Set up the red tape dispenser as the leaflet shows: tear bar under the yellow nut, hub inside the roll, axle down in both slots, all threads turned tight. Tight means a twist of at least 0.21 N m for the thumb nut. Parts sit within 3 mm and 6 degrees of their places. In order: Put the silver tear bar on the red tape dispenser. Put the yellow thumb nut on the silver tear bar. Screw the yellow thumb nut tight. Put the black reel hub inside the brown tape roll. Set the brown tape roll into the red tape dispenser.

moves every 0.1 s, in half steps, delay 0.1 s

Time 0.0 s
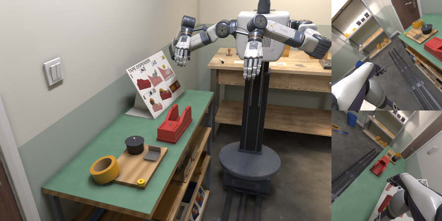C526 R523614647500600500467500406096t515488623i521606624m504606625r487607622l472604602e512621729 L587606560500600500533500594096t515512623i521394624m504394625r487393622l472396602e674586587

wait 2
Li501500500r500511501l500502501
Li502500500m501500500r500542494l502524507
Li502500500m502500500r502564467l506554496
Lr503552448l507562468
Lr502523455l504538454
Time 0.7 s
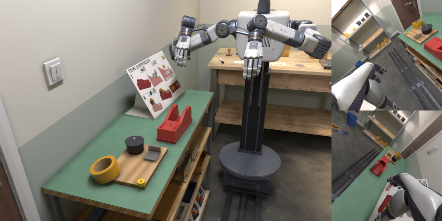C526 R523614647500600500467500406096t515488623i521606624m504606625r487607622l472604602e512621729 L587606560500600500533500594096t515512623i523395624m505394625r488436614l474422609e674586587

Li501500500r501503476l502512463
Ll500499483
Lr500500497
R500496500 L500496500r500500498
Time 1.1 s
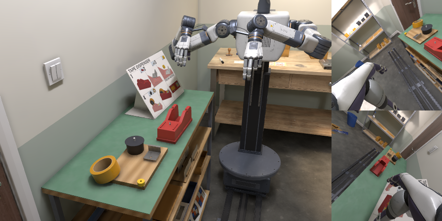C526 R523614647500600500467500406096t515488623i521606624m504606625r487607622l472604602e512621729 L587606560500600500533500594096t515512623i524395624m506394625r490460568l479461562e674586587

R500484500e500484500 L500484500e500484500
R500470500e500470500 L500470500e500468500
R500456500e498456499 L500454500e500456500
R502448501e494448498 L502448501e498454499
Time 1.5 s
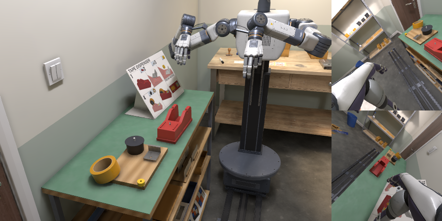C526 R523612647500600500467500406096t515488623i521606624m504606625r487607622l472604602e512617729 L587604560500600500533500594096t515512623i524395624m506394625r490460567l478461560e674583587

R500450500e496450499 L500450500e498454499
R500456500e500456500 L500456500e500456500
R500458500e502460501 L500458500e500458500
R500454500e500456500 L500456500e500456500
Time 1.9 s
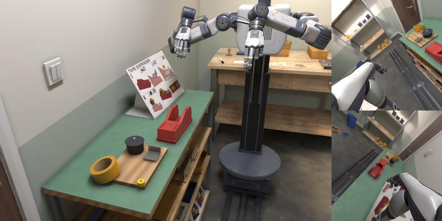C526 R523601647500600500467500406096t515488623i521606624m504606625r487607622l472604602e511608729 L587593560500600500533500594096t515512623i524395624m506394625r490460567l478461560e674574587

R500454500e500456500 L500456500e500454500
R500456500e500456500 L500456500e500454500
R500458500e502458501 L500458500e500456500
R500456500e500456500 L500454500e500456500
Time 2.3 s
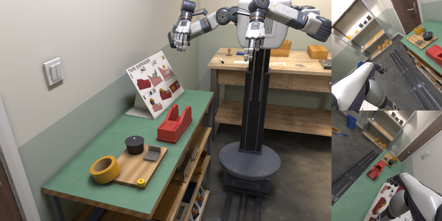C526 R523592647500600500467500406096t515488623i521606624m504606625r487607622l472604602e511599728 L587584560500600500533500594096t515512623i524395624m506394625r490460567l478461560e674565587

R500458500e502458501 L500458500e500458500
R500470500e507468503 L500470500e502464501
R500484500 L500486500
hold
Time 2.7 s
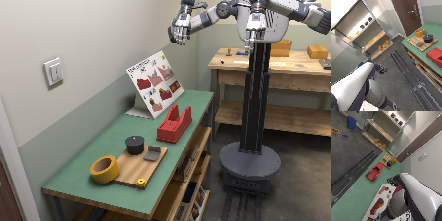C526 R523584647500600500467500406096t515488623i521606624m504606625r487607622l472604602e511591729 L587576560500600500533500594096t515512623i524395624m506394625r490460567l478461560e674556587

hold
hold
hold
R500500500
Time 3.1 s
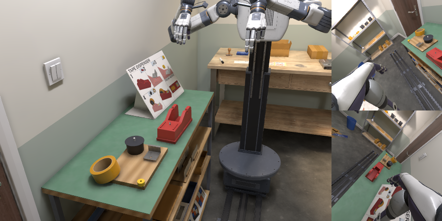C526 R523584647500600500467500406096t515488623i521606624m504606625r487607622l472604602e512590729 L587576560500600500533500594096t515512623i524395624m506394625r490460567l478461560e674556587

B501500499
B505500494
B512500486
B519500477
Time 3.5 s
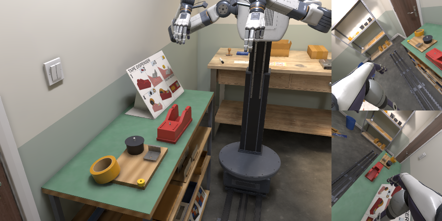C526 R522584647500600500466500406096t515488623i521606624m504606625r487607622l472604602e512590729 L586575560500600500534500594096t515512623i524395624m506394625r490460567l478461560e673556586

B526500469
B533501462
B539503455
B545504449
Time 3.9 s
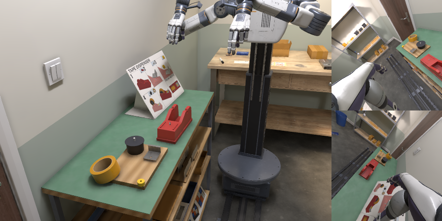C526 R514584648500600500458500409096t515488623i521606624m504606625r487607622l472604602e511590730 L570575555500600500542500591096t515512623i524395624m506394625r490460567l478461560e659556574

B550506444
B555510438
B559513434
B562516431
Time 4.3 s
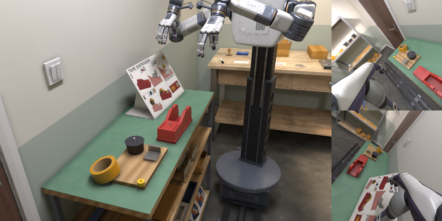C526 R499584650500600500441500419096t515488623i521606624m504606625r487607622l472604602e512590731 L536575548500600500559500581096t515512623i524395624m506394625r490460567l478461560e631556552

B564521428
B565525427
B565529425
B563533425
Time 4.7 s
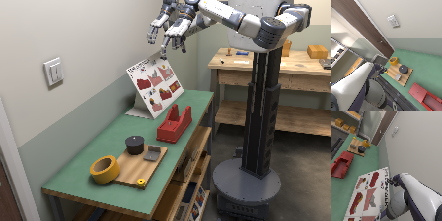C526 R487584651500600500425500434096t515488623i521606624m504606625r487607622l472604602e517590729 L501575544500600500575500566096t515512623i524395624m506394625r490460567l478461560e594556528

B559536426
B556538427
B552539430
B546539435
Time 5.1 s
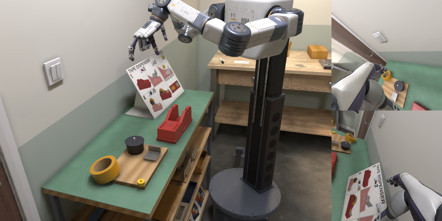C526 R482584652500600500412500452096t515488623i521606624m504606625r487607622l472604602e528590721 L471575545500600500588500548096t515512623i524395624m506394625r490460567l478461560e558556508

B541539438
B535537443
B530534448
B524531455
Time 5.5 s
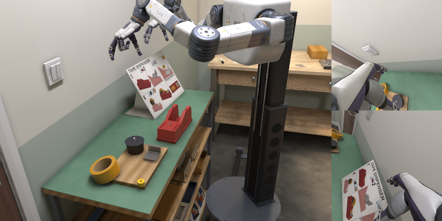C526 R484584652500600500405500469096t515488623i521606624m504606625r487607622l472604602e541590712 L453575549500600500595500531096t515512623i524395624m506394625r490460567l478461560e530556497

B519526462
B515521469
B510516477
B506511485
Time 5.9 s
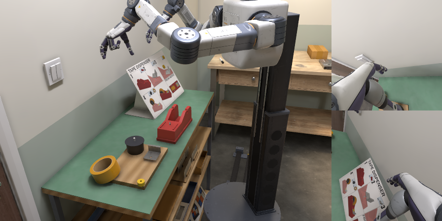C526 R487584653500600500402500480096t515488623i521606624m504606625r487607622l472604602e551590705 L445575553500600500598500520096t515512623i524395624m506394625r490460567l478461560e514556493

B503505493
hold
hold
hold
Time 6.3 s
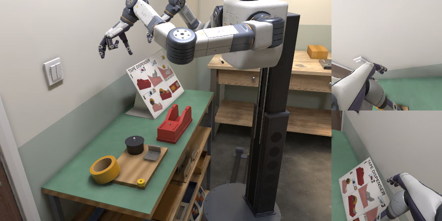C526 R487584653500600500402500482096t515488623i521606624m504606625r487607622l472604602e553590703 L444575554500600500598500518096t515512623i524395624m506394625r490460567l478461560e510556492

hold
hold
L509516486500514500500t500498501i500503501m500502500
L518534475500530500500t500488501i500515501m500512500
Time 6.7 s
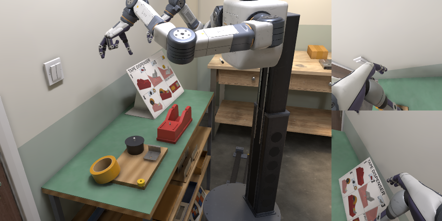C526 R487584653500600500402500482096t515488623i521606624m504606625r487607622l472604602e553590703 L444575554500600500598500517096t515512623i524395624m506394625r490460567l478461560e510556492

L529554462500546500500t500489501
L535562453500556500500t500487501i500511500m500512500
L539570448500562500500t500488500i500510500m500512500
L538568450502564501500t500488500i500512500m500512500
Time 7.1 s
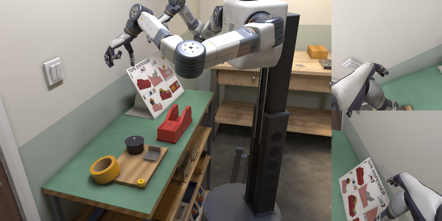C526 R487584653500600500402500482096t515488623i521606624m504606625r487607622l472604602e553590703 L449585548500600499599500490078t515500624i524410625m506406625r490460567l478461560e517564479

L538570450501564498500t500489500i500511500m500512500
L537570452501562498500t500489500i500512500m500512500
L538570450500562500500t500490500i500512500m500512500
L538570450502562501500t500491500i500506500m500511500
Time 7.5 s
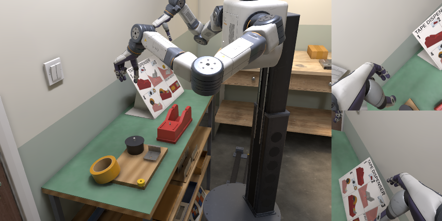C526 R487584653500600500402500482096t515488623i521606624m504606625r487607622l472604602e553590703 L457600536500600500583500444045t515484625i524425626m506423625r490460567l478461560e529573465

L536570450500564500500t500492500i500504500m500505500
L536570450500564500500t500497500m500503500
L536570450500564500500e534518479
L538570450500562500500t500496499i499504499m500504499r500500499l501500499
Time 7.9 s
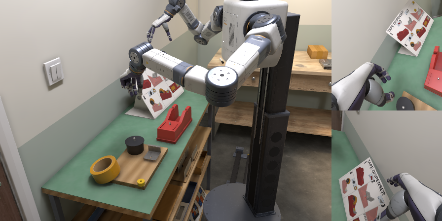C526 R487584653500600500402500482096t515488623i521606624m504606625r487607622l472604602e553590703 L464612528500600500556500417031t515477625i524431626m506431625r490460567l478461560e539580457

L538570450500562500500t500498500i500501500m500501500
L538570450500564500500
L537568452500564500500
L537570452500564500500i500499500
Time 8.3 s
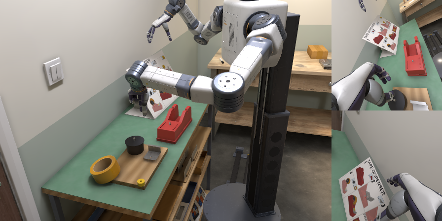C526 R487584653500600500402500482096t515488623i521606624m504606625r487607622l472604602e553590703 L472628516500600501511501401027t515475625i524432626m506432625r490460566l479461559e544584455

L537582454498562499500
L533592457498556499500
L522592470500538500500
L511582483500520500500
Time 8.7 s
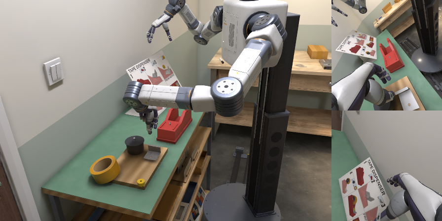C526 R487584653500600500402500482096t515488623i521606624m504606625r487607622l472604602e553590703 L479645507500600500472500404028t515475625i524432626m506432625r490460566l479461559e544589457

L504552495
hold
hold
L500500500
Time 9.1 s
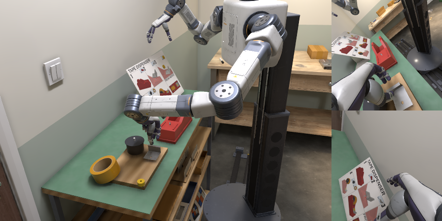C526 R487584653500600500402500482096t515488623i521606624m504606625r487607622l472604602e553590703 L480654506500600500467501406028t515475625i524432626m506432625r490460566l479461559e544593460

hold
L497512501e497496501
L497532503
L497546503
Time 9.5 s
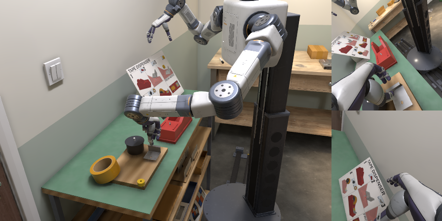C526 R487584653500600500402500482096t515488623i521606624m504606625r487607622l472604602e553590703 L480655506500600500467500406028t515475625i524432626m506432625r490460566l479461559e544592460

L499548502
L500538500499500502500
L500530500
L500518500
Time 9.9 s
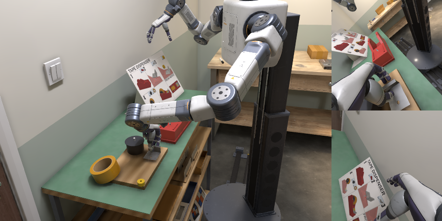C526 R487584653500600500402500482096t515488623i521606624m504606625r487607622l472604602e553590703 L480664507500600500467500406028t515475625i524432626m506432625r490460566l479461559e543595463

L500508500
hold
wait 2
Lt500494500i500506500m500505500
hold
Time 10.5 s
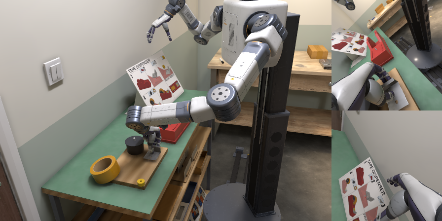C526 R487584653500600500402500482096t515488623i521606624m504606625r487607622l472604602e553590703 L480666507500600500467500406028t515475625i524432626m506432625r490460566l479461559e543596464

Lt500494500i500506500m500505500
Lt500495500i500506500m500505500
Lt500495500i500506500m500505500
Lt500495500i500506500m500505500
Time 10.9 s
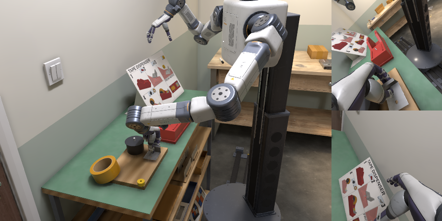C526 R487584653500600500402500482096t515488623i521606624m504606625r487607622l472604602e553590703 L480666507500600500467500406015t515468625i524439626m506438625r490460566l479461559e543596464

Lt500495500i500507500m500505500
Lt500495500i500507500m500505500
Lt500495500m500505500
Li499501499m500505500
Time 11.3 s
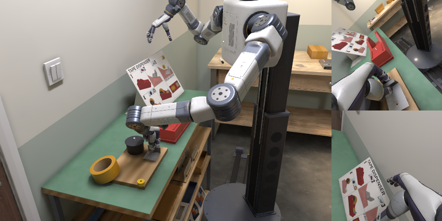C526 R487584653500600500402500482096t515488623i521606624m504606625r487607622l472604602e553590703 L480666507500600500467500406002t516462625i524446626m506445626r490460566l479461559e543596464

Lt500495498i499505498m500501499
Lt501490496i498506498m500503498r500500498l500500498
L500492500t501487495i499505498m500503497r500500497
L500476500i499502499l501500497
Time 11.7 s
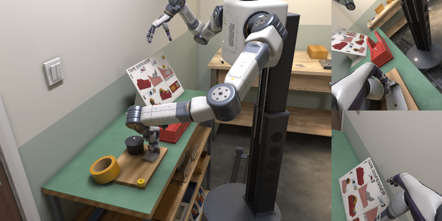C526 R487584653500600500402500482096t515488623i521606624m504606625r487607622l472604602e553590703 L480666506500600500467500406000t515463625i524450626m506446626r490460565l479461559e543596464

L498452499t502488496r500500497
L497428501500498500500r500500497l501499498
L493416502500484500500i500503499l500500498
L486420503500464500500t503488496r500500497l500500498
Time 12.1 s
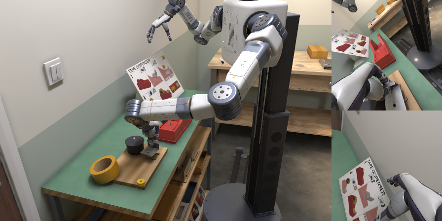C526 R487584653500600500402500482096t515488623i521606624m504606625r487607622l472604602e553590703 L480657506500600500467500406000t514462625i523450626m506446625r490460562l479461556e543593461

L480438503500448500500e523476468
L477462504500440500500i499502499r500499497l500499498e526484471
L477482504500438500500e528492476
L477494504500436500500e529500481
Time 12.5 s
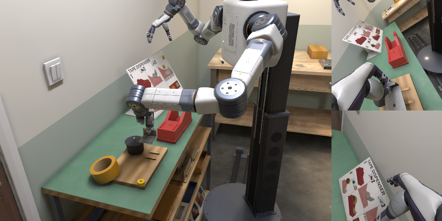C526 R487584653500600500402500482096t515488623i521606624m504606625r487607622l472604602e553590703 L476645507500600499497499400000t515462625i524450626m506446625r490460559l479460553e547589455

L475496503500438500500r500499499l500499498e525498484
L477496504502436501500e523498485
L477496504502436501500
L477498504500436500500r499499499
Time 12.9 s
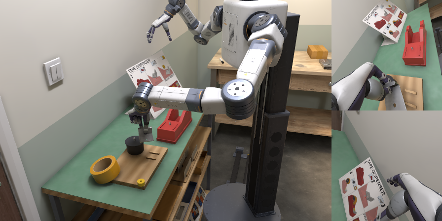C526 R487584653500600500402500482096t515488623i521606624m504606625r487607622l472604602e553590703 L471644508500600500540500408000t515462625i523450626m506446625r490459557l478459551e552589452

L475496503500438500500
L476496506500438500500
L476496506500438500500
L476496506500436500500
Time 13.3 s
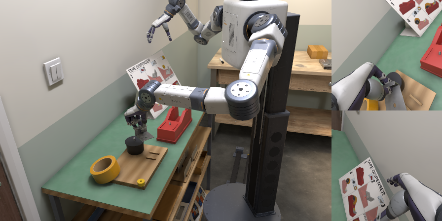C526 R487584653500600500402500482096t515488623i521606624m504606625r487607622l472604602e553590703 L467643508500600500575500434000t515462625i523450626m506446625r490458556l478459551e554589451

L477496504500436500500
L475496503500436500500
L475496503500438500500
L475498503500436500500
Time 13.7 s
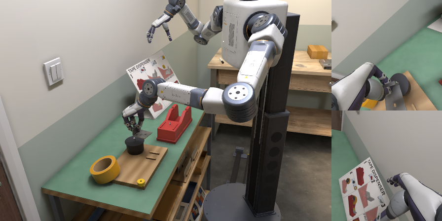C526 R487584653500600500402500482096t515488623i521606624m504606625r487607622l472604602e553590703 L462643509500600500596500471000t515462625i523450626m506446625r490458556l478459551e552592454

L477498504500436500500
L475496503497436501500
L475496503498436499500
L476496506500438500500e458516550
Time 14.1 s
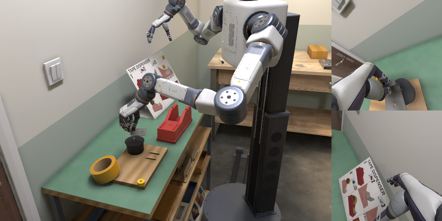C526 R487584653500600500402500482096t515488623i521606624m504606625r487607622l472604602e553590703 L457642510500600500599500514000t515462625i523450626m506446625r490458556l478459551e547598462

L476496506500438500500e456512554
L475496503498438499500e454510560
L477496504498438499500e455508562
L477498504500440500500t504488496r500499499l500499500e454504564
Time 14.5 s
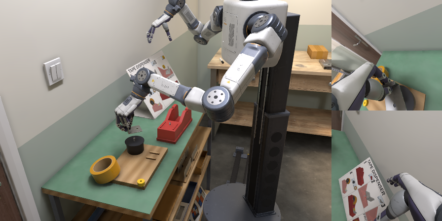C526 R487584653500600500402500482096t515488623i521606624m504606625r487607622l472604602e553590703 L452641511500600500584500555000t515462625i523450626m506446625r490458556l478459551e539601472

L483498504500452500500
L490498503
hold
hold
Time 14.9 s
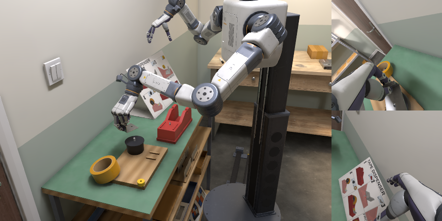C526 R487584653500600500402500482096t515488623i521606624m504606625r487607622l472604602e553590703 L449641512500600501563500578000t515462625i524450626m506446625r490457556l478458551e532602482

hold
B499499501
B496494504
B491484511
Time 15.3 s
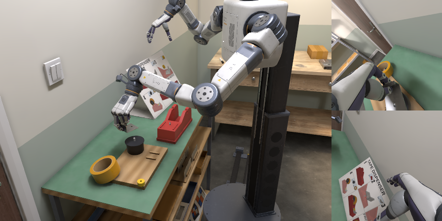C526 R487584653500600500402500482096t515488623i521606624m504606625r487607622l472604602e553590703 L449641511500600500562500578000t515462625i523450626m506446625r490457556l478458551e532602482

B484472520
B478462528
B472455533
B467451537
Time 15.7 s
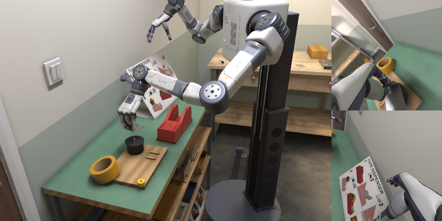C526 R487584658500600501403500476096t515488623i521606624m504606625r487607622l472604602e550590712 L456642515500600501558499581000t515462625i523450626m506446625r490457556l478458551e541602491

B465449538
B464450539
B465455537
Lt504487496i500501499 B467461533
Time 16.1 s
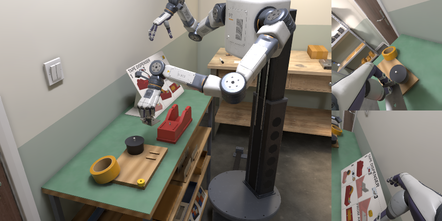C526 R489584670500600500406500465096t515488623i521606624m504606625r487607622l472604602e545590731 L475641524500600500548500588000t515462625i524450626m506446625r490457556l478458551e562602509

B472468527
B479477520
B487487512
hold
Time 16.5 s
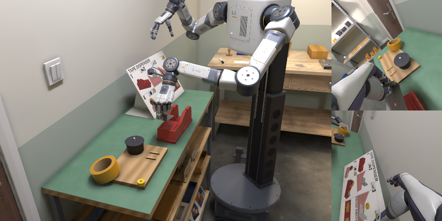C526 R491584678500600500409500458096t515488623i521606624m504606625r487607622l472604602e542590743 L489641531500600500541500591000t515462625i524449626m506446625r490457556l478458551e578602524

hold
hold
hold
hold
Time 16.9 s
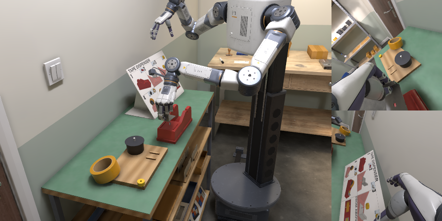C526 R491584678500600500410500457096t515488623i521606624m504606625r487607622l472604602e542590743 L491641531500600500540500592000t515462625i524449626m506446625r490457556l478458551e579602525

L509508521500486500500 B500500500
L516524532500476500500
L516540532502474501500
L509544521502482501500
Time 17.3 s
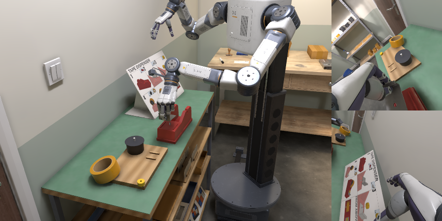C526 R491584678500600500410500457096t515488623i521606624m504606625r487607622l472604602e542590743 L492643534500600500533500595000t515462625i524449626m506446625r490457556l478458551e578604527

L507536511500490500500
L504524506
L502518501
L500518500
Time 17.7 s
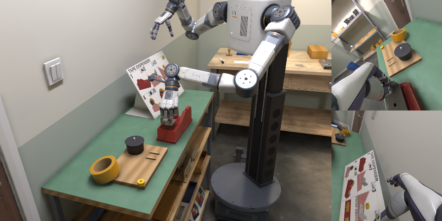C526 R491584678500600500410500457096t515488623i521606624m504606625r487607622l472604602e542590743 L494651537500600501524499597000t515462625i524449626m506446625r490457556l478458551e578607531

L498516499
L500516500
L500514500
L502514501
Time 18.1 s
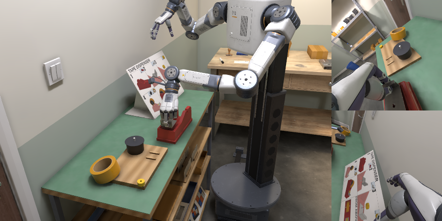C526 R491584678500600500410500457096t515488623i521606624m504606625r487607622l472604602e542590743 L493653537499600501524499597000t515462625i524449626m506446625r490457556l478458551e578608532

hold
hold
Li498506498m500503499
hold
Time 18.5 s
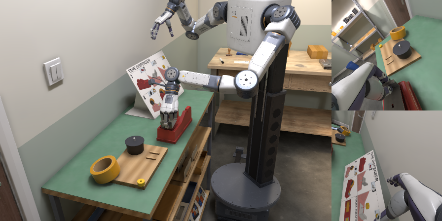C526 R491584678500600500410500457096t515488623i521606624m504606625r487607622l472604602e542590743 L493655537499600501524499597001t516462625i525446627m506446625r490457556l478458551e579608532

hold
L501494503
L502482501
L498470495
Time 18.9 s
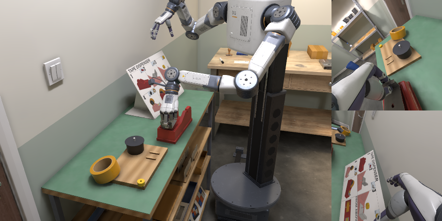C526 R491584678500600500410500457096t515488623i521606624m504606625r487607622l472604602e542590743 L494654537500600501524499597000t516462625i524447626m507446625r490457556l478458551e578608532

L494462487i500503499m499504498
L488466474e491478484
L487478467e494478483
L489490472
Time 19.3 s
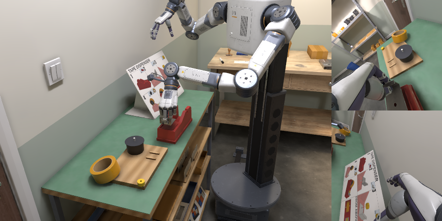C526 R491584678500600500410500457096t515488623i521606624m504606625r487607622l472604602e542590743 L493648535500600501524499597000t516462625i524449626m506446625r490457556l478458551e577606530

hold
hold
hold
hold
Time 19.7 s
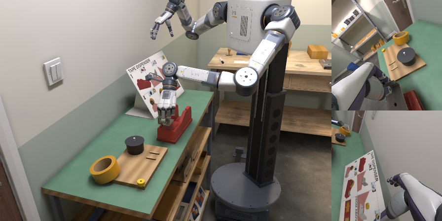C526 R491584678500600500410500457096t515488623i521606624m504606625r487607622l472604602e542590743 L491647531500600501524499597000t516462625i525449626m506446625r490457556l478458551e577604529

Lt502488495i499502499
L503502508
L509506521498502495500
L512510530497502492500
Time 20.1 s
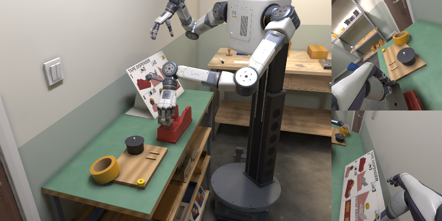C526 R491584678500600500410500457096t515488623i521606624m504606625r487607622l472604602e542590743 L491647531500600501524499597000t516462624i524449626m506446625r490457556l478458551e577604529

L510514530496502494500
L507518520497500497500
L503520508499500497500
L502518501
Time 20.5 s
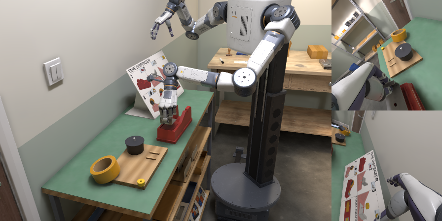C526 R491584678500600500410500457096t515488623i521606624m504606625r487607622l472604602e542590743 L493650537503600498525501597000t516462624i524449626m506446625r490457556l478458551e576606532

L500516500
L500516500t501487496
L500516500
L500514500
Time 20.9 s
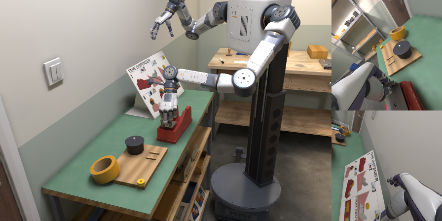C526 R491584678500600500410500457096t515488623i521606624m504606625r487607622l472604602e542590743 L494653537504600498525501597000t516462624i524449626m506446625r490457556l478458551e576607533

L500510500
L500508500
hold
hold
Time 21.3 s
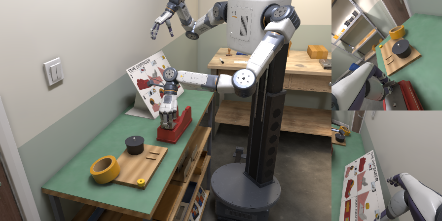C526 R491584678500600500410500457096t515488623i521606624m504606625r487607622l472604602e542590743 L493655537504600498525501597000t515462624i524449626m506446625r490457556l478458551e577607533

hold
hold
L500504500
hold
L500506500
hold
hold
L497506501
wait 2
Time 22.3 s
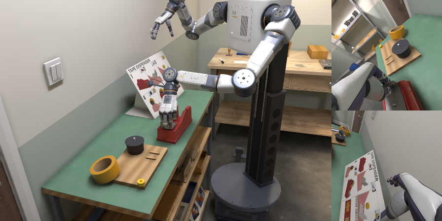C526 R491584678500600500410500457096t515488623i521606624m504606625r487607622l472604602e542590743 L493655537504600498525501597000t515462624i524449626m506446625r490457556l478458551e576607533

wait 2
L498504499t501494498i500501500m500502499
Lt500501500i500499500m500501500
Lt500502500i500498501m500498500
Lt500504500i500496501m500495500
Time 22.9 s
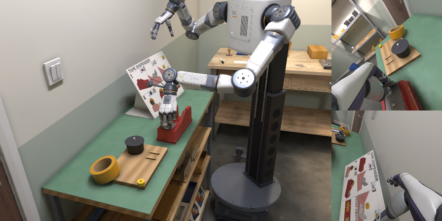C526 R491584678500600500410500457096t515488623i521606624m504606625r487607622l472604602e542590743 L493656537504600498525501597001t514463624i524449626m506446625r490457556l478458551e576607534

L499502502t501510500i501486500m500489500r500501502l500501501
L499496502500502500500t501524499i500476499m500480500r500503503l501503503
L500474500t501526499i500480499m500484500r500502506l501502506
L502448494500502500500t500515499i499487499r500501504l501501504
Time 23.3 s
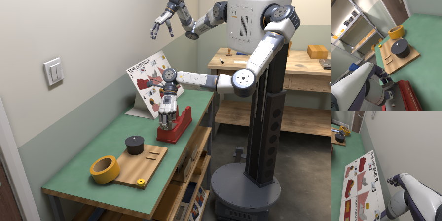C526 R491584678500600500410500457096t515488623i521606624m504606625r487607622l472604602e542590743 L493656537504600498526501597022t515473624i524437626m506435625r490459557l478459552e576607534

L513428471500510500500t500500501l500500502e515476454
L525428445500522500500t500494501i500499500r500500502l500500502e538470427
L538450416502534501500
L548478403502542501500r500500502
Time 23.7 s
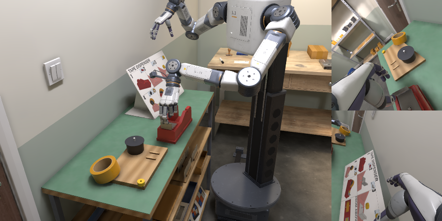C526 R491584678500600500410500457096t515488623i521606624m504606625r487607622l472604602e542590743 L496643530504600498536501593044t515483624i524424625m506425625r490460562l478460557e579603526

L551496393502544501500r500500502l500500502
L551500393501544503500r500500502
L549500392503544503500r500500502l501500501
L550500395504544501500r500500502l501500501e602454440
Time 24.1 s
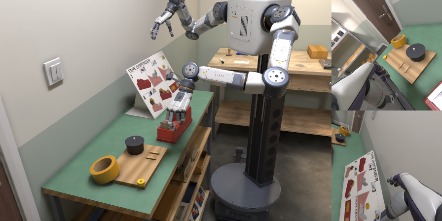C526 R491584678500600500410500457096t515488623i521606624m504606625r487607622l472604602e542590743 L506641509502600498562500578042t515482624i524424626m506425625r490460565l478460559e598599509

L549500392502544501500
L549502392502544501500
L551504393504546501500
L548506396503544503500
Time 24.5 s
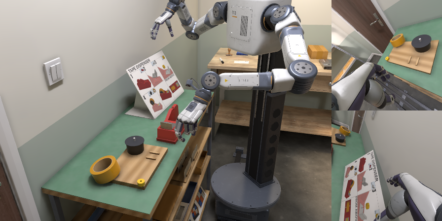C526 R491584678500600500410500457096t515488623i521606624m504606625r487607622l472604602e542590743 L516642488502600499583499556042t515482624i524424626m506425625r490460566l479460559e617590499

L540526410501538503500
L530546432499528502500
L518540464499516502500
L508518486
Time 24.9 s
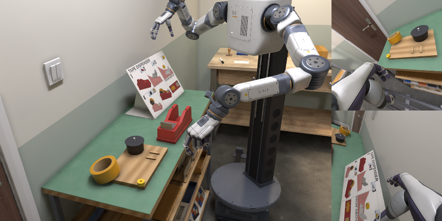C526 R491584678500600500410500457096t515488623i521606624m504606625r487607622l472604602e542590743 L523647471500600500594500535042t515482624i524424626m506425625r490460566l479460559e625585496

hold
hold
hold
hold
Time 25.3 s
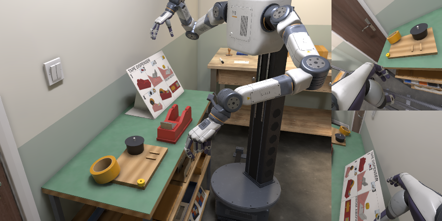C526 R491584678500600500410500457096t515488623i521606624m504606625r487607622l472604602e542590743 L524648471500600500594500534042t515482624i524424626m506425625r490460566l479460559e626586496

B503503497
B510510488
B520520476
B529530465
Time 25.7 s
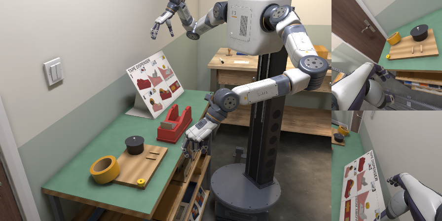C526 R492584678500600500409500459096t515488623i521606624m504606625r487607622l472604602e543590742 L519648470499600499595501531042t515482624i524424626m506425625r490460566l479460559e623586494

B536539456
B538543452
B537545452
B532542456
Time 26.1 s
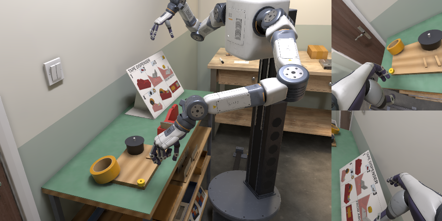C526 R491584672500600500405500470096t515488623i521606624m504606625r487607622l472604602e550590730 L494649463500600500598500520042t515482624i524424626m506425625r490460566l479460559e599586474

B525536462
B517527472
B509515485
hold
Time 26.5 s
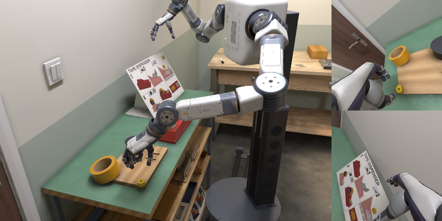C526 R492584666500600500402500482096t515488623i521606624m504606625r487607622l472604602e558590718 L470649458500600500600500508042t515482624i524424626m506425625r490460566l479460559e576586458

hold
hold
hold
hold
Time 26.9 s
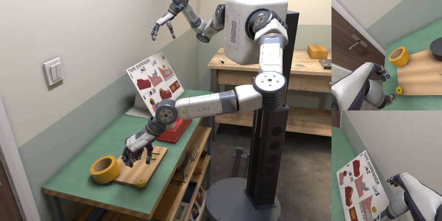C526 R493584668500600500402500482096t515488623i521606624m504606625r487607622l472604602e558590717 L470648459500600500600500508042t515482624i524424626m506425625r490460566l479460559e575586457

hold
hold
hold
hold
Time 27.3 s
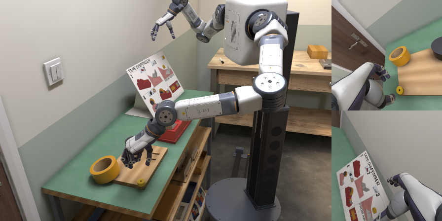C526 R492584667500600500402500482096t515488623i521606624m504606625r487607622l472604602e558590717 L470649458500600500600500508042t515482624i524424626m506425625r490460566l479460559e575586457

hold
hold
L499528497
L501554498
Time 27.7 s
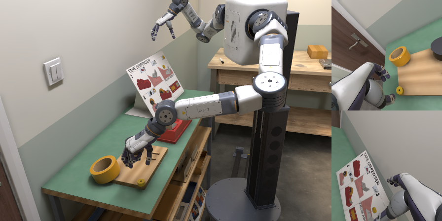C526 R492584667500600500402500482096t515488623i521606624m504606625r487607622l472604602e558590717 L470649459500600500600500508042t515482624i524424626m506425625r490460566l479460559e575586457

L502572501
L500570500
L498560499
L500550500
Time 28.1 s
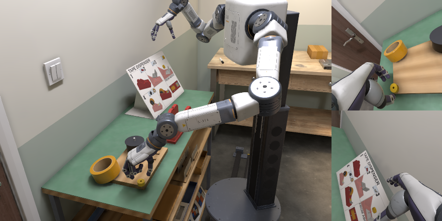C526 R492584667500600500402500482096t515488623i521606624m504606625r487607622l472604602e558590717 L470662458500600500600500508042t515482624i524424626m506425625r490460566l479460559e574591460

L500534500
L500524500
L500512500
hold
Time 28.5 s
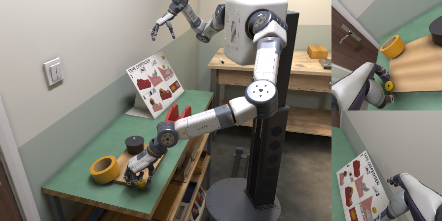C526 R492584667500600500402500482096t515488623i521606624m504606625r487607622l472604602e558590717 L470669458500600500600500508042t515482624i524424626m506425625r490460566l479460559e572594462

hold
Lt500494500i500507500m500506500
Lt500488500i500513500m500512500
Lt500488500i500513500m500512500
Lt500490500i500507500m500505500
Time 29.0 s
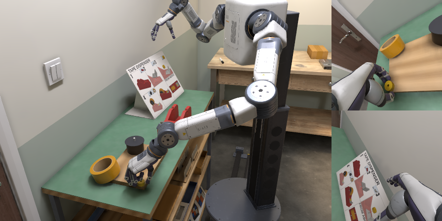C526 R492584667500600500402500482096t515488623i521606624m504606625r487607622l472604602e558590717 L470669458500600500600500508032t515477625i524431626m506430625r490460566l479460559e572594462

Lt500501500i499501500m500505500
Lt500496499i499504499m500501499r500500499
Lt501492497i499507498m500504498r500500497l500500498
Lt501489497
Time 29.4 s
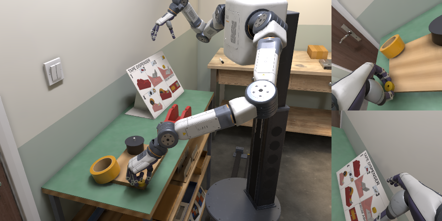C526 R492584667500600500402500482096t515488623i521606624m504606625r487607622l472604602e558590717 L470669458500600500600500508023t515474625i524435626m506437626r490460566l479460559e572594462

Lt501492498i499505498m500502499r500500497l501500497
Lr500500497
L500498500t501492498l501499498
L500484500r500500497l500500498
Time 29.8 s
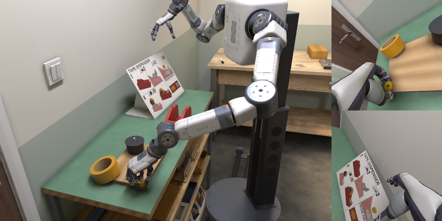C526 R492584667500600500402500482096t515488623i521606624m504606625r487607622l472604602e558590717 L470669458500600500600500508021t515472624i524436625m506437625r490460562l479460556e572594462

L500466500i499506499m500503499l500500498
L500438500r500500497l500500498
L501416503t501491498r500499497l500499498
L503400514i499506498l500499498
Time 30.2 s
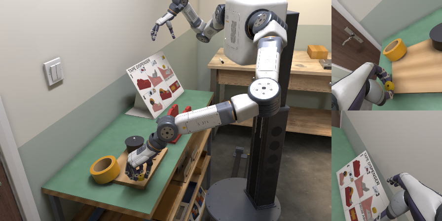C526 R492584667500600500402500482096t515488623i521606624m504606625r487607622l472604602e558590717 L470663458500600500600500508021t515472624i524436626m506437625r490460560l479460554e574592460

L511400534r500499498l500499498
L519426567r500499499e520468480
L529460594501502498500t501489497i499507498l500499499
L534488613m500504498r499499499
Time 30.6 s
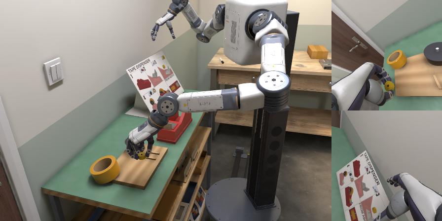C526 R492584667500600500402500482096t515488623i521606624m504606625r487607622l472604602e558590717 L472644465499600500600501508021t515472624i524436626m506437625r490459557l478459552e578585456

L535498616r499499499
L535502616r500499499
L535500616
L536500614
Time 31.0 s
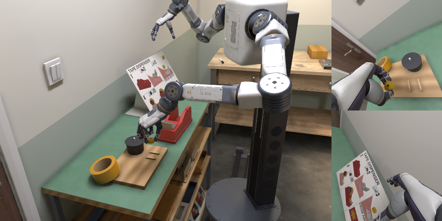C526 R492584667500600500402500482096t515488623i521606624m504606625r487607622l472604602e558590717 L480642490500600500600500507020t515472624i524436626m506437624r490458556l478458551e579586456

L535500616
L536502614
L535500616
L535500616e466542539
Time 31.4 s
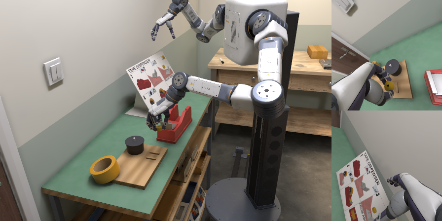C526 R492584667500600500402500482096t515488623i521606624m504606625r487607622l472604602e558590717 L487642514500600500600500507020t515472624i524436626m506437624r490457556l478458551e577594460

L535500616
L534500613500502500500
L533504606
L527510587
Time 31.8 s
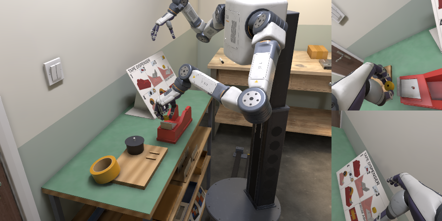C526 R492584667500600500402500482096t515488623i521606624m504606625r487607622l472604602e558590717 L494642536500600500600500507020t515472624i524436626m506437624r490457556l478458551e570603470

L520514561
L510512531
hold
hold
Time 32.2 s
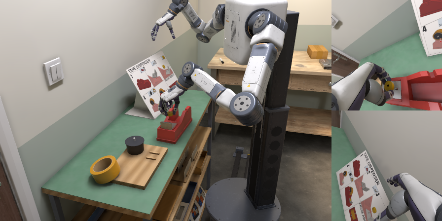C526 R492584667500600500402500482096t515488623i521606624m504606625r487607622l472604602e558590717 L498645547500600500600500507020t515472624i524436626m506437624r490457556l478458551e566610478

hold
hold
L500518496503500499500
L498536493507500498500
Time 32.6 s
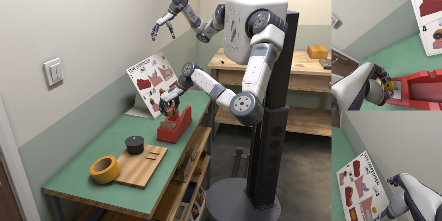C526 R492584667500600500402500482096t515488623i521606624m504606625r487607622l472604602e558590717 L498645547500600500600500507020t515472624i524436626m506437624r490457556l478458551e566610478

L498540495m500503499e515502493
L499532497e508502497
L500524500
L502518501
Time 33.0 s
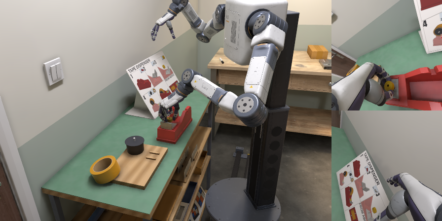C526 R492584667500600500402500482096t515488623i521606624m504606625r487607622l472604602e558590717 L497651546501600503600499507020t515472624i524436626m506437625r490457556l478458551e568611477

L499512502
L500512500
L500514500
L500512500
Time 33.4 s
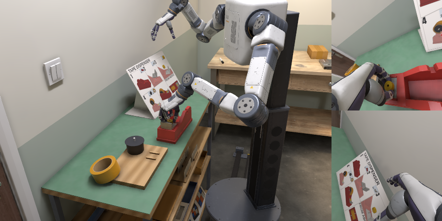C526 R492584667500600500402500482096t515488623i521606624m504606625r487607622l472604602e558590717 L497655547501600503600499507020t515472624i524436626m506437625r490457556l478458551e569611477

hold
hold
hold
L500506500501544498500t500487497i499508498
L500506500501588498500t500485496i499509497m500504499
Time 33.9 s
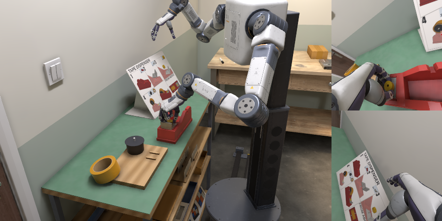C526 R493584667500600500402500482096t515488623i521606624m504606625r487607622l472604602e558590717 L497655547500600503600500507020t515472624i524436625m506437624r490457556l478458551e570612478

L501504498500608500500t501485496m500505499
L501504498500604500500
L502504501501598498500e453418465
L502504501503594499500e436408476
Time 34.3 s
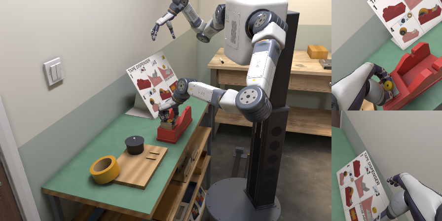C526 R493584667500600500402500482096t515488623i521606624m504606625r487607622l472604602e558590717 L497656547502600502588499453020t515471624i525436625m506436625r490457556l478458551e567599467

L502502501503590499500e427408490
L501502498501588498500e431434506
L501502498501588498500
L503500499501594498500
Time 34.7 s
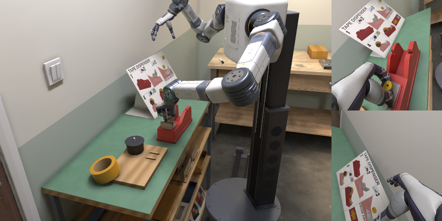C526 R492584667500600500402500482096t515488623i521606624m504606625r487607622l472604602e558590717 L497656547503600500537499407020t515471624i525436625m506436625r490457556l478458551e554583465

L503500499503606499500
L503500499501614498500e431506564
L503500499500616500500t502488497
L503500499500616500500t503486496i498509498m500506498
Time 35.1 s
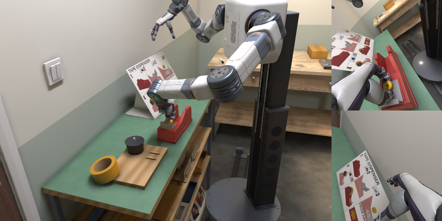C526 R492584667500600500402500482096t515488623i521606624m504606625r487607622l472604602e558590717 L497656547503600498478499402020t514471624i525436625m506436625r490457556l478458551e543584474

L503500499500616500500t502491498i498507499m500504499e432492579
L503500499498616499500t502491498
L503500497498614499500t502489497
L503500497499592497500t502490498e461486558
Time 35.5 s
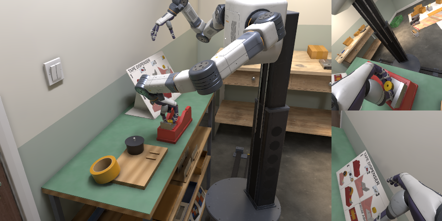C526 R492584667500600500402500482096t515488623i521606624m504606625r487607622l472604602e558590717 L497655547500600497410499456020t515472624i524437626m506437625r490457556l478458551e529582489

L501500496499550497500i499506498
Lt502487497i499507498
Lt502485496i499507497m500504498
Lt502484495i499508497
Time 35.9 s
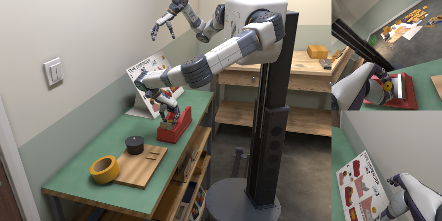C526 R492584667500600500402500482096t515488623i521606624m504606625r487607622l472604602e558590717 L498655547500600497400500497020t515472624i524437626m506437625r490457556l478458551e524581497

L501500498t502488497i499506498m500503499
L501498498504494501500t501496499i500502500m500501500
L500494496506482500500t500502500i500499500m500499500
L501488496506442500500t500504500i500497500m500497500
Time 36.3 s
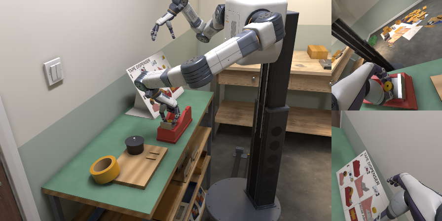C526 R492584667500600500402500482096t515488623i521606624m504606625r487607622l472604602e558590717 L497655547500600497400500497020t514472624i524437625m505437625r490457556l478458551e525581497

L501482498504400501500t501504500i500496500m500496500e545502427
L500480500502374501500e562502410
L500482500502370501500t500501500e574502406
L500486500502368501500t500499500i499498500r500502503l500500502e584500408
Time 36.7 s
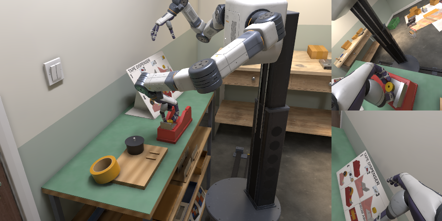C526 R492584667500600500402500482096t515488623i521606624m504606625r487607622l472604602e558590717 L498653546500600499418499443029t515477624i524433626m505432625r490457556l478458551e532581485

L499488502502368501500m501499500r500502506l501502505e586494415
L499490502502384501500r500501505l501503505e575490432
L499494502504398501500r500500503l501502505e560486448
L499498502502408501500r500500502l500500503
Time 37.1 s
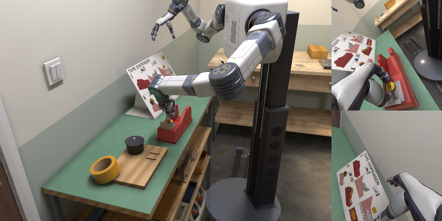C526 R492584667500600500402500482096t515488623i521606624m504606625r487607622l472604602e558590717 L498651546500600498480499402029t515476624i523431626m506432625r490459560l478459554e547580469

L501502503502414501500r500500502l500500502e547506473
L501502503502414501500r500500502l500500502e557544485
L501504503502412501500r500500502e568582500
L500508500500406500500r500500502e568604519
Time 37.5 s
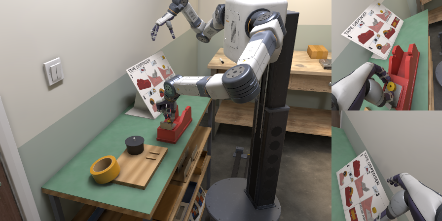C526 R492584667500600500402500482096t515488623i521606624m504606625r487607622l472604602e558590717 L498651547501600499547499412029t515476624i523431626m506431625r490459563l478461558e557582463

L499510497499400502500e554600533
L498514499499390502500r500500502e535594549
L496516500499378502500e516596572
L497514501499398502500
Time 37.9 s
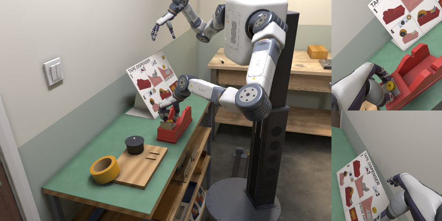C526 R493584667500600500402500482096t515488623i521606624m504606625r487607622l472604602e558590717 L498652546501600500588499452029t515476624i523431626m506431625r490459565l479461559e568601469

L500508500497442501500
hold
hold
hold
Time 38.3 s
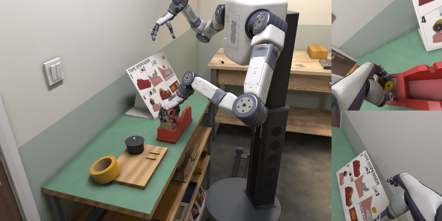C526 R492584667500600500402500482096t515488623i521606624m504606625r487607622l472604602e558590717 L498654547500600500600500507029t515476624i523431626m506431625r490459566l479461559e568612478

L497500501500502500500t500495500i500506500m500505500
L499500504500504500500
L499500504500506500500i500506500m500505500
L500500500500514500500t501500500i500502500
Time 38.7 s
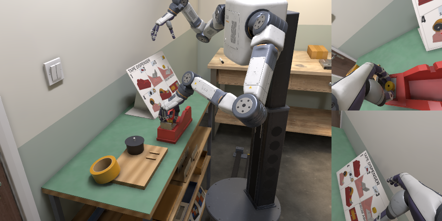C526 R492584667500600500402500482096t515488623i521606624m504606625r487607622l472604602e558590717 L497655547500600500600500506024t515473624i523434626m506435625r490459566l479461559e568612478

L500502500501554498500t501494499i500504499m500502499r500500499
L500502500501596498500t502487497i499507498m500505498r500500497l500500497
L501500498500612500500t501483495i499509497m500507497l501500497
L503500499502608501500r500500497e469414452
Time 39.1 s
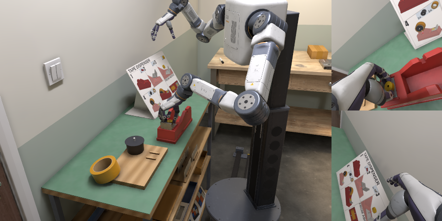C526 R492584667500600500402500482096t515488623i521606624m504606625r487607622l472604602e558590717 L497655547501600500598499482022t515473624i524436626m506436625r490459566l479461559e568605472

L500500500503600499500i499510497m500508497r500500497l501499498
L500498500503592499500l500500498e450432485
L500498500502586501500r500500497l500500498
L500498500502586501500r499500497l500500498
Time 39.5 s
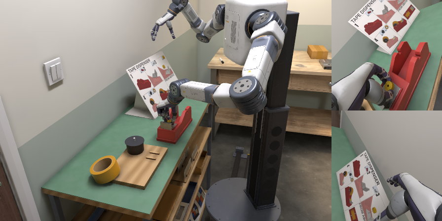C526 R492584667500600500402500482096t515488623i521606624m504606625r487607622l472604602e558590717 L497655547501600499555499417020t515471624i524437626m506436625r490459562l479460555e561590465

L500500500500592500500t501486497i498509498m499507498l500499498
L500500500501598498500t501485496i498509497m499508497r500499497l500499498
L500500500501610498500t501486496l500499498
L500500500501620498500m500507497r500499498
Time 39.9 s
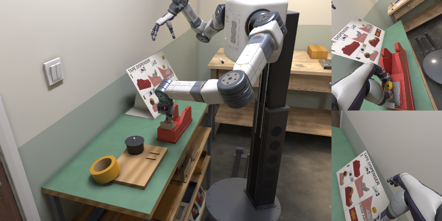C526 R492584667500600500402500482096t515488623i521606624m504606625r487607622l472604602e558590717 L497655547500600499497499400020t515471624i524436626m506436625r490459558l478459553e551587469

L500500500502628501500t500487497i498508498r500499498l500499499
L500500500502632501500t500486496i498509497l500499499e416486586
L500498500500630500500t501484495i498510497m500507497r500499499e418472587
L500500500498628499500
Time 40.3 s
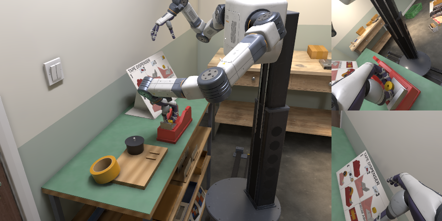C526 R492584667500600500402500482096t515488623i521606624m504606625r487607622l472604602e558590717 L497655547500600501422500437020t515471624i524436626m506437625r490458556l478458551e535587484

L500498500498596499500e454478560
L500498500498546499500
hold
hold
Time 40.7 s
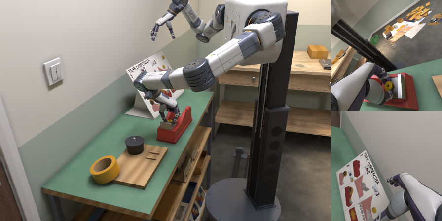C526 R492584667500600500402500482096t515488623i521606624m504606625r487607622l472604602e558590717 L497655547501600500400501496020t516471624i524436626m506437625r490458556l478458551e526583496

L501498498500500500500t500485496i499509497m500507498
Lt499489497i499507498m500505498r499499500
hold
Lt500493498i499505499m500504499
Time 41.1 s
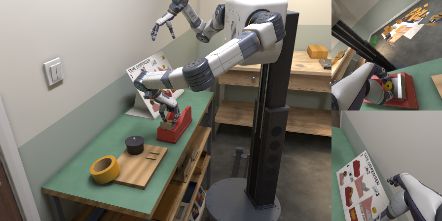C526 R492584667500600500402500482096t515488623i521606624m504606625r487607622l472604602e558590717 L497655547501600500400501496020t515471624i524436626m506436625r490458556l478458551e526583496

L500500500500494500500t500498500i500501500m500501500r501500500
L500498500500478500500t501501500i500498500m500499500r501501500
L500492500499434502500t501503500i500496500m500497500
L500484500499396502500t501503500m500496500e548506428
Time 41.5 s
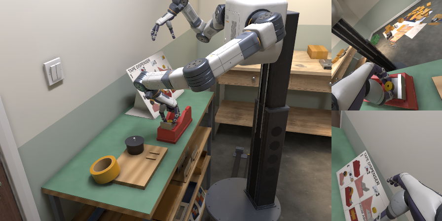C526 R492584667500600500402500482096t515488623i521606624m504606625r487607622l472604602e558590717 L497655547501600500400501490022t514473625i524435626m506435626r490457556l478458551e526583495

L501482498500376500500e566504411
L501484498502370501500t500501500i500498500r500501502l500501501e576502407
L501488498502370501500r500503503l501503503e583500410
L500490500502374501500r499501506l500501504e584496420
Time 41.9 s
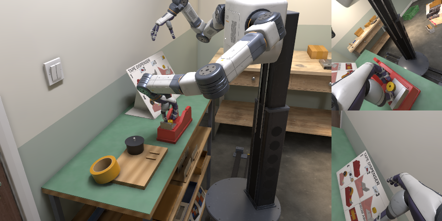C526 R492584667500600500402500482096t515488623i521606624m504606625r487607622l472604602e558590717 L497652547500600499428499431028t515475624i524432626m506432626r491458556l478458551e538584480

L500494500502384501500r499501504l500501503e576492435
L501498503502396501500r500500503l500499504
L503502503502404501500r500500502l501501504e558506464
L501504503502406501500r500500502l501501504e563540481
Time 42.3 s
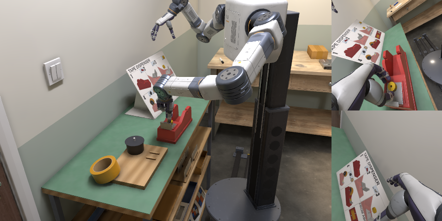C526 R492584667500600500402500482096t515488623i521606624m504606625r487607622l472604602e558590717 L497651547501600499511499401029t515475624i524431626m506431626r490460562l478460555e552583466

L501504503502408501500r500500502e572576502
L500508500500404500500r500500502e571596521
L501510498498398499500r500500502e557592535
L500514500497392501500
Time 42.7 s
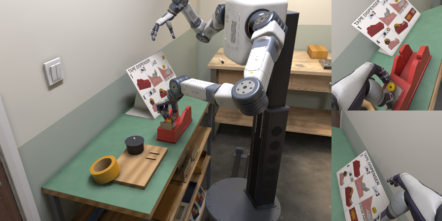C526 R492584667500600500402500482096t515488623i521606624m504606625r487607622l472604602e558590717 L497651547501600500568500427029t515475624i524431626m506431626r490460564l479461559e565595466

L497516501497384501500
L499516502499388502500
L500510500499428502500
hold
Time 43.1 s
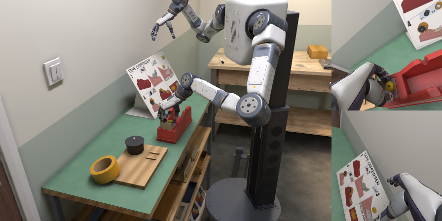C526 R492584667500600500402500482096t515488623i521606624m504606625r487607622l472604602e558590717 L497654547500600501600500494029t515475624i524431626m506431626r490460566l479461559e571612478

hold
hold
hold
hold
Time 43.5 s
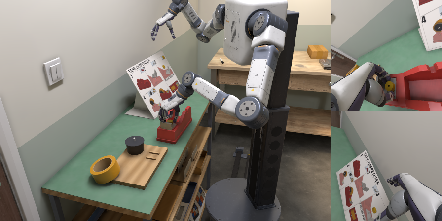C526 R492584667500600500402500482096t515488623i521606624m504606625r487607622l472604602e558590717 L497655547500600500600500506029t515475624i524431626m506431626r490460566l479461559e571615481

hold
L501502503
hold
hold
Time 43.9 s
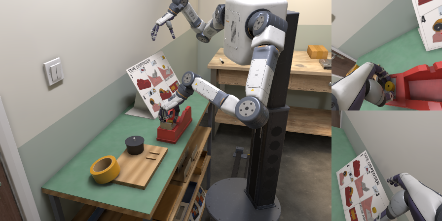C526 R492584667500600500402500482096t515488623i521606624m504606625r487607622l472604602e558590717 L497655547500600500600500506029t515475624i524431626m506431626r490460566l479461559e571615481

hold
Lt500495500i500507499m501506499
L500498500501502498500
L500498500501506498500t500495500i500507500m500506500
L500498500500514500500t500498500i500501500m500501500
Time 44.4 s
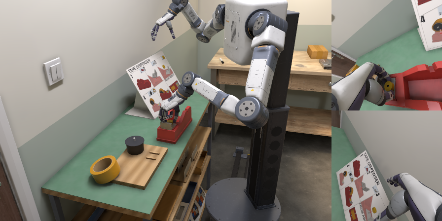C526 R492584667500600500402500482096t515488623i521606624m504606625r487607622l472604602e558590717 L497655547500600500600500506023t515473625i524435625m507435625r490460566l479461559e571615481

L499500502500554500500t500492498i499503499m500504498r500499499l500500499
L502500501500596500500t501485496i499506498m500506497r500500497l500500497e490426430
L501500498502610501500t501484495i499507498m500507497l501500497
L500498500502604501500t501483495i499508498m499509497r500500497
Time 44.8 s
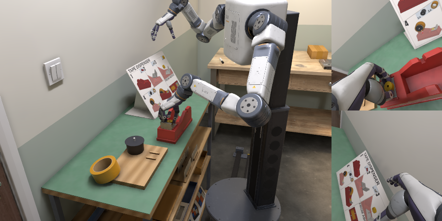C526 R492584667500600500402500482096t515488623i521606624m504606625r487607622l472604602e558590717 L497655547501600499596499472021t515472625i524436625m506436625r490460564l479461558e570608474

L499498502502598501500r500500497l501499498e456424464
L499498502503594499500t500485496l501500498e436414476
L498500499503590499500t500486496i499507498m500507497r500500497l500500498e430416488
L498500499503590499500t500488497i499506498m501506498l500500498
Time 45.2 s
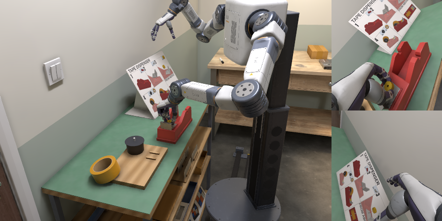C526 R492584667500600500402500482096t515488623i521606624m504606625r487607622l472604602e558590717 L498655547500600499556499417020t516471624i524437625m505436625r490460561l479460555e562592465

L498498499500594500500t500486496r500499497l500500498
L500498500500596500500t499484495i498508497m500507497l500499498
L500500500501606498500m500508497
L499500502501618498500r499499499l500499499e423502569
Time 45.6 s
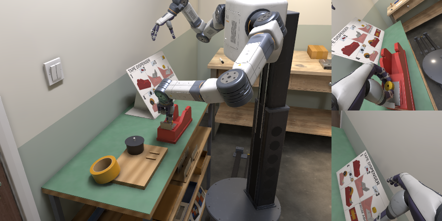C526 R493584667500600500402500482096t515488623i521606624m504606625r487607622l472604602e558590717 L497655547500600499504499400020t516471624i524436625m506436626r490460558l479460553e550586469

L499500502501630498500r499499499l500499499
L499498502501632498500
L501498503501630498500e419476589
L501500503498630499500i499509498r500499499l500499499
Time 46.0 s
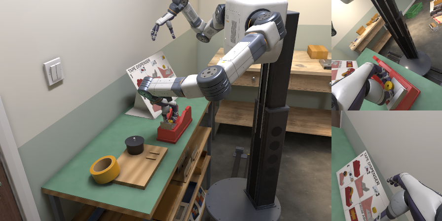C526 R492584667500600500402500482096t515488623i521606624m504606625r487607622l472604602e558590717 L497655547500600501423500436020t516471624i524436625m507436626r490458557l478459551e535586484

L499498502498598499500
L502498501498548499500
L502498501
hold
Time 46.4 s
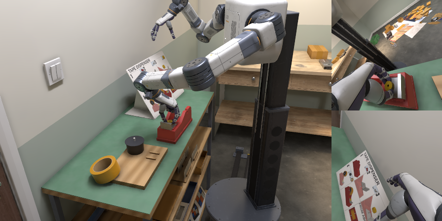C526 R492584667500600500402500482096t515488623i521606624m504606625r487607622l472604602e558590717 L497655547500600501400500495020t516471624i524436626m507436626r490458556l478458551e526582496

Lt499488497i499507498m499507497r500499500
Lt499490497i499506498
hold
Lt499489497
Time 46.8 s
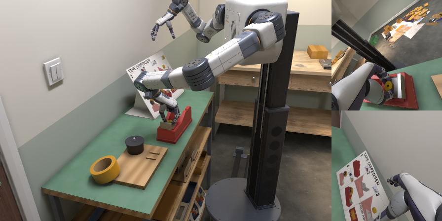C526 R492584667500600500402500482096t515488623i521606624m504606625r487607622l472604602e558590717 L497655547500600500400500496020t515471624i524436626m506436625r490457556l478458551e526582496

Lt499487497
Lt499489497m500506498
hold
L502496501
hold
Lt500492498i499503499m500504498
L499498502500496500500t500498500i500501500m500501500
L500496500500478500500t500501500i500498500m500498500
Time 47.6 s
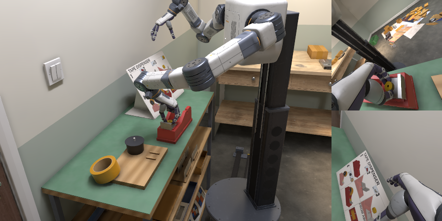C526 R492584667500600500402500482096t515488623i521606624m504606625r487607622l472604602e558590717 L497655547500600500400500495021t515472624i524436625m506436625r490457556l478458551e526583496

L500490500500434500500t500503500i500496500m500496500e524500458
L500484500500396500500t500503500e547502428
L501482498500374500500m500497500e564504411
L501484496500370500500i500498500r500501502l500501501e576504407
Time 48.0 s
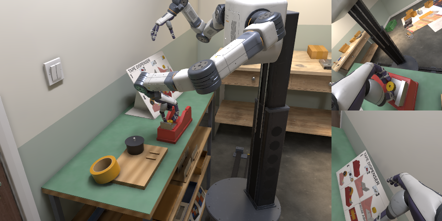C526 R492584667500600500402500482096t515488623i521606624m504606625r487607622l472604602e558590717 L497653547500600500409500458027t515475625i524433625m506433626r490457556l478458551e530583489

L501488498500368500500r500500504l501502505e583500410
L500492500500374500500r500501504l500502504e584494420
L502496501502386501500r500502506l501502506e573490436
L502498501502398501500r500502505
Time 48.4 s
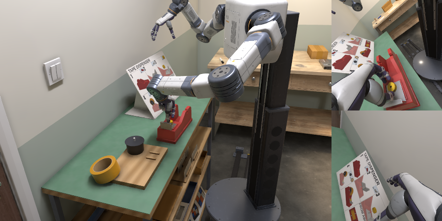C526 R492584667500600500402500482096t515488623i521606624m504606625r487607622l472604602e558590717 L497650547501600499485499401030t515476625i524431625m506431626r490458560l478460555e545583471

L502502501502408501500r500500503l501501504
L502502501502412501500t500499500r500500502e552522477
L501504503500414500500r500500502e562562494
L501506503500410500500e570596514
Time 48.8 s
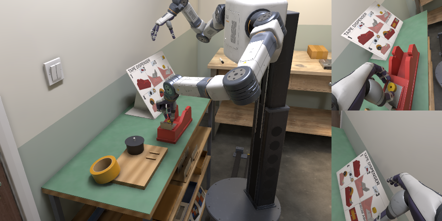C526 R492584667500600500402500482096t515488623i521606624m504606625r487607622l472604602e558590717 L498651547501600500546500411029t515475625i524431625m506431626r490459565l479461559e556582464

L498510499499402502500e563602530
L499514497499394502500e548596544
L498516499497386501500
L497516501498382499500
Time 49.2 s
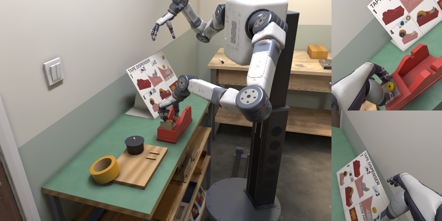C526 R493584667500600500402500482096t515488623i521606624m504606625r487607622l472604602e558590717 L498653547501600500592500460029t515475625i524431625m506431626r490459566l479461559e568601468

L500512500500416500500
L500506500497460501500
hold
L501502498498498499500
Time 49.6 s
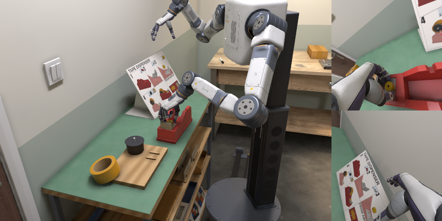C526 R492584667500600500402500482096t515488623i521606624m504606625r487607622l472604602e558590717 L497654547500600500600500507029t515475625i524431625m506431626r490459566l479461559e570614479

hold
hold
L499500502
Lt500494500i499505500m500505500
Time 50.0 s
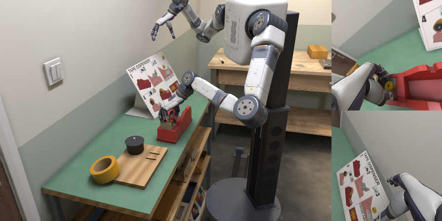C526 R492584667500600500402500482096t515488623i521606624m504606625r487607622l472604602e558590717 L498655547500600500600500507029t515475625i524431625m506431626r490459566l479461559e570614480

L500500500500504500500m500506500
L500502500500506500500t500494500i500506500
L500502500500506500500t500498500m500501500
L500502500500510500500t500493498i500503499m500503498
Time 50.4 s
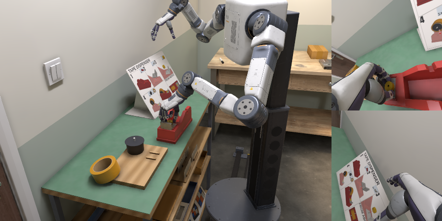C526 R492584667500600500402500482096t515488623i521606624m504606625r487607622l472604602e558590717 L497655547500600500600500505022t515472625i524435626m506435626r490459566l479461559e570614480

L500502500500550500500t501486496i499505498m500506497r500500497l500499498
L500502500500594500500t501482494i498507497m500508496l501500497
L500500500502610501500m500508497r500500497l501500497
L500500500503604499500t501483495i499507498r500500497l501499497
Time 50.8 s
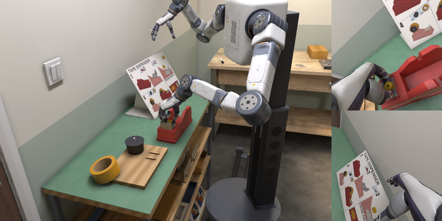C526 R493584667500600500402500482096t515488623i521606624m504606625r487607622l472604602e558590717 L498655547500600499593499464020t516471625i524436625m506436625r490459563l479461557e570607473

L499500502503598499500i499508498r500500497l501500497e456420464
L499500502503592499500l500500498e436412476
L497500501502586501500r500500497l500500498e433420490
L498500499502584501500
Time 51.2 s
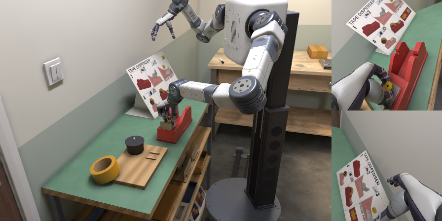C526 R492584667500600500402500482096t515488623i521606624m504606625r487607622l472604602e558590717 L498655547501600499551499414020t516471625i524436625m506436625r490459560l479461554e561591465

L499500502502588501500
L499500502501594498500t500483495r500499498l500499498
L499500502501604498500
L499500502501616498500
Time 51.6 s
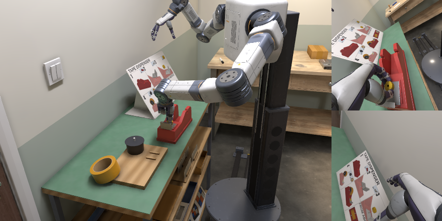C526 R493584667500600500402500482096t515488623i521606624m504606625r487607622l472604602e558590717 L497655547500600499493499400020t516471625i524436625m506436625r490459557l479460552e551585468

L499500502501626498500r499499499l500499499e416500580
L501500503500632500500
L501500503500632500500
L501500503498630499500e430484589
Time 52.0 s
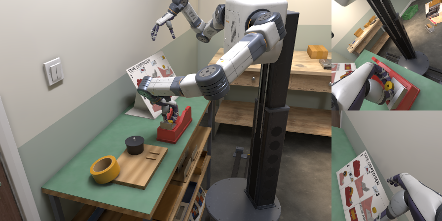C526 R492584667500600500402500482096t515488623i521606624m504606625r487607622l472604602e558590717 L497655547499600500420500440020t516471625i524436625m506436625r490458556l478459551e536586482

L501500503499610497500
L501500503499564497500
hold
Lt499483495r500499499
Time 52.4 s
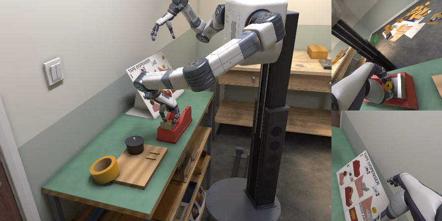C526 R492584667500600500402500482096t515488623i521606624m504606625r487607622l472604602e558590717 L497655547500600501400500494020t516471625i524436625m506436625r490458556l478459551e526583495

hold
hold
hold
L502500501500496500500t499491498i499504499m500504499
L502498501500484500500t500499500i500501500m500501500
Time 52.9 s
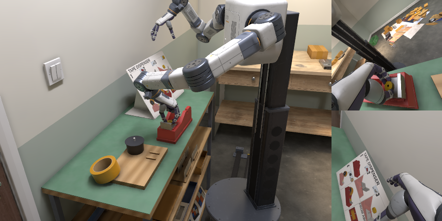C526 R492584667500600500402500482096t515488623i521606624m504606625r487607622l472604602e558590717 L497655547500600500400500496020t516471625i524436625m506436625r490457556l478459551e526583496

L502492501500444500500t500502500i500498500m500498500
L501486503498402499500t500504500i500496500m500496500e543506437
L500482500498378499500i500496500e559504418
L501484498500372500500i500498500e573502408
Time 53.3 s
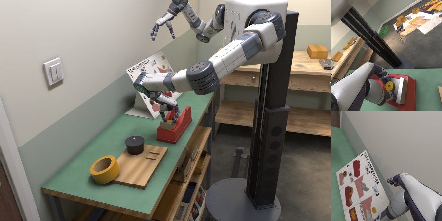C526 R492584667500600500402500482096t515488623i521606624m504606625r487607622l472604602e558590717 L497654547500600500408500462025t515474625i524434625m506434625r490457556l478459551e530584490

L501486496500368500500r500501504l500501501e585502406
L501490498500370500500r500501503l500502505e588496414
L500494500501382503500r500502507l500501504e577492431
L499496502501396503500r500501504l501501506
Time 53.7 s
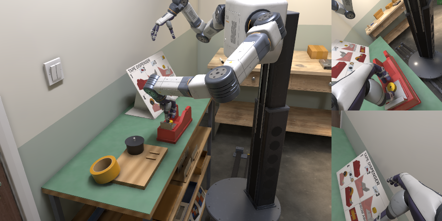C526 R492584667500600500402500482096t515488623i521606624m504606625r487607622l472604602e558590717 L497651547501600499471499404029t516475625i524432625m506431626r490458558l478460552e545584472

L502500501502402501500e557500462
L501502503502404501500t499500500r500500502l501501504e564532477
L501504503502406501500r500500502l500500502e572570497
L500508500499406502500r500500502e573596517
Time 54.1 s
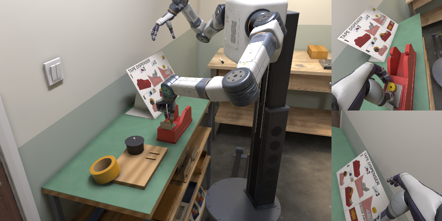C526 R492584667500600500402500482096t515488623i521606624m504606625r487607622l472604602e558590717 L497651547501600500539499408029t515475625i524432625m506431626r490459563l479461558e557585464

L499512497497400501500r500500502e561594532
L498514499498394499500e542588546
L497514501499386502500
L498516499497384501500
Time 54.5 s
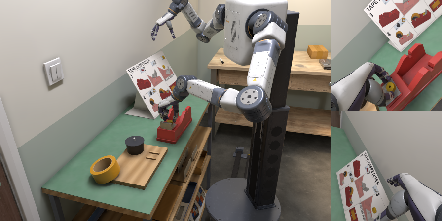C526 R492584667500600500402500482096t515488623i521606624m504606625r487607622l472604602e558590717 L498653547501600500588499453029t515475625i524432625m506431626r490459565l478461559e569603469

L500512500497418501500
L500506500498462499500
hold
hold
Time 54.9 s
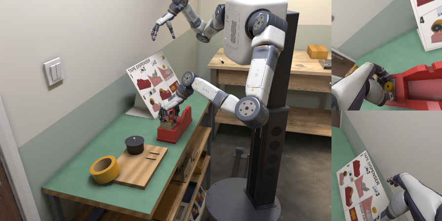C526 R492584667500600500402500482096t515488623i521606624m504606625r487607622l472604602e558590717 L497655547500600501600500505029t515475625i524432625m506431626r490459566l478461559e571615481

hold
hold
hold
L500502500
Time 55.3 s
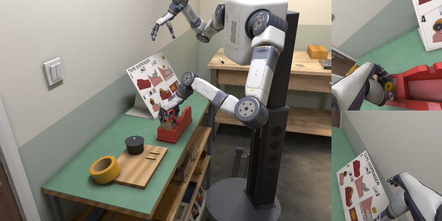C526 R492584667500600500402500482096t515488623i521606624m504606625r487607622l472604602e558590717 L497655547501600500600499507029t515475625i524432625m506431626r490459566l478461559e571616481

hold
hold
hold
hold
L500500500499502502500t500493500i500505500m500505500
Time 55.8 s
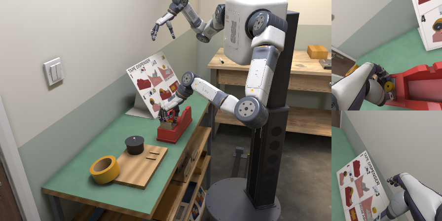C526 R492584667500600500402500482096t515488623i521606624m504606625r487607622l472604602e558590717 L497655547501600500600499506029t515475625i524432625m506431626r490459566l478461559e571616481

L500500500499504502500
L502500501500506500500t500496500i500505500m500505500
L500500500500514500500t500496499i500501500m500501500
L500500500500554500500t501491497i499504499m500504498r500500499
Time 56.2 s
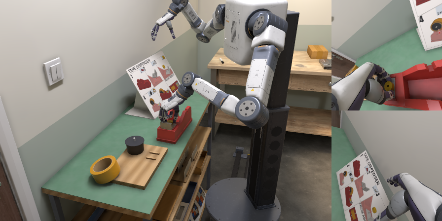C526 R492584667500600500402500482096t515488623i521606624m504606625r487607622l472604602e558590717 L497655547500600500600500503022t515473625i524435626m506435626r490459566l478461559e571615481

L500500500500596500500t501485496i499506498m500507497r500500497l501500497
L501500498502610501500t501482494i499508497m500508496e478412428
L498500499503604499500t501483495m500508497r500500497
L498498499503596499500r500500497l501499498e454420463
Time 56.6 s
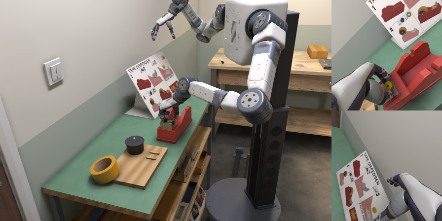C526 R492584667500600500402500482096t515488623i521606624m504606625r487607622l472604602e558590717 L498655547500600499584500446020t515471624i524436625m506435625r490459563l479461557e570604470

L499498502502594501500i498508498l501499498e438414477
L499498502502592501500r500500497l500499498e429418490
L498498499500590500500
L498498499501592498500t500483495r500499497l500500498
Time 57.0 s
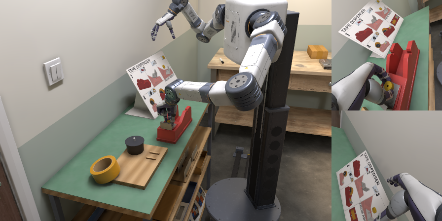C526 R492584667500600500402500482096t515488623i521606624m504606625r487607622l472604602e558590717 L498655547500600499535499406020t516471624i524436625m506435625r490459560l479460554e558588465

L497498501501596498500
L499500502501606498500r500499498l500499498
L499500502500620500500e423502569
L499500502501628498500
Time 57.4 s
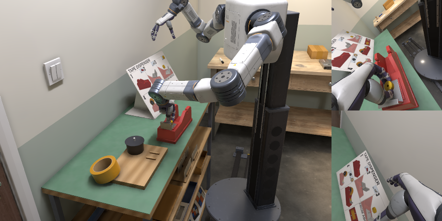C526 R492584667500600500402500482096t515488623i521606624m504606625r487607622l472604602e558590717 L497655547500600499478499402020t516471624i524436625m506435625r490459557l479460552e547587472

L499498502501630498500r500499499l500499499e416488588
L499498502498630499500e419476589
L501498503498630499500
L501498503498598499500
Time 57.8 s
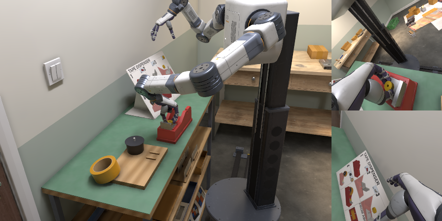C526 R492584667500600500402500482096t515488623i521606624m504606625r487607622l472604602e558590717 L497655547499600501407499464020t515471624i524436625m506435625r490458556l478458551e531584488

L501498503498550499500e477488534
L502498501498514499500
hold
hold
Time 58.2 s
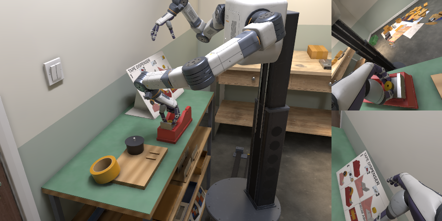C526 R492584667500600500402500482096t515488623i521606624m504606625r487607622l472604602e558590717 L497655547500600501400500496020t515471624i524436625m506435625r490458556l478458551e525582496

hold
L501498503500496500500t499485496i499507498
L501498503500484500500t499493498i500503499m500503499
L502492501500444500500t500501500i500499500m500499500
L502484501500402500500t500503500i500497500m500497500
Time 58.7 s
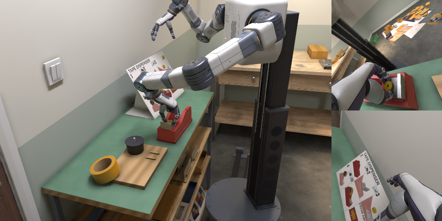C526 R492584667500600500402500482096t515488623i521606624m504606625r487607622l472604602e558590717 L497655547500600500400500492020t515471625i524436625m506435625r490458556l478458551e526582495

L500480500500376500500t501504500i499496500m500495500e561504412
L501482498500370500500m500497500e572500405
L501486498500368500500r500501502l500501502e582498407
L501490498500370500500i500499500r500503503e586494415
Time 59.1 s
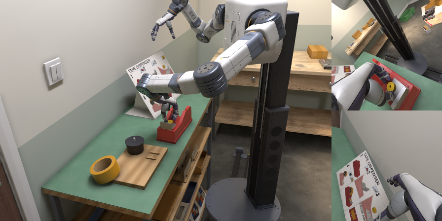C526 R492584667500600500402500482096t515488623i521606624m504606625r487607622l472604602e558590717 L497652547500600499432499426028t515475625i524432625m506431625r490458556l478458551e536583481

L500494500502382501500r500502506l501502505e575490432
L500498500502394501500r500501504l500501503
L502502501502402501500t500499500r500500503e562508461
L502504501502406501500r500500502l501502503e568542479
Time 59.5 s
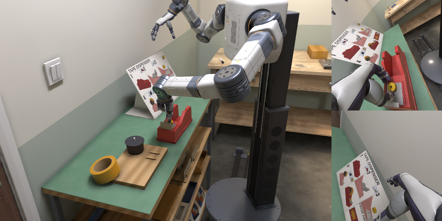C526 R492584667500600500402500482096t515488623i521606624m504606625r487607622l472604602e558590717 L497651547501600499508499400030t515476625i524431625m506431625r490460561l478460555e551582467

L501504503501408503500r500500502e574576498
L499508502499406502500r500500502l501501503e576602520
L500512500500398500500r500500502e569606539
L501514498498390499500e552602554
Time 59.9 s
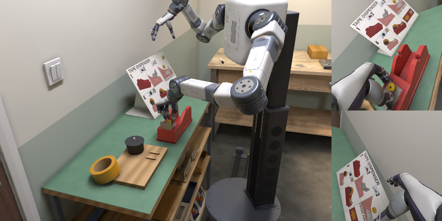C526 R492584667500600500402500482096t515488623i521606624m504606625r487607622l472604602e558590717 L497652547500600500566500425029t516475625i524431625m506431625r490460564l479462558e564594465

L499516497497380501500r500500502e531598571
L498516499497384501500e515590585
L498510499499424502500
L500504500499468502500
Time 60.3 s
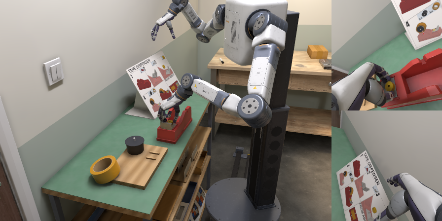C526 R492584667500600500402500482096t515488623i521606624m504606625r487607622l472604602e558590717 L497655547500600501600500492029t516475625i524431625m506431625r490460566l479461559e572613478

L501504498498494499500
hold
Lt499498500i500501500m500501500
Lt499495500i500505500m500505500
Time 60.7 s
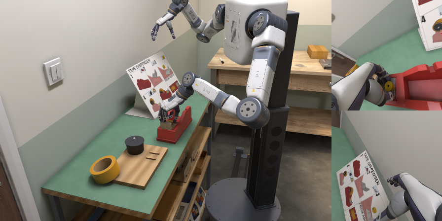C526 R492584667500600500402500482096t515488623i521606624m504606625r487607622l472604602e558590717 L497655547500600500600500506029t516475625i524431625m506431625r490460566l479461559e572616482

L499500502498502499500t500495500
L500500500498506499500t500499500i500505500m500505500
L500500500500506500500t500498500i500501500m500501500
L500502500500536500500t501491498i500503499m500503499r500500499
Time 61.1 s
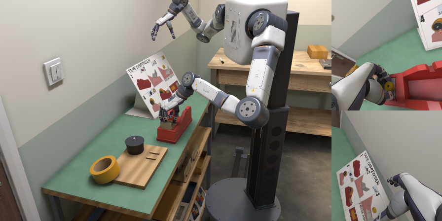C526 R492584667500600500402500482096t515488623i521606624m504606625r487607622l472604602e558590717 L497655547500600499600500505023t515473625i524435626m506435626r490460566l479461559e572616482

L502502501501582498500t501484496i499505498m500505497r500500497l500499498
L501502498501608498500t501482495i499507498m500507497l501500497
L501500498503610499500t501483495r500500497l501500497
L498500499502604501500i499509498m500509497r500500497l501500497e457420456
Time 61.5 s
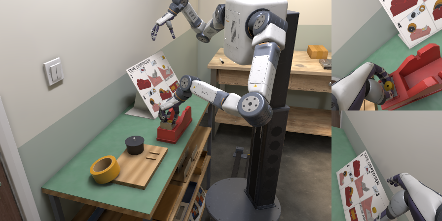C526 R492584667500600500402500482096t515488623i521606624m504606625r487607622l472604602e558590717 L498656547501600499592499460021t515471625i524435625m506435625r491460564l479461557e571607472

L499500502502598501500e437412468
L499500502503594499500r500500497l500500498e423408482
L498500499501592498500i499507498m500508497r499500497l500500498e425430501
L498500499501594498500
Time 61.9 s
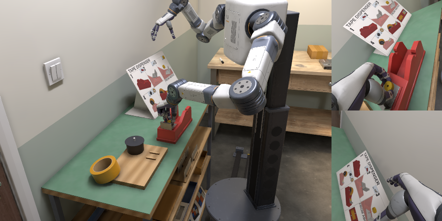C526 R492584667500600500402500482096t515488623i521606624m504606625r487607622l472604602e558590717 L498656547500600499546499411020t515471625i524437625m506436625r491460561l479461554e560590465

L500500500501596498500r500499497l500499498
L500500500503604499500
L500500500501616498500
L500500500500626500500e416496580
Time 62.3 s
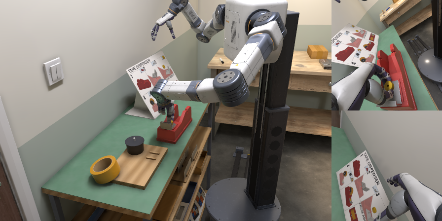C526 R492584667500600500402500482096t515488623i521606624m504606625r487607622l472604602e558590717 L497656547500600499491499400020t515471624i524436626m506436625r490460558l479460552e548587472

L500500500500632500500t500484495i498508497r499499499l500499499
L500500500500630500500
L500500500500630500500e431482585
L500498500499604497500i499508498r500498499l500499500
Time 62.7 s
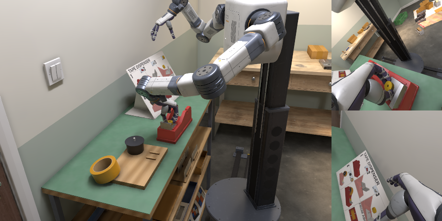C526 R492584667500600500402500482096t515488623i521606624m504606625r487607622l472604602e558590717 L497656547500600500413500451020t515471624i524436625m506436625r490459557l479459551e532586488

L500498500498556499500
hold
L500500500500502500500
hold
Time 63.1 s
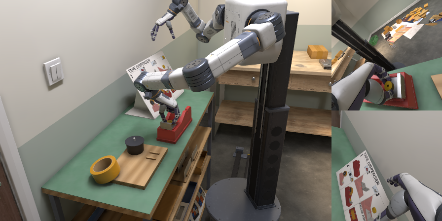C526 R492584667500600500402500482096t515488623i521606624m504606625r487607622l472604602e558590717 L497656547500600500400500496020t515471624i524436625m506436625r490457556l478458551e526583496

hold
L500500500500496500500t501488497i499506498m500506498
L500498500500484500500t500496499i499502499m500502499
L500492500499444502500t500501500i500499500m500499500
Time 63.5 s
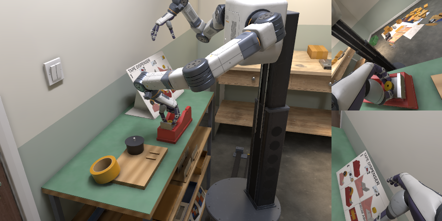C526 R492584667500600500402500482096t515488623i521606624m504606625r487607622l472604602e558590717 L497656547501600500400501496020t515471624i524436625m506436625r490457556l478458551e526584496

L500486500499400502500t500503500i500497500m500497500e544506433
L501482498499376502500t500504500i500496500m500496500e563504413
L501482498500370500500e574502406
L503486499502370501500r500501502l500501502e584502408
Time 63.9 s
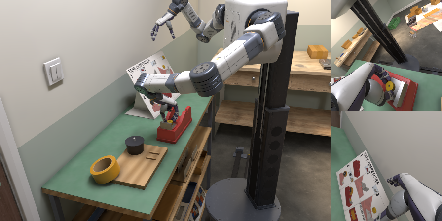C526 R492584667500600500402500482096t515488623i521606624m504606625r487607622l472604602e558590717 L497653547500600499418499442026t514474624i524433625m506433625r490457556l478458551e533585486

L500490500502372501500t501500500r500501504l501502503e585498417
L500494500502382501500r500503505l501502505e577492431
L502496501501394503500r500501506l500501503
L502500501501404503500
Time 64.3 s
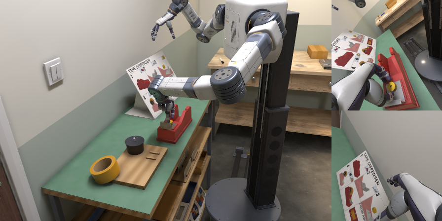C526 R492584667500600500402500482096t515488623i521606624m504606625r487607622l472604602e558590717 L497651547501600499491499400029t515475624i524431625m506431626r490459560l479460554e548584469

L501502503502408501500r500499504l500500502e556522476
L503506503502410501500i499500500r500500502e564560494
L501508503500408500500r500500502e575598518
L500510500499400502500r500501501l500500502e568606534
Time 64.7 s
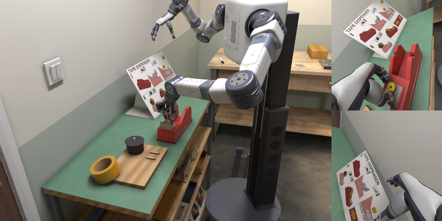C526 R492584667500600500402500482096t515488623i521606624m504606625r487607622l472604602e558590717 L497652547501600500552499415029t515475624i524431625m506431626r490459565l478460557e560588464

L499514497497392501500e552600550
L498516499497382501500e532596568
L497516501499382502500l501500501e516592583
L499512502499418502500
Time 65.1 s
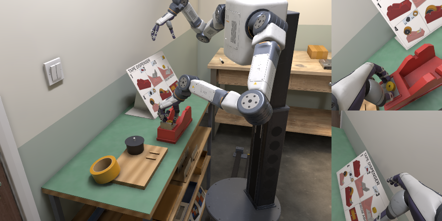C526 R493584667500600500402500482096t515488623i521606624m504606625r487607622l472604602e558590717 L497654547501600500596499471029t515475624i523431625m506431626r490460566l478460559e571608473

L502506501
L501502498498492499500
hold
hold
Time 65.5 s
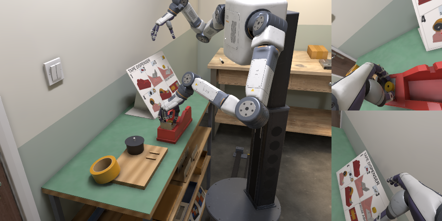C526 R492584667500600500402500482096t515488623i521606624m504606625r487607622l472604602e558590717 L497655547500600500600500507029t515475624i523431625m506431626r490460566l479461559e572616481

hold
L499500502500504500500t500495500i500505500m500505500
L499500502500506500500
L500500500500506500500t500495500i500505500m500506500
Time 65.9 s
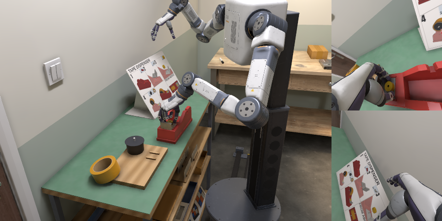C526 R492584667500600500402500482096t515488623i521606624m504606625r487607622l472604602e558590717 L497655547500600500600500506028t515475624i523432625m506432626r490460566l479461559e571616481

L500500500500514500500t500501500i500505500m500505500
L500502500499554497500t500495499i500502500m500502499
L500502500499596497500t500488497i500504499m500504498r500499498l500500498
L503502499501612498500t501482495i499506498m500506497r500500497
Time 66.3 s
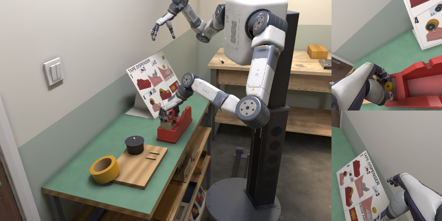C526 R492584667500600500402500482096t515488623i521606624m504606625r487607622l472604602e558590717 L497655547500600499600500490023t515474625i524436626m506436626r490460566l479461559e571613478

L501500498504606500500i499507497m500507497l500500497
L500500500504600500500t500483495i499508497m500509497r500500497e453418461
L500500500502596501500r500500497l501499498e433408473
L498500499500592500500r500500497l501499498e427416490
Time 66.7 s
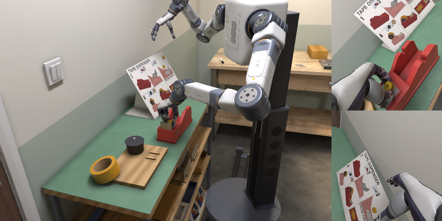C526 R492584667500600500402500482096t515488623i521606624m504606625r487607622l472604602e558590717 L498656547501600499567499426020t516471624i524437625m506436625r490460563l479460556e565597467

L498500499501590498500r500500497l500499498
L498500499503594499500
L498500499503598499500r500499497l500500498
L498500499501606498500
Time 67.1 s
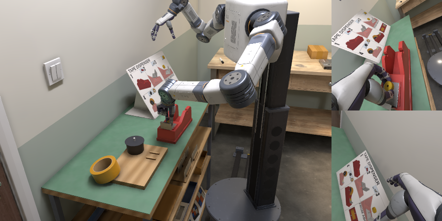C526 R493584667500600500402500482096t515488623i521606624m504606625r487607622l472604602e558590717 L498656547500600499511499401020t516472624i524437625m507436626r490460559l479459554e553587468

L497500501501620498500l500499498e417500571
L499500502501628498500
L499500502501632498500r499499499l500499498
L499500502499632497500e420476592
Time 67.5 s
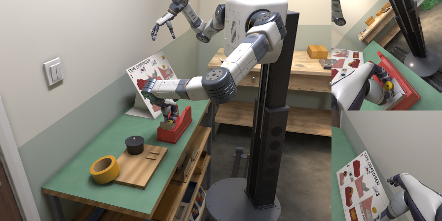C526 R492584667500600500402500482096t515488623i521606624m504606625r487607622l472604602e558590717 L497656547500600500437500422020t516471624i524436625m507436626r491459557l478459552e539587480

L499500502498630499500
L499498502498592499500r500498499
L499498502498542499500
hold
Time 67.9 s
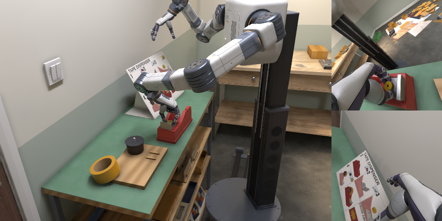C526 R492584667500600500402500482096t515488623i521606624m504606625r487607622l472604602e558590717 L497656547500600500400500491020t517471624i524436625m507436626r490458556l478458551e526583495

L500500500498502499500
hold
hold
L499500502500496500500t499490498i499505499m500505498
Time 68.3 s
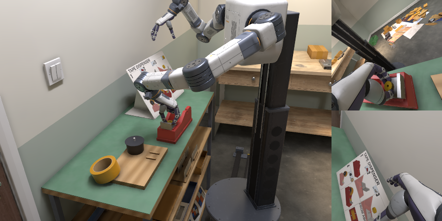C526 R492584667500600500402500482096t515488623i521606624m504606625r487607622l472604602e558590717 L497656547500600500400500496020t516471624i524436625m507436626r490457556l478458550e526583496

L499498502500484500500t500498500i500501500m500501500e504496491
L500492500500444500500t500502500i500498500m500498500
L500486500500402500500t500504500i500497500m500496500
L500482500500376500500i500497500e563506413
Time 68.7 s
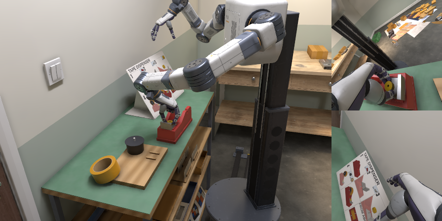C526 R492584667500600500402500482096t515488623i521606624m504606625r487607622l472604602e558590717 L497655547500600499402500481023t516473625i525435626m507434626r490457556l478458550e527583494

L501484498500370500500t500502500e574500406
L501486498500370500500r500501502l500501501e582496407
L503490499500372500500t499500500i499499500r500502506l500502505e586496415
L502494501501384503500r500502504l500502504e576492430
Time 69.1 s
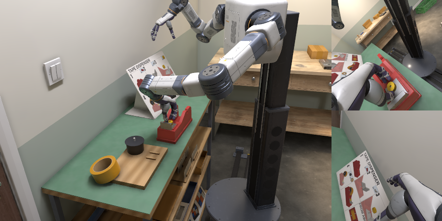C526 R492584667500600500402500482096t515488623i521606624m504606625r487607622l472604602e558590717 L497652547501600499451499413029t516475625i525432626m507431626r490457556l478458551e540584477

L502498501501396503500r500503504l501501506
L502500501501406503500r500502504
L501502503502410501500m500500499l501500504e552514475
L503506503502414501500l500500502e559552492
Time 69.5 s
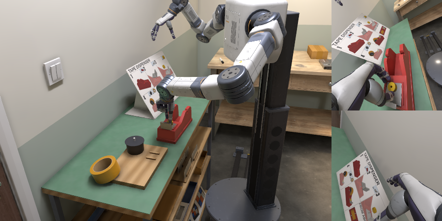C526 R492584667500600500402500482096t515488623i521606624m504606625r487607622l472604602e558590717 L497651547500600499523499403029t515475625i524431626m507431626r490460562l479460557e553582465

L501506503500412500500r500500502e569590511
L501510498500404500500e569604528
L499512497500394500500r500499501e554600544
L498516499497384501500r500499501
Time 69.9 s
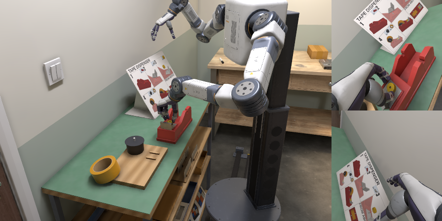C526 R492584667500600500402500482096t515488623i521606624m504606625r487607622l472604602e558590717 L497652547501600500568499427029t515475625i524431626m507431625r490461565l478460559e565596466

L498518499497378501500
L500514500499408502500
L500506500497454501500
hold
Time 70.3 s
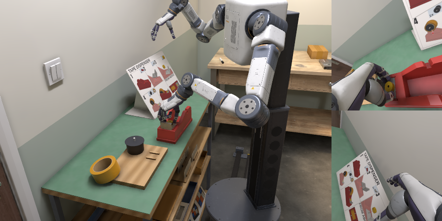C526 R492584667500600500402500482096t515488623i521606624m504606625r487607622l472604602e558590717 L497655547500600501600500496029t515475625i524431626m507431625r490460566l478460559e571614479

hold
hold
hold
L502500501500504500500t500496500i500504500m500503500
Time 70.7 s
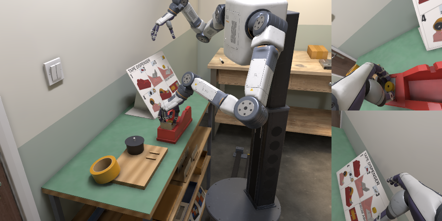C526 R492584667500600500402500482096t515488623i521606624m504606625r487607622l472604602e558590717 L497656547500600499600500507029t515476625i524431626m507431625r490460566l478460559e570615481

L502500501502506501500t500494500i500506500m500504500
L502500501503506499500m500504500
L500502500501514498500t500500499i500505500m500505501
L500502500498554499500t500496499i500503499m499501500
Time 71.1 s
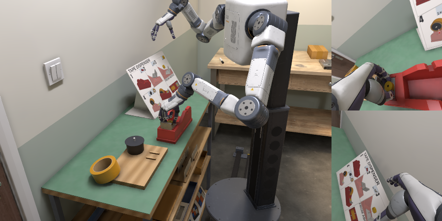C526 R492584667500600500402500482096t515488623i521606624m504606625r487607622l472604602e558590717 L497655547500600500600500504024t515473625i524435626m507434625r490460566l478460559e571614480

L502502501500596500500t500490497i499505498m499503498r500500499l501500499e492426431
L501500498502610501500t501484496i499507498m499505497r500500497l501500497
L501500498503604499500t501483495i499508498m500507497
L500498500502598501500r500500497e455424466
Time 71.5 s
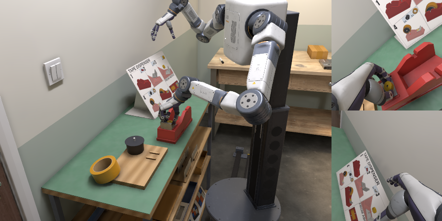C526 R492584667500600500402500482096t515488623i521606624m504606625r487607622l472604602e558590717 L498656547501600499589499454020t516471624i524436625m506435625r490460565l479460558e569603470

L498498499502594501500t500485496i498508497r500500497l500500498
L498498499503590499500t500487497i498507498m500506498l500500498
L497498501503592499500t500486496r500500497l500500498
L497498501502598501500t500485496i499508498m500507498r500500497l500499498
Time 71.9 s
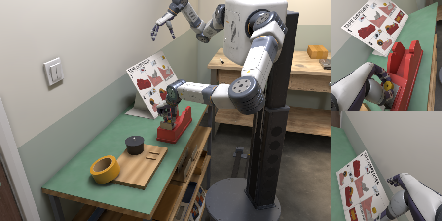C526 R492584667500600500402500482096t515488623i521606624m504606625r487607622l472604602e558590717 L498656547500600499543499410020t516471624i524437625m506435625r490460561l479460555e560591466

L497498501502604501500l500499498
L497500501501614498500m500507497r500499498l500499498
L499500504501622498500
L499500504500630500500e411490584
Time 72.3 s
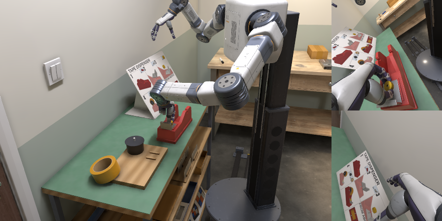C526 R492584667500600500402500482096t515488623i521606624m504606625r487607622l472604602e558590717 L498656547500600500484500401020t516471624i524437626m506435625r491460558l479459553e548590473

L499498502500628500500r499499499l500499499
L501498503499588497500
L501498503499540497500
Lt499485495i498508497r500499499
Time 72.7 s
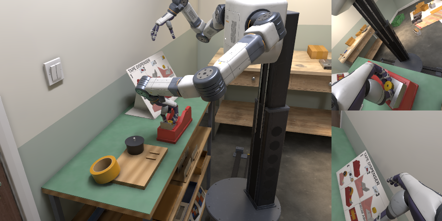C526 R492584667500600500402500482096t515488623i521606624m504606625r487607622l472604602e558590717 L497656547500600500413500450020t516471624i524437626m506436625r490459557l478458551e533588488

hold
hold
L501498503498496499500t499491498i499504499m500503499
L501498503500484500500t500499500i500501500m500501500
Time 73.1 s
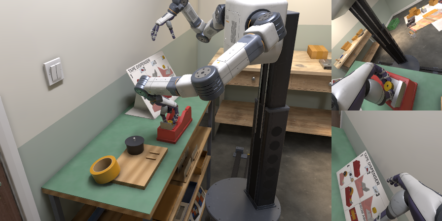C526 R492584667500600500402500482096t515488623i521606624m504606625r487607622l472604602e558590717 L497656547500600500411500454020t516471624i524437625m506436625r490458556l478458551e533588489

L501490503500444500500t500502500i500498500m500498500
L501484503499400502500t500504500i500496500m500496500e559502428
L501480498500374500500e580498413
L501482496500372500500m500498500e585494417
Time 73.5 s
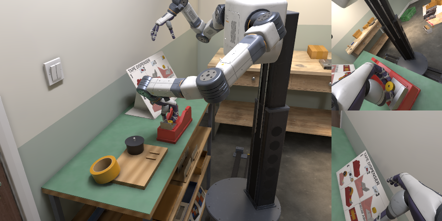C526 R492584667500600500402500482096t515488623i521606624m504606625r487607622l472604602e558590717 L497655547500600499433500426025t516475625i524434625m506434625r490458556l478458551e538589482

L501486498500380500500i500498500r500501504l500501503
L502492501500390500500
L501496503502398501500t499500500r500503505l501502506e566508461
L501502503502400501500m500499500r500501505l500501503e573542483
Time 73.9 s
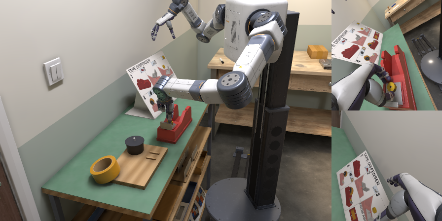C526 R492584667500600500402500482096t515488623i521606624m504606625r487607622l472604602e558590717 L497652547501600499509499400029t516476624i524432625m506432625r490459559l478459553e553588468

L501504503501402503500r500500504l500500503e580582509
L500508500499398502500r500499503l500500502e579598530
L501512498498392499500r500500502e564596546
L499514497498386499500r500500502
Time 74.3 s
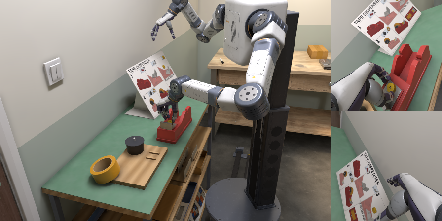C526 R492584667500600500402500482096t515488623i521606624m504606625r487607622l472604602e558590717 L498652547501600500569500428030t515476624i524431625m506431625r490460564l478460557e568601468

L498520499497380501500l501500501
L498518499497394501500
L500510500497438501500l500501501
L501504498497478501500l500501501
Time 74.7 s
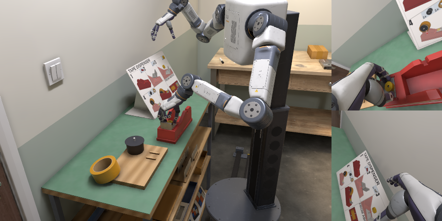C526 R492584667500600500402500482096t515488623i521606624m504606625r487607622l472604602e558590717 L497655547501600501599499488030t515476624i524431625m506431625r490460566l479460559e575618482

hold
hold
hold
hold
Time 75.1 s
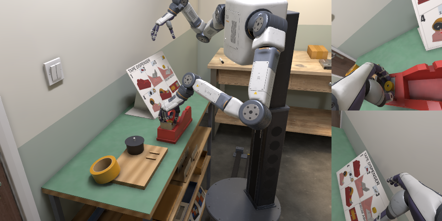C526 R492584667500600500402500482096t515488623i521606624m504606625r487607622l472604602e558590717 L498656547500600500600500506030t515476624i524431625m506431625r490460566l479461560e576620485

L499498502t500495500i500505500m500504500
L499498502500504500500
L499500502500506500500t500495500i500506500m500504500
L500500500501512498500t500501500i500505500m500504500
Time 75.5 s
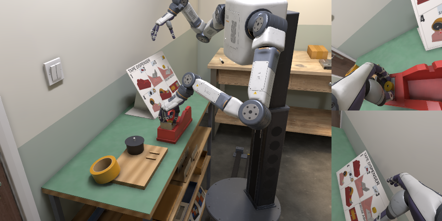C526 R492584667500600500402500482096t515488623i521606624m504606625r487607622l472604602e558590717 L497656547500600500600500505024t515473625i524435626m506434625r490460566l479461560e575620485

L500500500501550498500t500499500i499501500m501500500
L500502500500590500500t501494498i499502499m500501499r500500499l500500499
L503502499500608500500t501488497i499504498m500503498r500500497l501500497
L503500499501608498500t500486496i499506498m500505498
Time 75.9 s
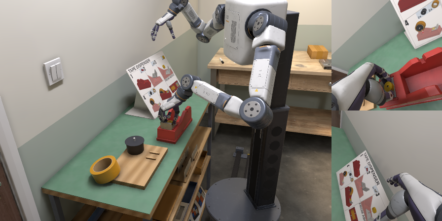C526 R492584667500600500402500482096t515488623i521606624m504606625r487607622l472604602e558590717 L497656548501600499596499473023t515473625i524436626m506434625r490460566l479461560e574613477

L499498497503604499500t499489497r500500497l501499497e446416452
L496498499504600500500m500506498r500500497l501500497
L496498499502598501500r500500497
L496498499502600501500r500500497l500500498
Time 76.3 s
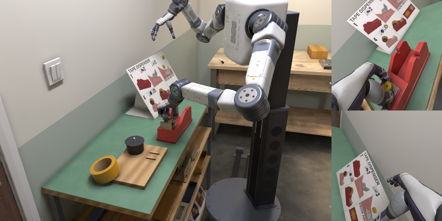C526 R492584667500600500402500482096t515488623i521606624m504606625r487607622l472604602e558590717 L498656547501600499555499417020t517471624i524437625m506435625r490460562l479460556e565598468

L496498500503602499500
L497498501503596499500t497489497r500499497l500500498
L497498501503588499500
L497498503502582501500t496489497l500499498
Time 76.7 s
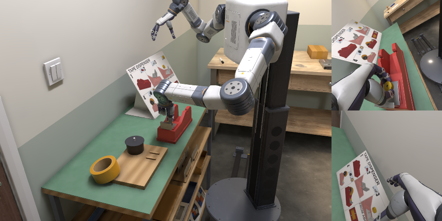C526 R493584667500600500402500482096t515488623i521606624m504606625r487607622l472604602e558590717 L498656547500600499491499400020t518471624i524437625m506435625r490460559l479461554e554595472

L497498503500580500500t495489497r499499498
L497498503500578500500
L499498504501576498500
L499498504501554498500t490490497m500504499r500498499l500499499
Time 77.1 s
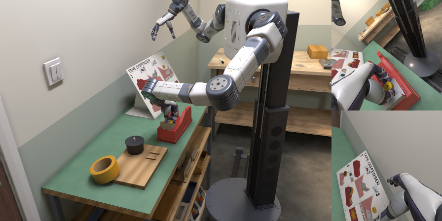C526 R493584667500600500402500482096t515488623i521606624m504606625r487607622l472604602e558590717 L498656547500600500441500419019t520471624i523437625m506436624r490459557l479460552e543595481

hold
hold
hold
hold
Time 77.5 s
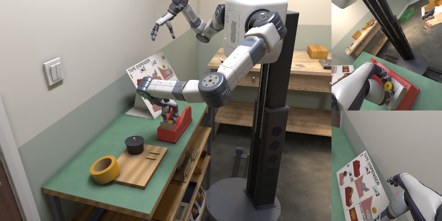C526 R492584667500600500402500482096t515488623i521606624m504606625r487607622l472604602e558590717 L498656547501600500424501435020t517471624i523436625m506436625r490457556l478459551e539594486

L499500504500522500500
L499500504500542500500
L499500504500554500500e466486534
L499500504500552500500
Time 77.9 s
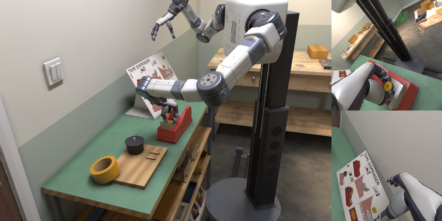C526 R492584667500600500402500482096t515488623i521606624m504606625r487607622l472604602e558590717 L497656547500600500417501445020t517471624i523436625m505436625r490457556l478459551e536593488

L499498504500534500500
L500498506500516500500
hold
Li500505499
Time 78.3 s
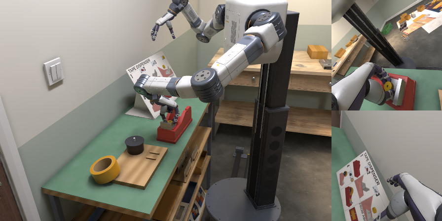C526 R492584667500600500402500482096t515488623i521606624m504606625r487607622l472604602e558590717 L497656547500600500406500466020t518471624i523437625m505436625r490457556l478459551e533592492

hold
L500500506500500500500t496495498i500502499m500502499
L500500506500494500500t501500500i499500500m500501500
L500492504500474500500t500502500i499497500m500498500
L500482504500440500500t499504500i499496500m500496500
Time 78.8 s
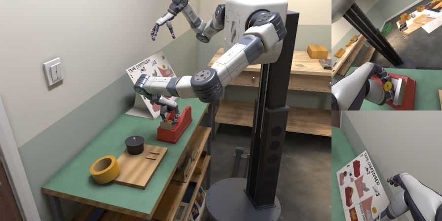C526 R492584667500600500402500482096t515488623i521606624m504606625r487607622l472604602e558590717 L497656547500600500406500466020t518471624i524437625m505436625r490457556l478459551e533592492

L499476502500414500500
L501480498498404499500t499501500m500498500e557502434
L501490498500402500500t498500500i500498500r500501502l501502502
L500500500500402500500t498500500m501500500r500502506l501502505
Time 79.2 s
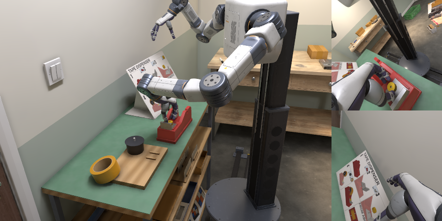C526 R492584667500600500402500482096t515488623i521606624m504606625r487607622l472604602e558590717 L497652547500600499435500424028t518475624i523433625m505432625r490457556l478459551e541593482

L502514501500402500500t498500500i501499500r500502504l500501504
L502524501500402500500m501499500r500503504l499499504
L502524501502422501500t499500500r500502504l500500504
L500512500501460503500l501501504
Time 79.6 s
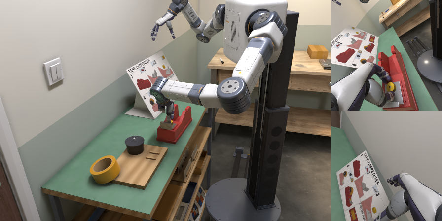C526 R492584667500600500402500482096t515488623i521606624m504606625r487607622l472604602e558590717 L497654547501600499497499400029t516475624i524431625m506432625r490459561l478460555e554595472

L500504500
Lr500499501
Lr500499501
Lr500499501
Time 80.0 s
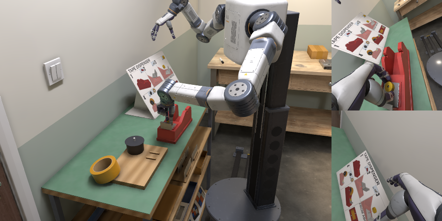C526 R492584667500600500402500482096t515488623i521606624m504606625r487607622l472604602e558590717 L497656547500600500515500401029t515475624i524431625m507431625r490461564l479461559e558596470

hold
L501502498r500500501
hold
hold
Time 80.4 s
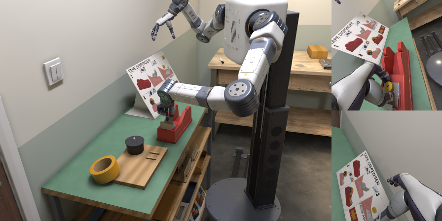C526 R492584667500600500402500482096t515488623i521606624m504606625r487607622l472604602e558590717 L498656547500600500515500401029t515475624i524431625m507431625r490460565l479461559e558596470

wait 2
L501498498t500495500i500505500m500504500
L501498498500502500500
Li500505500m500505500
L500500500500504500500t499500500m499500500
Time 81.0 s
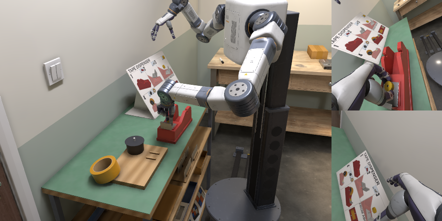C526 R492584667500600500402500482096t515488623i521606624m504606625r487607622l472604602e558590717 L498656547500600500515500401024t515473624i524435625m507433625r490460566l479461559e558596470

L500500500500504500500t500491497i499505498m499504498r500500499l500500499
L500500500500508500500t501481494i498509497m499508497r500500497l500500498
L500500500500532500500t502474491i498512496m500512495l501500497
L500500500500558500500m500511496r500500497
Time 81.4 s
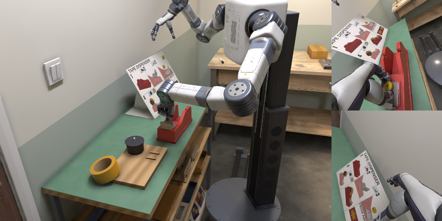C526 R492584667500600500402500482096t515488623i521606624m504606625r487607622l472604602e558590717 L498656547500600500512500401021t515472624i524436625m506434625r490460565l479461559e558596470

L497500501500574500500r500500497l501499497e444492535
L499498502500574500500t499477492i498512496r500500497
L499498502501550498500t496477492i498513496r500500497l500500498
L502498501t493477492r500500497l500500498
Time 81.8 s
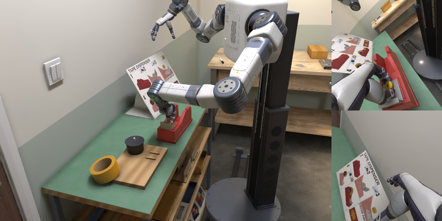C526 R492584667500600500402500482096t515488623i521606624m504606625r487607622l472604602e558590717 L497656547500600500468500405018t522469624i524436625m505437624r490460561l479460555e549595476

hold
Lt491477491r500499498l500499498
hold
L502500501500516500500t490477491i498512496
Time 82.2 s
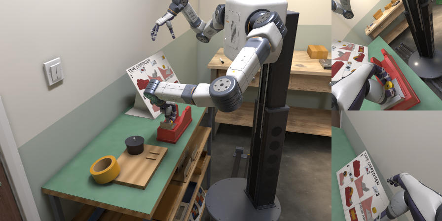C526 R492584667500600500402500482096t515488623i521606624m504606625r487607622l472604602e558590717 L497656547501600500460501408017t522469624i524436625m505437624r491460558l479460553e547595477

L502500501500542500500t489477491r499499499l500499499
L499500502500548500500
L499500502500532500500
Lt488477491r500499499l500499499
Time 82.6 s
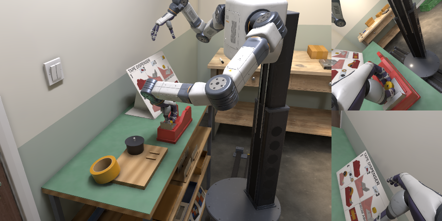C526 R492584667500600500402500482096t515488623i521606624m504606625r487607622l472604602e558590717 L497656547501600500442501418018t521469624i524436625m505437624r490459557l478459551e543594481

hold
hold
L502500501500512500500
L502500501500524500500
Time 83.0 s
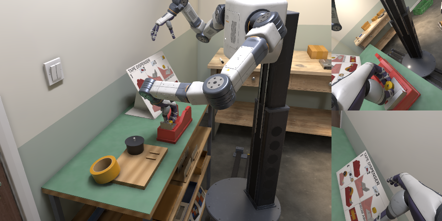C526 R492584667500600500402500482096t515488623i521606624m504606625r487607622l472604602e558590717 L497656547501600500439501421018t517470624i524436625m505437624r490458556l478458551e542594482

L502498501498520499500
Lt491477491m501508497r500499500
L504500501500504500500
hold
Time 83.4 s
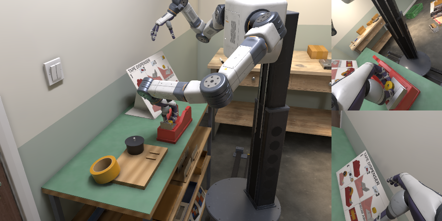C526 R492584667500600500402500482096t515488623i521606624m504606625r487607622l472604602e558590717 L497656547501600500431500428019t517470624i524435625m505437624r490458556l478458551e540594484

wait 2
Lt495488496i499507498m501504498
Lt501500500i500501500m499500500
Lt500502500i500498500m500498500
L503496499t500503500i500496500m500495500
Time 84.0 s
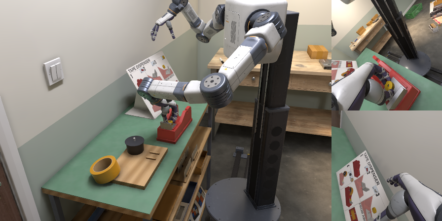C526 R492584667500600500402500482096t515488623i521606624m504606625r487607622l472604602e558590717 L497656547501600500430501428020t517471624i524435625m505437624r490457556l478458551e540594484

L501474498t499503500i500495500m500495500
L497450497500496500500
L489434489500478500500t499502500m500499500r500501501l500501501e507470471
L481436478499458502500m501499501r500503503
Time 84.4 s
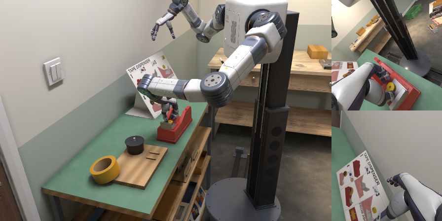C526 R492584667500600500402500482096t515488623i521606624m504606625r487607622l472604602e558590717 L497651547501600500430501428029t517475625i524431625m505432625r490457556l478458551e540592483

L475454471500446500500t499501500r500502506l501502505
L472478468500442500500t499500500r500501504l501501504
L472492468500442500500t499500500r500500503l501501506
L475498471500446500500r500500502l500501504
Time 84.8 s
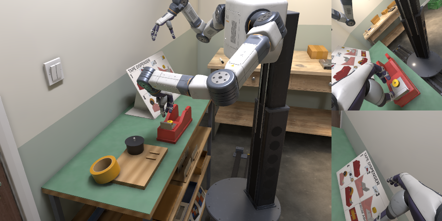C526 R492584667500600500402500482096t515488623i521606624m504606625r487607622l472604602e558590717 L493642542500600500458500409031t516476625i524430626m506431626r490460561l479460555e545588475

L485500484500466500500r500500502l500501504
L492500493500486500500m501499500r500500502l500500502
Lr500500502
Lr500500502
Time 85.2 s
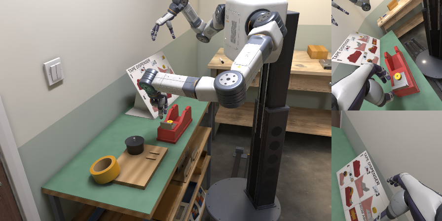C526 R492584667500600500402500482096t515488623i521606624m504606625r487607622l472604602e558590717 L489641538500600500482500402031t515476625i524430626m506431626r490460563l478461559e549588471

Lr500500502
hold
hold
B504506496
B510516488
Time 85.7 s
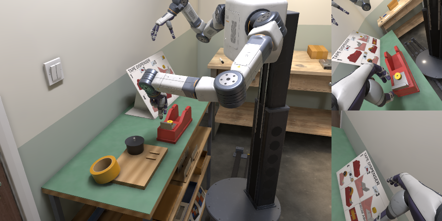C526 R492584667500600500402500482096t515488623i521606624m504606625r487607622l472604602e558590717 L489641538500600500482500402031t515476625i524430626m507430626r490460566l479461559e549588471

B516528479
B521538473
B525546468
B526553463
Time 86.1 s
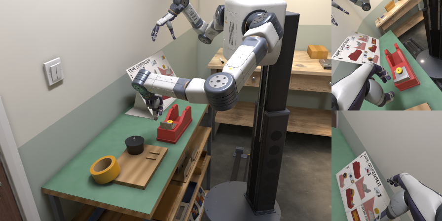C526 R493584662500600500401500487096t515488623i521606624m504606625r487607622l472604602e561590707 L482641533500600500476500403031t515476625i524430626m507430626r490460566l479461559e538588463

B526556461
B525556461
B522554463
B518549467
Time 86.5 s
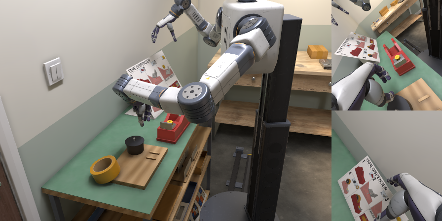C526 R494584649500600500400500497096t515488623i521606624m504606625r487607622l472604602e567590686 L470641523500600500467500406031t515476625i524430626m507430626r490460566l479461559e516588446

B513541473
B509530480
B506517488
hold
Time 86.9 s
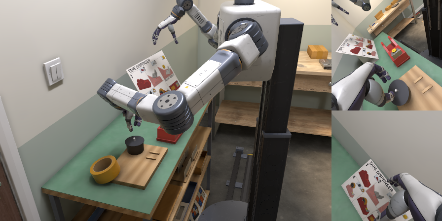C526 R495584637500600500400500507096t515488623i521606624m504606625r487607622l472604602e572590669 L460642513501600500458500409031t515476625i524430626m507430626r490460566l479461559e501588434

hold
hold
hold
hold
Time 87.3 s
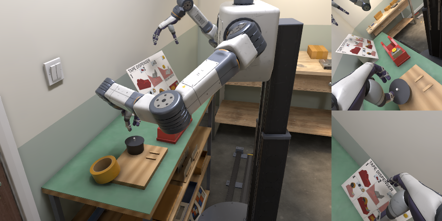C526 R496584637500600500400500508096t515488623i521606624m504606625r487607622l472604602e572590668 L459641513500600500457500410031t515476625i524430626m507430626r490460566l479461559e500588433

hold
hold
hold
hold
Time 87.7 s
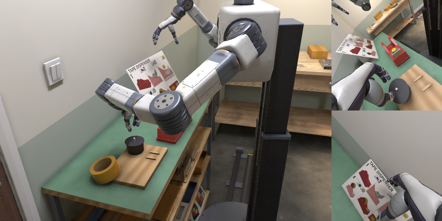C526 R496584636500600500400500508096t515488623i521606624m504606625r487607622l472604602e572590668 L459641513500600500457500410031t515476625i524430626m507430626r490460566l479461559e500588433

hold
hold
Lt500501500i500499500
Lt499510501i500487500m500494500r500500502
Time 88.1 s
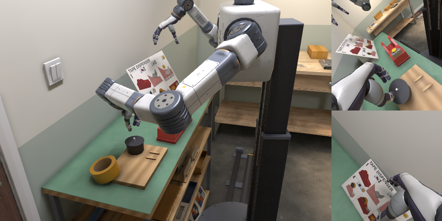C526 R496584637500600500400500508096t515488623i521606624m504606625r487607622l472604602e572590668 L459641513500600500457500410031t515476625i524430626m507430626r490460566l479461559e500588433

Lt499530499i499471497m499482499r499496520l501503508
Lt499547491i498453488m499457492r496469544l498489534
Lt499547483i497458485m498450485r496426541l493451544
Lt498532483i498469484m498464487r495417518l490415516
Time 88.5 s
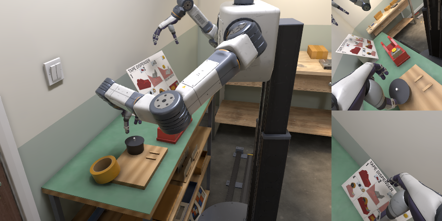C526 R496584637500600500400500508096t515488623i521606624m504606625r487607622l472604602e572590668 L459641513500600500457500410082t514503624i523402623m506410625r489456588l479463572e500588433

Lt501516488r501445498l491427492
Lm499491494l496460478
Lr502490495l500488488
L500510500t501495505i500508507m500508507r501503505l503508508
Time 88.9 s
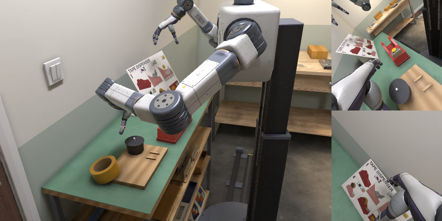C526 R496584637500600500400500508096t515488623i521606624m504606625r487607622l472604602e572590668 L459641513500600500457500410096t515536607i521371607m504373611r487377609l468379588e500588433

L502540501t500488510i500512510m500512510r500508508l503509509
L502568501t500488509i500511509m500513509r500512509l502511511
L502582501t500489506i500512508m500513508r500513508l501512509
L500576500t500494503i500512508m500512507r500513507l500512508
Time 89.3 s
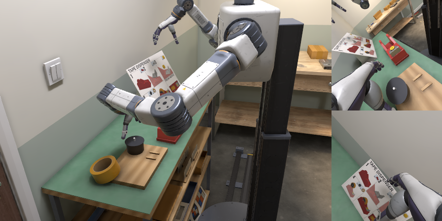C526 R496584637500600500400500508096t515488623i521606624m504606625r487607622l472604602e572590668 L459646513500600500457500410096t515529614i521379615m504380617r487380614l471385595e500591435

L500560500t500496502i500512507m500511505r500512505l501514508
L500542500t500497502i500513505m500512502r500511502l501508505
Lt500496503i500514503m500511501r500513500
L500508500t500492504m500513500r500512500l500502501
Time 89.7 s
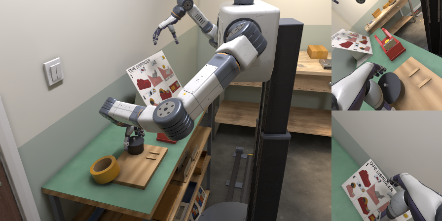C526 R496584637500600500400500508096t515488623i521606624m504606625r487607622l472604602e572590668 L459661513501600500457500410096t515520619i521395624m504396625r488397622l472401605e502596438

L500500500i500512500m500513500r500512500l500511503
Lt500488503i500510499m500512500r500505500l500505502
Lt500490502i500509499m500505500r500505500l500506501
Lt500486501i500497500m500504500r500504500
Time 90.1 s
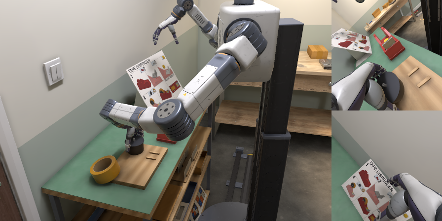C526 R496584637500600500400500508096t515488623i521606624m504606625r487607622l472604602e572590668 L460662513500600500457500410084t515511623i521411625m504412625r488411622l473412610e502597438

Lt500486500m500499500
Lt500497501i500504500m500501500r500506500l499503499
Lt500497502i500510500m500504500
L497498501t500494502i500513500m500508499
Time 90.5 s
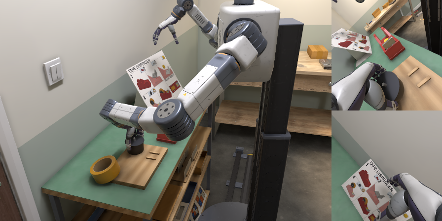C526 R496584637500600500400500508096t515488623i521606624m504606625r487607622l472604602e572590668 L459662513500600500457500410074t515499624i521409625m504411625r488416622l473416611e502597438

Lt500489501i500508500
Lt500488501m500505499
Lt500488501
hold
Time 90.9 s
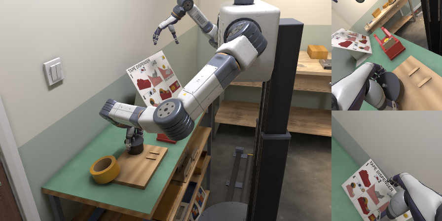C526 R496584637500600500400500508096t515488623i521606624m504606625r487607622l472604602e572590668 L459662513500600500457500410073t515502625i521413625m504414625r488419622l473418609e502597438

hold
L500488500
L500470500
L500444500e494474483
L499424497500498500500e491464478
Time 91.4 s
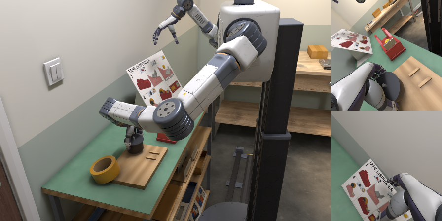C526 R496584637500600500400500508096t515488623i521606624m504606625r487607622l472604602e572590668 L459659513500600500457500410073t515502625i521413625m504414625r488419622l473418609e502596437

L485414484499490497500
L468418465497478492500
L447440443496464488500
L433470428495454485500
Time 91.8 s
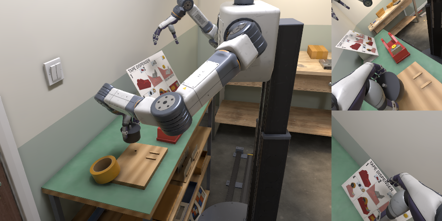C526 R496584637500600500400500508096t515488623i521606624m504606625r487607622l472604602e572590668 L456643510502600499463500407073t515502625i521413625m504414625r488419622l473418609e500589433

L424492418494450483500
L423500415492448482500
L420500416492448482500
L422502417494448483500e485480507
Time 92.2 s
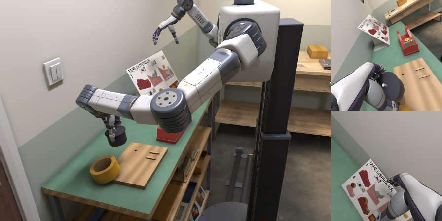C526 R496584637500600500400500508096t515488623i521606624m504606625r487607622l472604602e572590668 L445640497512599498491499400073t515502625i521413625m504414625r488419622l473418609e500585430

L429512422493450485500
L438528425492454486500
L462542447493466489500
L488548474
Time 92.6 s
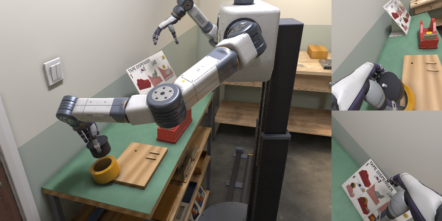C526 R496584637500600500400500508096t515488623i521606624m504606625r487607622l472604602e572590668 L429642479526596500529492405073t515502625i521413625m504414625r488419622l472418609e497582433

L504538495498496499500
hold
L502504501
hold
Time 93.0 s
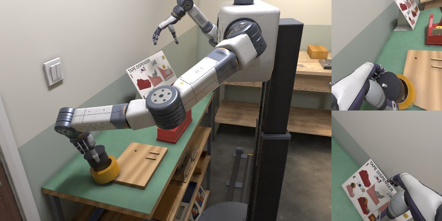C526 R496584637500600500400500508096t515488623i521606624m504606625r487607622l472604602e572590668 L427649476529596501537490407073t515502625i521413625m504414625r488419622l472418609e497585434

hold
L504506500503500499500
L509510499
L511516498503498499500
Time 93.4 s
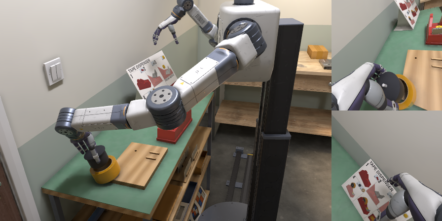C526 R496584637500600500400500508096t515488623i521606624m504606625r487607622l472604602e572590668 L428649476529596501536490407073t515502625i521413625m504414625r488419622l472418609e497585434

L508516501
L506518502
L506518502
L506522502
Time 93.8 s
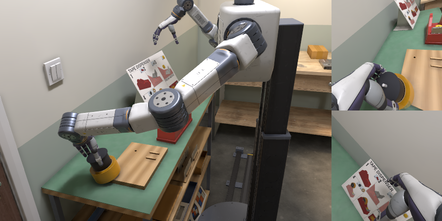C526 R496584637500600500400500508096t515488623i521606624m504606625r487607622l472604602e572590668 L430653476529596503537491408073t515502625i521413625m504414625r488419622l472418609e498587434

L506522500
L506522500
L506522500t501490501i499508500
hold
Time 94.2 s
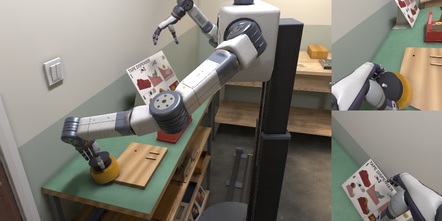C526 R496584637500600500400500508096t515488623i521606624m504606625r487607622l472604602e572590668 L431657476529596503537491408073t515502625i521413625m504414625r488419622l472418609e499589434

L502506501
hold
hold
Lt500495501i500504500m500502500
Lt500499500i501500500m501500500
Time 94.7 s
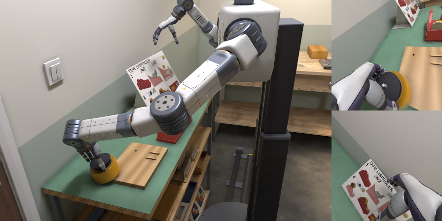C526 R496584637500600500400500508096t515488623i521606624m504606625r487607622l472604602e572590668 L431658476529596503537492408073t516502625i521413625m504414625r488419622l472418609e499590435

Lt500502500i500498500m500498500r500498500l500498500
Lt500504500i500496500m500496500r500495500l500495500
Lt500510498i499486500m500484500r500483500l500486497
L502498501498502499500t500519492i500471492m500470495r500471497l500474488
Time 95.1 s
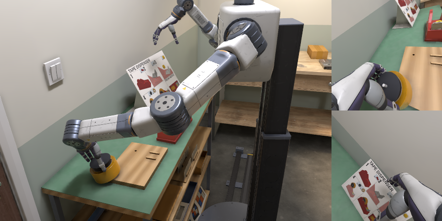C526 R496584637500600500400500508096t515488623i521606624m504606625r487607622l472604602e572590668 L431659476529596503537492408080t516506624i521410625m504412625r488416622l472414609e500590435

L502482501496502505500t503525487i500470489m500464490r500473494l501477488
L500464500494502515500t499515491i500484492r500482494
L503464499488504532500t499502497i500496497m500494496r500489495l499491493e535476443
L508480501483504545500t498496502m500504501r500494497l499495496e546478434
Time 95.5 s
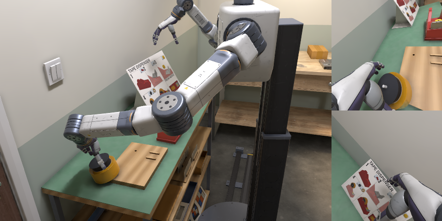C526 R496584637500600500400500508096t515488623i521606624m504606625r487607622l472604602e572590668 L431655476525597501537491407096t517529614i521380616m504377617r488387617l473389598e501588431

L512496502480506552500t499496502m500506502
L509506504479506556500
L507512503479506556500
L507514503480506554500
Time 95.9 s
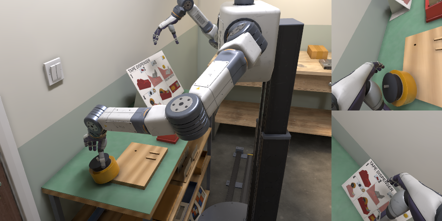C526 R496584637500600500400500508096t515488623i521606624m504606625r487607622l472604602e572590668 L431654475486598485536491407096t515524616i521382616m504381617r487381614l472384594e511585420

L507520503482504547500
L506522502487504540500
L504516501493504525500
hold
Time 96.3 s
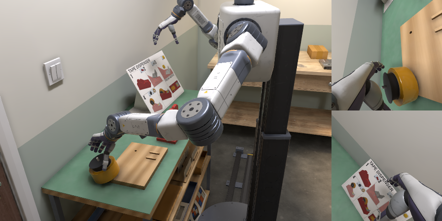C526 R496584637500600500400500508096t515488623i521606624m504606625r487607622l472604602e572590668 L432657476457587476536492407096t515524616i521382616m504381618r487381614l472384594e518586415

hold
hold
hold
L502522501500500494500
L504544501502500488500
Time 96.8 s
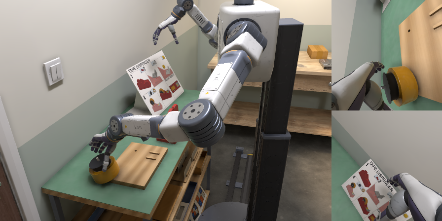C526 R496584637500600500400500508096t515488623i521606624m504606625r487607622l472604602e572590668 L432657476455586476536493407096t515524616i521382616m504381618r487381614l472384594e519587414

L507548503
L507536503
L508520501
hold
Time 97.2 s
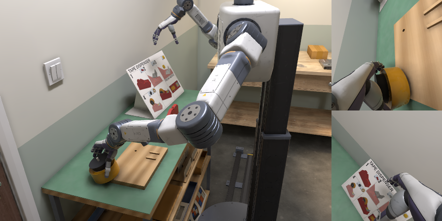C526 R496584637500600500400500508096t515488623i521606624m504606625r487607622l472604602e572590668 L433665476460589477535492407096t515524616i521382616m504381618r487381614l472384594e518590417

L502500501
hold
hold
hold
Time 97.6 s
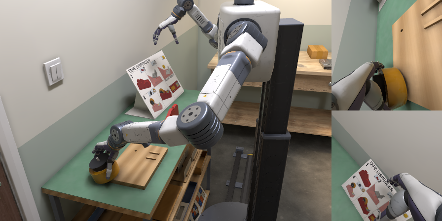C526 R496584637500600500400500508096t515488623i521606624m504606625r487607622l472604602e572590668 L434666476460588477535492407096t515524616i521382616m504381618r487381614l472384594e518590417

Lt495500501i501503502m500503503
Lt496493504i501508503m500508502
Lt496487506i502508503m499509502
Lt493490503i501508503m499509502
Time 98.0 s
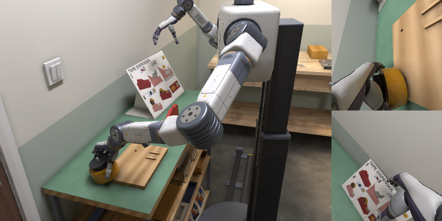C526 R496584637500600500400500508096t515488623i521606624m504606625r487607622l472604602e572590668 L433666476460588477535492407096t511523617i522385618m504384620r487381614l472384594e518590417

Lt494486504i501508503m500507502
Lt495483504i500509502m500507502
Lt497483504i500509502m500508501
Lm500509501
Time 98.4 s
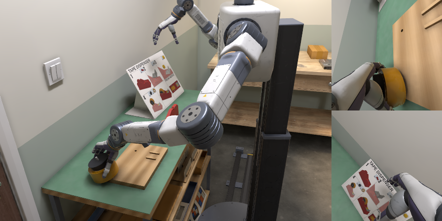C526 R496584637500600500400500508096t515488623i521606624m504606625r487607622l472604602e572590668 L433666476460588477535492407096t504511621i523392621m503392621r487381614l472384594e518590417

Lm500510501
Lt502487504
hold
Lt503486504i499508502
hold
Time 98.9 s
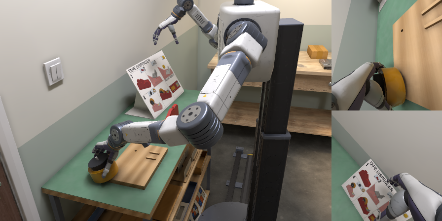C526 R496584637500600500400500508096t515488623i521606624m504606625r487607622l472604602e572590668 L433666476460588477535492407096t503512621i523392620m503392621r487381614l472384594e518590417

L498498499
L496490499
L494482500
L491472501
L491466501
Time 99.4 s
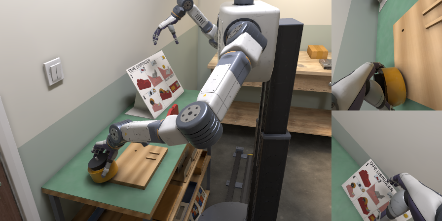C526 R496584637500600500400500508096t515488623i521606624m504606625r487607622l472604602e572590668 L433665476460589477535492407096t505511622i523392620m503392621r487381614l472384594e518590416

L489462500
L489462500
L489464500
L492472499
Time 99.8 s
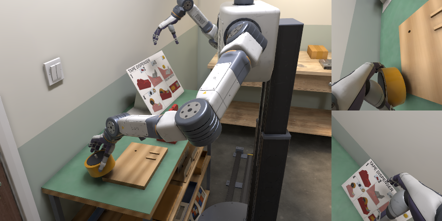C526 R496584637500600500400500508096t515488623i521606624m504606625r487607622l472604602e572590668 L431658476460588477535492407096t505511622i523392620m503392621r487381614l472384594e517587416

L496484499
L500494500
hold
hold
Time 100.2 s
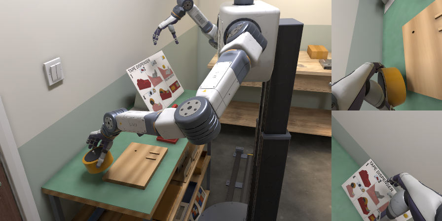C526 R496584637500600500400500508096t515488623i521606624m504606625r487607622l472604602e572590668 L430654476460588477535492407096t505511622i523392620m503392621r487381614l472384594e517586415

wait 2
L500482500
L500460500
L500430500
L503412503501500498500e497460484
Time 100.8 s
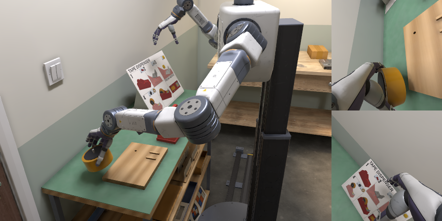C526 R496584637500600500400500508096t515488623i521606624m504606625r487607622l472604602e572590668 L430651476460589477535492407096t505511622i523392620m503392621r487381614l472384594e517584414

L514404518503504493500
L530412539505508487500
L549438563506514479500
L560468578508518473500
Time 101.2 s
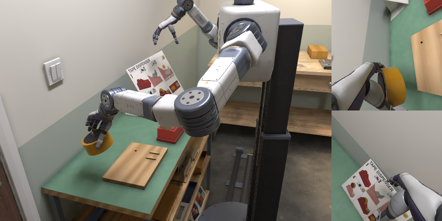C526 R496584637500600500400500508096t515488623i521606624m504606625r487607622l472604602e572590668 L432634479463591479533492406096t505511622i523392620m503392621r487381614l472384594e516577412

L567490587509520469500
L567496589510520467500
L569498590510520467500
L567498589510520467500
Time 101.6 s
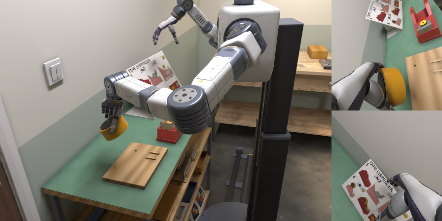C526 R496584637500600500400500508096t515488623i521606624m504606625r487607622l472604602e572590668 L446630496479597488518492402096t505511622i523392620m503392621r487381614l472384594e511578416

L567498589510520467500e462516543
L567498589510520467500e461516547
L567500589508520469500
L567500589506520468500
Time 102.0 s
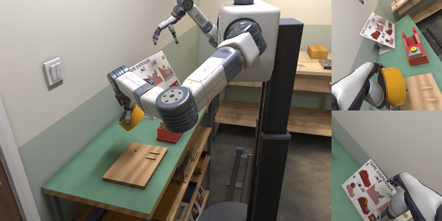C526 R496584637500600500400500508096t515488623i521606624m504606625r487607622l472604602e572590668 L460630515501600496503496400096t505510622i523392620m503392621r487381614l472384594e503582425

L566500591504520467500
L568500592502518467500
L568500592499518468500
L568500592498520467500
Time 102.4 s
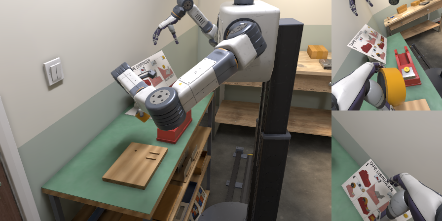C526 R496584637500600500400500508096t515488623i521606624m504606625r487607622l472604602e572590668 L473630530520598498490500400096t505510622i523392620m503392621r487381614l472384594e496587438

L567500594498520467500e468520597
L567500594498520467500e473518599
L568500592497520469500
L568502592497520469500
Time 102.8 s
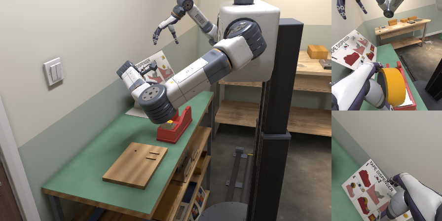C526 R496584637500600500400500508096t515488623i521606624m504606625r487607622l472604602e572590668 L487630549541591492477502403096t505510622i523392620m503392621r487381614l472384594e489591457

L566502591499518470500
L564504586499518470500
L550512566498514476500
L534518545499510485500
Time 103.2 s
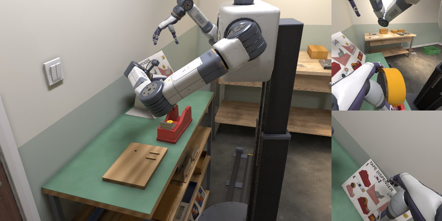C526 R496584637500600500400500508096t515488623i521606624m504606625r487607622l472604602e572590668 L501630567558580483465506407096t504510622i523392621m503392621r487381614l472384594e489597479

L516514521500504494500
hold
L500500500
hold
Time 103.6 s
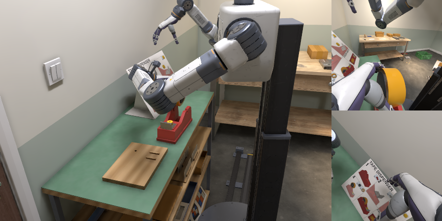C526 R496584637500600500400500508096t515488623i521606624m504606625r487607622l472604602e572590668 L508633574564574479460509409096t504510622i523392621m503392621r487381614l472384594e491599487

hold
hold
L499504497495498490500
L495512496491498479500
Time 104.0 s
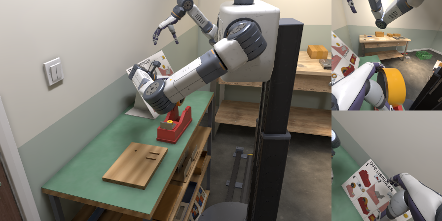C526 R496584637500600500400500508096t515488623i521606624m504606625r487607622l472604602e572590668 L508633575564574479460509409096t504510622i523392621m503392621r487381614l472384594e491599487

L495520496488498474500
L496526499491498478500
L499538497494498487500e509510516
L500550500e507508515
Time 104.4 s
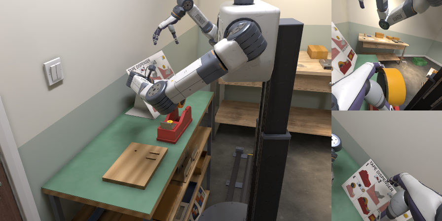C526 R496584637500600500400500508096t515488623i521606624m504606625r487607622l472604602e572590668 L507635574573563476462509408096t504510622i523393621m503392621r487381614l472384594e493602491

L501560498e503502516
L500562500e506502519
L498552499e506504519
L500542500
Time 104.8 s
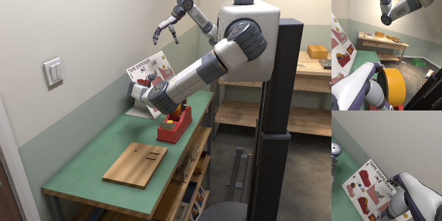C526 R496584637500600500400500508096t515488623i521606624m504606625r487607622l472604602e572590668 L507647574576560475463509407096t504510622i523393621m502392621r487381614l472384594e494603494

L500530500
L500522500
L500514500
L500508500
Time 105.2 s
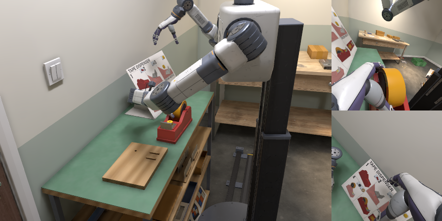C526 R496584637500600500400500508096t515488623i521606624m504606625r487607622l472604602e572590668 L507654574576560475463509407096t504510622i523393621m502392621r487381614l472384594e496604496

L500504500
hold
hold
Lt501489503i499506502m500508501
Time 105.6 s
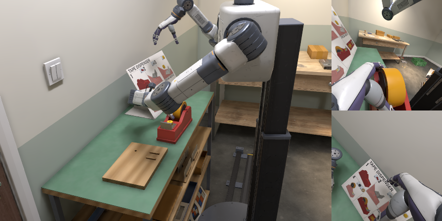C526 R496584637500600500400500508096t515488623i521606624m504606625r487607622l472604602e572590668 L507655574576560475463509407096t504510622i523392621m503392621r488381614l472384594e497605497

Lt500497501i500502500m500503500
Lt500501499i500499499m500499499r500499499l500499499
L498498499t500503498i500497498m500497498r500496497l500497497
L496482500t500505498i500495497m500495497r500495496l499495495
L492462503t504514493i499488493m501490494r500494495
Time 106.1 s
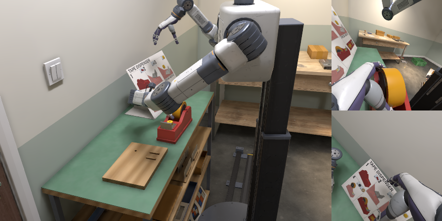C526 R496584637500600500400500508096t515488623i521606624m504606625r487607622l472604602e572590668 L507655574576560475463509407096t504512621i523390619m502389620r488378612l472383592e496605497

L488438504t506513494i499490495m501491496r500499499l500499500e476474489
L485422505t506510495i499494498r500502502e465456485
L487412506t506505498m501497500e463452484
L489410507t508503498i499500500e469458486
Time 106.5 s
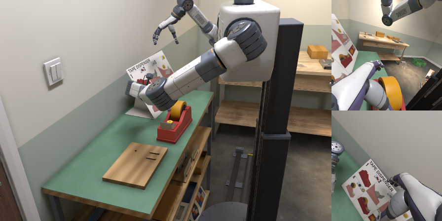C526 R496584637500600500400500508096t515488623i521606624m504606625r487607622l472604602e572590668 L505642575576561475463509407096t510526616i522380614m503380615r488376611l472382591e492600495

L490412505t501501499i499499500e475464488
L490418505t501500499l500499499
L495446502
hold
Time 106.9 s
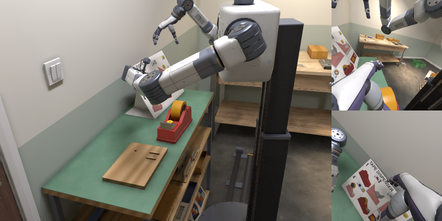C526 R496584637500600500400500508096t515488623i521606624m504606625r487607622l472604602e572590668 L503627575576561475463508407096t514528614i521379614m504378615r488378612l472382592e487592492

L500498500
Lt501501500
hold
hold
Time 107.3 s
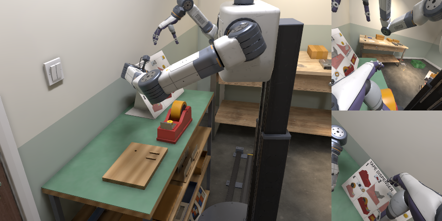C526 R496584637500600500400500508096t515488623i521606624m504606625r487607622l472604602e572590668 L503624576576560475463509407096t515528614i521379614m504378615r488378612l472382591e486591492

hold
hold
hold
hold
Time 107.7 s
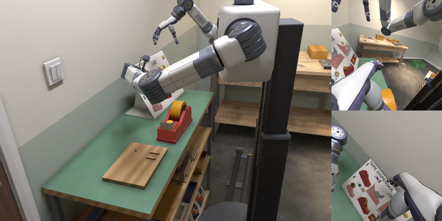C526 R496584637500600500400500508096t515488623i521606624m504606625r487607622l472604602e572590668 L503624576576560475463509407096t515528614i521379614m504378615r488378612l472382591e486591492

hold
hold
hold
hold
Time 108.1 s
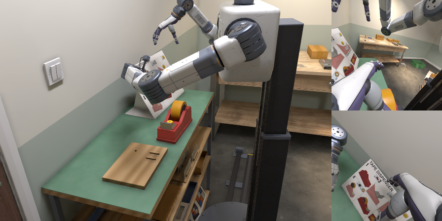C526 R496584637500600500400500508096t515488623i521606624m504606625r487607622l472604602e572590668 L503624576576560475463509407096t515528614i521379614m504378615r488378612l472382591e486591492

done
